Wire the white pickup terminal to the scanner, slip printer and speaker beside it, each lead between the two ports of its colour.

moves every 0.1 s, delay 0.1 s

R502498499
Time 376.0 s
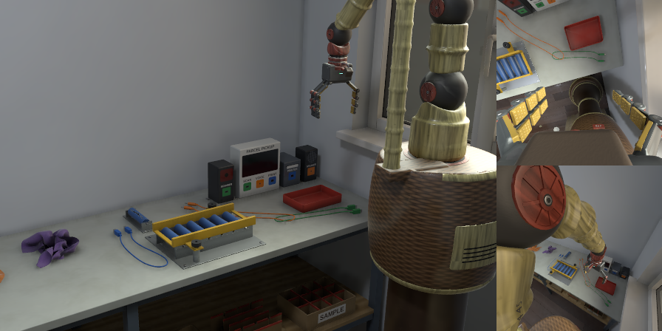C519 R577640786500600500593500536132e617497723

B501504501
B504513505
B508526511
B512539516
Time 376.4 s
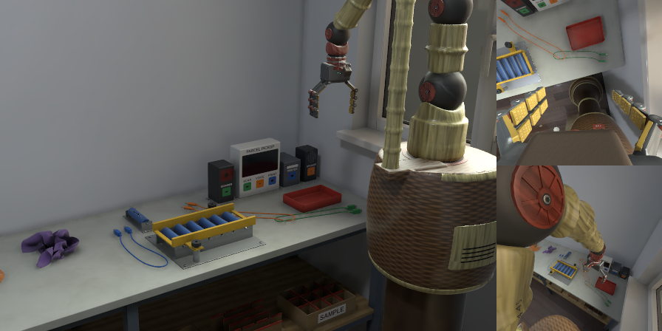C519 R576640786500600500593500537132e615497723

B516550520
B518557523
B519561524
R503498499 B518561524
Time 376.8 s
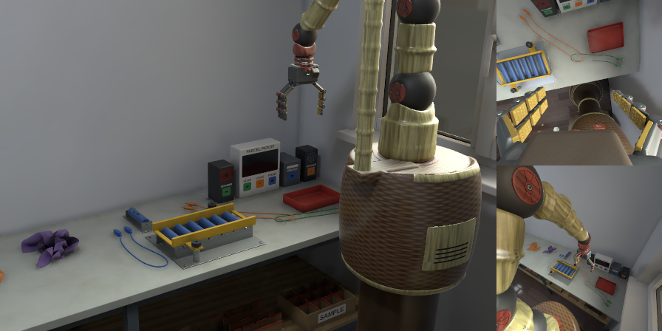C519 R544641779501600500590500543132e592497720

B517558523
B515551521
B513542517
B509530512
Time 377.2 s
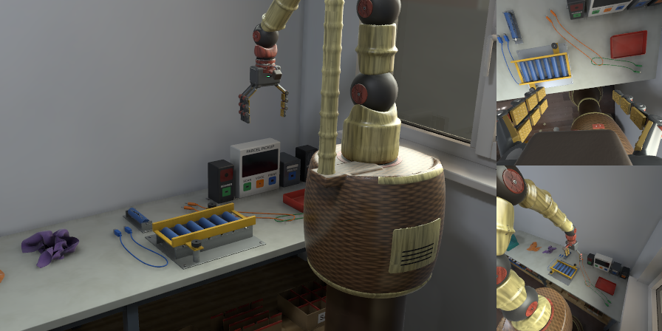C519 R514640771501600500588499548132e565497714

B505517507
hold
hold
hold
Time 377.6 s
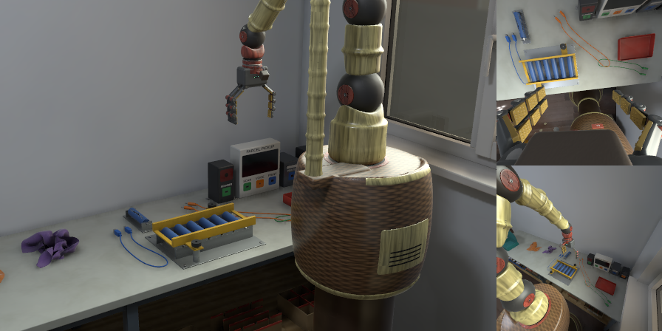C519 R507640768501600500587499550132e556497712

hold
hold
hold
hold
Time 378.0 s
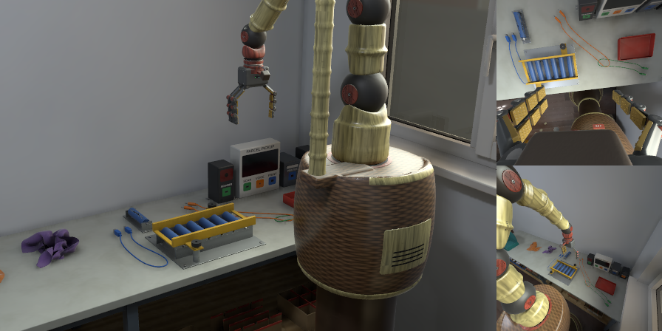C519 R507640768501600500587500550132e555497712

hold
hold
R502499499
R501503499e496506503
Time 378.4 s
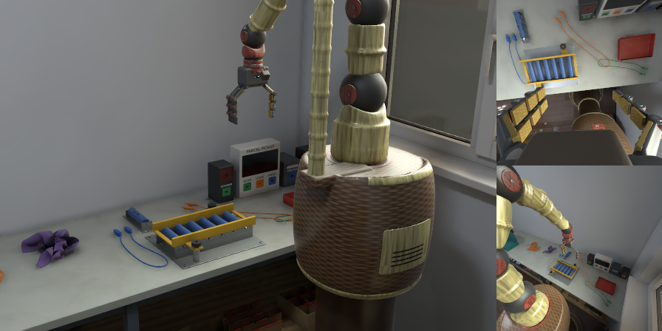C519 R507640768500600500587500550132e556497712

R500507499e497510503
R501511500e498515503
R502514500e498518502
R502518500e498521503
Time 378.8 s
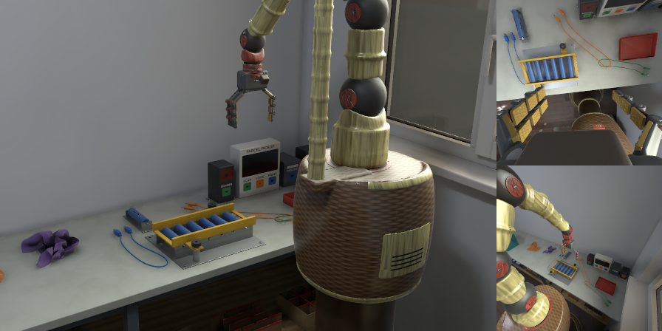C519 R507645768501600500587500550132e555500712

R502522499e496523504
R502524499e495524505
R502523500e496523504
R501520500e497523503
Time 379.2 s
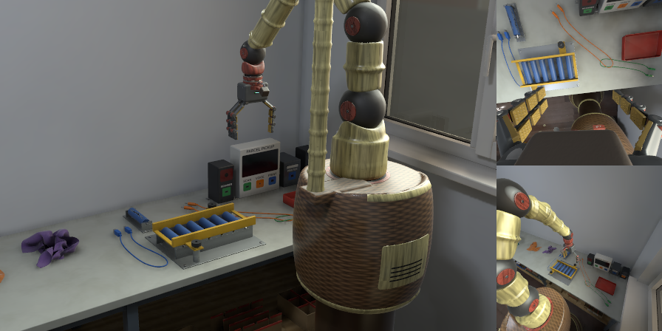C519 R507653768501600500587500550132e555509713

R501519500e498522502
R501519499e498522502
R502518499e498522502
R502519500e498522502
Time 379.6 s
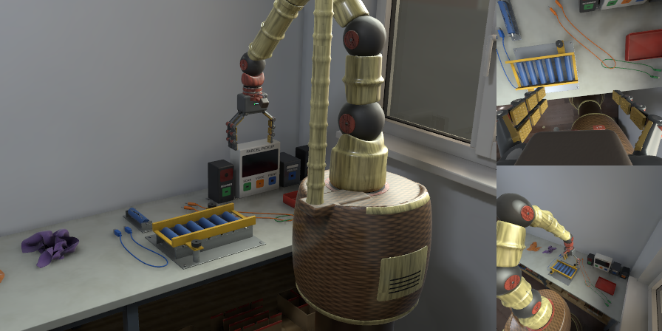C519 R507664768501600500587500550132e555518713

R502519500e498522502
R501520500e497523503
R501519500e498522502
R501519499e498522502
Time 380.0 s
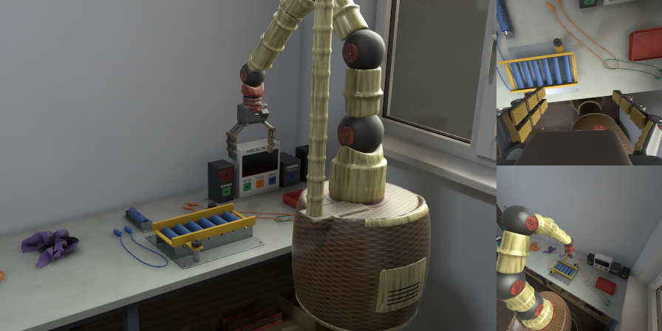C519 R507672768501600500587500550132e555526713

R502518499e498521502
R502518499e498521502
R502518500e498521502
R501518500e498522503
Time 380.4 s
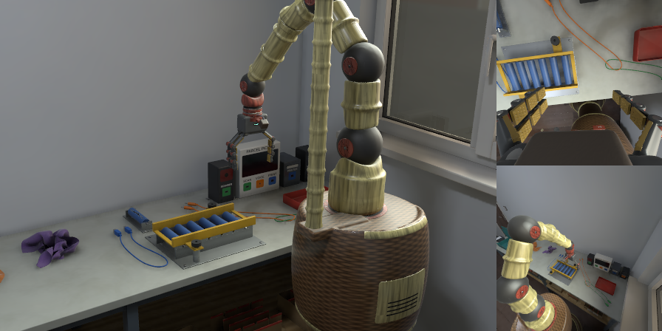C519 R507681768501600500587500550132e555535713

R501518500e498521502
R501518499e498521502
R501519499e497521503
R502517500e498520502
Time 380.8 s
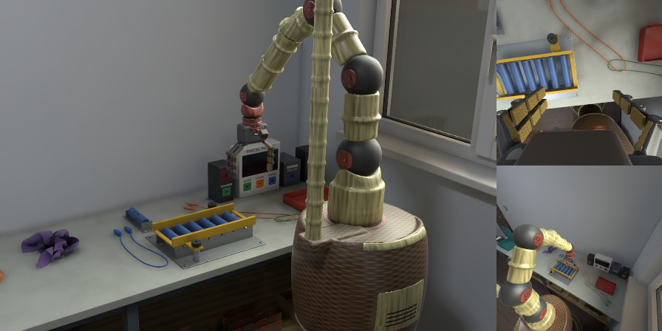C519 R507688768501600500587500550132e555543713

R502518500e498521503
R501517500e498521502
R501518499e498521502
R501517500e498521502
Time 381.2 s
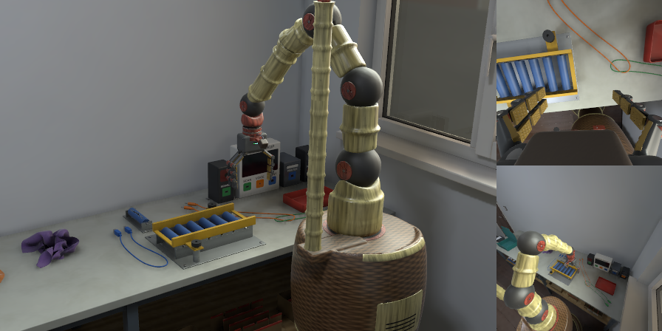C519 R507696768501600500587500550132e555552713

R502519499e498521503
R502518500e498520502
R502517500e498520502
R501516500e498520502
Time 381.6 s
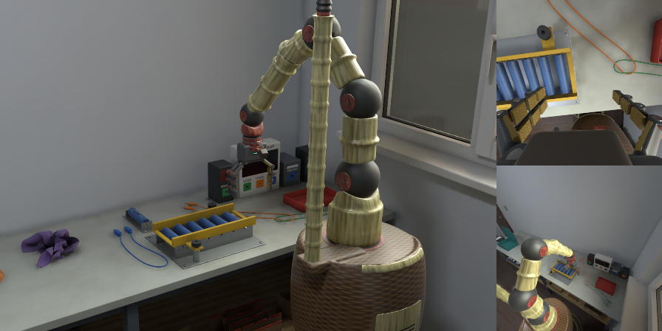C519 R507705768501600500587500550132e555560713

R501517499e498520502
R501517499e498520502
R501514499e499519501
R501510500e500517499
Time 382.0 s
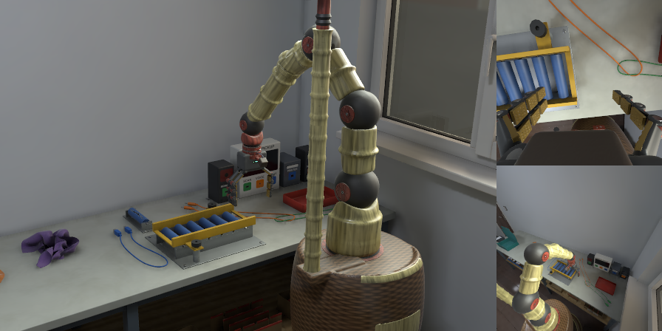C519 R507713768501600500587500550132e555568713

R501505500e500512499
Re498506501
hold
hold
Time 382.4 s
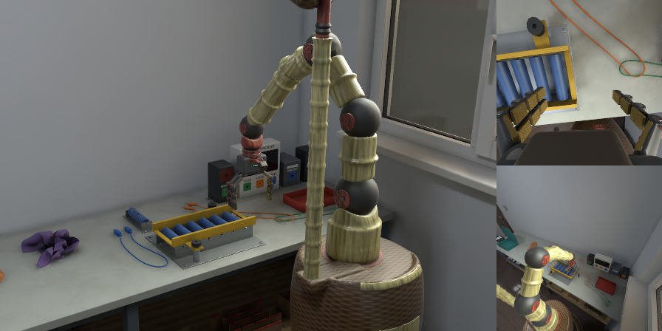C519 R507715768501600500587500550132e556572712

hold
hold
R515497504499504501460
R530494509499509502460
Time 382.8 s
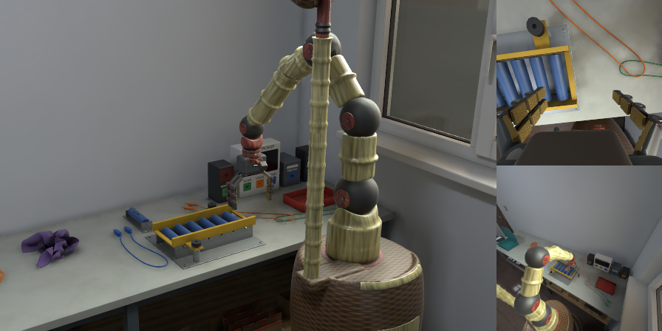C519 R507715768501600500587500549132e555572712

R545488513498517505460
R553484515498524507500
R557485517498529508460
R558489517499532508460
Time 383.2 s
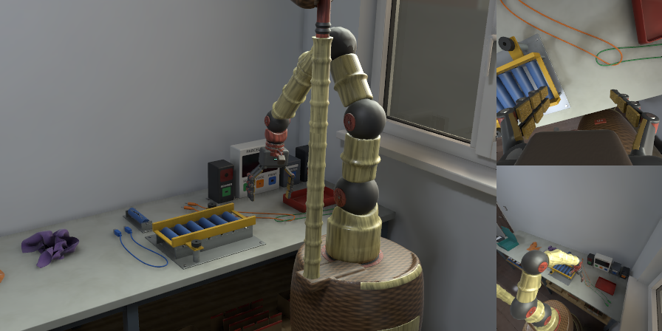C519 R526711774491600498597509524121e566569710

R558495518500533507460
R558499518501533507460
R559504518501533506460
R559507518502533506460
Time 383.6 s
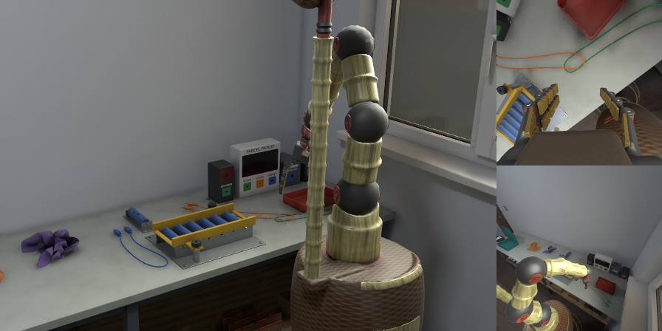C519 R550709781479598505595521477085e576568706

R558511518504532506460
R558513518505532505460
R559514519505531504468
R558515520505530504500
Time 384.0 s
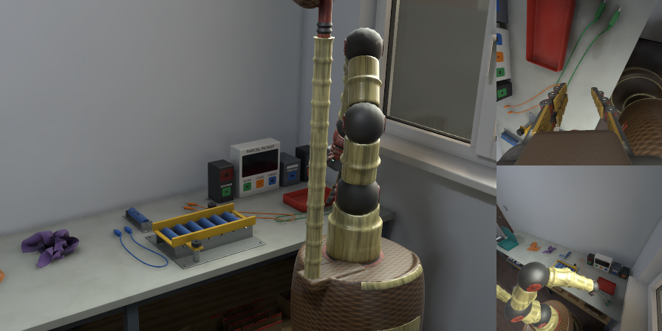C519 R571713788475595518576531442053e583569707

R557518520506529503500
R554521520506527502500
R546522519505523501500
R535522517504517501500
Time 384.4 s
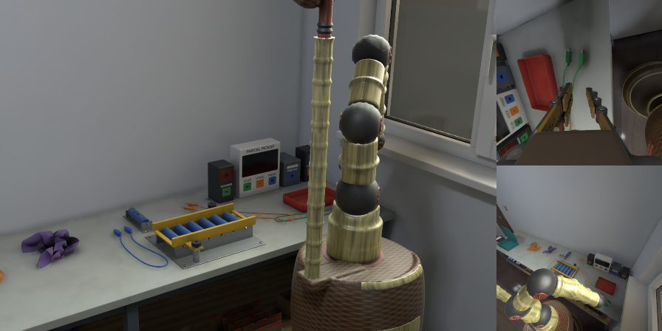C519 R597722798481591536541541418030e590575712

R522519514503510500500
R512515510502505499500
R504508505
hold
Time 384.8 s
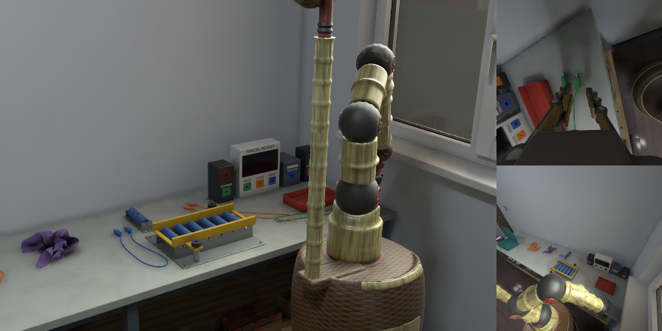C519 R606730803485590541529543415030e594582718

R499498500
hold
hold
hold
hold
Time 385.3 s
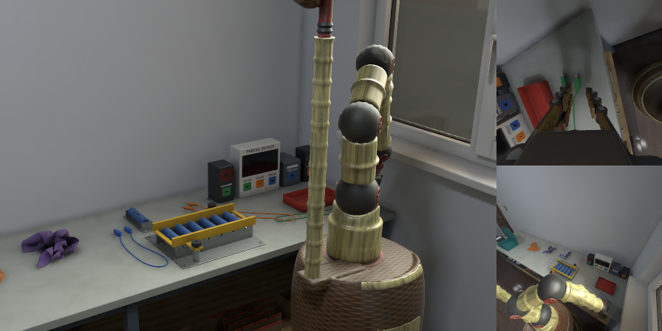C519 R605730803486590541530544415030e594583718

R499498498
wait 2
R500498499
hold
R497496498
R493493496501501500500
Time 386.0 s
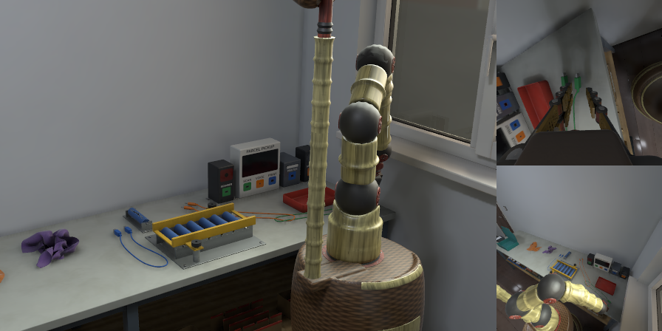C519 R605730803486590541530544415030e594582718

R492495498
R496503502
R500508504
hold
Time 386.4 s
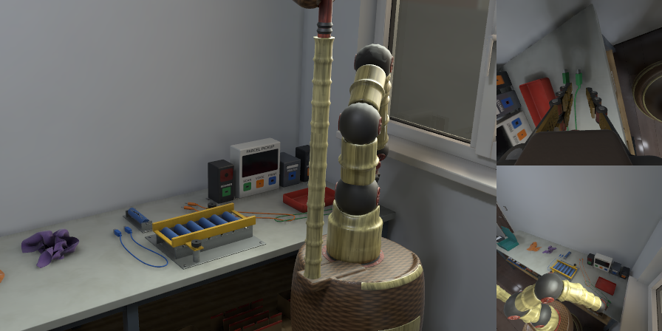C519 R603729803486590542529544415030e593582717

R500499500
hold
hold
hold
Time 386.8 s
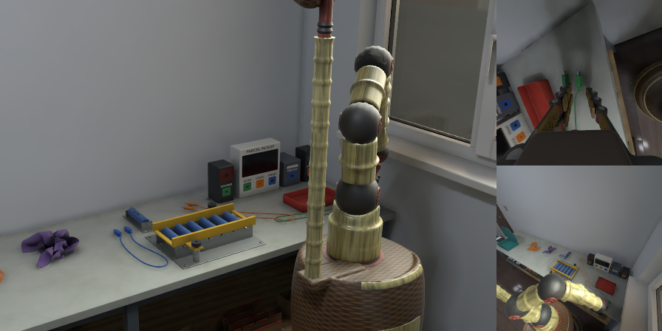C519 R603731804486590542529544415030e593583718

R500499499500500500490
R500501498
R501502498
R501503498499501500500
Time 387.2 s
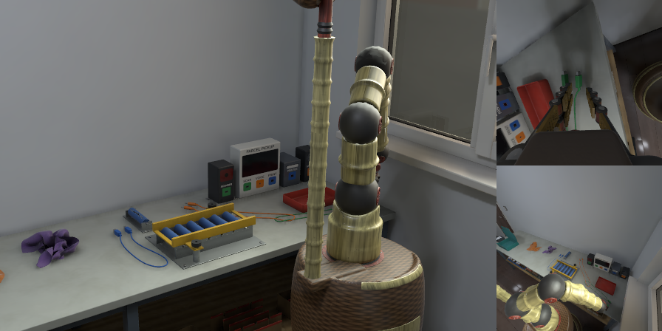C519 R603732804486590542529544415029e594584718

R501502499
R500502499500500500500
R500501499
R500500500
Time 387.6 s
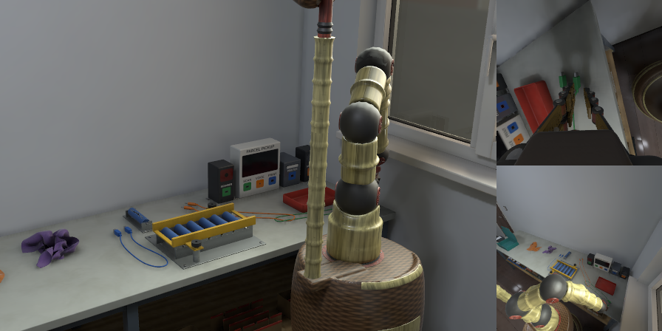C519 R604733804486590541529543415020e594585719

R501500501
R501502501
R501503501
R501504502
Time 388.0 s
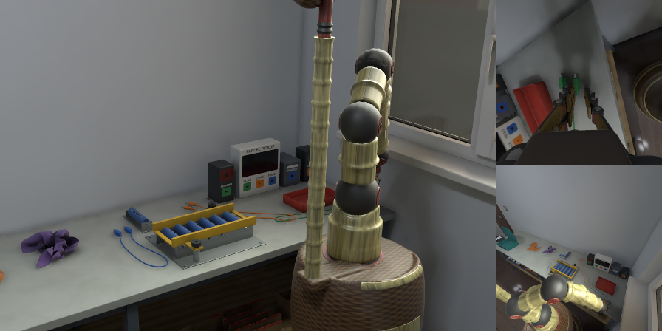C519 R604734805486590541528544415020e594586720

R501504502
R500498498
hold
hold
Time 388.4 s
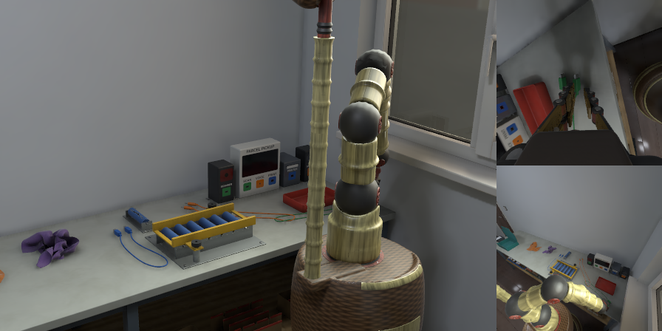C519 R604735805486590542529544415020e595586721

hold
hold
hold
R498500501
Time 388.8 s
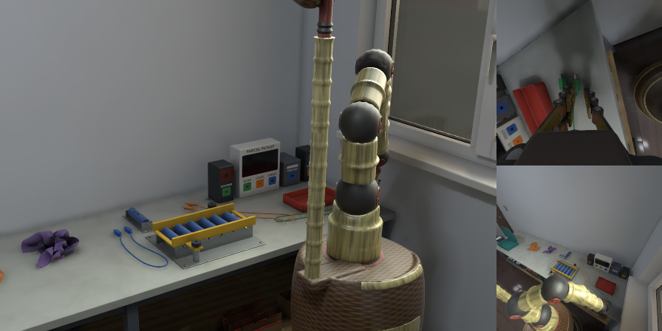C519 R604735805486590541528544415020e595586721

R497501503
R497501504
R497502504
R498503503
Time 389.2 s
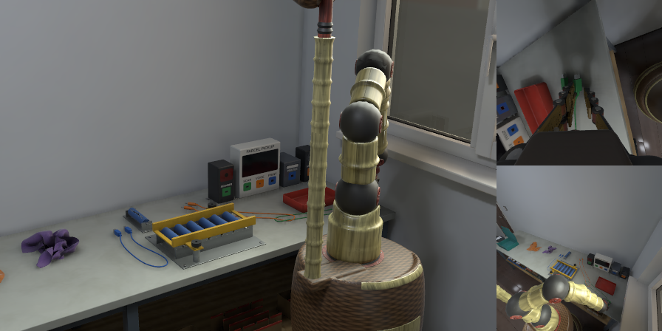C519 R604735807486590542529544415020e594587722

R498503502499500500495
R499502500
hold
hold
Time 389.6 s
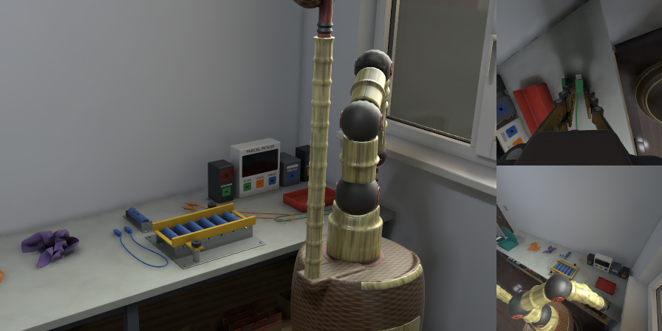C519 R603736808486590541529543414020e595587724

hold
hold
hold
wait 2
R500500501495500499500
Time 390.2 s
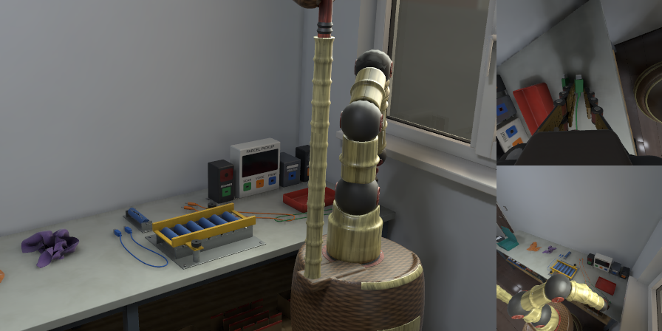C519 R603736808486590541529543414018e595587724

R501500503489500497500
R502500506485500495500
R502501506485500495500e499493537
R503502505485500495500e496503528
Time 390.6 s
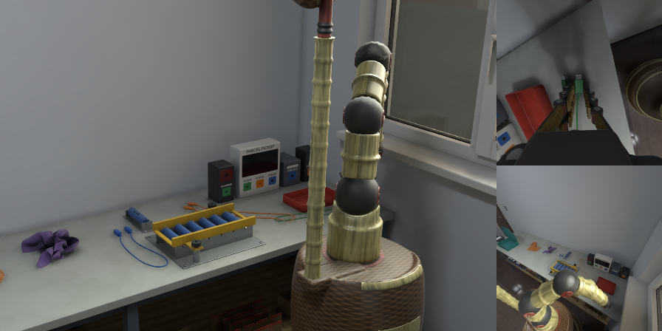C519 R603736809489594532530534411018e596581736

R504500503483500494500
R504501504482500493491
R504501503486500494491
R502499501494500497491
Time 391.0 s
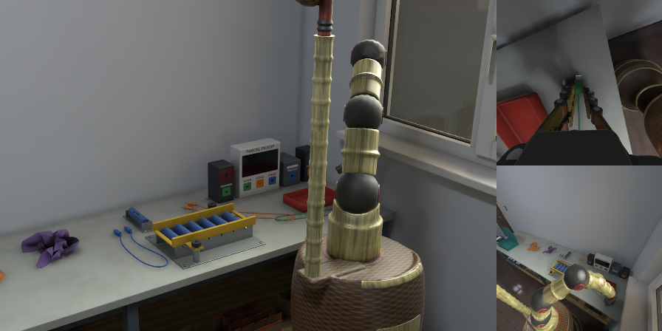C519 R605737812497600505532506405018e594584747

hold
hold
hold
hold
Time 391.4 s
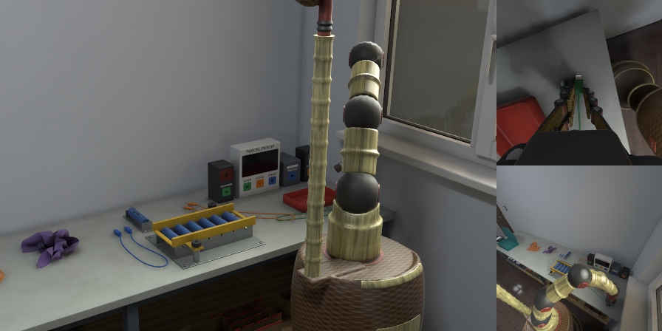C519 R605737812500600500532500405017e594585749

R499499500
hold
hold
R495485496500497500500
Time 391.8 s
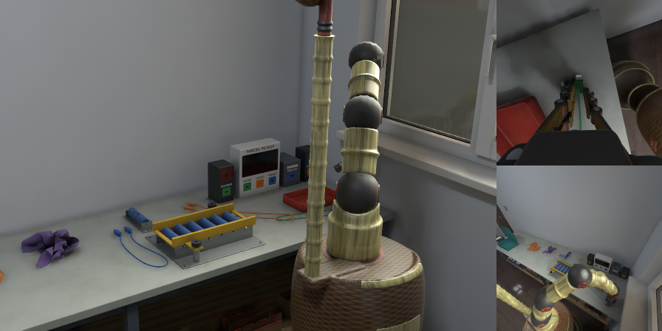C519 R605737813500600500532500405017e594585749

R488473492500493500500
R473468487500483499500
R459474483499472499500
R448481487499465500500
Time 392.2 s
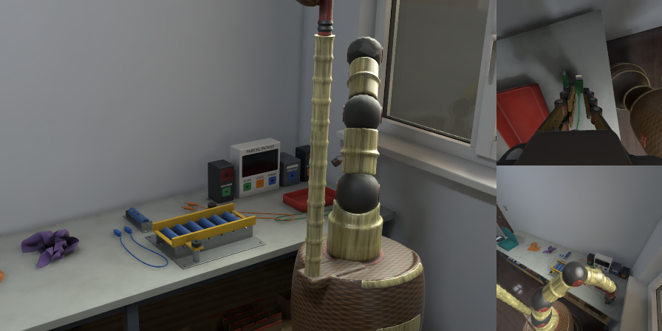C519 R600729810500600500543500410017e590579743

R444488495499463501500
R443493504499463501500
R443495510500463501500
R442496514501464502500
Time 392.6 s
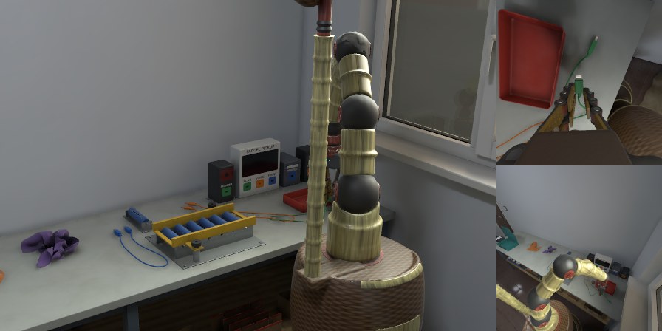C519 R578723808502600499582498443016e579576738

R442497516501465502500
R442498519500465501500
R442499520500466501500
R441502521500467501500
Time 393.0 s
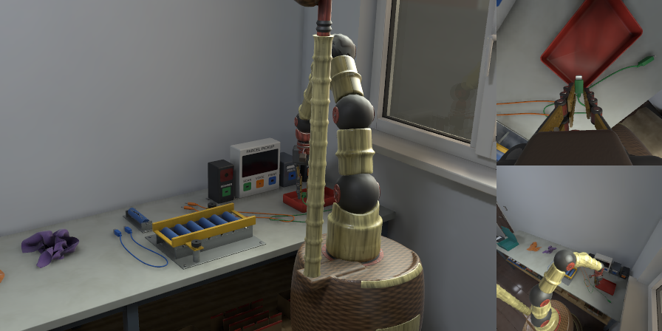C519 R554723814501600500600499490016e569579742

R442503522500468502500
R443504524500470501500
R446505525501473501500
R453505525501479501500
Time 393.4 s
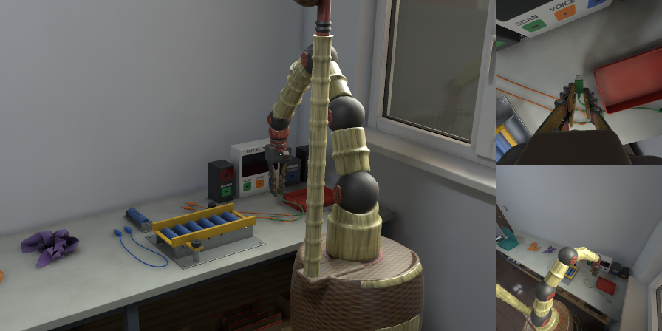C519 R530724824501600499594499535016e557586749

R462504524501486502500
R474503521501492502500
R485503516501496501500
R493500509
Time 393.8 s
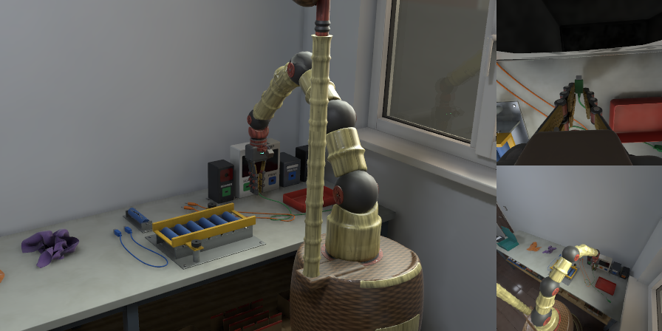C519 R513727834500600500583500556016e548595756

R499499503
R501498500
hold
hold
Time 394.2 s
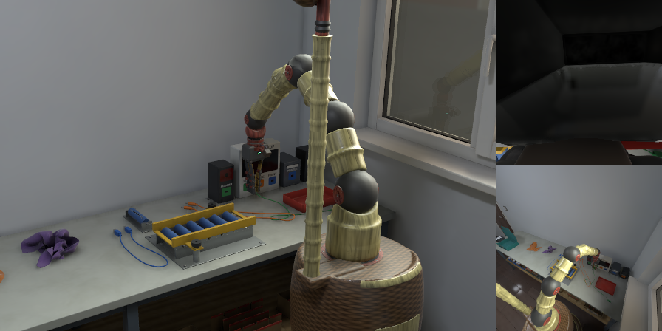C519 R511727836500600501582500557016e547596758

hold
R502499500
hold
R502498500
hold
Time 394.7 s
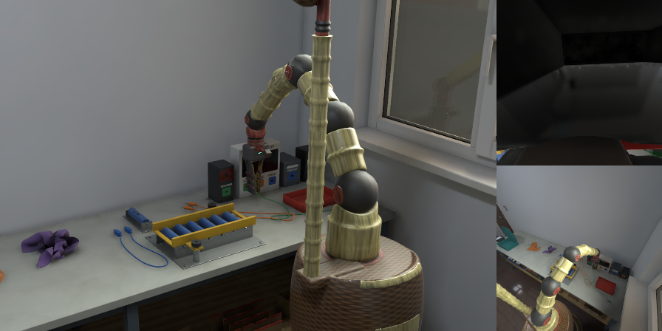C519 R511727837500600500582500557016e547597758

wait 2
R499499504
R498499507500499500500
R497499507501499501500
R498499505503500502500
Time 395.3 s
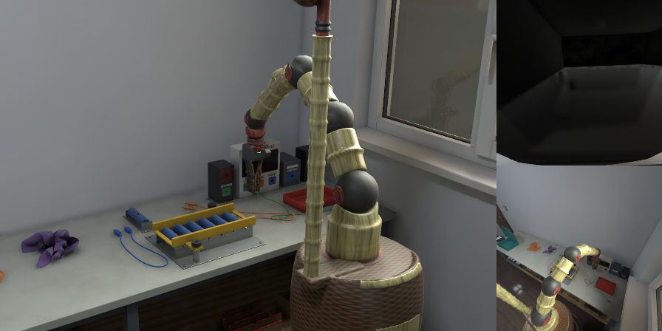C519 R511727838500600500582500557016e547598759

R499499503504500503500
R499499503503500502500
R499499502502500502500
R498498502503500502500
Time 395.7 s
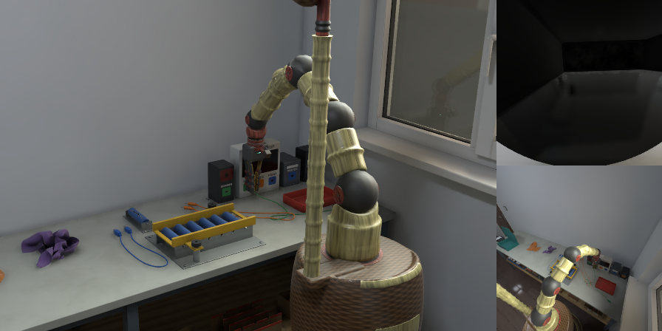C519 R510728840497600504582500557016e547597759

R498497503503500502500
R498496503503500502500
R498495504
R498494505503500502500
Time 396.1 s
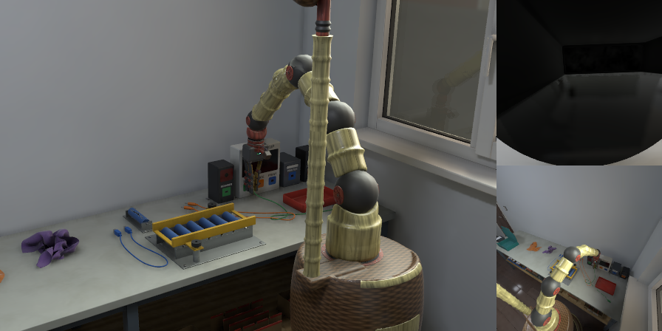C519 R509728841495600507582500557017e548597758

hold
R498494504
hold
hold
R498493505504500503500
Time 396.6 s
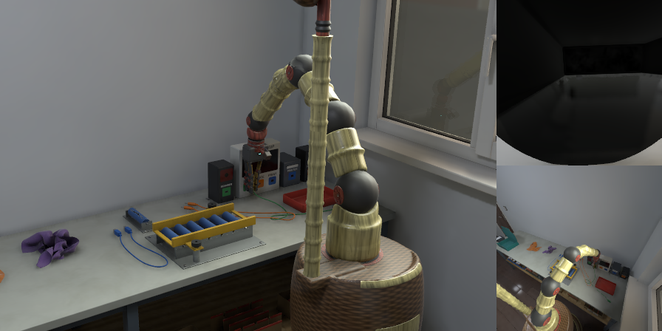C519 R509728841495600508582500557017e548597758

R497493505506500504500
R496492507506500504500
R495491509505500503500
R494491510
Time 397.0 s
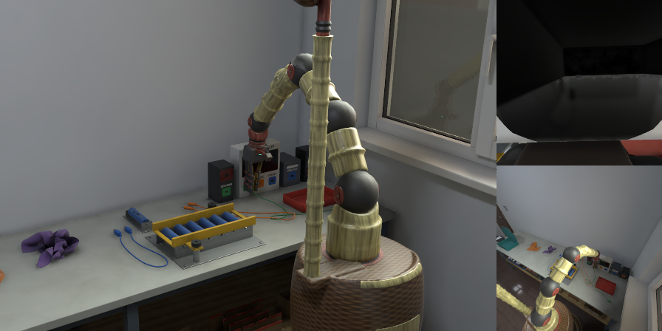C519 R509728841492599511582500557017e548596757

R494491510504500503500
hold
R495490509
hold
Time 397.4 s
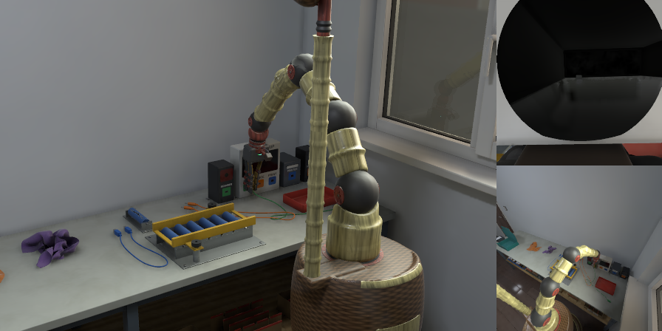C519 R509728842491599512582501558017e548596757

R496490508
R498492505503500501500
R500495501501500500500
R500495501501501500500
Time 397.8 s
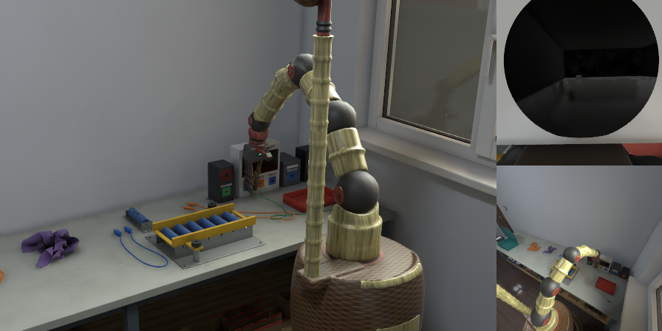C519 R509728842492599511582500558017e548596757

hold
hold
R501498499500500500500
hold
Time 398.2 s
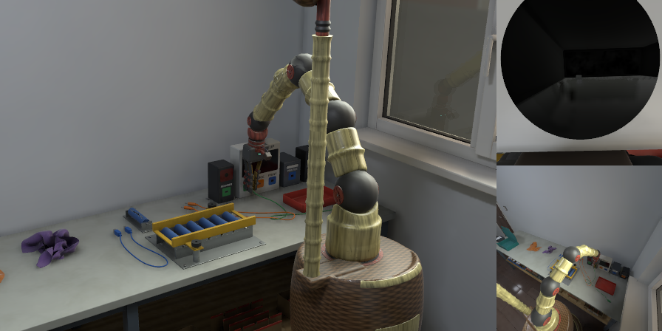C519 R508728842492599511582500558017e548596757

hold
hold
R501498499500500500510
hold
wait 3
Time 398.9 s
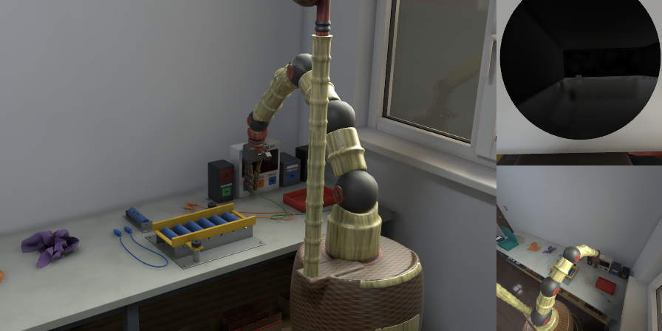C519 R508728842493599511582500558018e548596757

hold
R501498499
R506489495501502501500
R513477489501504502503
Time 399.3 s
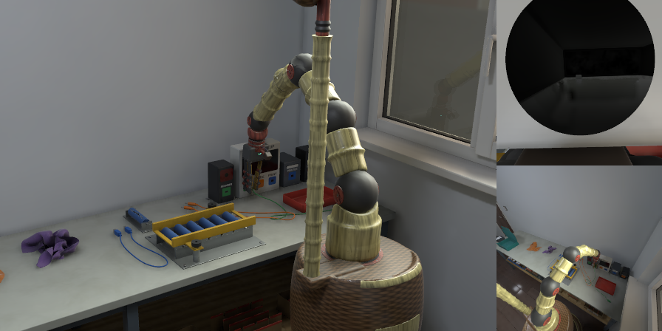C519 R509727842493599511582500557027e548596757

R527472481499512503500
R541476475495520504500
R550485474494527506500
R553491475494530507500
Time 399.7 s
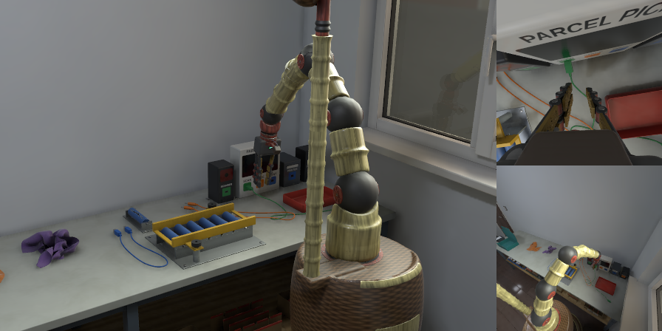C519 R521718834490599510592506539030e556586749

R555497476495531508500
R556499479496532508500
R556501481497532508500
R556502482498532508500
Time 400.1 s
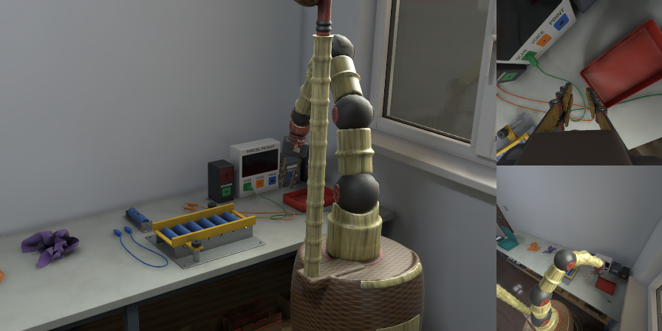C519 R544717824482598511598519494030e569579741

R556503482499532508500
R557504483500532508500
R557505484501531508500
R557506485502530507500
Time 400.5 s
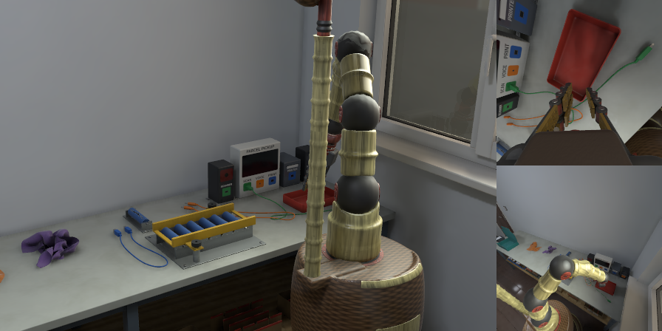C519 R564719818477596519585529455030e581575734

R557508486503529507500
R556510488504528506500
R549513493504524504500
R539516498503519503500
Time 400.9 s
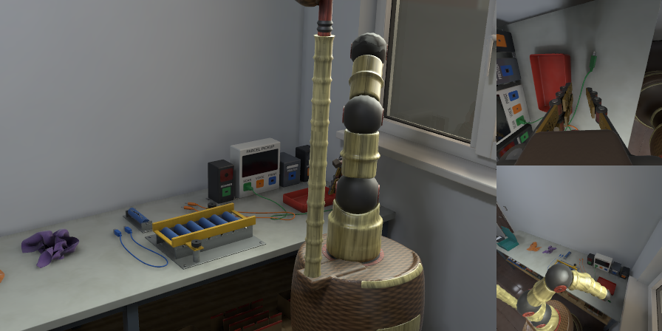C519 R591723812477591534551541424030e591575728

R525517503502512501500
R514515506501506500500
R505509505
hold
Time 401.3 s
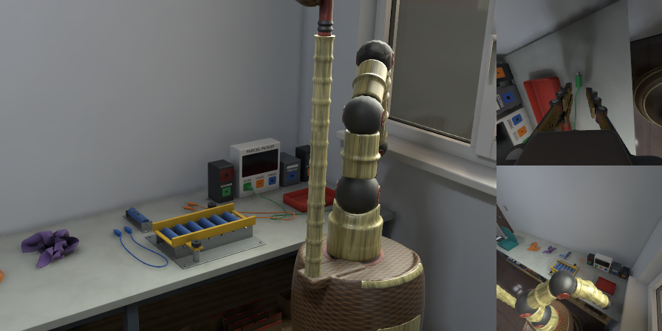C519 R601730813481590540538544418030e596581729

hold
hold
hold
hold
R499498499500501500500
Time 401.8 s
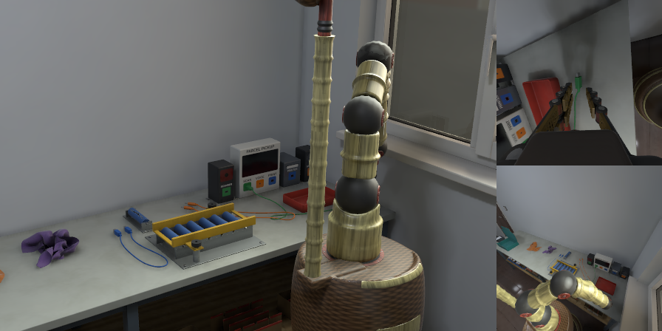C519 R601731814481590540538544419030e596582730

R498498499
hold
hold
hold
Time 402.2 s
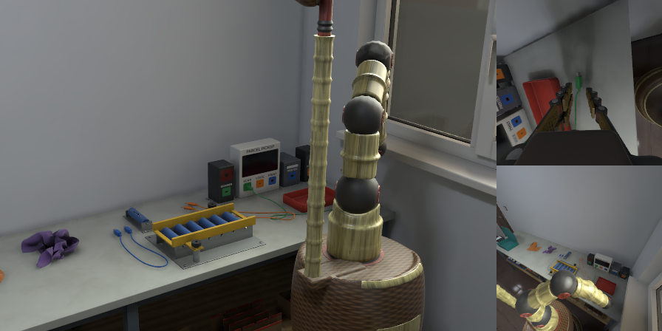C519 R601731814482590540537544418030e596582730

R500499498501500500490
R500501498
R500503498
R500503499500499500500
R499502498
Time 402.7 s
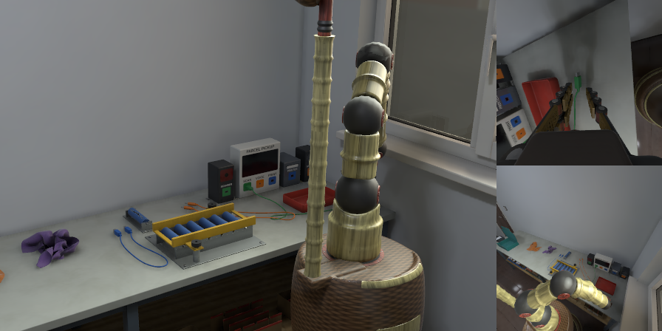C519 R601732813482590540537544418030e596583730

R499501499
R500501499
R500501500
R500501500
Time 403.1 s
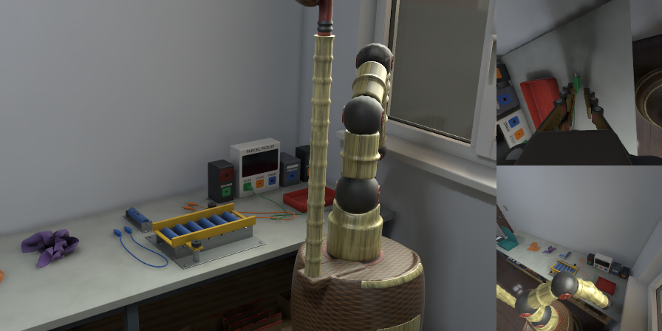C519 R601733814481590540538544419020e596584731

R500501502
R501503502
R501503502
R500503501
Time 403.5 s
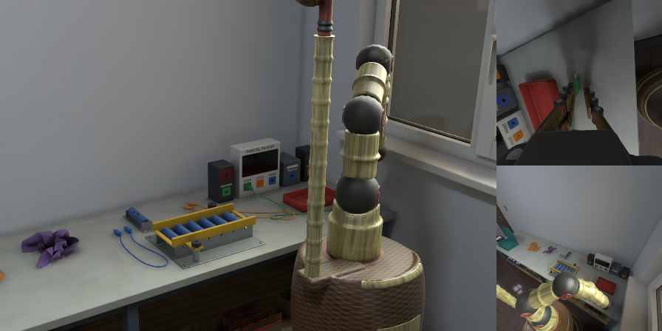C519 R601734814481590540538544419020e597585732

R500498498
hold
hold
hold
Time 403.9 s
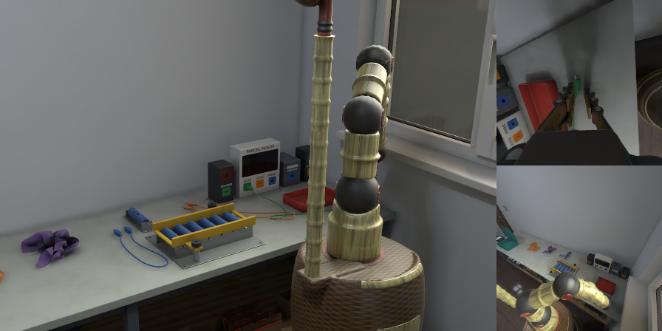C519 R601735815481590540538544419020e597585732

hold
hold
R498500501
R497501503
R496502504
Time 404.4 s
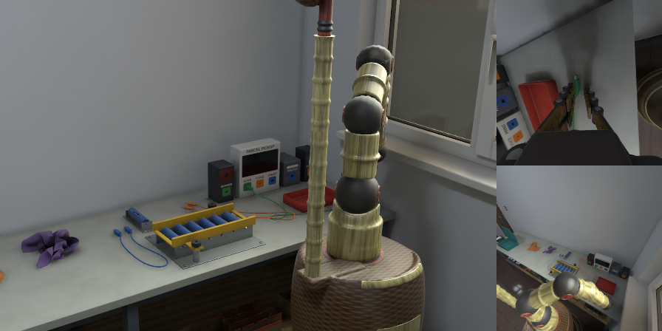C519 R601735815481590540538544419020e597585732

R497502504
R497503503
R497503502500500500495
hold
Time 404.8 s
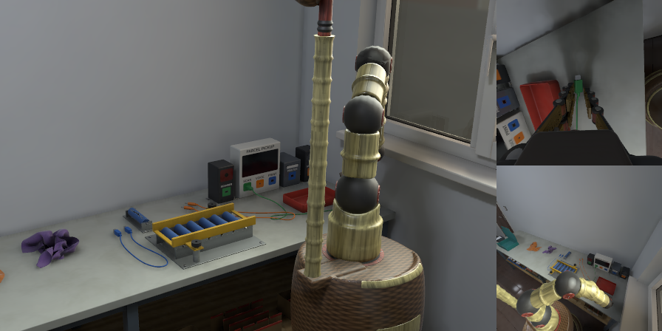C519 R600735818481590540538545419020e596586734

hold
hold
hold
hold
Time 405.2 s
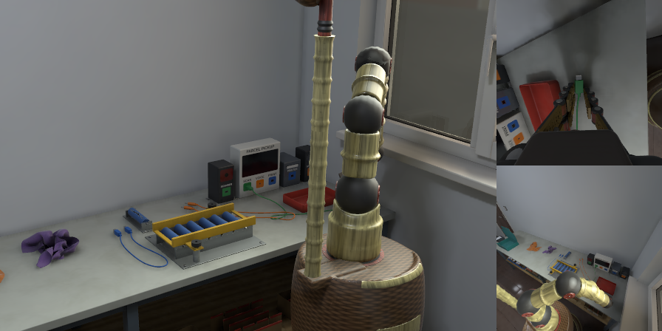C519 R599736818481590540538544419019e596586735

R499500500499500499500
R498500501494500497500
R497500503489500495500
R497501505486500494500
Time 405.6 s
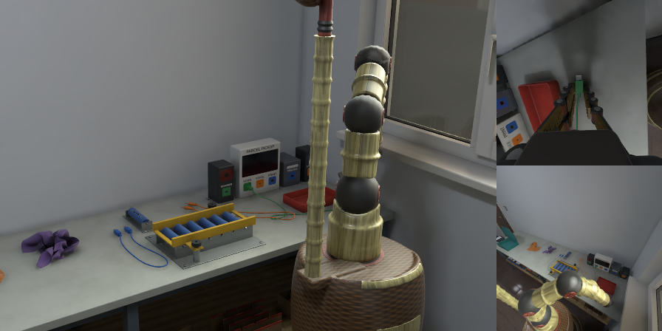C519 R599736818483591537538541417018e596585737

R497502504485500494500e492498528
R497501503486500493500
R497500502485500493500
R498501503484500492491
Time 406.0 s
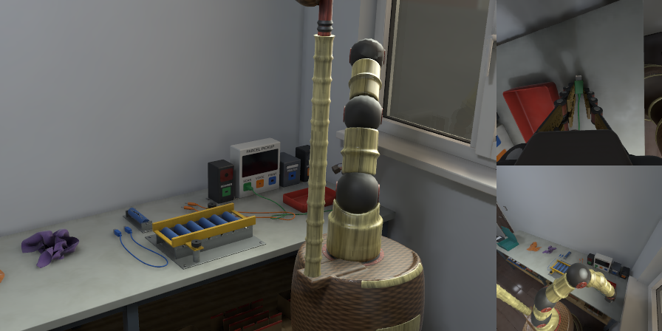C519 R598736820492598517541519411017e593583749

R500501502487500493491
R500500501494500496491
hold
hold
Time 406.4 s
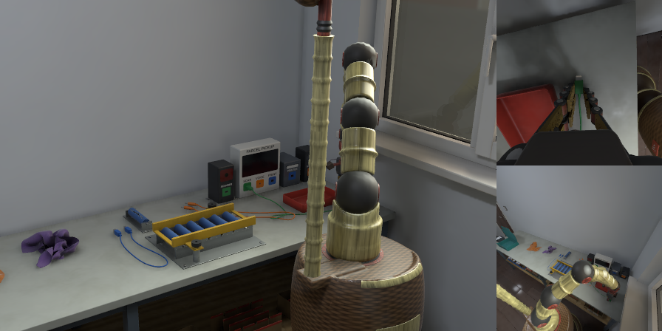C519 R598737821500600500542500409017e590586755

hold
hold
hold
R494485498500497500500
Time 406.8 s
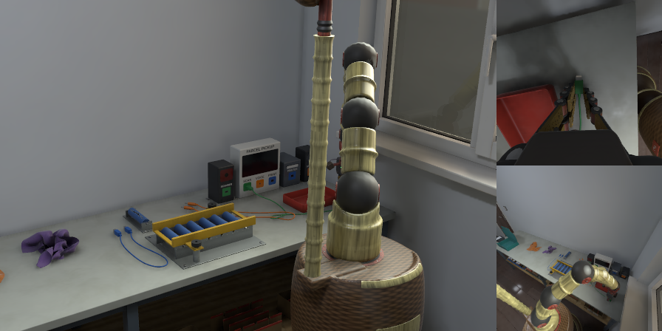C519 R598737821500600500542500409016e590586755

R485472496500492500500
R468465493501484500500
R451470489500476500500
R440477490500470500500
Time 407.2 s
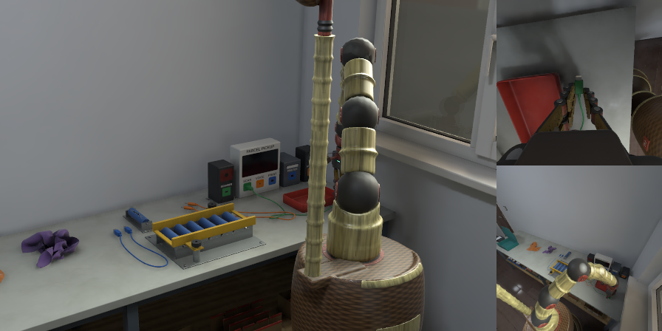C519 R591729820500600501552501415018e586581749

R437485491499468501500
R437491492499467501500
R437494493500467501500
R435497494500467501500
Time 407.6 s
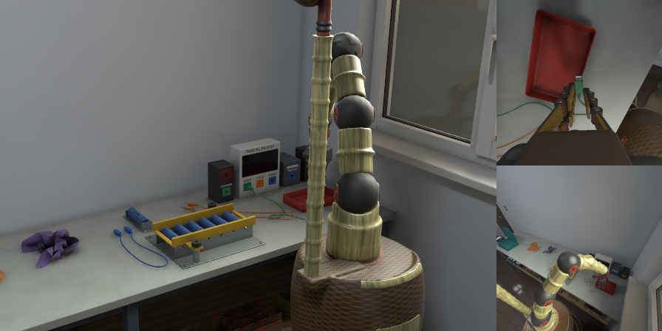C519 R569722817501600500581500441017e574577744

R435499495500467501500
R435502497500467501500
R435503498500468501500
R435503499500468501500
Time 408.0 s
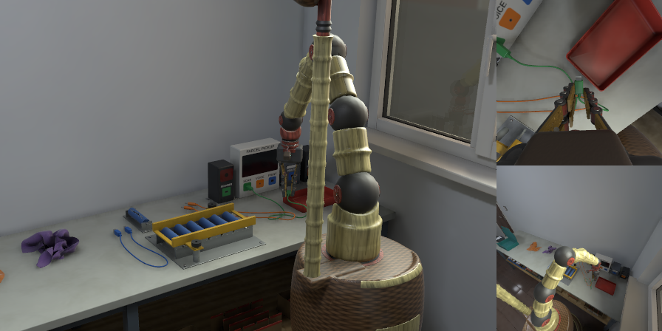C519 R539722815501600501600499491017e562579743

R435504500500469501500
R435505503500471501500
R437506506500473501500
R445506511500478502500
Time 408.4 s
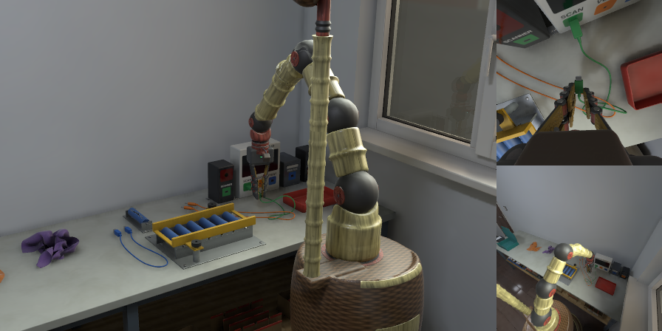C519 R512724816501600500594499534017e548584746

R455505515500484502500
R470504517500490502500
R482502515
R492501509
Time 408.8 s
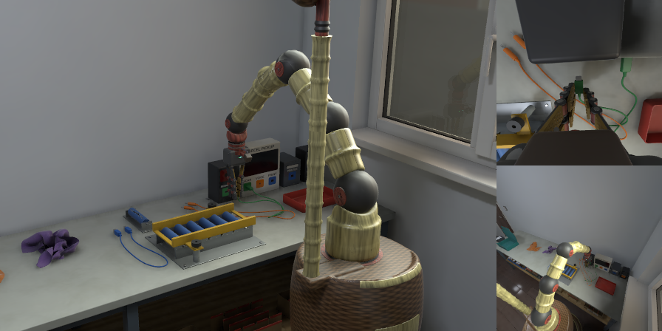C519 R493727821500600500583500556017e538593751

hold
hold
hold
hold
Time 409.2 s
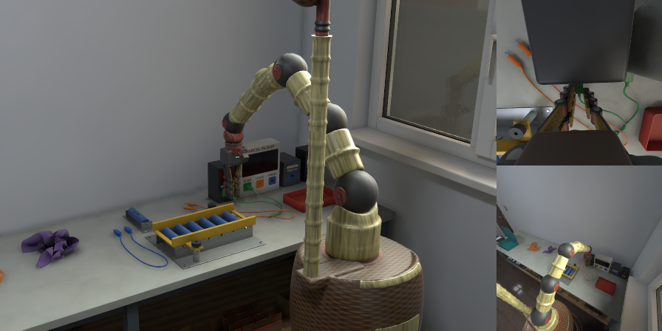C519 R490727824499600500582501557017e537595752

hold
R503498500
R504498500
hold
hold
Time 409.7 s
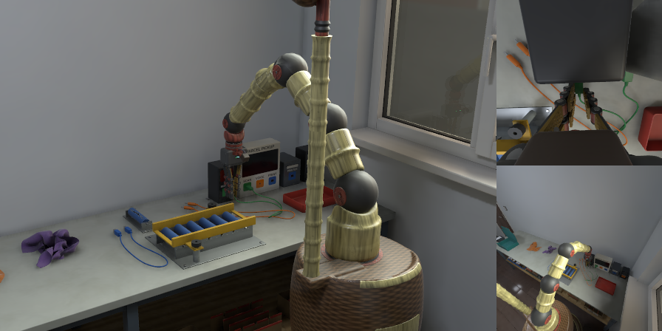C519 R491727824499600500582501557017e537595752

hold
R500497502496500497500
R499497505493501494500
R498498507
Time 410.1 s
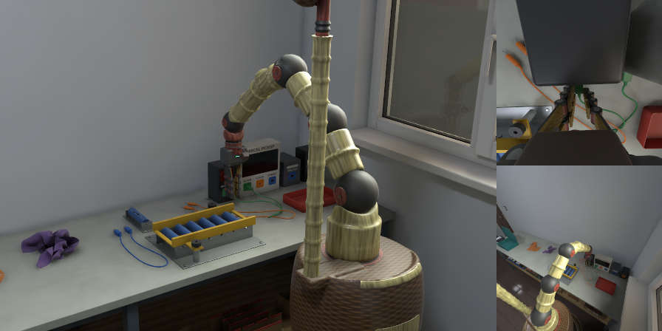C519 R491727824502600497582500557017e536596753

R498499505
R499497503
R499497502
R499498503
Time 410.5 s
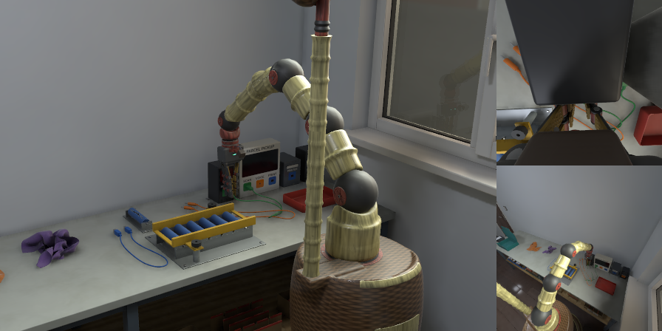C519 R490727827505600494583500556017e534600756

R499498503
R499498503
R498497503
R498497504501500501500
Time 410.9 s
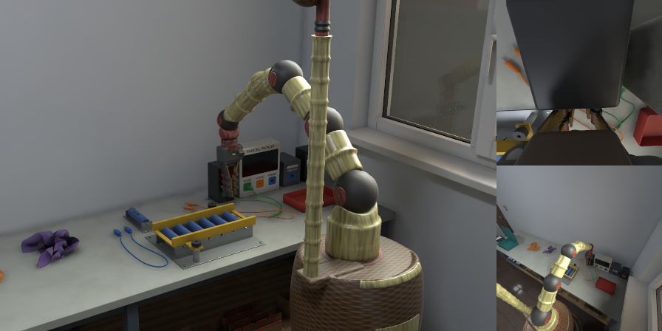C519 R489727828505600493583500556017e534601757

R498497505
hold
hold
R497496505502500502500
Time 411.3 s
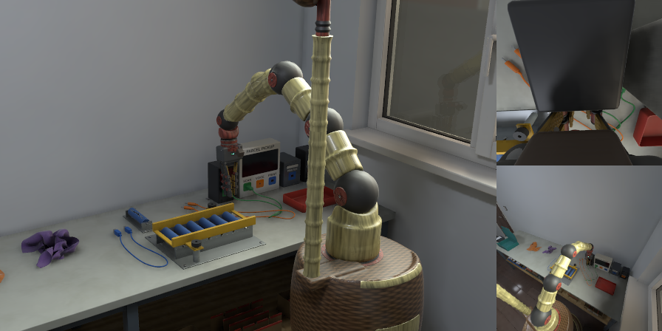C519 R489727828505600493583500556017e533602758

R497496507503500502500
R496495508
R495495509504500502500
R495494510
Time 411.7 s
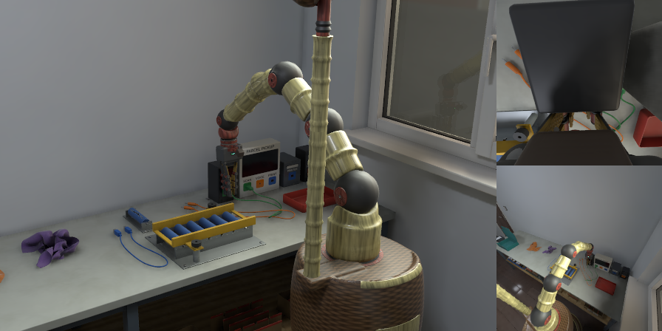C519 R488727828505600493583500556017e533602758

R495494510504500503500
R496493508
R496492508
hold
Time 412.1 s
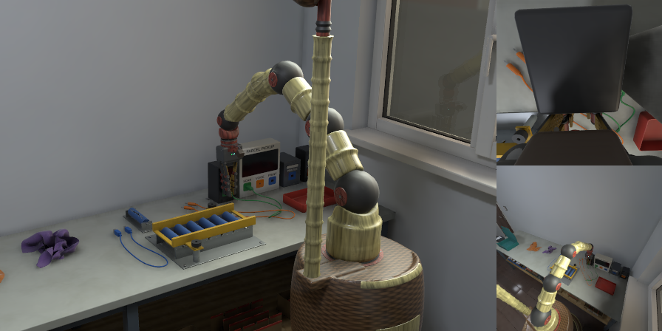C519 R488727829504600495582500557017e533602758

R496492507
R498494504500502500500
R501496501498502499500
R501497500498501498500
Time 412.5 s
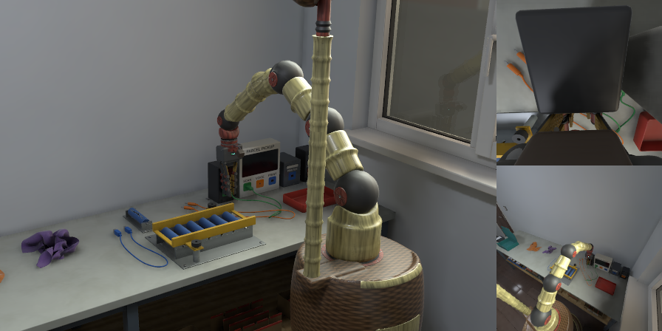C519 R488727829503600495582500557017e534602757

hold
R501498500499501499500
hold
hold
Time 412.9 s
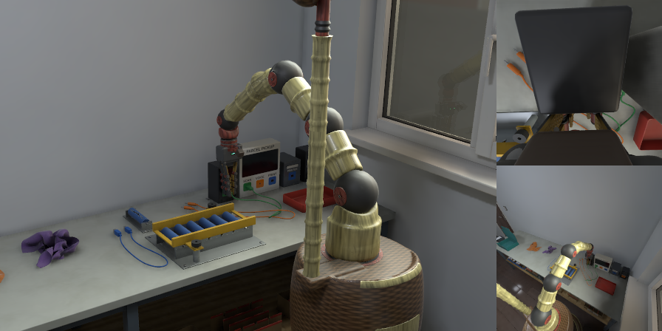C519 R488727829503600495583500556017e534601757

hold
R501498501
R501498499500500500500
hold
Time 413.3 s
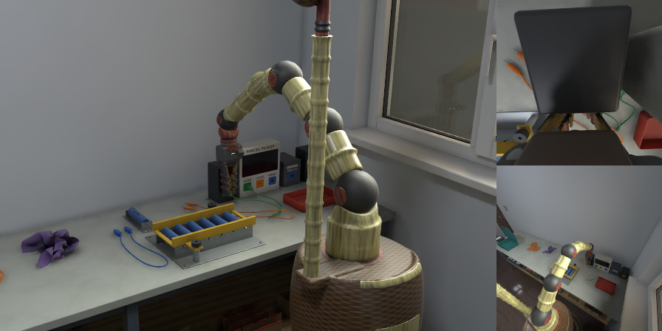C519 R488727829504600494583500556016e533602758

hold
hold
hold
R501498500500500500510
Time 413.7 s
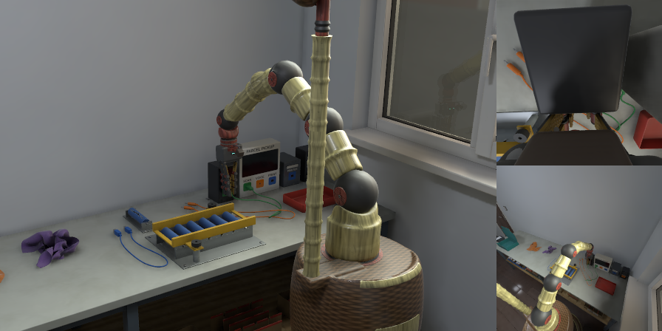C519 R488727829504600494583500556016e533601757

hold
hold
hold
hold
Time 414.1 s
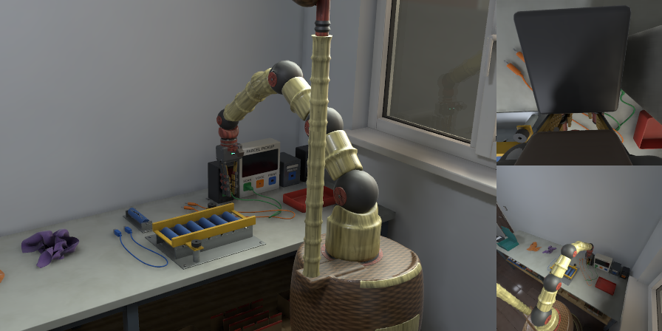C519 R488727829504600494583500556025e534602757

R501499499
R500492496
R498480492499500499500
R489469483499500500503
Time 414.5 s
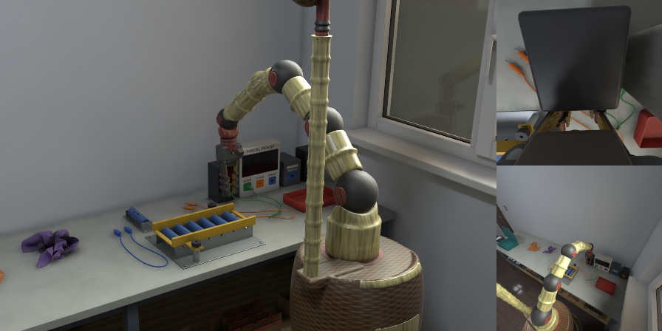C519 R487725828504600494583500556027e534601757

R475466471499500502500
R463471463498499504500
R455478460498499505500
R452485460497499505500
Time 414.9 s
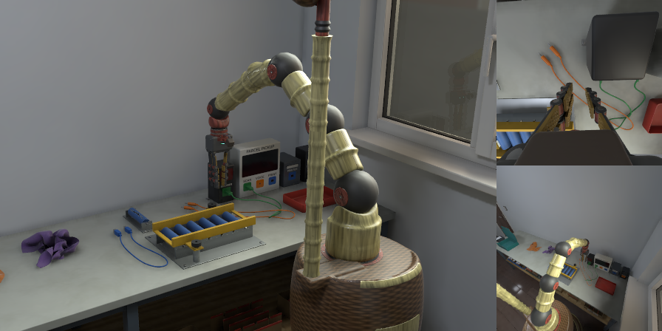C519 R478714818501600493582503557027e532594749

R451489459497500506500
R451492459497500506500
R451494458497499506500
R450497458497499506500
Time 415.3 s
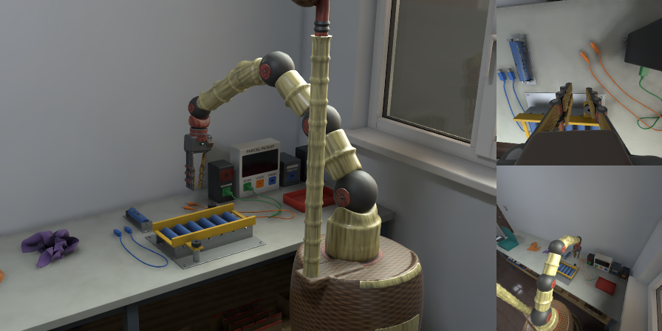C519 R454709800493599489581512557030e526592741

R450499459497500507500
R450501460497500507500
R451504460497500507500
R451509460497499507500
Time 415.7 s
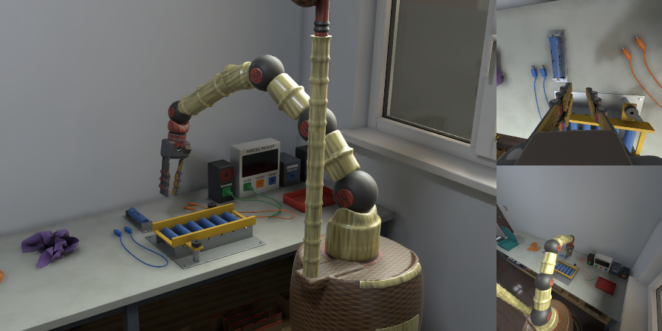C519 R433709783485598486580520557030e518593734

R451514460497499507500
R453519462497500506500
R455524465497500506500
R461527471498499505500
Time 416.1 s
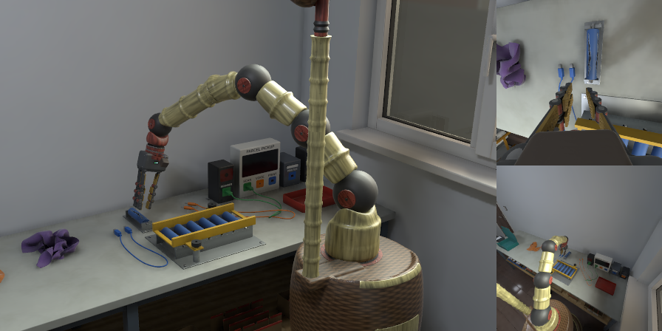C519 R412716766478596482577528557030e508599730

R468528478498499504500
R477525487499500504500
R485521495
R493513499
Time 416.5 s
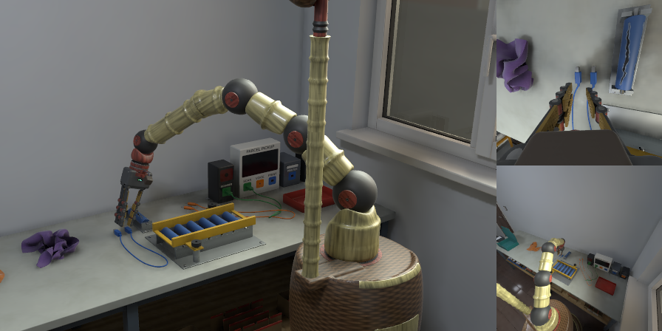C519 R399728758474594480575533557030e499610728

R498505500
hold
hold
R501498500
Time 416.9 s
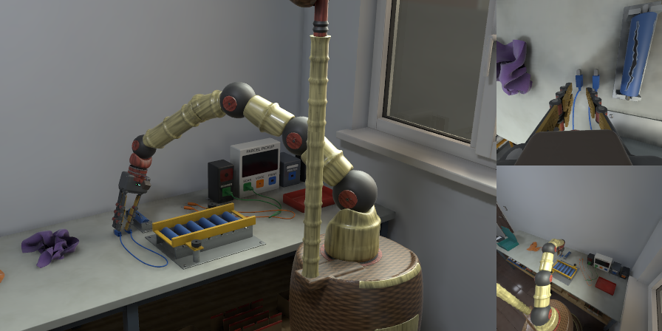C519 R397731758473594480575534557030e497613728

R501498500500500500490
hold
hold
hold
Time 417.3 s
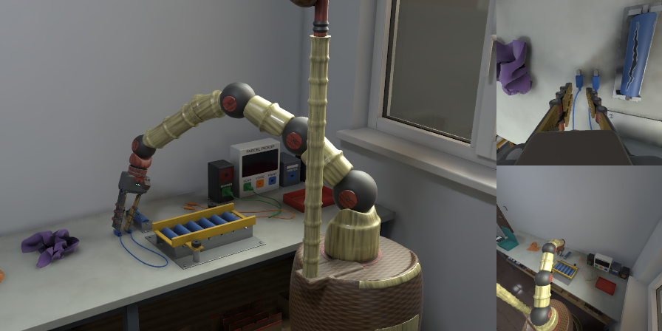C519 R397731758473594480575534557030e497613728

hold
hold
R502499500
R502501501499499500500
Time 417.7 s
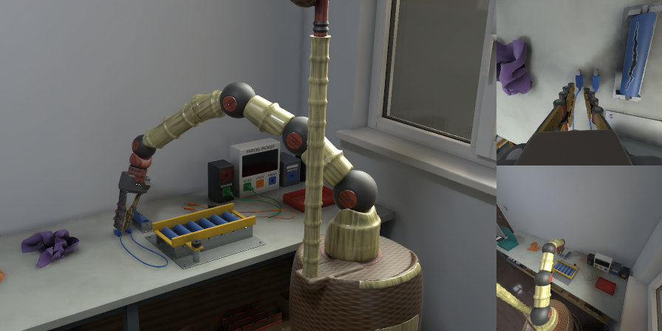C519 R397731758473594480575534557020e497613728

R503503502
R503503503500499501500
R501503502
R500503501
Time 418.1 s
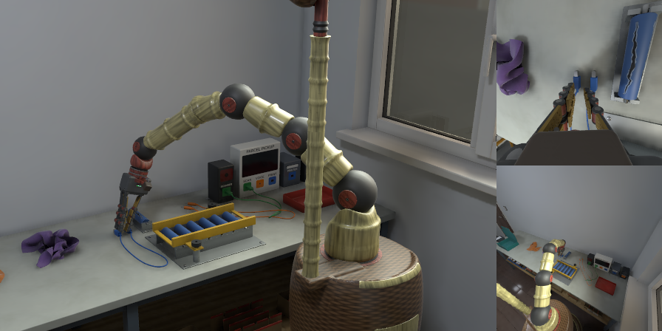C519 R398733759473594479574534558020e497614729

R499503500
R498503500
R498503500
R499505500
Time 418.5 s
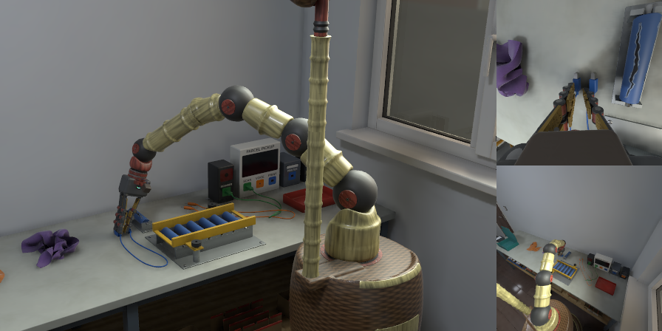C519 R397734759473594479574534558019e496616730

R499505500
R502498500
hold
hold
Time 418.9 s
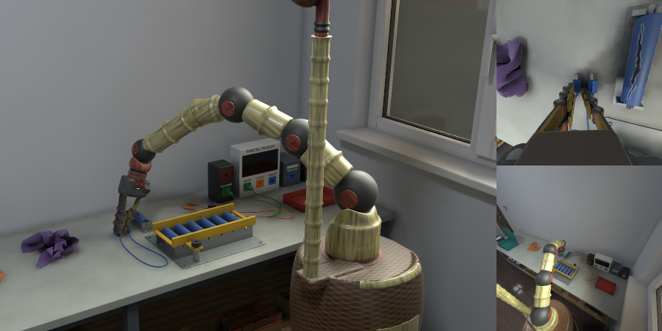C519 R396735760473594479574534558019e495617730

hold
R502498499
hold
R501499498
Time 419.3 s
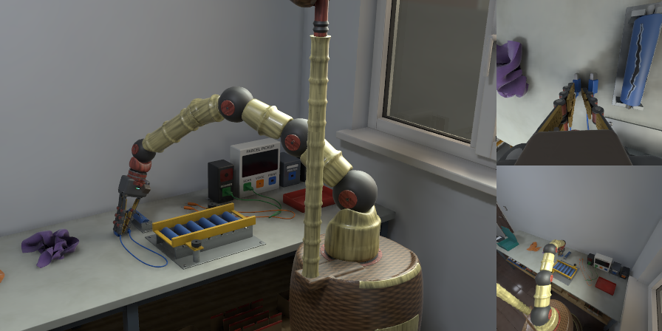C519 R396735760473594479574534558019e496616730

R498500496
R496501495
R495502494
R497502495500500500494
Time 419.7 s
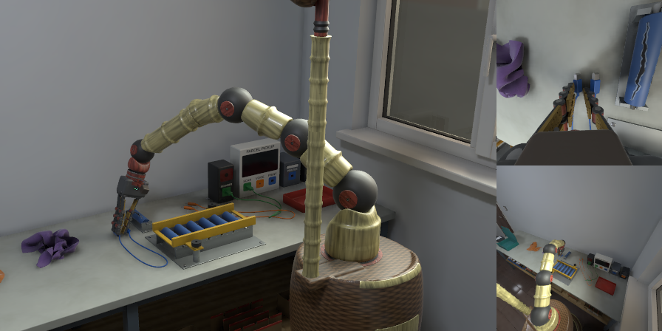C519 R395735759473594479574534558020e495617729

hold
hold
hold
hold
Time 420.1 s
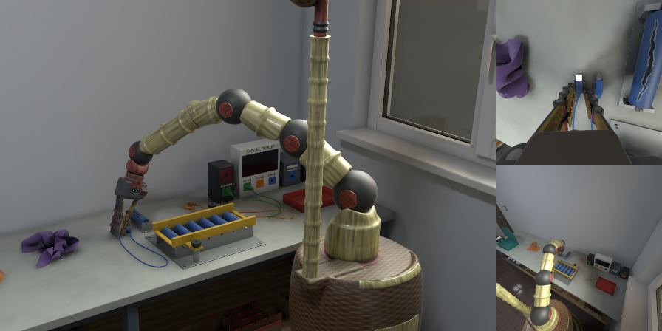C519 R394736758473594479574534558020e494618729

R501498499
hold
hold
R500498498502500498500
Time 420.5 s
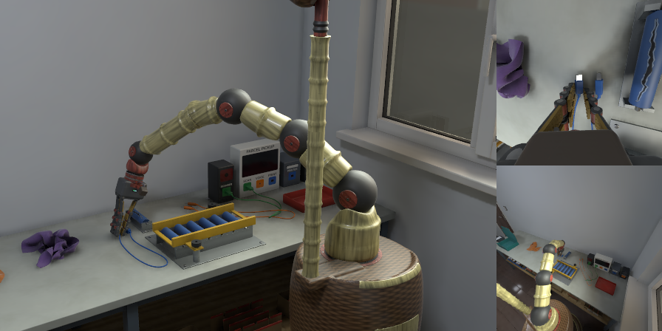C519 R394736758473594479574534558017e494618729

R498499497505500493500
R496500496508500489500
R496501496510500487500
R497502496511500487500
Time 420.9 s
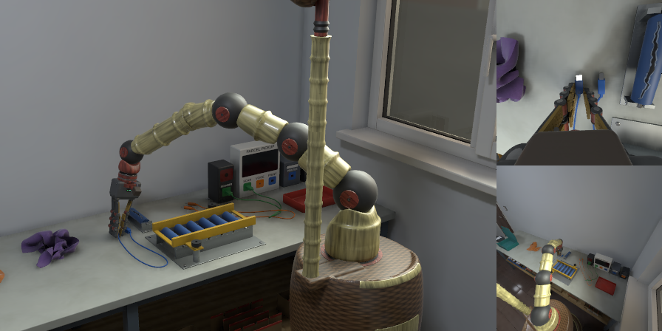C519 R393736757483598486577522560017e491620726

R498501496511500487500
R500500498508500490492
R501500499504500495492
R502499500502500499492
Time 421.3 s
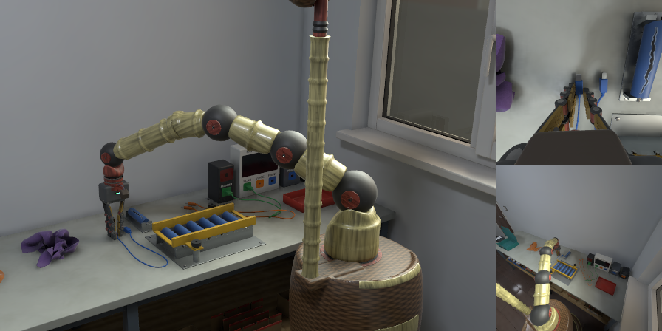C519 R391737756499600499579501561015e484628721

hold
R502499499500500500500
hold
hold
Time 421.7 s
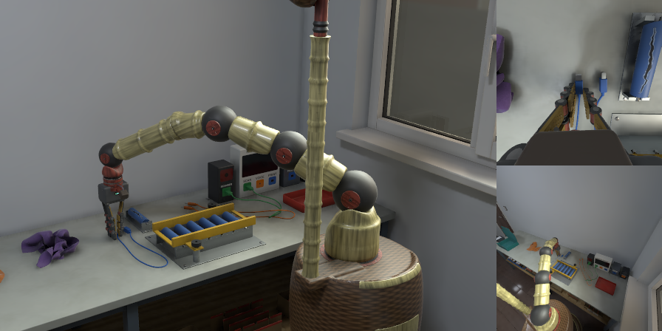C519 R391737756500600500579500561015e484629720

hold
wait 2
R502484499
R502466499
R502444501502500502500
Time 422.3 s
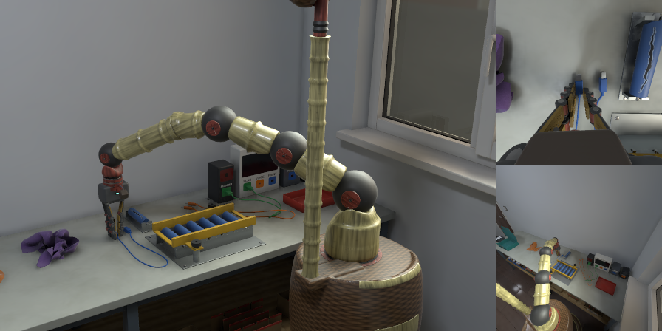C519 R391736755500600500579500561014e484628720

R504434501503499502500
R503428502505499504500
R503429503507499505500
R504431504510499507500
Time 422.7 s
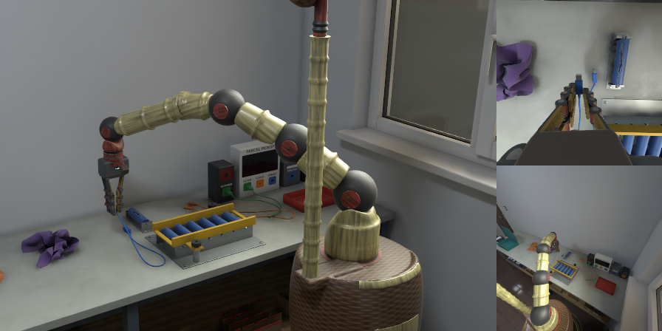C519 R392711756496600504578500562014e490613717

R506432505512499509500
R507432506513499511500
R507432506514498512500
R506433506515498512500
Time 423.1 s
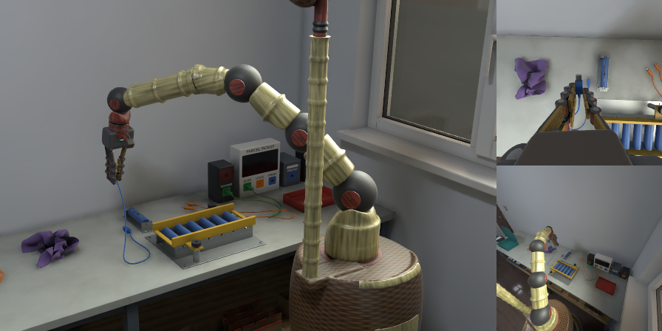C519 R393683758483597520578500563014e503594710

R506435506516498513500
R506435507516499513500
R506435507516498513500
R506433506515498513500
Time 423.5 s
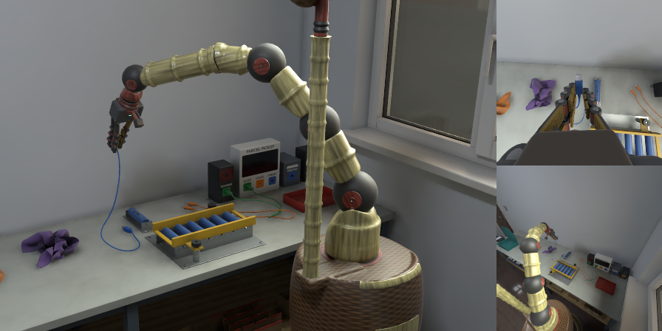C519 R395656761465585540576500565014e519578702

R507434505515498513500
R507433506514499513500
R506432506513499512500
R505430505511499511500
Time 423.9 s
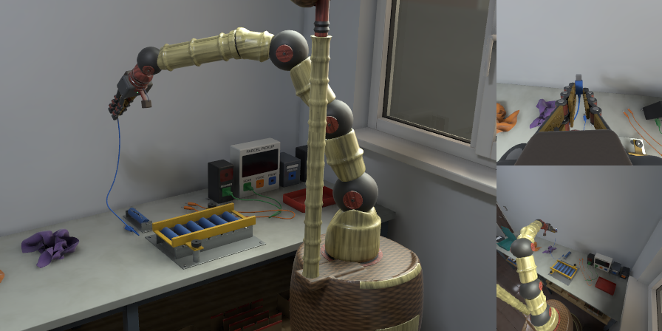C519 R397632763451569553574500568014e533569697

R505430504510499510500
R505429503509499508500
R504429502507499506500
R504429501505499505500
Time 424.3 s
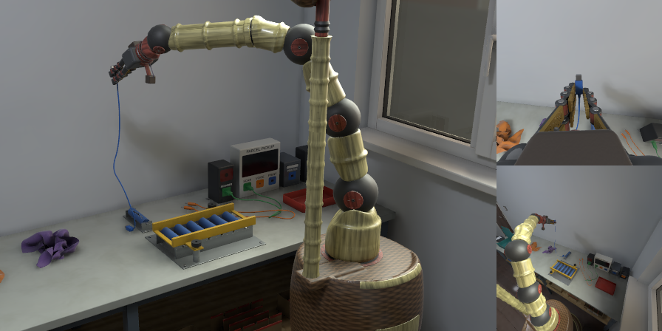C519 R399600766441550563573500569014e542565694

R503430501504500504500
R503432501503500503500
R502437500
R502446500
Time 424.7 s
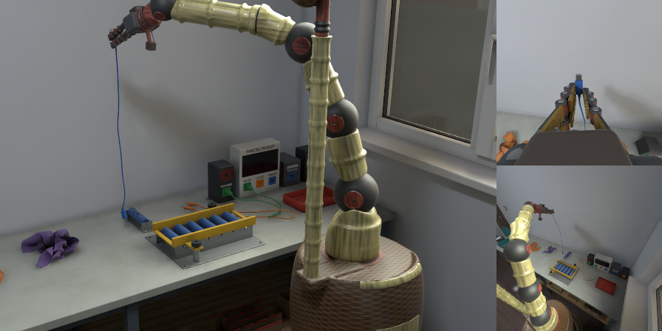C519 R399572766438544565572500569014e541565694

R502458500501500501500
R502476500
hold
R503498499
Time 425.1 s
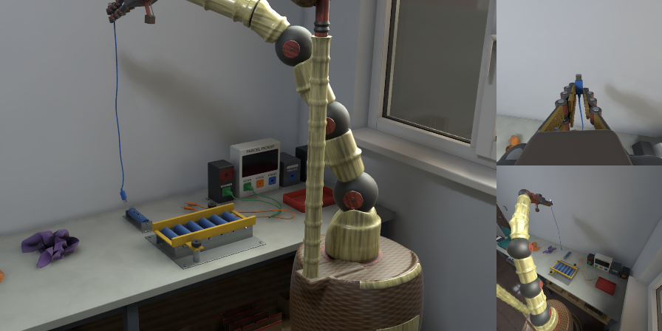C519 R399555767437543565572500569014e536567695

hold
hold
hold
R504498500
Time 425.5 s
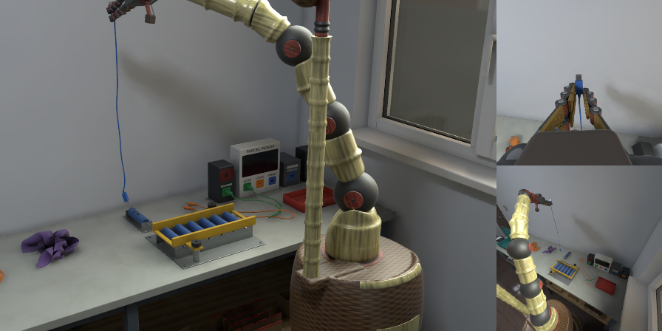C519 R400555767437543565572500569014e536567695

R506497500
R511497501499500500500
R516498502499500499500
R521498503498501498500
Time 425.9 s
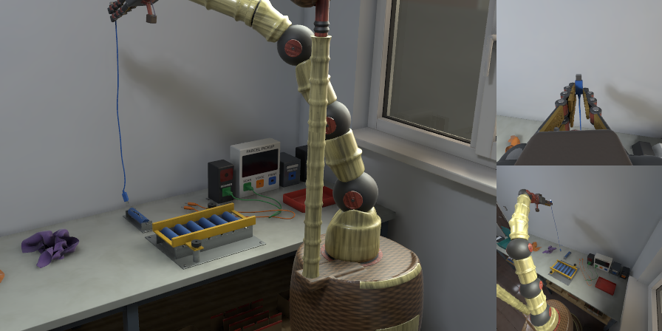C519 R401555767437543565572500569014e538566695

R525498503498501498500
R530497504497501497500
R535498505497501497500
R540498506496502496500
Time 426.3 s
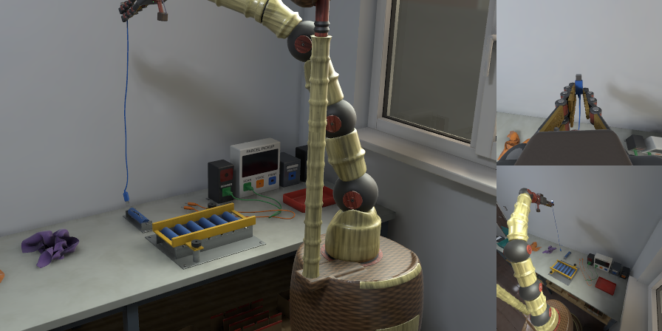C519 R410555769439546564573500569014e545563694

R545498507496502496500
R549497508495502496500
R552498508494502495500
R556498509494502494500
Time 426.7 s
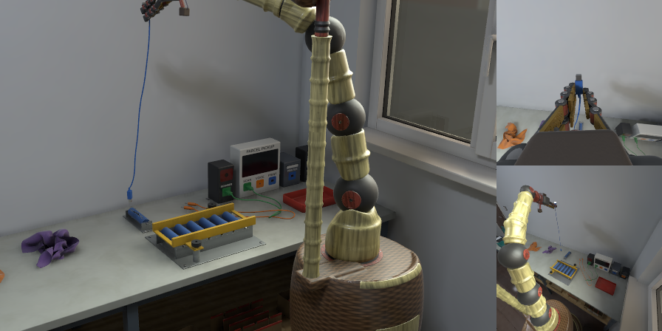C519 R428554772443553563574500567014e557560692

R559498510494503494500
R563498510494503494500
R566498510494503494500
R568497511493503494500
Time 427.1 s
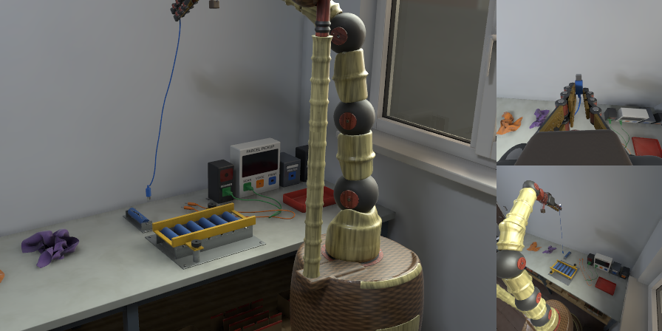C519 R448554775448561560576500565014e570557689

R569497511493503494500
R569498512493503494500
R569499512493504493500
R569498512493504493500
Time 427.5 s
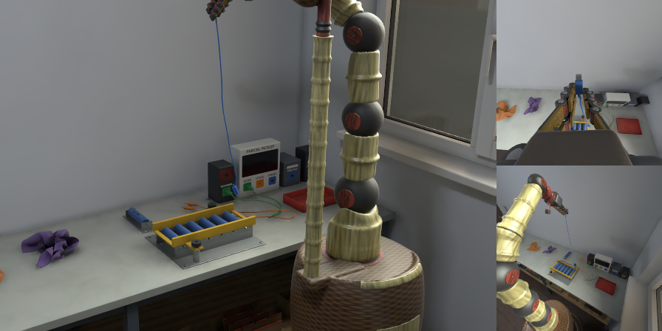C519 R480554780456571555578501562014e580556684

R569498512493503494500
R568500512493503494500
R565503514493503494500
R559509516494503494500
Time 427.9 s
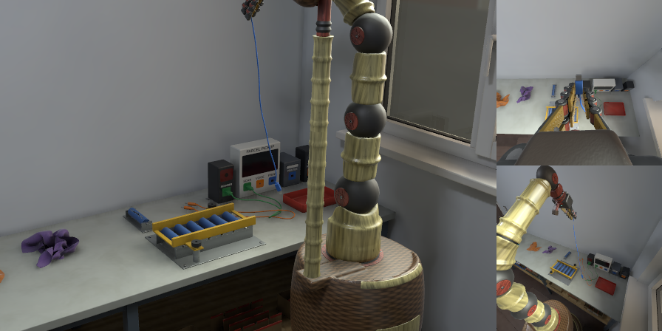C519 R504554784462579549580501560014e583556680

R551515519495503495500
R540526523496503496500
R530536526497502496500
R519546529497501497500
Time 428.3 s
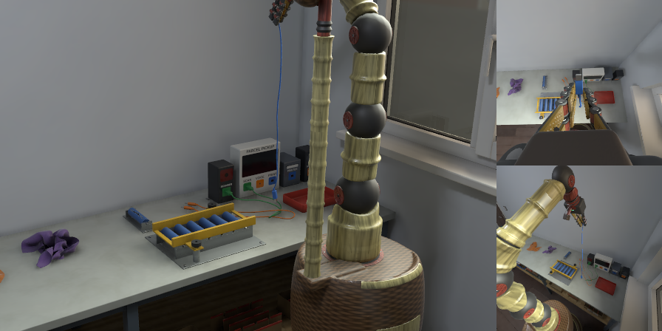C519 R529561792469585543582501557014e582556680

R513552529498501498500
R510557528498501498500
R509559525
R509561522498500498500
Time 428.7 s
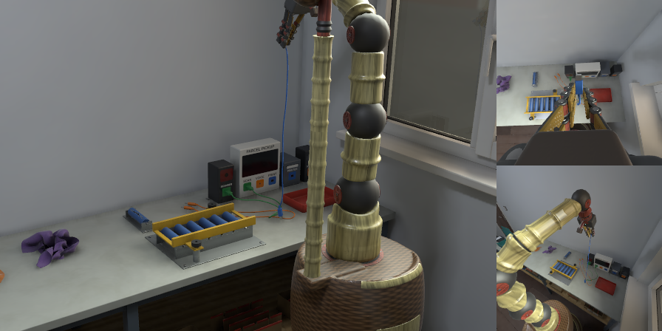C519 R535582804473588539583501556014e581557683

R510563519497500497500
R512564517496500497500
R514565514496500497500
R515565510495500496500
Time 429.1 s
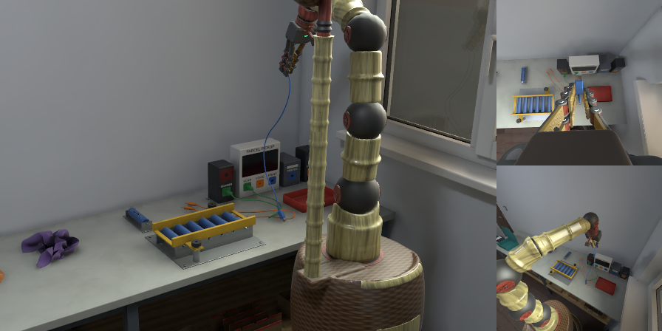C519 R539609813475590535583500556014e580557687

R515565507495500496500e496500523
R516565505494500495500
R516565504494500495500
R516566503493500495500
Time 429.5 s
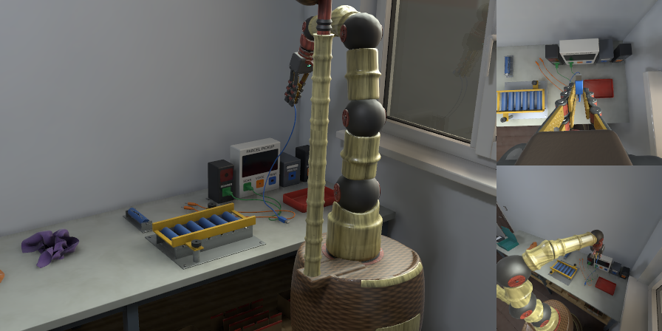C519 R545637817480594528583501557014e579558696

R516565503493500495500
R515564505493500495500
R513564505493500495500
R510565507493500495500
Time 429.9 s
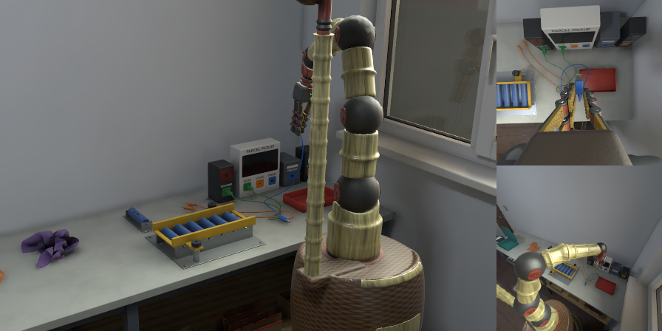C519 R551665819487598518582501557014e577561709

R508564510494500495500
R505563514495500495500
R501561518495500495500
R494557524495500496500
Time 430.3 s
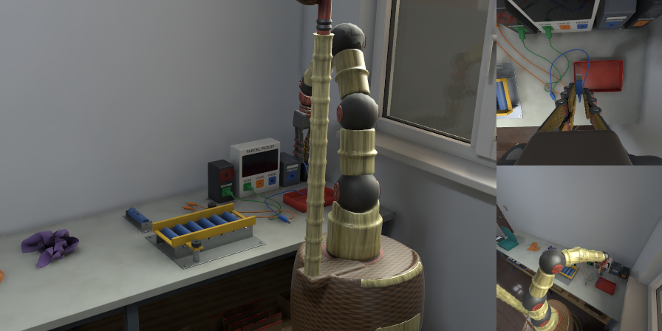C519 R554689822493599508582501557014e574570729

R487552532497500497500
R480545539498500498500
R475538543
R474528541500500499500
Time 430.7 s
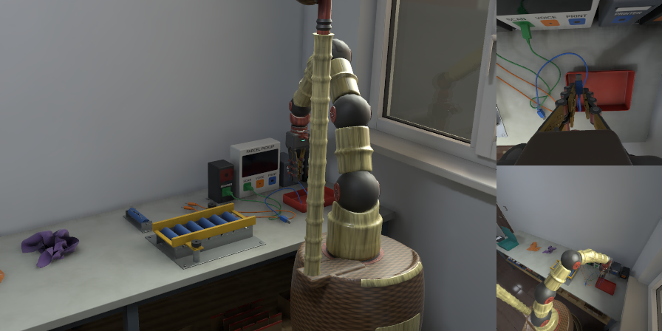C519 R550716836499600500582501557014e568585752

R476519536
R481511527
R486505519
R492501509
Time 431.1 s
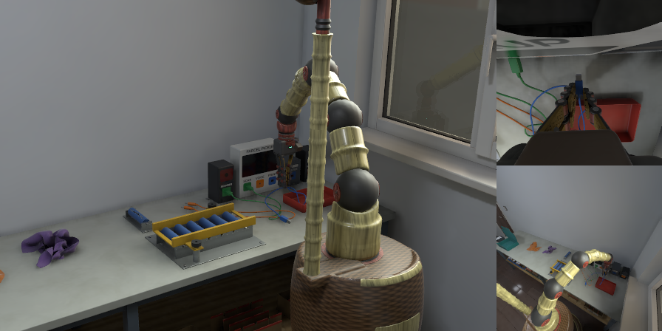C519 R541727852500600499582500557014e561600766

hold
hold
hold
hold
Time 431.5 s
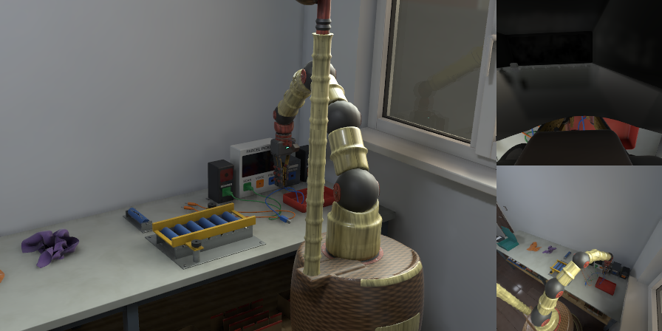C519 R539727854500600500582500557014e560602767

R500498499
R499497499
R499497498
hold
hold
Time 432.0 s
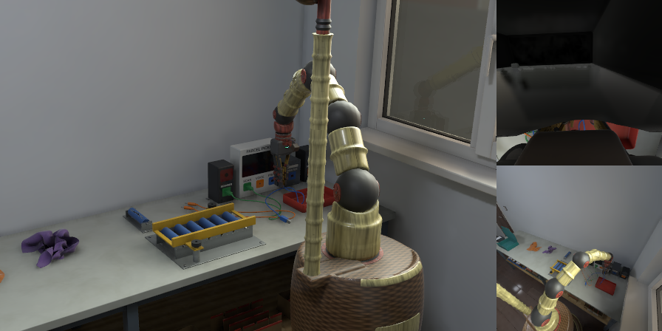C519 R538727854500600500582500557014e560602767

hold
R497499502
R493499505
R493499505501500500500
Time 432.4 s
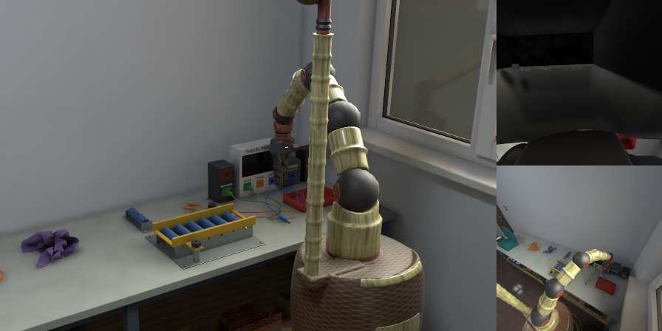C519 R538727854500600500582500557014e560602767

R495499504502500501500
R498499502503500502500
R499498502503500502500
R499498502503500502500
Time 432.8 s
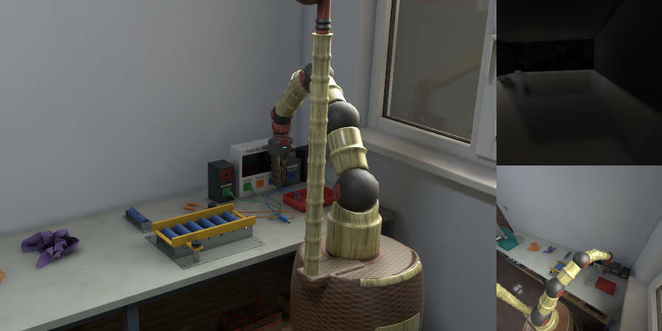C519 R536728857498600502582500557014e559603768

R498498502503500502500
R497498502503500502500
R497496503503500502500
R497495504504500503500
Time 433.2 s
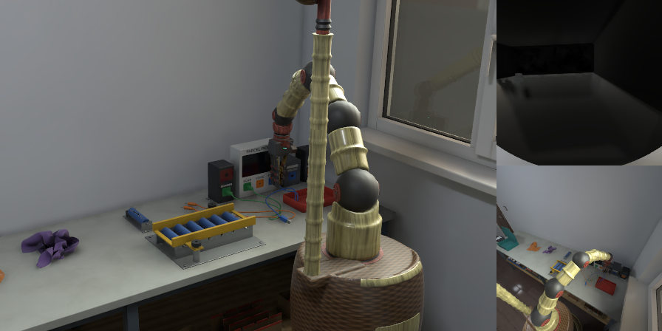C519 R535728858496600506582500557015e560602767

R496495506505500503500
hold
R497494504
hold
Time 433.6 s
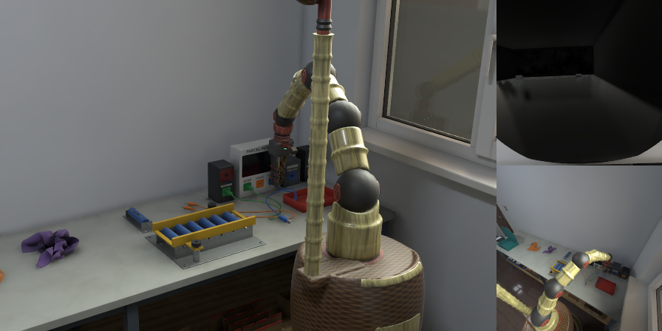C519 R535728858494599509582500557014e560602767

hold
R496493505505499503500
R495493506507500505500
R495492508507500505500
R494491509
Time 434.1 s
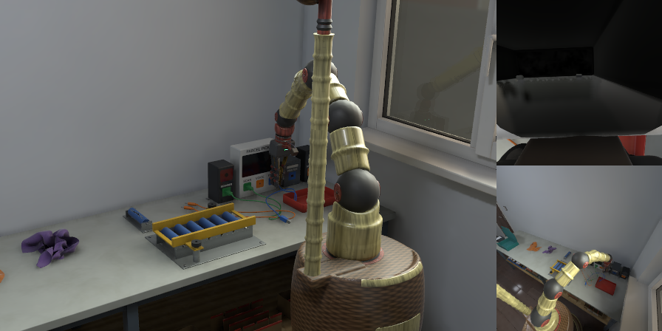C519 R535728858491599512582500557015e561601766

R493490511
R492490512505500502500
R495493507504500502500
R495492506
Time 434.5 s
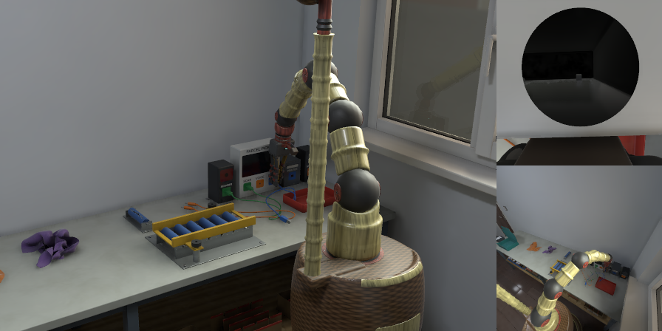C519 R534728860491599514582500557015e561601766

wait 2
R497494503502500501500
R499496500500500500500
R500496499
hold
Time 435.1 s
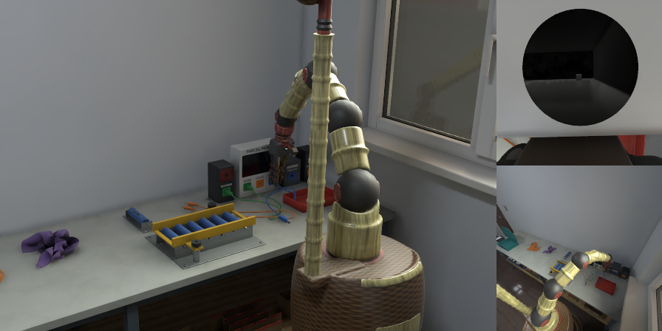C519 R534728860491599513582500557014e561601766

hold
R500497499500500500510
hold
hold
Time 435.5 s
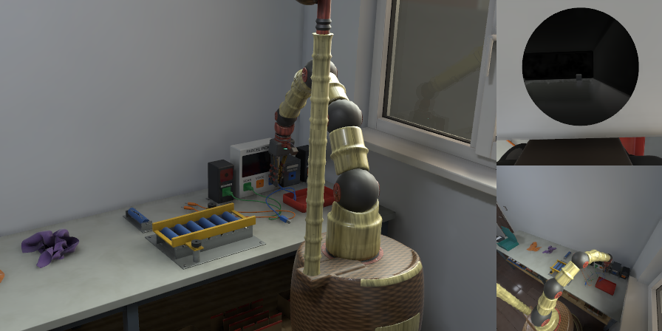C519 R534728860491599513582500557014e561600766

hold
hold
hold
hold
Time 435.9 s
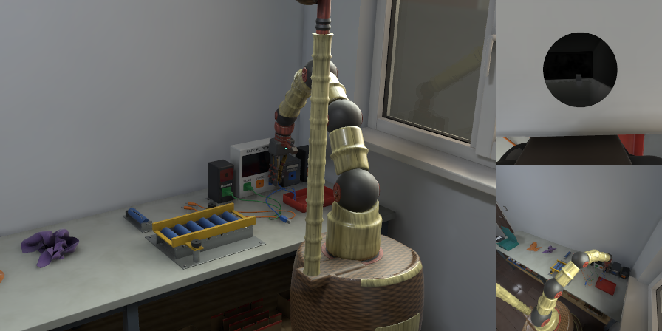C519 R534727860491599513582500557023e561600766

hold
R501492495500498500509
R505481487500493500500
R508473478499481500500
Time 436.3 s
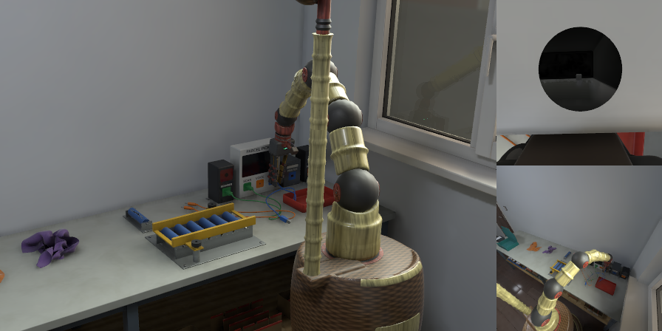C519 R534727859491599512581500558028e561600765

R509474469497466501500
R506482465495454500500
R503490465495448499500
R500496466495447499500
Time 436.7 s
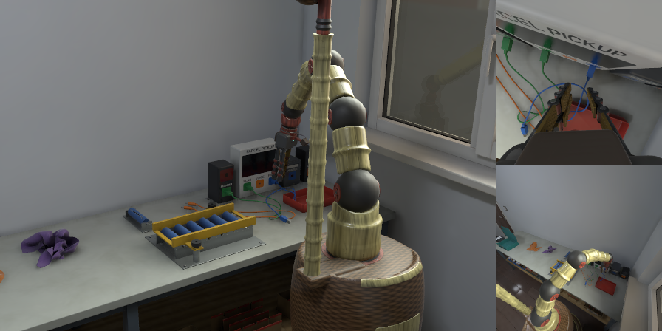C519 R537717848486599504550503587034e565592758

R499498465494447498500
R498499463494447496500
R496499463495447496500
R495500463496447495500
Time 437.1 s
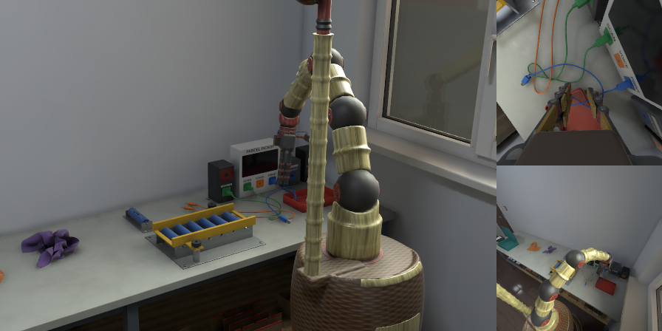C519 R537717834492599488476510597034e563590756

R494501464498447495500
R494503463499447494500
R494502464499447494500
R494503464500448494500
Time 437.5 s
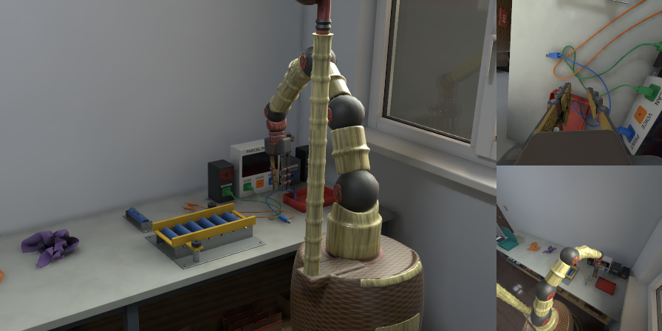C519 R534718819511598486417516553034e557587749

R494504464501448495500
R494506463502449496500
R495507463503450496500
R497510466504454497500
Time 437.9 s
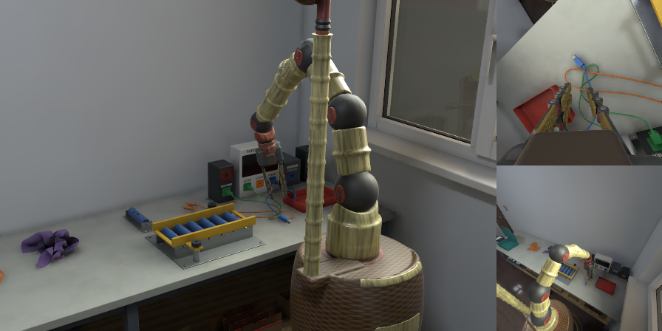C519 R532720804524597501405524481034e552580736

R500514471503461498500
R503517479502472499500
R506517488501484500500
R506513495500493500500
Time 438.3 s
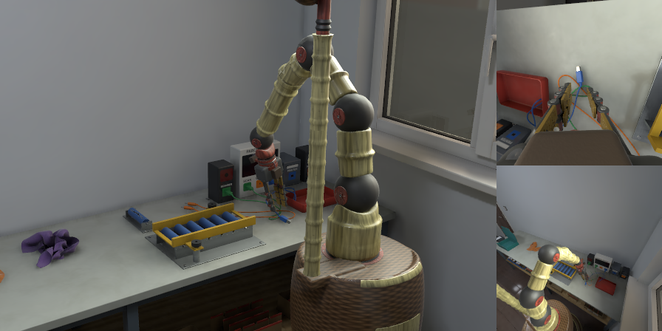C519 R531726792522596520431529434034e552577726

hold
R502500499
hold
hold
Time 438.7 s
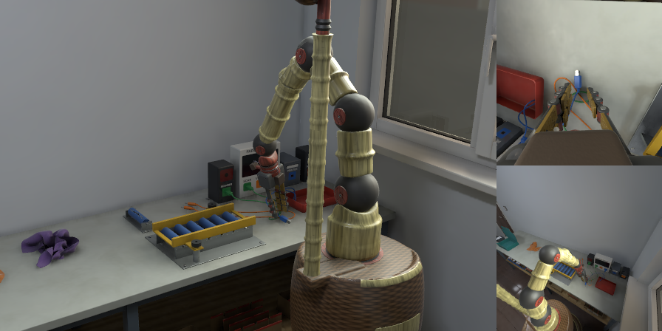C519 R532730791520596521435529430034e552578726

hold
hold
R502498501
hold
R502499500
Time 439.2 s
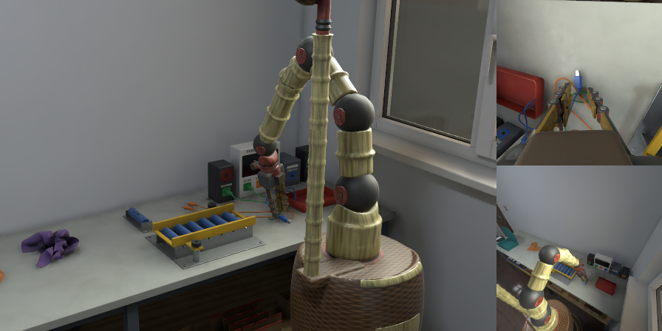C519 R532730791520596521435529430034e552578726

hold
hold
R502498500500500500490
R503500500500498500500
R503503499501497501500
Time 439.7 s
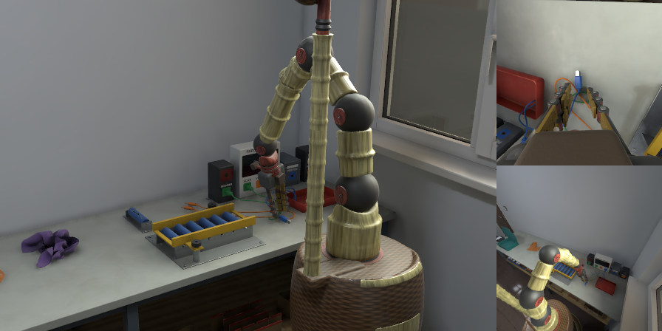C519 R532730791521596521435529430034e552578726

R504504499501496501500
R504503499500496501500
R504503499500497500500
R504504499
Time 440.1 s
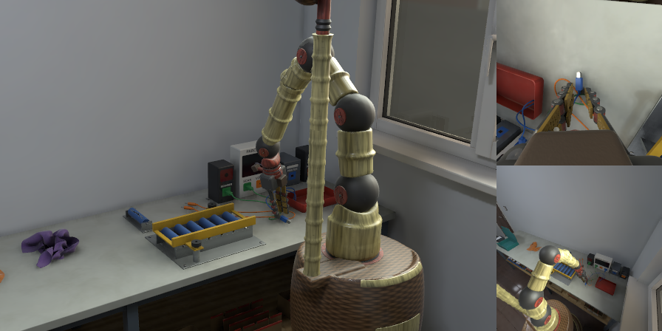C519 R533731791519596523438529427024e553578727

R503505499
R503504499
R504504500
R504503500
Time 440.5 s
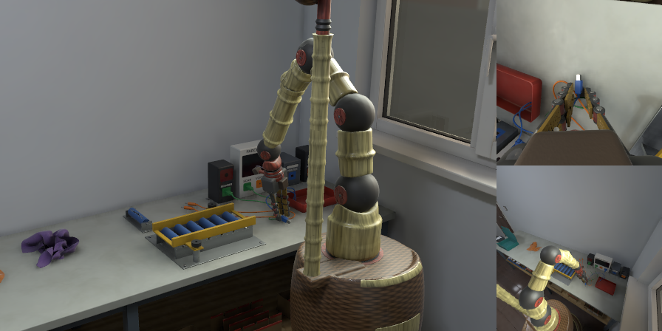C519 R534734791519596523439529426024e552579728

R504504500
R504504499
R504504499
R501499500
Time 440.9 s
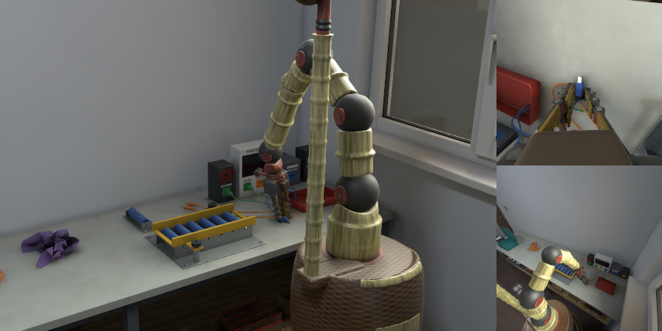C519 R535736791519596523439529426024e552580729

hold
R501499500
hold
hold
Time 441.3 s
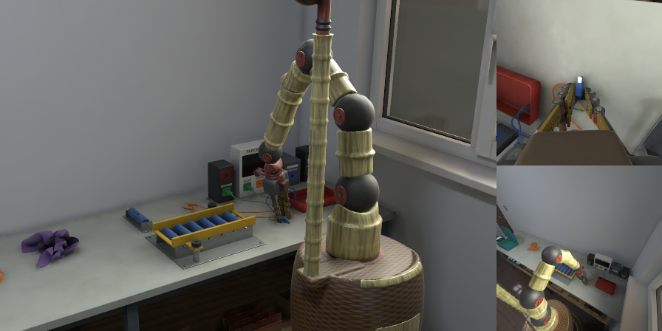C519 R535736791519596523439529426024e552580729

hold
R502500499500500500487
R502501499500500500476
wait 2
R502501500
hold
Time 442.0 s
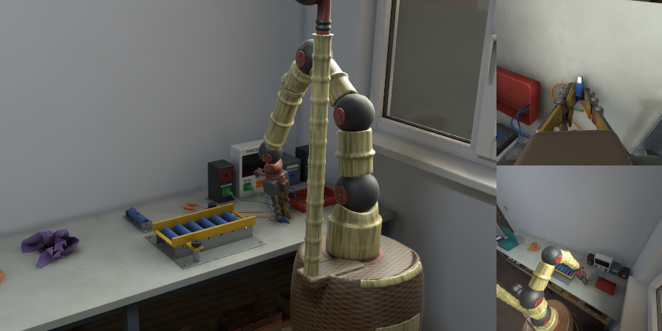C519 R535736791518596523439529426020e552581729

hold
hold
hold
hold
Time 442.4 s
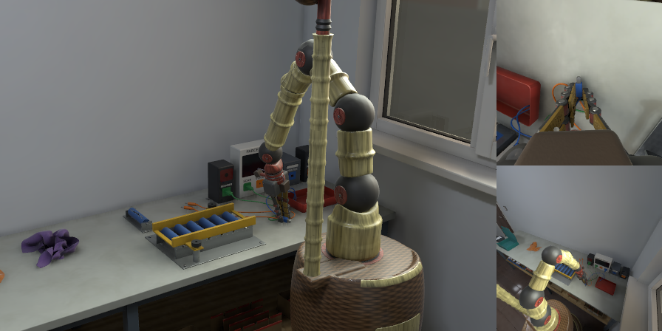C519 R536736791519596523439529426013e552581729

hold
R501496498500515501500
R501492497499531502500
R502492497498543502500
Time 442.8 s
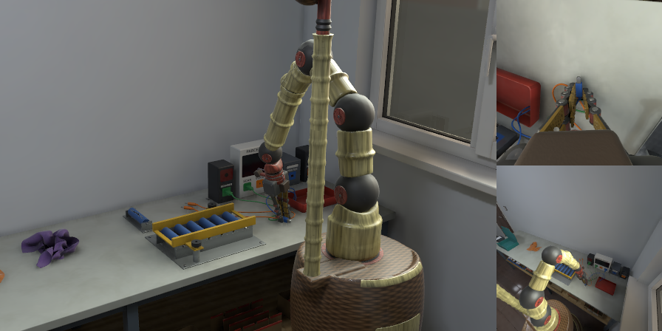C519 R536736790520596521434529431013e552581729

R503494497498550502500
R503497497499553502500
R503497497500554503500
R503497497501554503500
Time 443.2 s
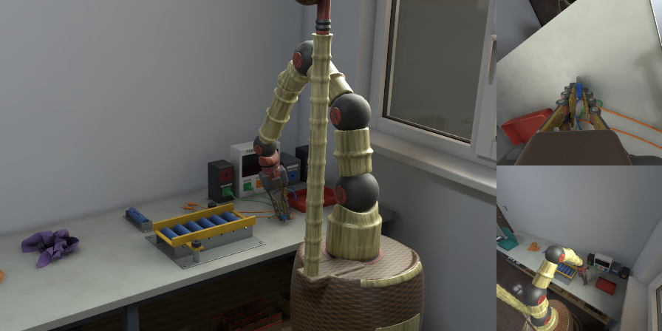C519 R536734789526597503404526489013e550583734

R503497498501554503500
R503498498501553503500
R503498498501553502500
R503498498502554502500
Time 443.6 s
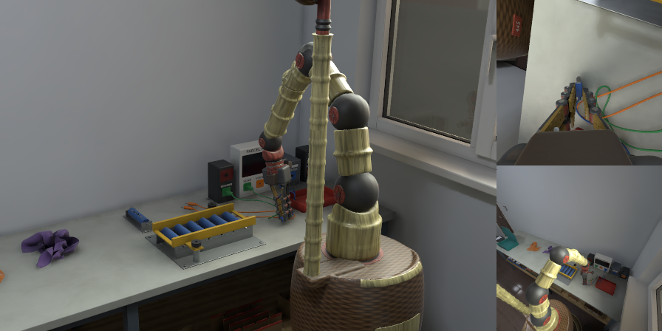C519 R537734788518598487423522560013e554584739

R503499498502554502500
R503498498502554501500
R502498499502553500500
R502498499502553500500
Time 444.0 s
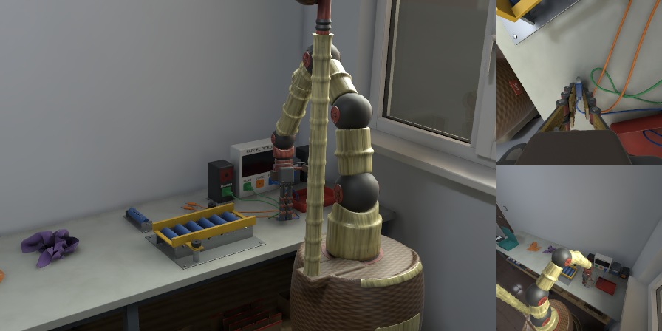C519 R538734788502598482488519598013e560583740

R502499499503554499500
R503498499503554499500
R503498498502554499500
R503498499501554498500
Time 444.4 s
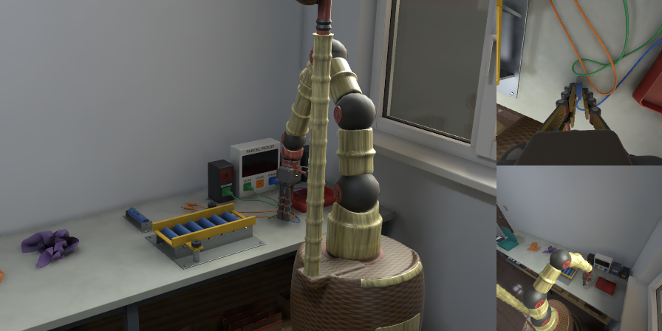C519 R538734788491599488561515578013e564581736

R503499499501553498500
R503499499501553498500
R503499498500554498500
R503499499499552498500
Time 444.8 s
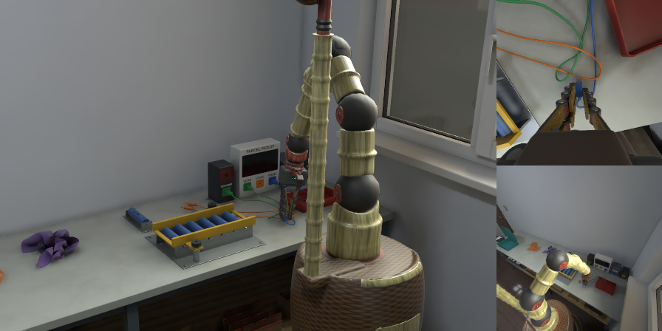C519 R539734787488599497597512523013e565578732

R503499499499550497500
R503499499499550498500
R503499498499551498500
R504499498498552499500
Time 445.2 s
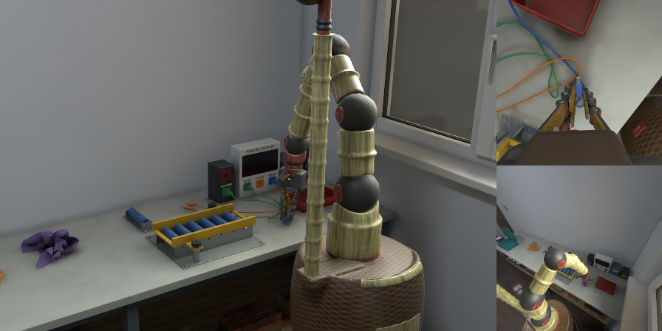C519 R540734787493600504587508451013e564576731

R503499498497553499500
R503500498497554499500
R503500498497555499500
R504501498498553500500
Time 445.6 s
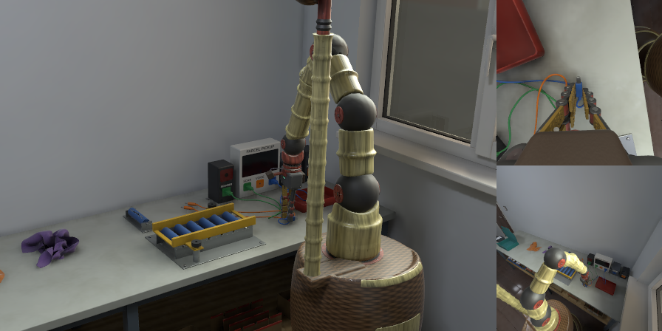C519 R542734787499600504520504402013e563577731

R504502498498551501500
R503504499499542501500
R502506499499531500511
R501505499499518500500
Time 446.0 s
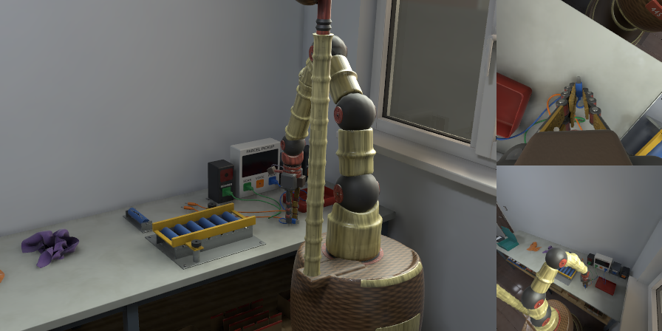C519 R543736786500600501451501413013e562578733

hold
hold
hold
hold
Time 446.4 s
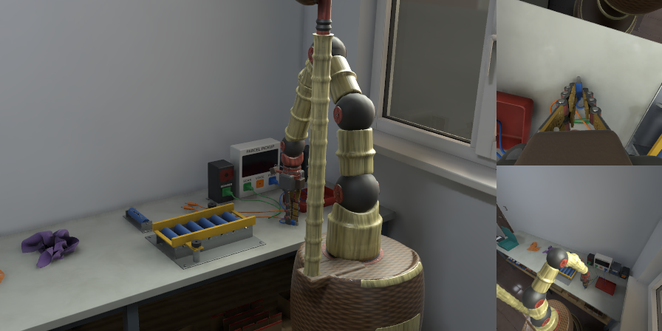C519 R543737786500600500438500422013e562578734

hold
hold
hold
R501492500498499502500
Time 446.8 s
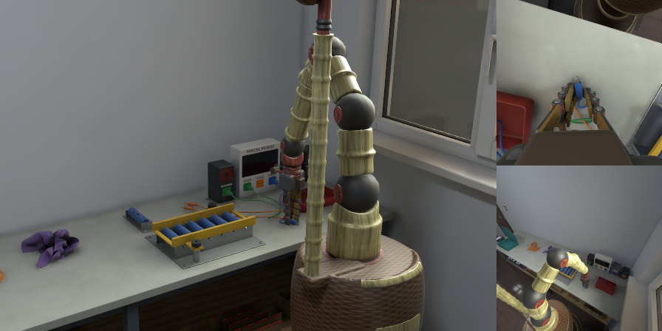C519 R543737786500600500438501422023e562578734

R501480502495499504505
R501477507489500508500
R502482511483501513500
R502490514481501516500
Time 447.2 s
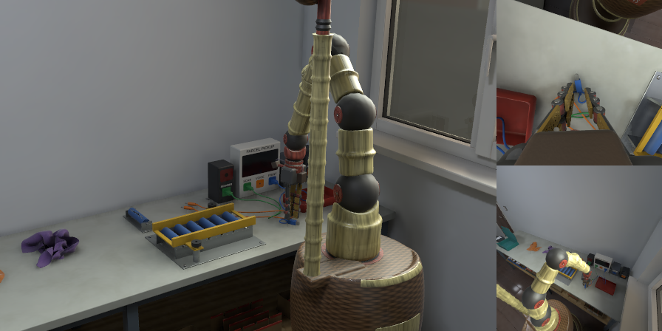C519 R543732787497600496438495422024e565577734

R502495513483501515500
R501502504488500510500
R501510496494500506500
R500509493498500503500
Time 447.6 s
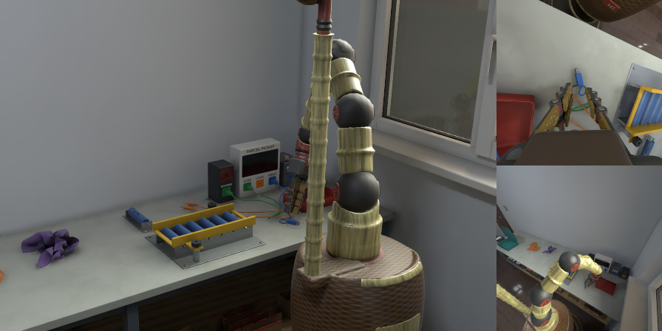C519 R543729792477593472441464428029e571584747

R500504496
hold
R500499499
hold
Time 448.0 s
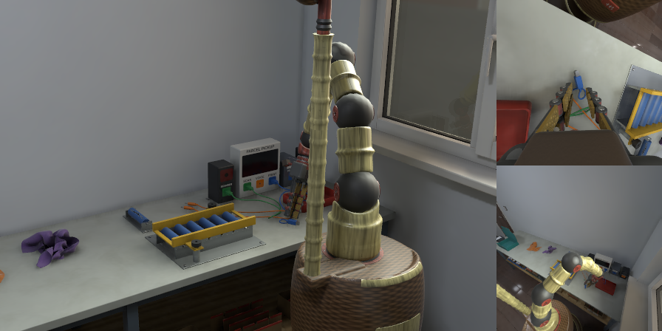C519 R543732791474591469442459429029e571586749

hold
hold
R499499498
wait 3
R501498499500498500490
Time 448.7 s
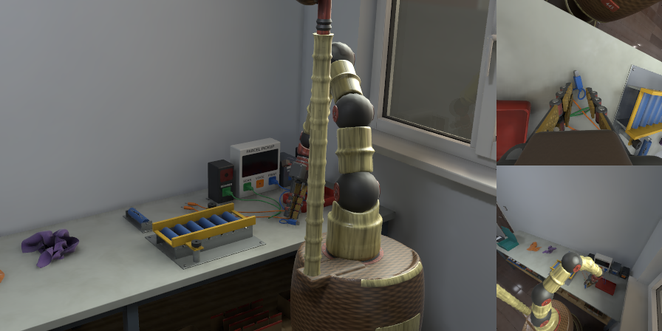C519 R543732790474591469442459429029e571586749

R501499499502493498500
R500501499504489497500
R500501498504488497500
R500501498503490497500
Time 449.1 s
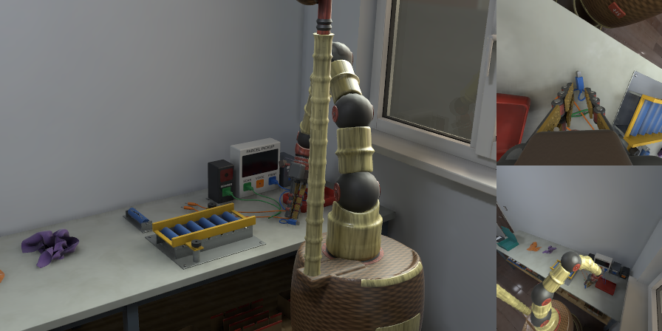C519 R543733790480593469450463422020e570585749

R501500499502494498500
R500500499
hold
R501500498
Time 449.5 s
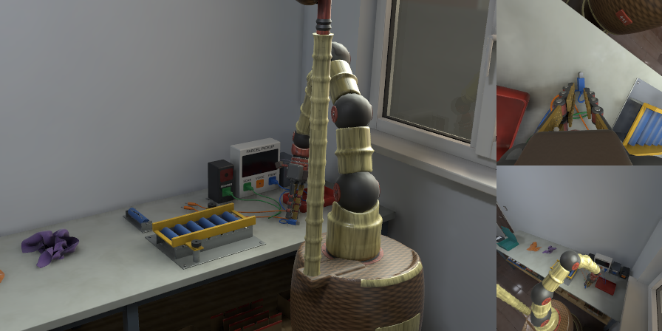C519 R543733790484594470455466418019e568585748

R501502497
R501503496
R501503497
R500499499
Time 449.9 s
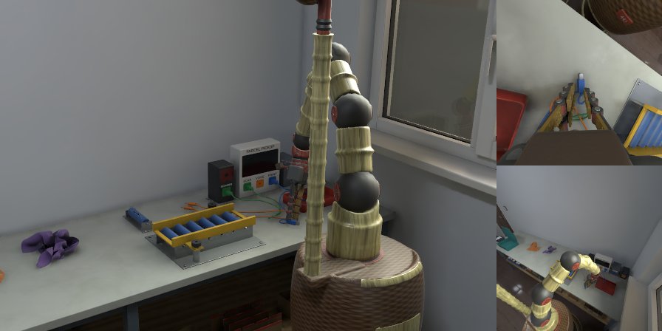C519 R543735789484594470455466418019e568586748

hold
hold
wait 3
R499500496
R497501494
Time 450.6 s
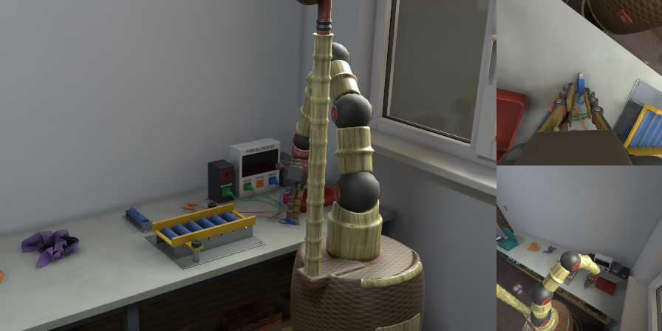C519 R543735789484594470455466418019e568586749

R496502492
R497503493500500500494
R498502495
hold
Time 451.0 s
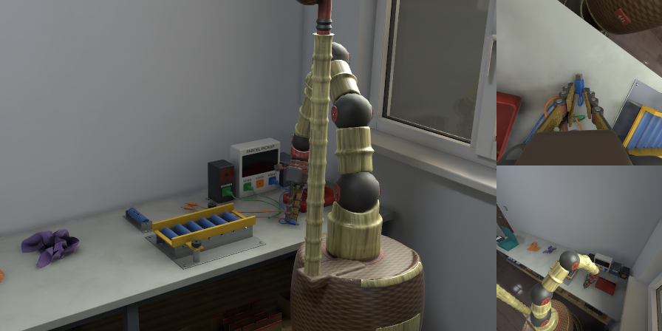C519 R542735787484594469455465418019e567585748

hold
hold
hold
hold
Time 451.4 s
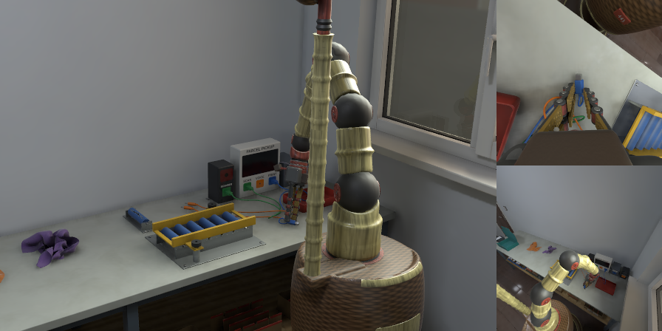C519 R542735787484594470455466418018e567585748

hold
R500501499501500499500
R499501496506500497500
R498502494511500494500
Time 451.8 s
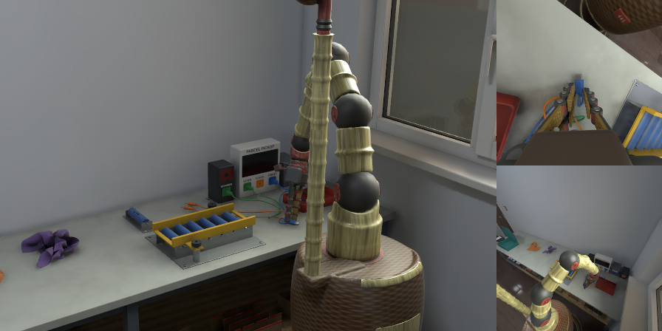C519 R542735787484594470455466418017e567585747

R497503492514500493500
R497504492514500492500
R498505493513500492500
R498505494512500493490
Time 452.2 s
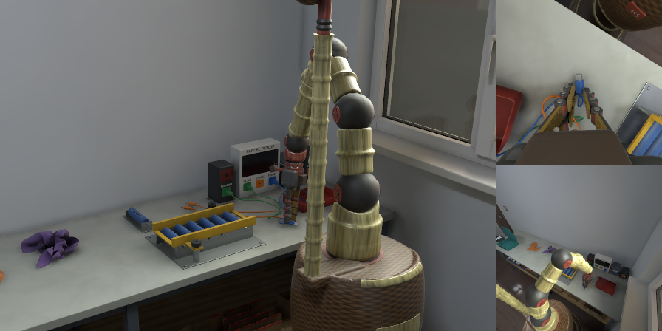C519 R541735785494599488452487413017e563580738

R499503497508500497500
hold
hold
hold
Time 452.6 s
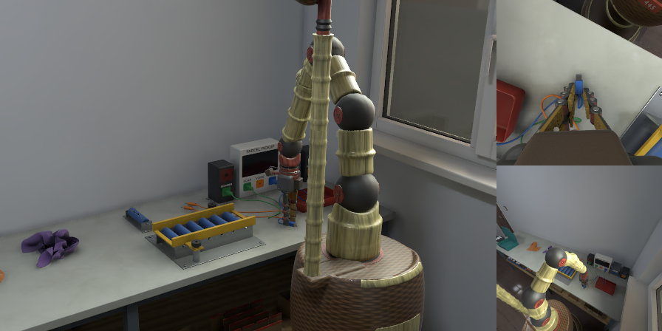C519 R540736784501600500452500412015e561578733

hold
hold
hold
R502487504500495500500
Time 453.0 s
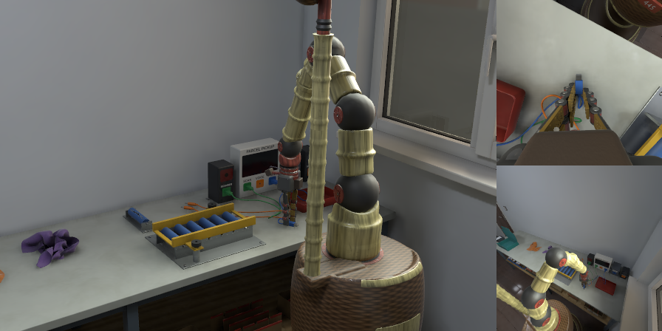C519 R540736784500600500452500412015e561578733

R505473511500488500500
R509468526500475500500
R514473538500463500500
R516482546499456500500
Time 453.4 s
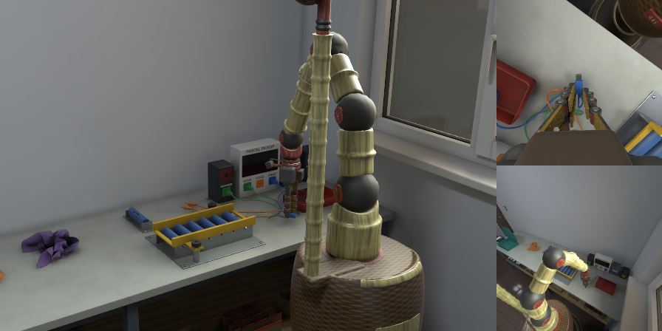C519 R542728789500600500469501405014e564575730

R516487548500453500500
R516491546501452499500
R516492545502451500500
R516493544501451500500
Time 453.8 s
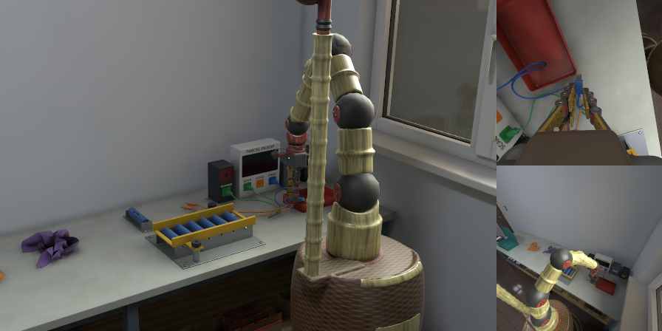C519 R548723806500600499526499403014e567578738

R516495545501450500500
R515496545501450499500
R514497545501451500500
R514497547501452500500
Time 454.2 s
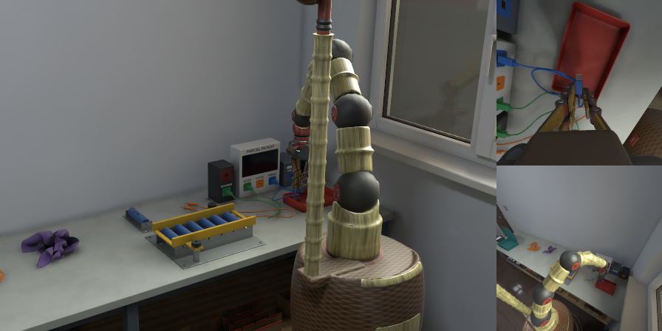C519 R555721828500600499587500451014e569584749

R513499547501452500500
R512501549501453500500
R509504549501456500500
R503507546502465500500
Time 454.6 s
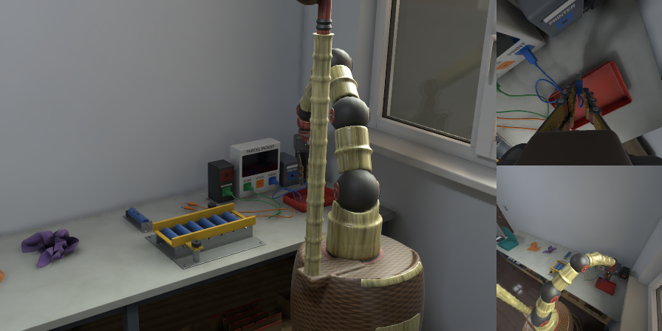C519 R561721848500600499598501518014e572594762

R497510541502474500500
R493510530502485499500
R491508519501493500500
R493503508501498500500
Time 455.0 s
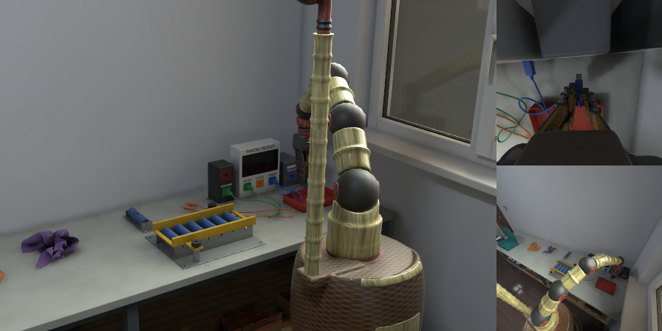C519 R561725865500600499585501553014e571607773

hold
hold
hold
R498498502500497500500
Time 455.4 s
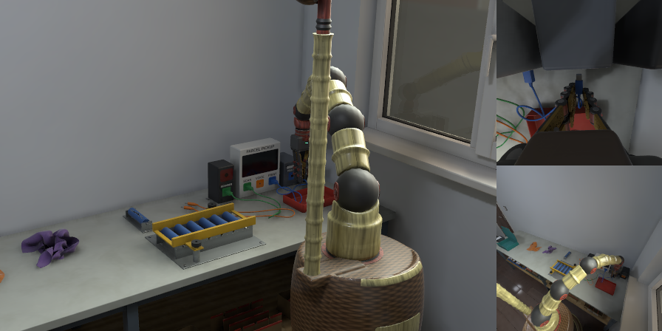C519 R559727868500600500583500556014e570609775

R496498505500495501500
R496498505
R497498504
R497498502
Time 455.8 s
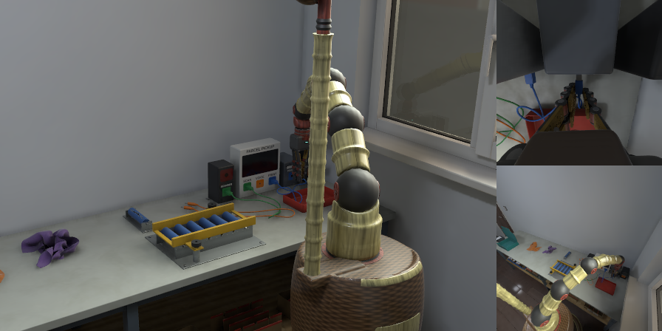C519 R558727870499600500580501560014e570611776

R497498502
R498498502
R498497502
R497498502501500500500
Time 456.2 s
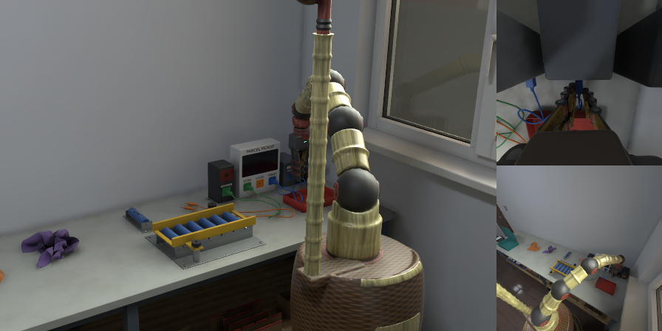C519 R557727872499600500580501560014e570612777

R497497502
R496497503
R495497505
hold
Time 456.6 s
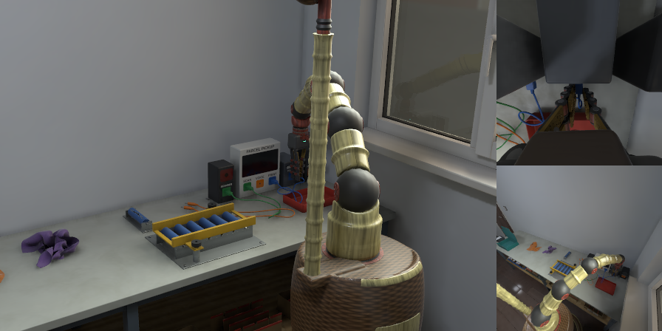C519 R556727873499600500580501560014e569613778

R497497503502500501500
hold
hold
R497496503
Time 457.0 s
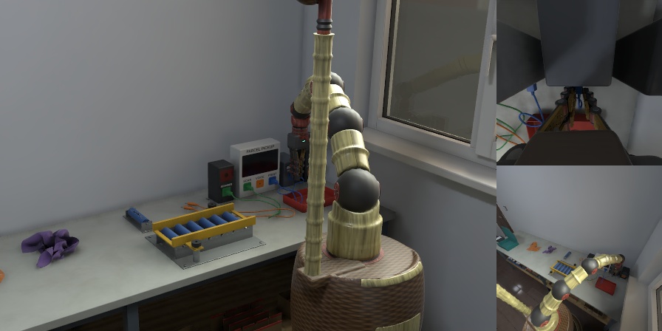C519 R556727874499600500580501560014e569614778

R496496504502500501500
R495495506
R494495507503500502500
R493494508504500502500
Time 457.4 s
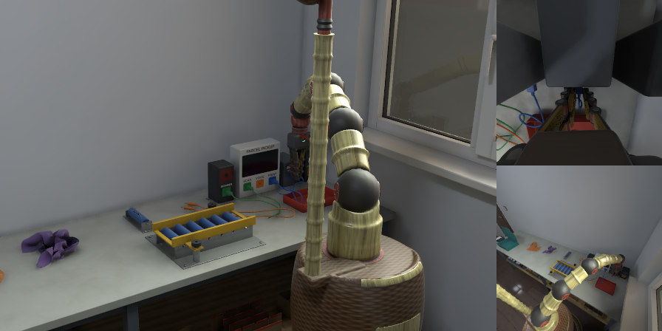C519 R556727874499600500580501560014e569615779

R494494507
R495493506
hold
R495492506
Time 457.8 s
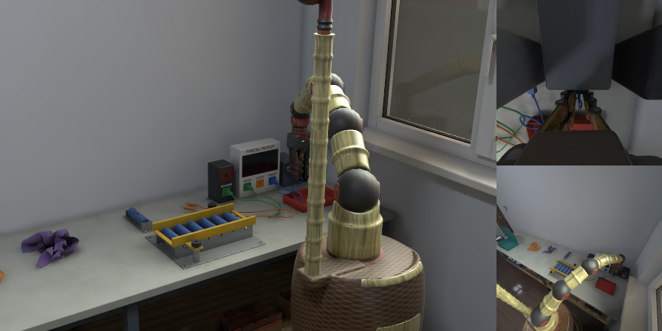C519 R555727875498600501580501560014e569615779

R495492505
R497494502502500500500
R499496499500500499500
R500497499
hold
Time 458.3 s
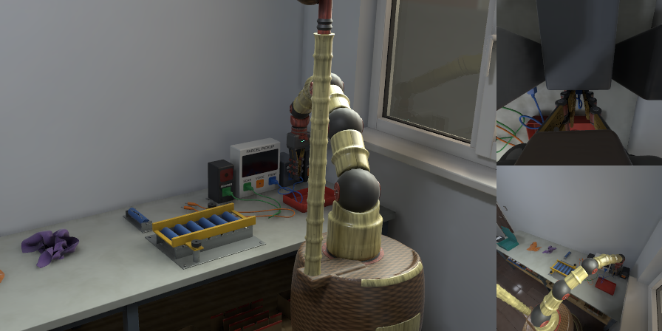C519 R555727875499600500580501560014e568615779

hold
R499497499500499500510
hold
hold
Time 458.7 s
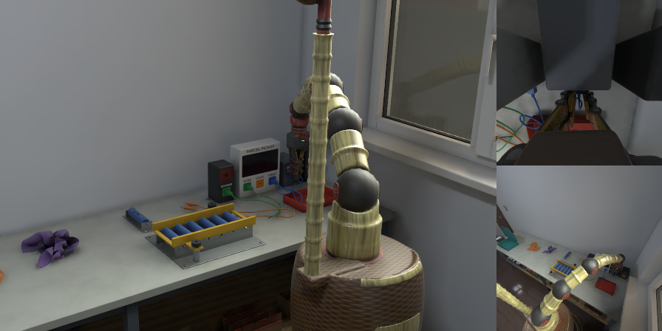C519 R555727875499600500580501560014e568615779

hold
hold
hold
hold
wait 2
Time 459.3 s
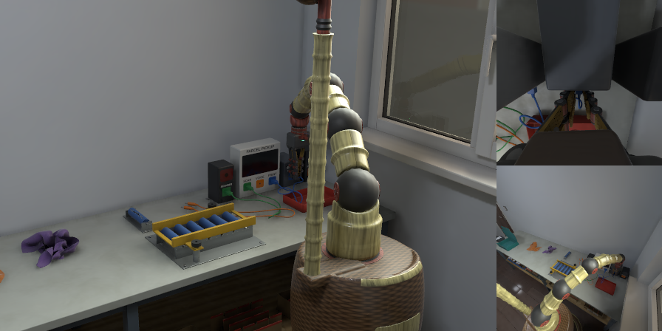C519 R555727875499600500580501560019e568615779

hold
R500491494500500500507
R498478489500499500500
R489464480501497499500
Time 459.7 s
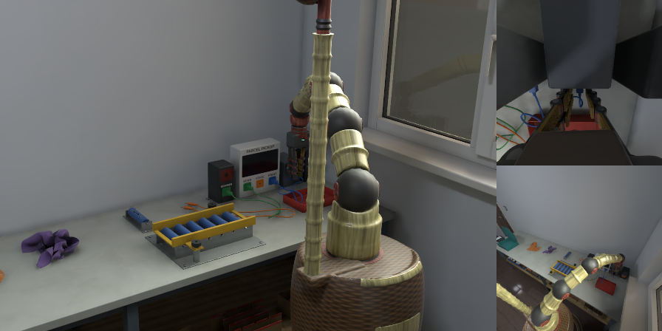C519 R555725874499600500580501560031e569614778

R476456470502494499500
R464456463502492499500
R457461460501492499500
R453468459500492500500
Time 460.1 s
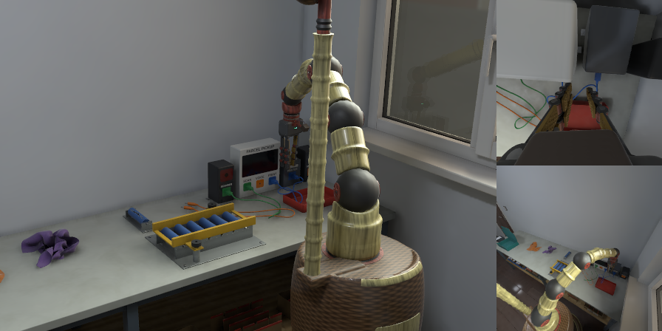C519 R544708862500600503574498567032e565598766

R450472459500493500500
R449475458499493501500
R448478457499493501500
R447482457499493501500
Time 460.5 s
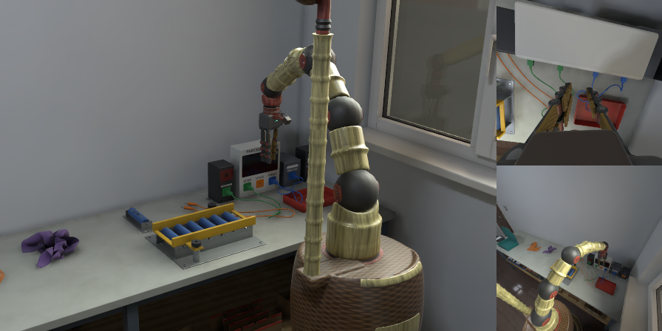C519 R526698847500600504568497574032e557587753

R445486458499493501500
R443491459498492500500
R443496461498491500500
R442504465498490500500
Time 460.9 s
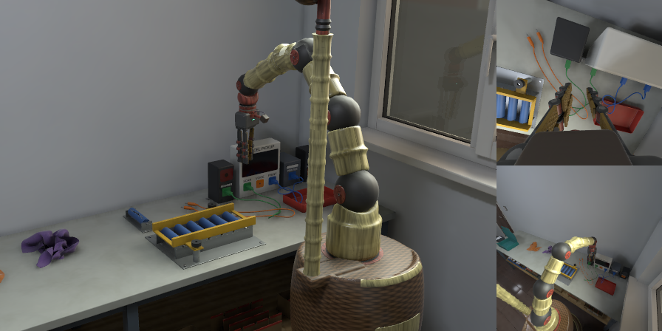C519 R503693830499600503560498580032e549582742

R441513471498489500500
R443525480498488500500
R447537492498489500500
R454547503499490501500
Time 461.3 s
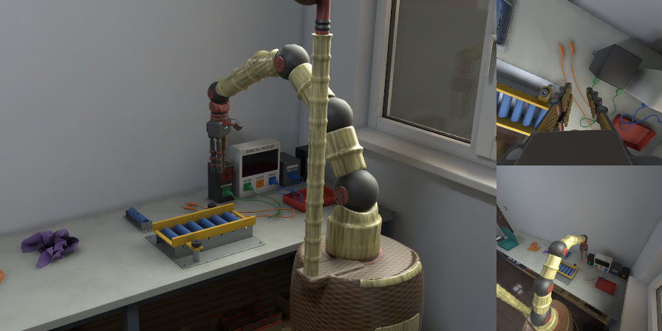C519 R478698818501600501546499589032e537586741

R461552510500492501500
R469551513500494502500
R476545513500496502500
R484536511501497502500
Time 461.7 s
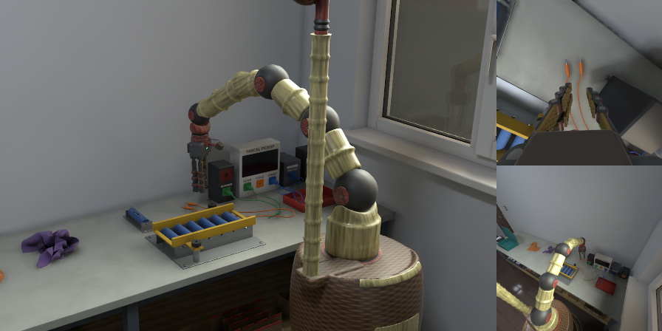C519 R460719821501600500535500594032e523603749

R490527507501498501500
R495516504
R499506501
R501500500
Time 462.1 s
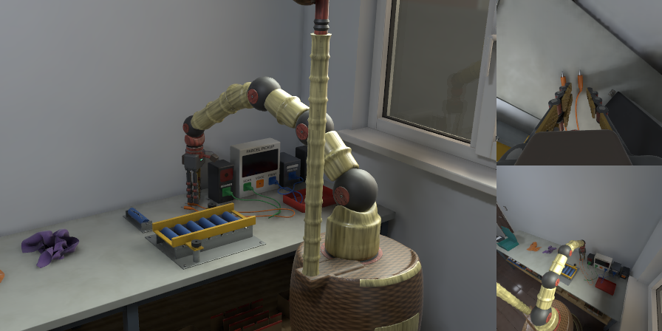C519 R454732824500600500532500595032e517614754

hold
hold
hold
hold
R502498501
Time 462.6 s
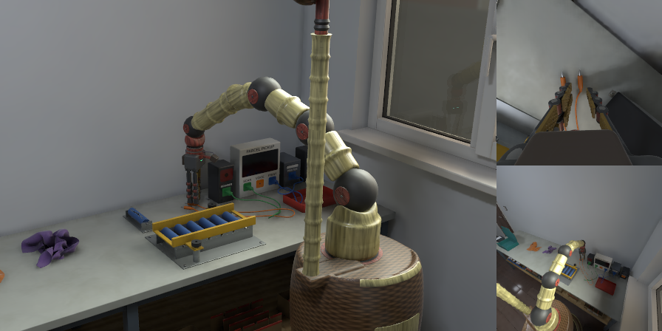C519 R455732824500600500532500595032e517614754

hold
R502498500
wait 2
R502499500500500500490
R502501500500499500500
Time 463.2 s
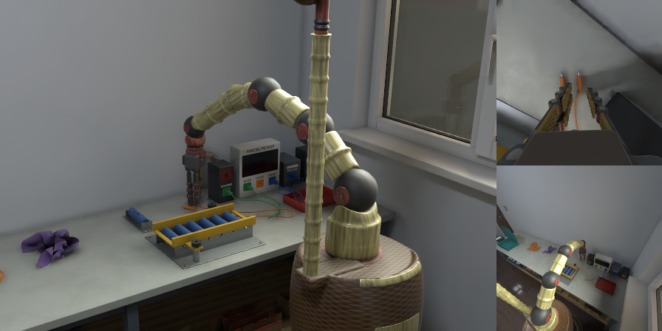C519 R455732825500600500532500595032e518614754

R502504501500498500500
R501505501
R500504500
R500503500
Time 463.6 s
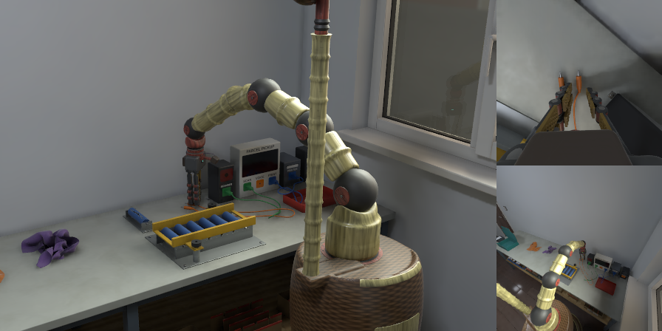C519 R455734825500600500531500595030e517615755

R499503500
R499503500
R499503500
R500504500
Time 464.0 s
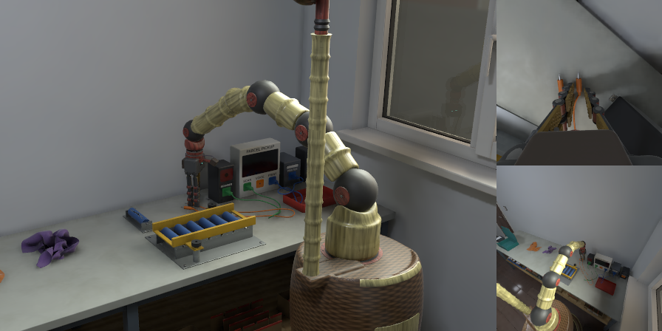C519 R454736825500600500531500595022e516617755

R500504500
R499504500
R501498499
hold
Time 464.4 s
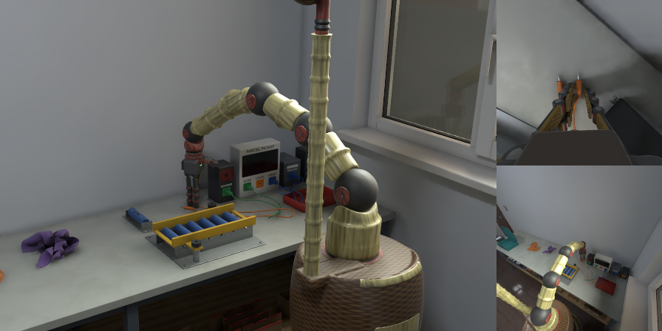C519 R454737825500600500531500595022e516619756

hold
hold
hold
hold
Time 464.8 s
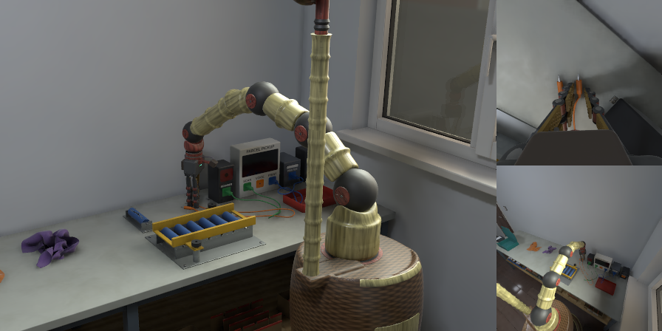C519 R454737825500600500531500595021e516618756

R502498500500500500488
R502499500
hold
hold
hold
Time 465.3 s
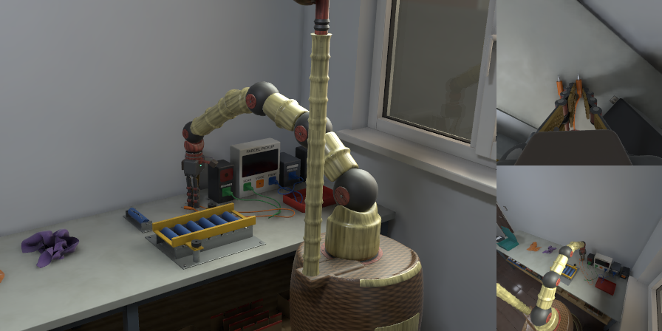C519 R454738826500600500531500595012e516618756

R501498499
R501498499500500500494
R501498499500500500494
R501498499500500500494
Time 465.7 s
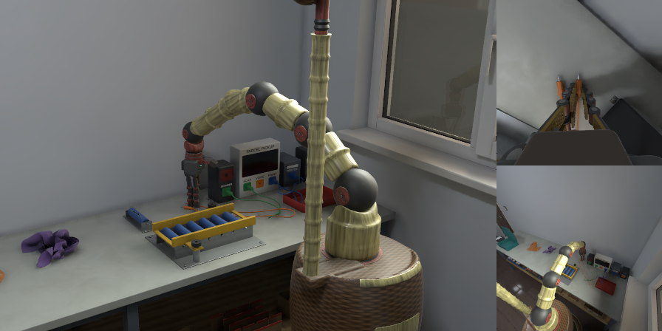C519 R454738825500600500531500595011e516618756

hold
hold
hold
R502498500
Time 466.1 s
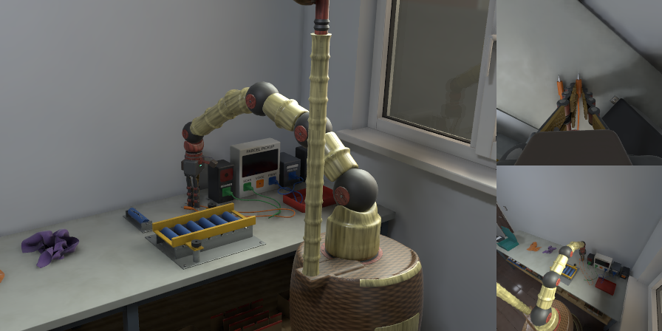C519 R454738825501600500531500595010e516618756

hold
hold
hold
R508484497500501500500
R516469494501503500500
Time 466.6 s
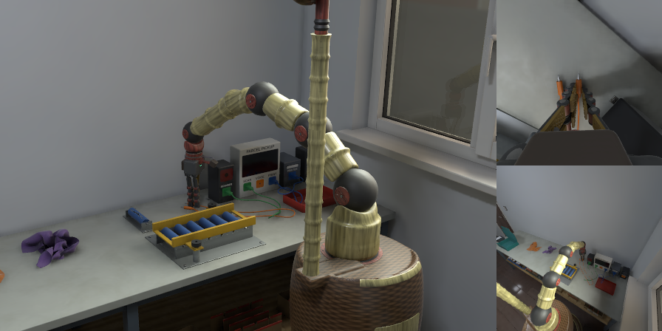C519 R454738825501600500531500595010e516618756

R532459489502506500500
R548462484501508499500
R560467486501510499500
R564472490501511498500
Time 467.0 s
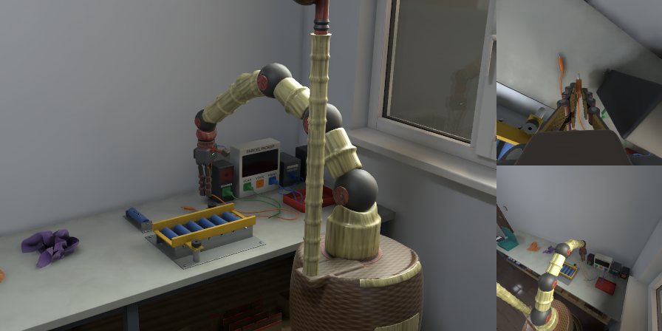C519 R469723820500600503539498592010e525602749

R567477497500511498500
R567480504500511498500
R568483511500511498500
R568485516501511498500
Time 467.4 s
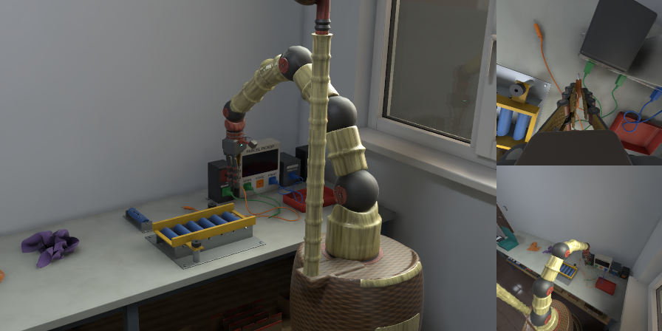C519 R496714820502600504553496584010e541588743

R568487521501510498500
R567490524501510498500
R566493527501510498500
R565497529501510498500
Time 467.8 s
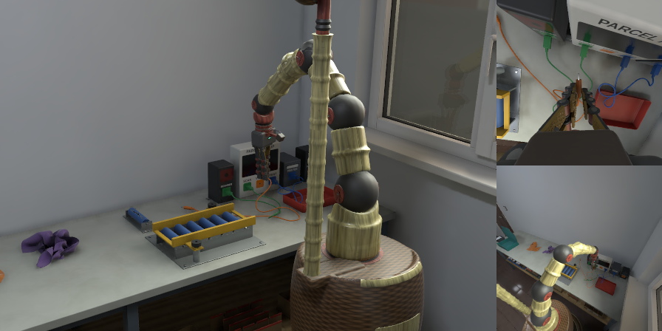C519 R523709828504600505565494576010e554583743

R564500531501510498500
R563504532501509498500
R562509534501508498500
R560513535501508498500
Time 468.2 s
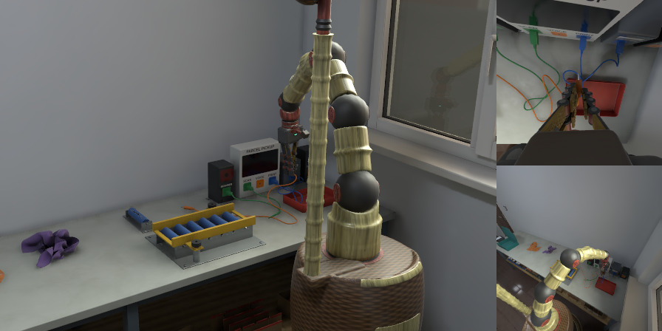C519 R549710841506600504575493566010e564585749

R557517539502508499500
R552519542502507499500
R544522547502505499500
R534522551502504499500
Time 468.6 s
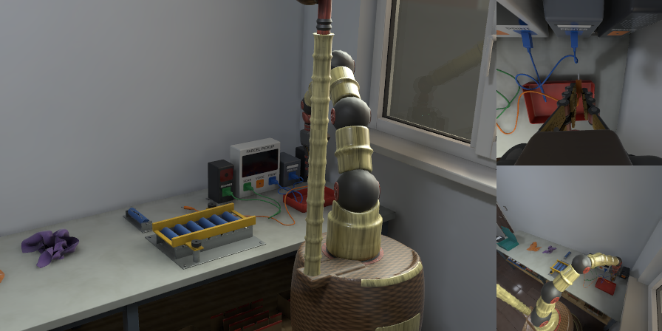C519 R572717857507600504581492558010e574594762

R523520550501503499500
R513517545501502499500
R505512534
R501507523502500499500
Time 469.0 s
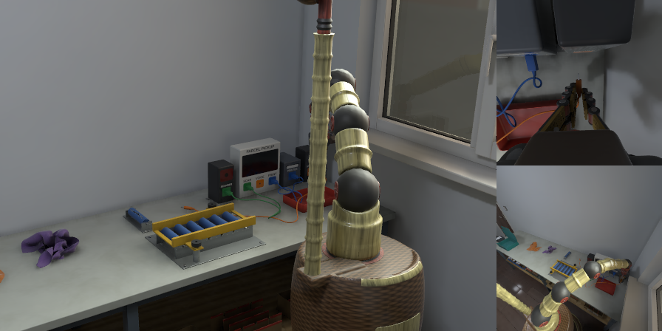C519 R581726877508600504583491555010e578611777

R500502511
hold
hold
R500498499
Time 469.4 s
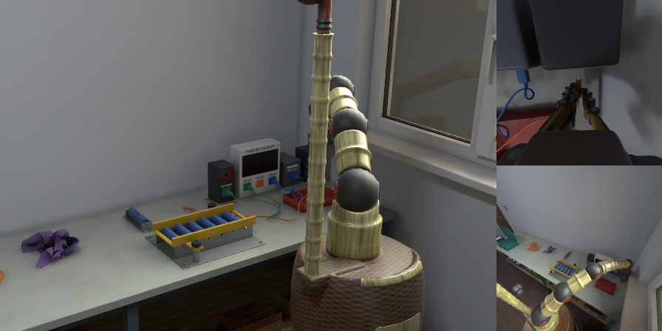C519 R581728882509599505583490555010e578617781

hold
hold
R499499499
R497498498
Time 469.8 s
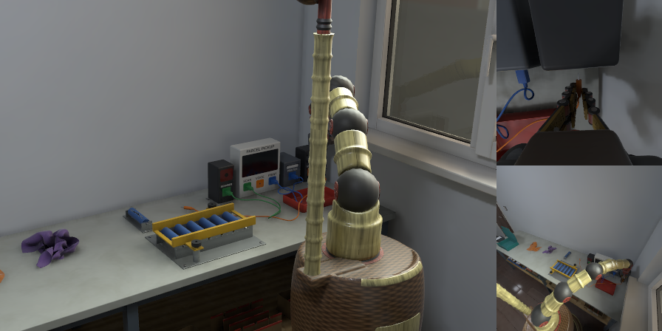C519 R581728882509599505583490555010e578618781

hold
hold
hold
R497497501
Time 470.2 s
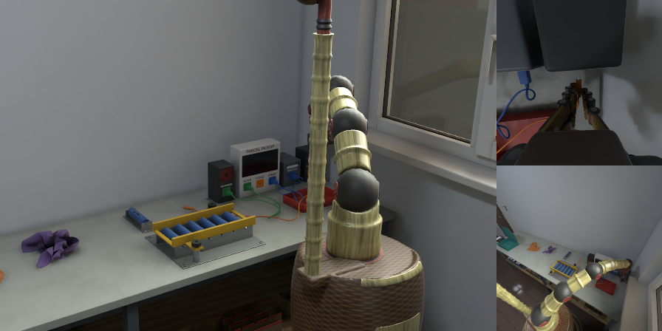C519 R580728882509599505583490555010e578618781

R494496503500499500500
R494496504
R495498503
R497498502
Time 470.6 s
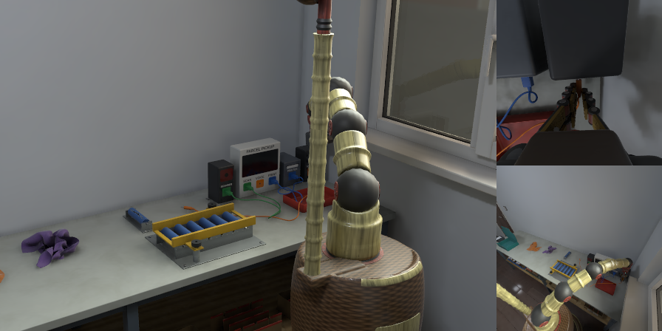C519 R579727884509599505583490555010e577619782

R497497502
R498497502
R498498502
R497498502
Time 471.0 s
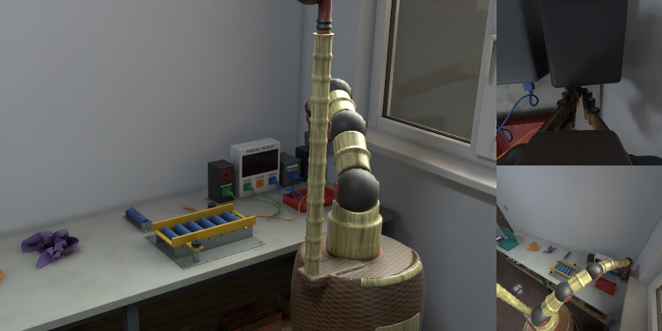C519 R578727885509599505583490555010e576621782

R497497502501500501500
R495496505
R494496507502499501500
R494496508
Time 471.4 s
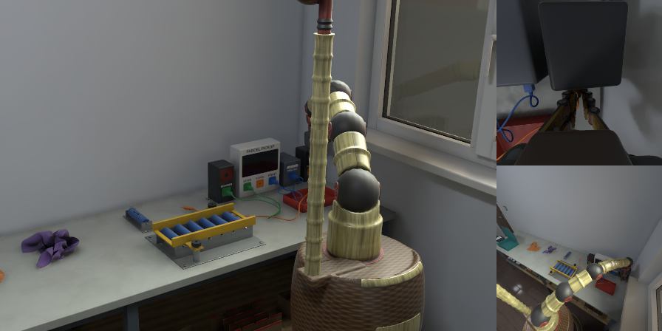C519 R577727886509600504583491555010e576622783

hold
hold
hold
R497495502502500501500
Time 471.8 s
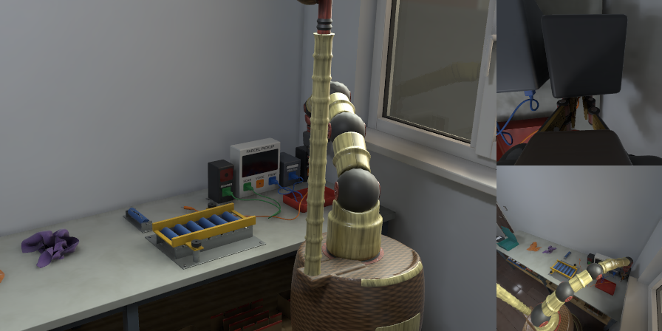C519 R576727887508599505582490556010e576624784

R496495503
R494494505503500501500
R493494507
R493493509504500502500
R492493510
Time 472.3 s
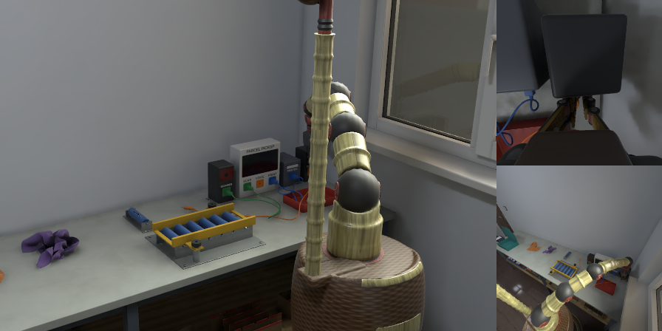C519 R576727887509599506583490556010e576624784

hold
R492492509
R492491509
R493491508
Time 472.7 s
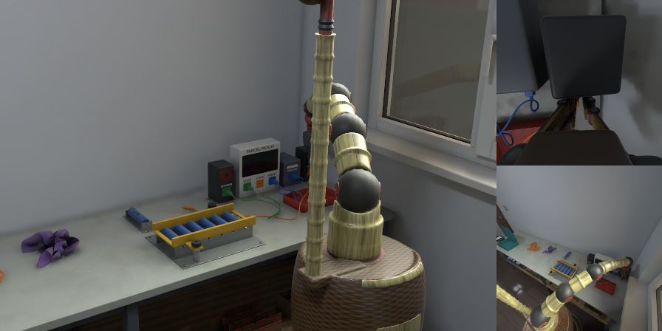C519 R576727888508600505583490555010e576625785

R495493505503499501500
R497495502501499500500
R498496501
hold
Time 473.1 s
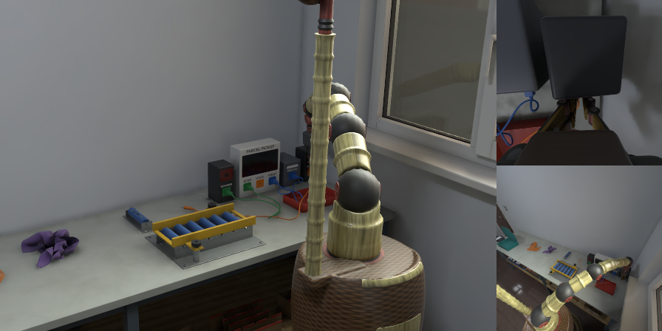C519 R576727888509599505583490556010e575625785

R497496501
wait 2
R496494503502500501500
R494493505503500502500
R493492507504500503500
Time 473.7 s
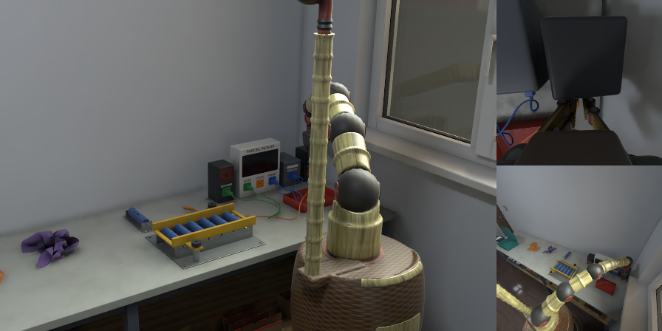C519 R576727888509599505583490556010e575624784

R492491509505500503500
R491490511
R490489513505499502500
R490489513
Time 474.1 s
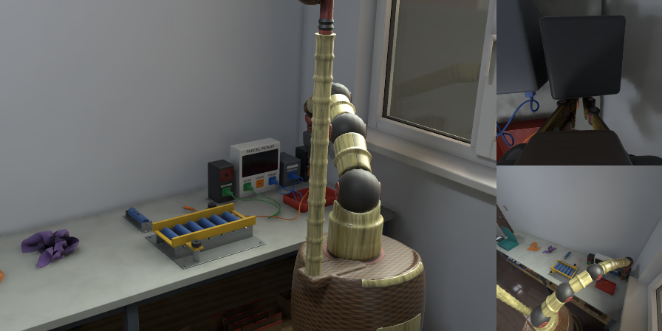C519 R576727888508600505583491555010e576625785

hold
R491489511
hold
R491490511
R491491511
R491493511
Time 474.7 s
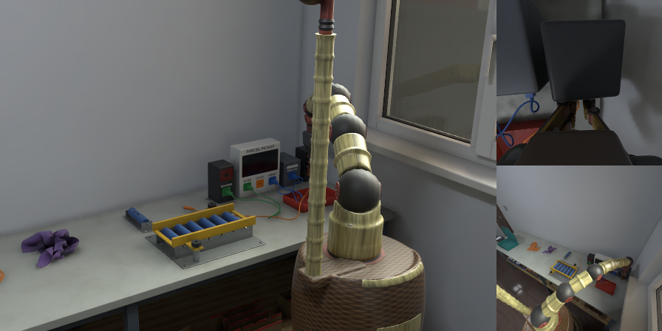C519 R576727888508600505583490555010e575626785

R491494511
R491494509505500503500
R493494506504500502500
R496494502502500500500
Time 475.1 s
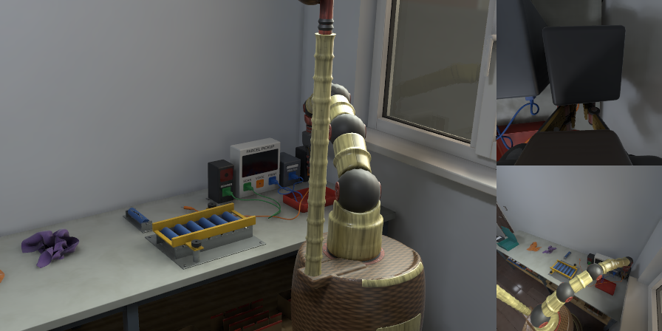C519 R575728889507599507583490555010e575626785

R500495497499500499500
R500495496
hold
R500495496500500500500
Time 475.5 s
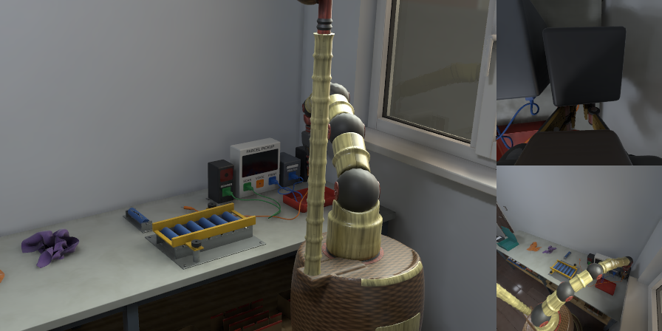C519 R575728889509599506583490556010e575625785

hold
hold
R500497497
hold
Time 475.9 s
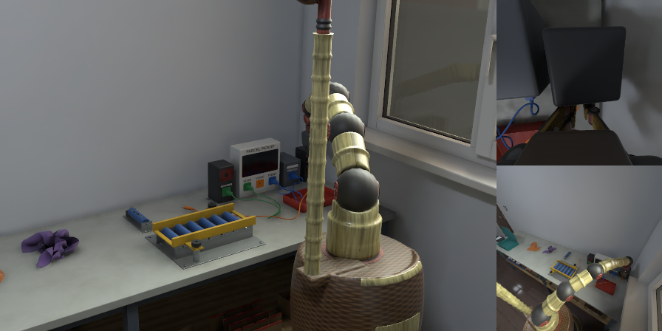C519 R575728889509599506583489555010e575624784

hold
hold
R501497497500500500511
hold
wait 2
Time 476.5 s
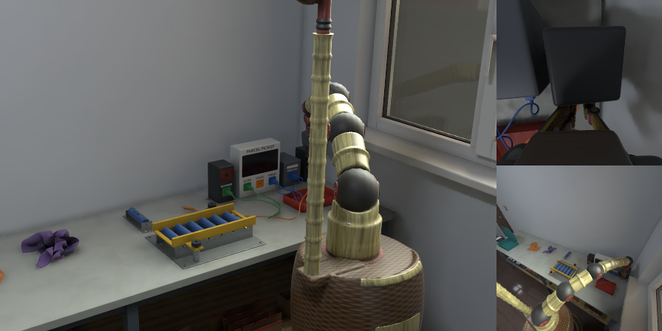C519 R575728889508599506582489556010e575624784

hold
hold
R499498499
R498488493500499500500
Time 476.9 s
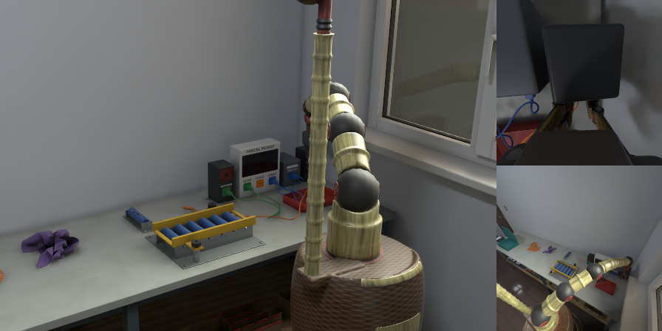C519 R576727889508599506583490555021e575624784

R497474485500498500511
R487462474501496500500
R473461465501493499500
R460469459500491500500
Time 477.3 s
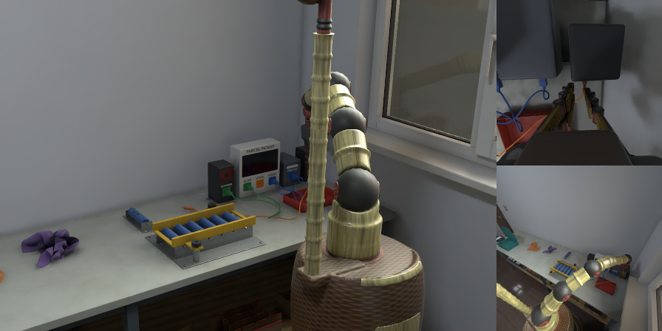C519 R572717882508599508580489559023e575614779

R454478457500490500500
R451488456499490501500
R450493456498490502500
R449498456497491503500
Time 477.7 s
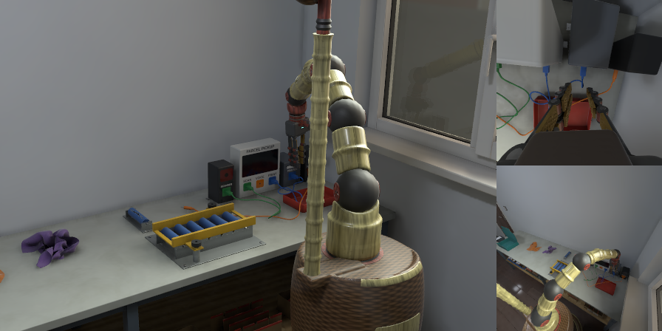C519 R553709864507599509571489570032e567597765

R448500456498492503500
R448502456498492502500
R447503457498492502500
R446504459497493503500
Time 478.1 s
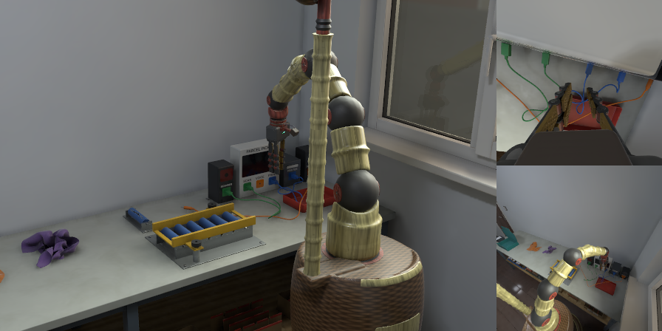C519 R534710849503600508563492577032e559590755

R446506461498493503500
R445506463498493502500
R444508464498492502500
R442508468498492502500
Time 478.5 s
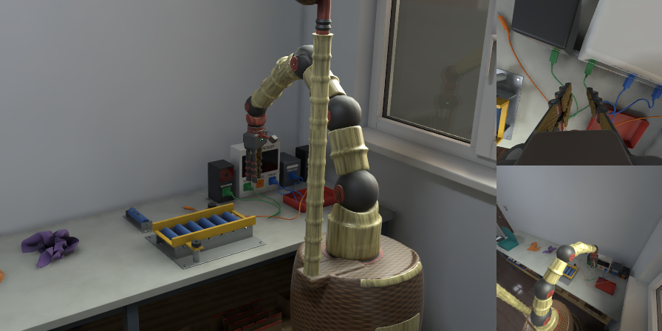C519 R511713833500600506555495583032e550588748

R442510471499492502500
R440511475499492502500
R440512479499492502500
R439513483499492502500
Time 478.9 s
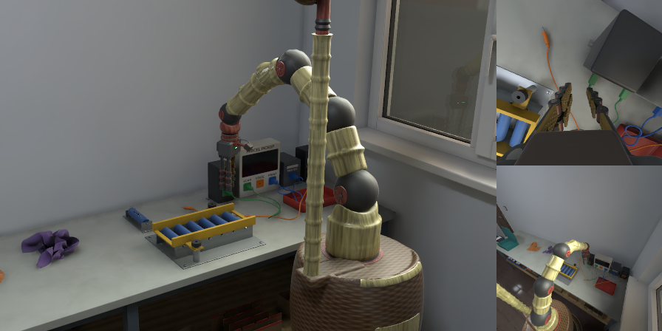C519 R483718819498600504544498590032e538591745

R441515487499491502500
R448518491499492502500
R458519495499494502500
R471517498500496502500
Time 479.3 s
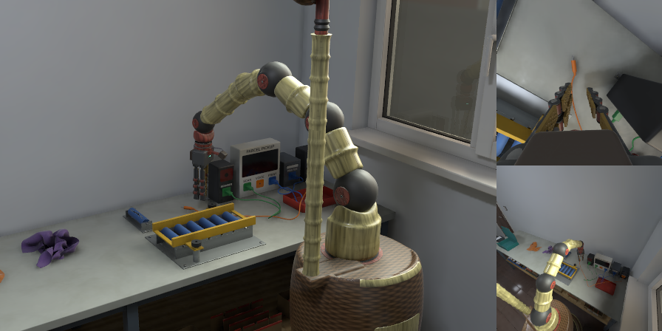C519 R459725814497600502533499594032e525600746

R483514500
R493509501
R499503501500500501500
hold
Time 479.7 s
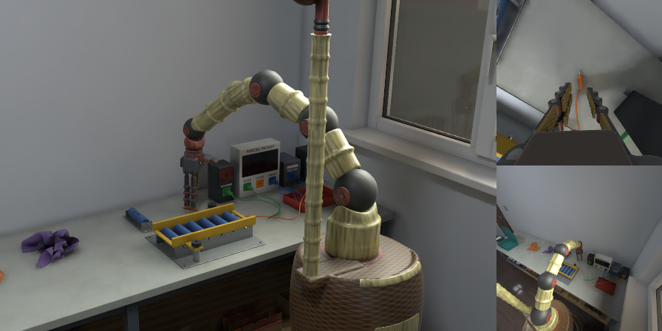C519 R452731814496600502531500595032e519607748

hold
hold
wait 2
R502498500
hold
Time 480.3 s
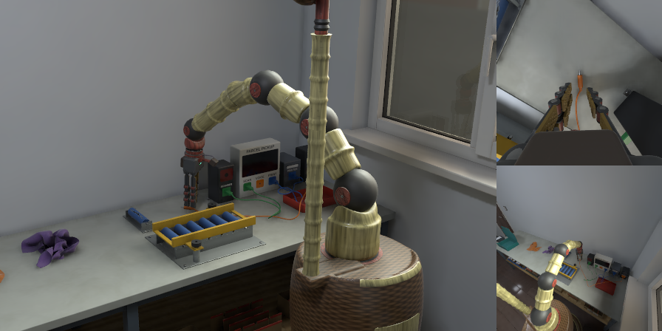C519 R452731815495600502531500595032e519607748

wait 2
R501499500500500500490
R502501500500499500500
R502503501
R502504501500498501500
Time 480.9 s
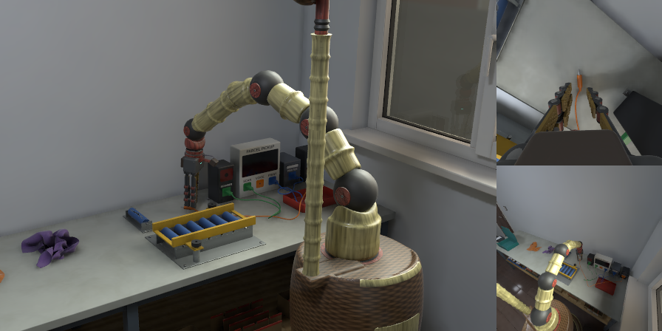C519 R453731815495600502530500595032e519608748

R501503501
R501503500
R500503500
R499504500
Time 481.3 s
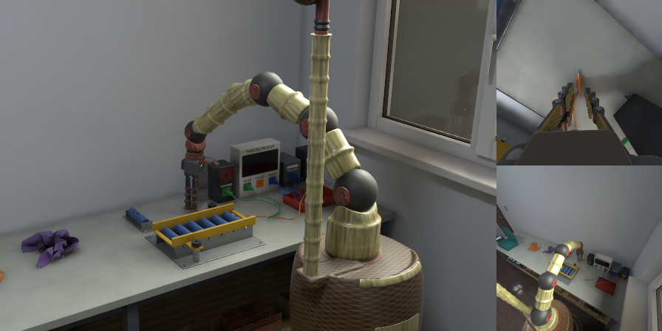C519 R453734815495600501529500596022e519609749

R498504501
R499504501
R499503500
R499503500
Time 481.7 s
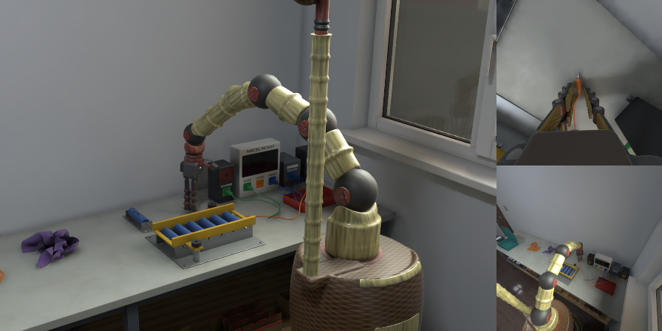C519 R452736816495600501529500596022e518611750

R499503500
R501498499
hold
hold
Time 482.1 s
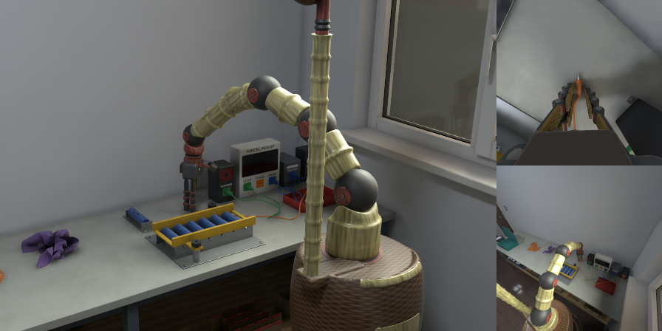C519 R451737816495600501528500596022e517612750

hold
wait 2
R502498500500500500487
R502499500
hold
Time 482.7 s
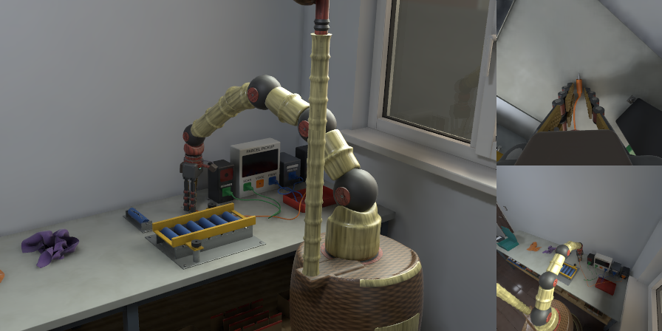C519 R451737816495600501529500596022e517612750

hold
hold
hold
hold
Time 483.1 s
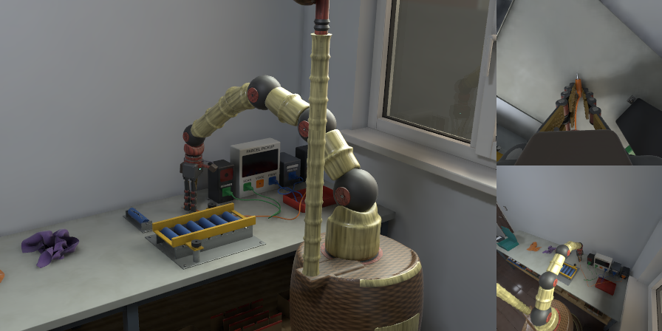C519 R452737816495600501529500596013e517612750

hold
R501498499500500500494
R501498499500500500494
R501498500500500500494
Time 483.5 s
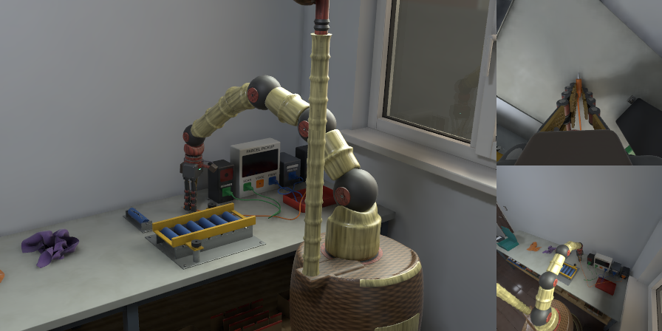C519 R452737816495600501529500596011e517612750

hold
hold
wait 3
R502498499
hold
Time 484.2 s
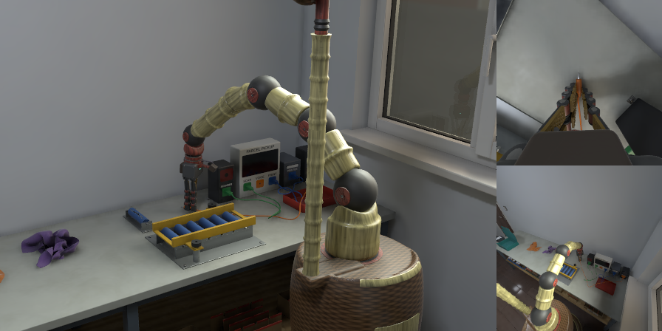C519 R451737816495600501529500596010e517612750

hold
hold
R505485500500501501500
R513472500500502500500
R529464502500506500500
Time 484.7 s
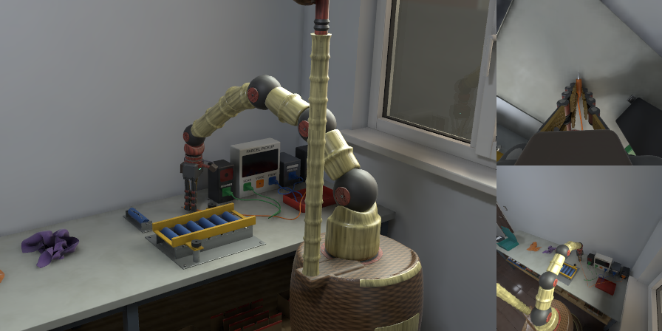C519 R452736816495600501529500596010e518611750

R546469503500509500500
R557475506500511500500
R561480507500513499500
R562486507499514499500
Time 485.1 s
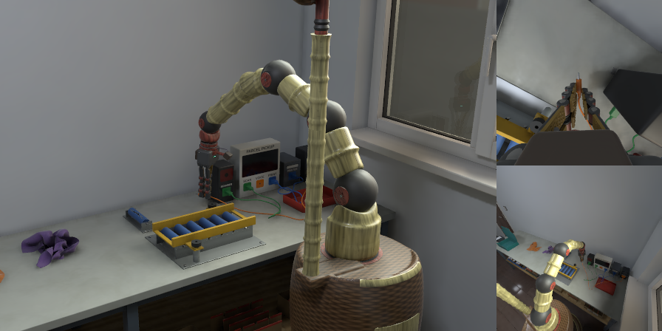C519 R469723817494600503540500592010e529598746

R562489508499514499500
R563492510499514499500
R563495512500515499500
R561500516500516499500
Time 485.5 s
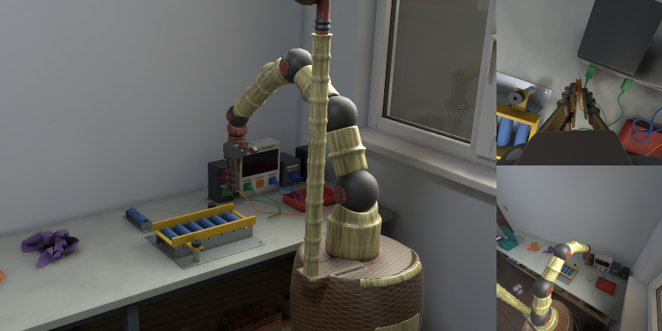C519 R494719820495600503557501582010e543589745

R559504521500517499500
R554510527500516499500
R547514531500514499500
R532515534500511499500
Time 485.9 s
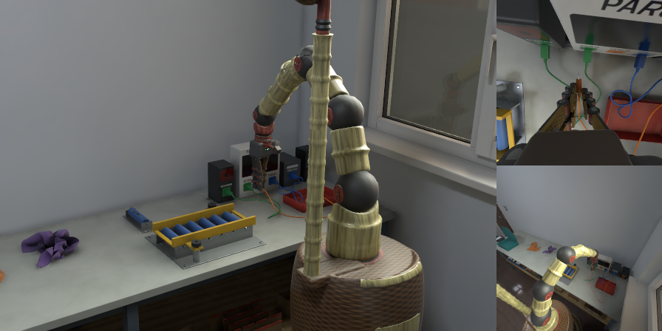C519 R516720827496600504573501568010e554588749

R517513534501508499500
R504509527501505499500
R496504518
R495499509
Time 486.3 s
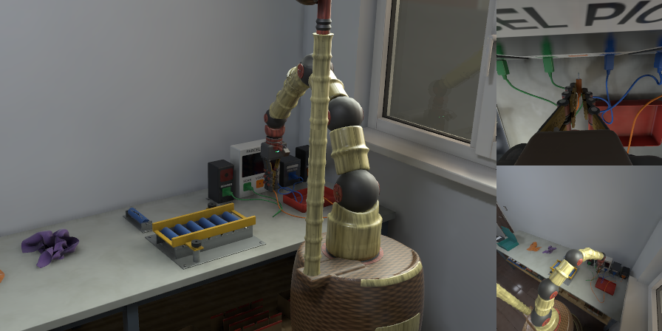C519 R527727842497600503583501556010e556596758

hold
hold
hold
hold
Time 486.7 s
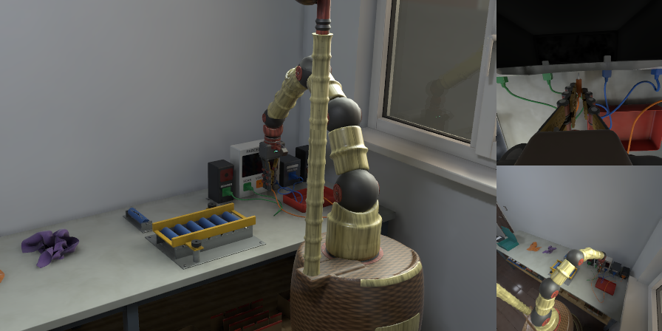C519 R526727845497600504583500556010e556597760

hold
R499499499
R499499499
R499499499
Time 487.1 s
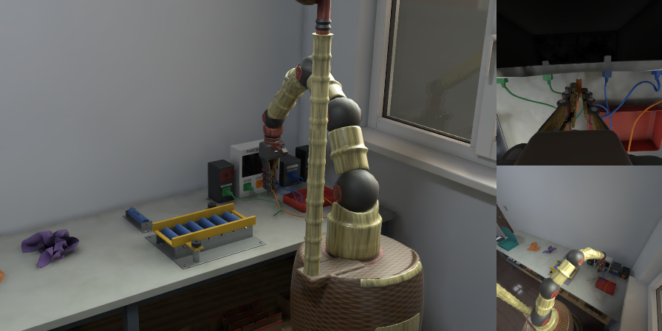C519 R526727845497600504583500556010e555598760

hold
hold
hold
R498498501
R496498503500499500500
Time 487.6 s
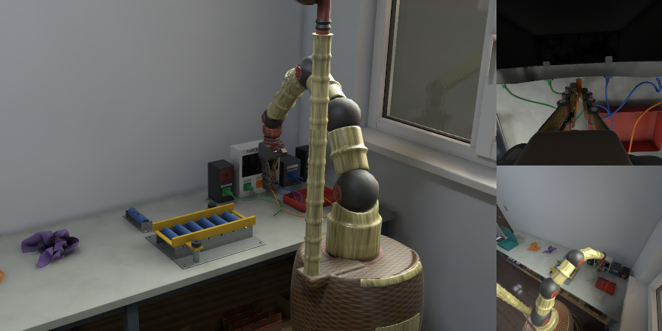C519 R526728845497600504583500556010e555598760

R496498505
R497498504
R497498504
R498498502
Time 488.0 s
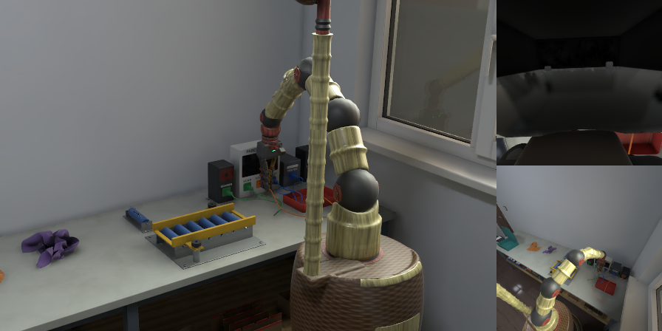C519 R524728847497600504582500557010e554599761

R498498502
R499498502
R498498503501500501500
R498497504
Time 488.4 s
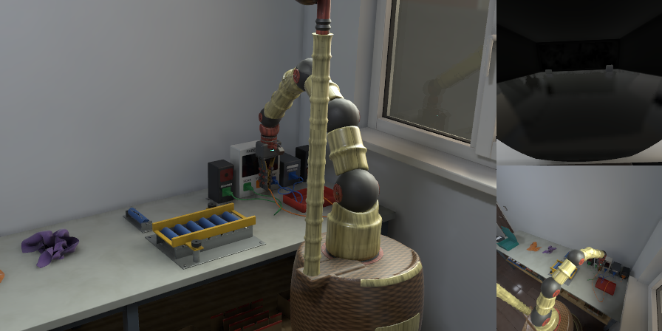C519 R523728848497600504582500557010e554600762

R497497505503500502500
R496497506504500503500
R496496506504500502500
hold
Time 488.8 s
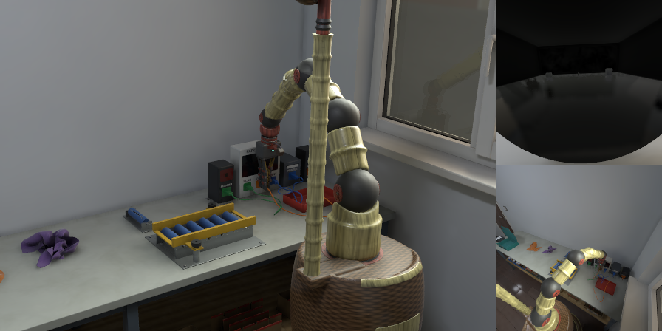C519 R522728849495600506582500557010e554600762

hold
R497495504504500503500
R497494505506500504500
R496493506506500504500
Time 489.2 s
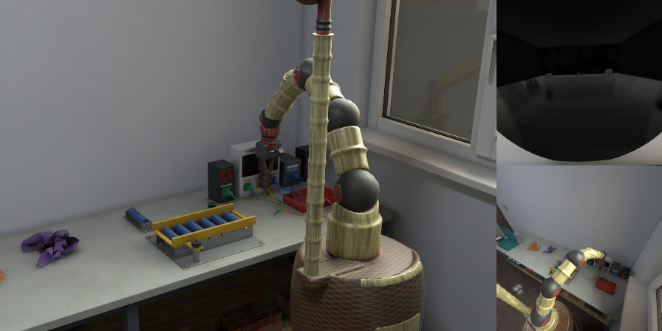C519 R522728850494599508582500557010e554600762

R495492508505500503500
R494492509504500503500
R493491511505500503500
hold
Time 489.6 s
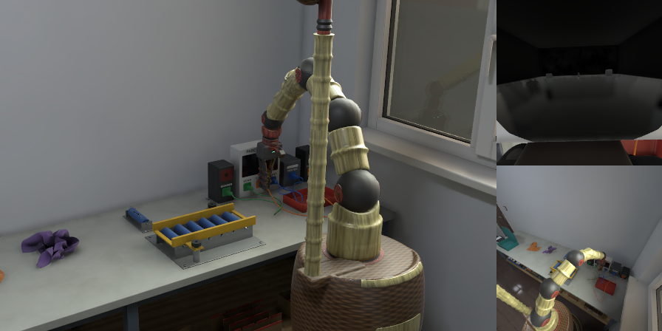C519 R522728850492599510582500557010e555600761

R493490511
R495491508
R496491506
R498493503502500501500
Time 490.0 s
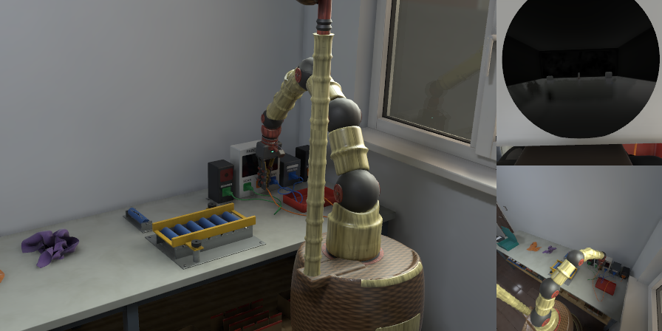C519 R521728851492599511582500557010e555599761

R500496500500500500500
hold
R500496499
hold
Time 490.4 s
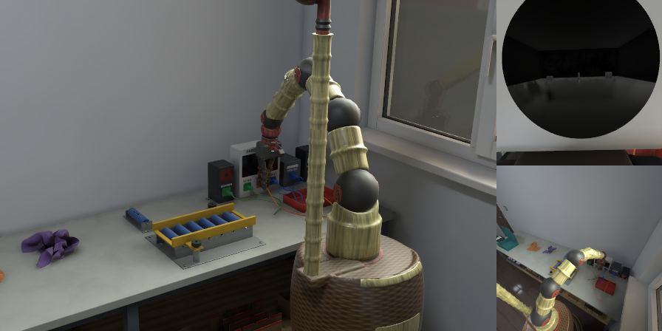C519 R521728851492599511582500557010e555599761

hold
R500496499500500500511
hold
hold
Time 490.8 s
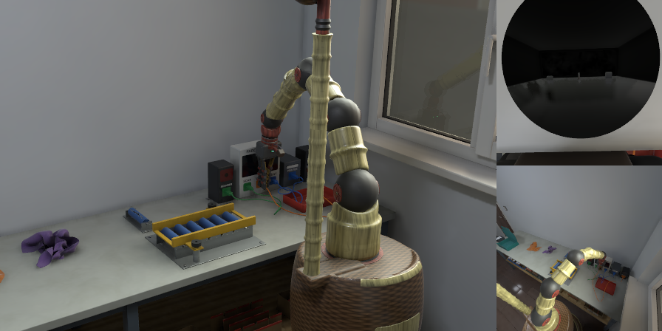C519 R521728851493599510582500557010e555599761

hold
hold
R501500499
R503493496
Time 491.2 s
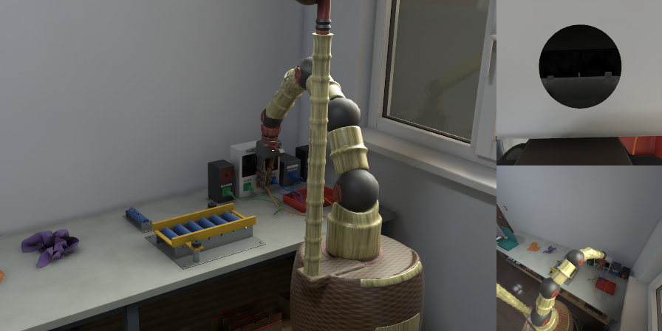C519 R521727851492599511582500557021e555599761

R506480491
R512465482500500499539
R519455472498500498500
R523451466496500497500
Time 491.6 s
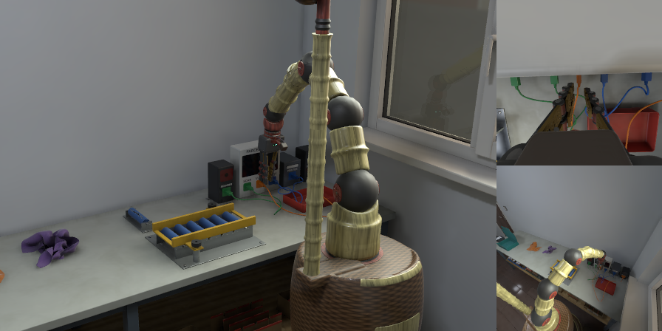C519 R525718846493599510582500557021e557593756

R525453463495500497500
R524460465494500496500
R521468470494500496500
R515480479495500497500
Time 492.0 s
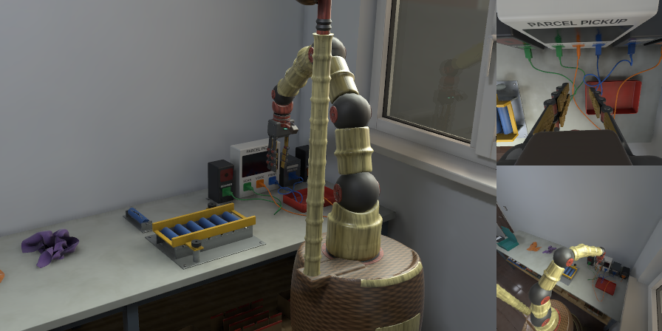C519 R533701833496600506582500557043e563580742

R508493490496500498500
R502500497497500498500
R500501500
hold
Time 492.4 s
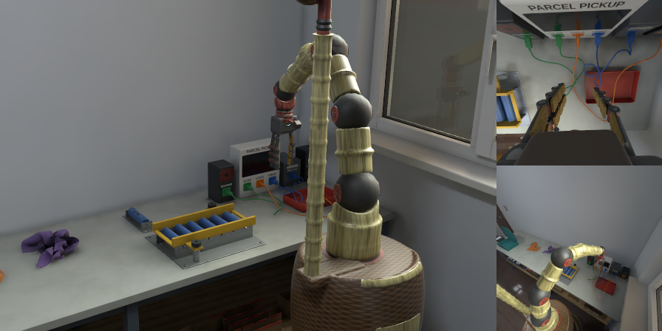C519 R537697828500600500582500557060e564578739

hold
R501498498
hold
hold
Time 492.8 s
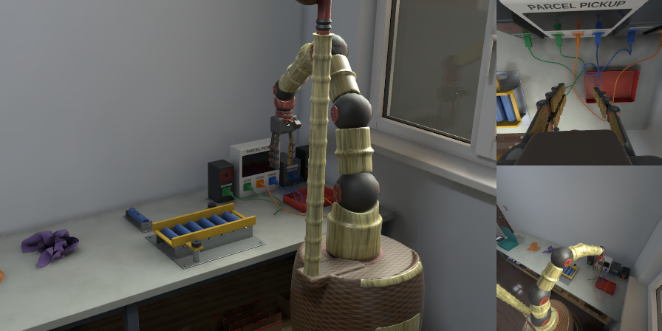C519 R537697828500600500582500557060e564578739

hold
hold
hold
hold
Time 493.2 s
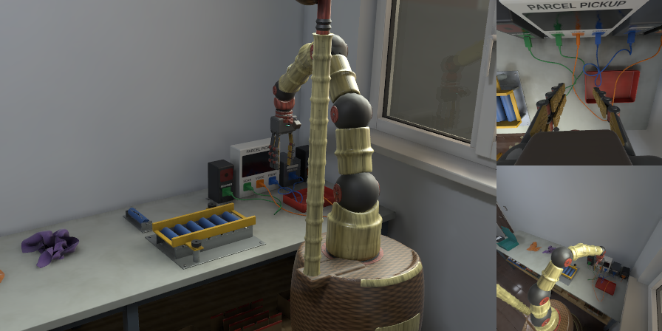C519 R537697828500600500582500557060e564578739

hold
hold
hold
hold
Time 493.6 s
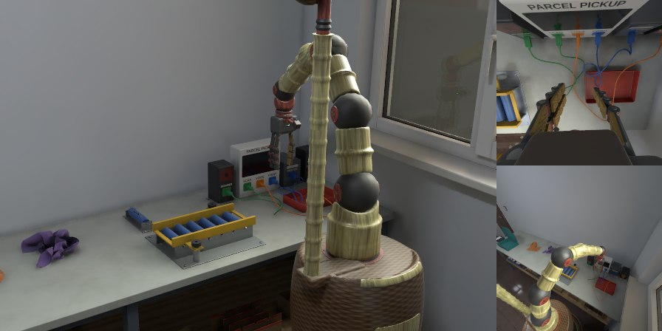C519 R537697828500600500582500557060e564578739

done
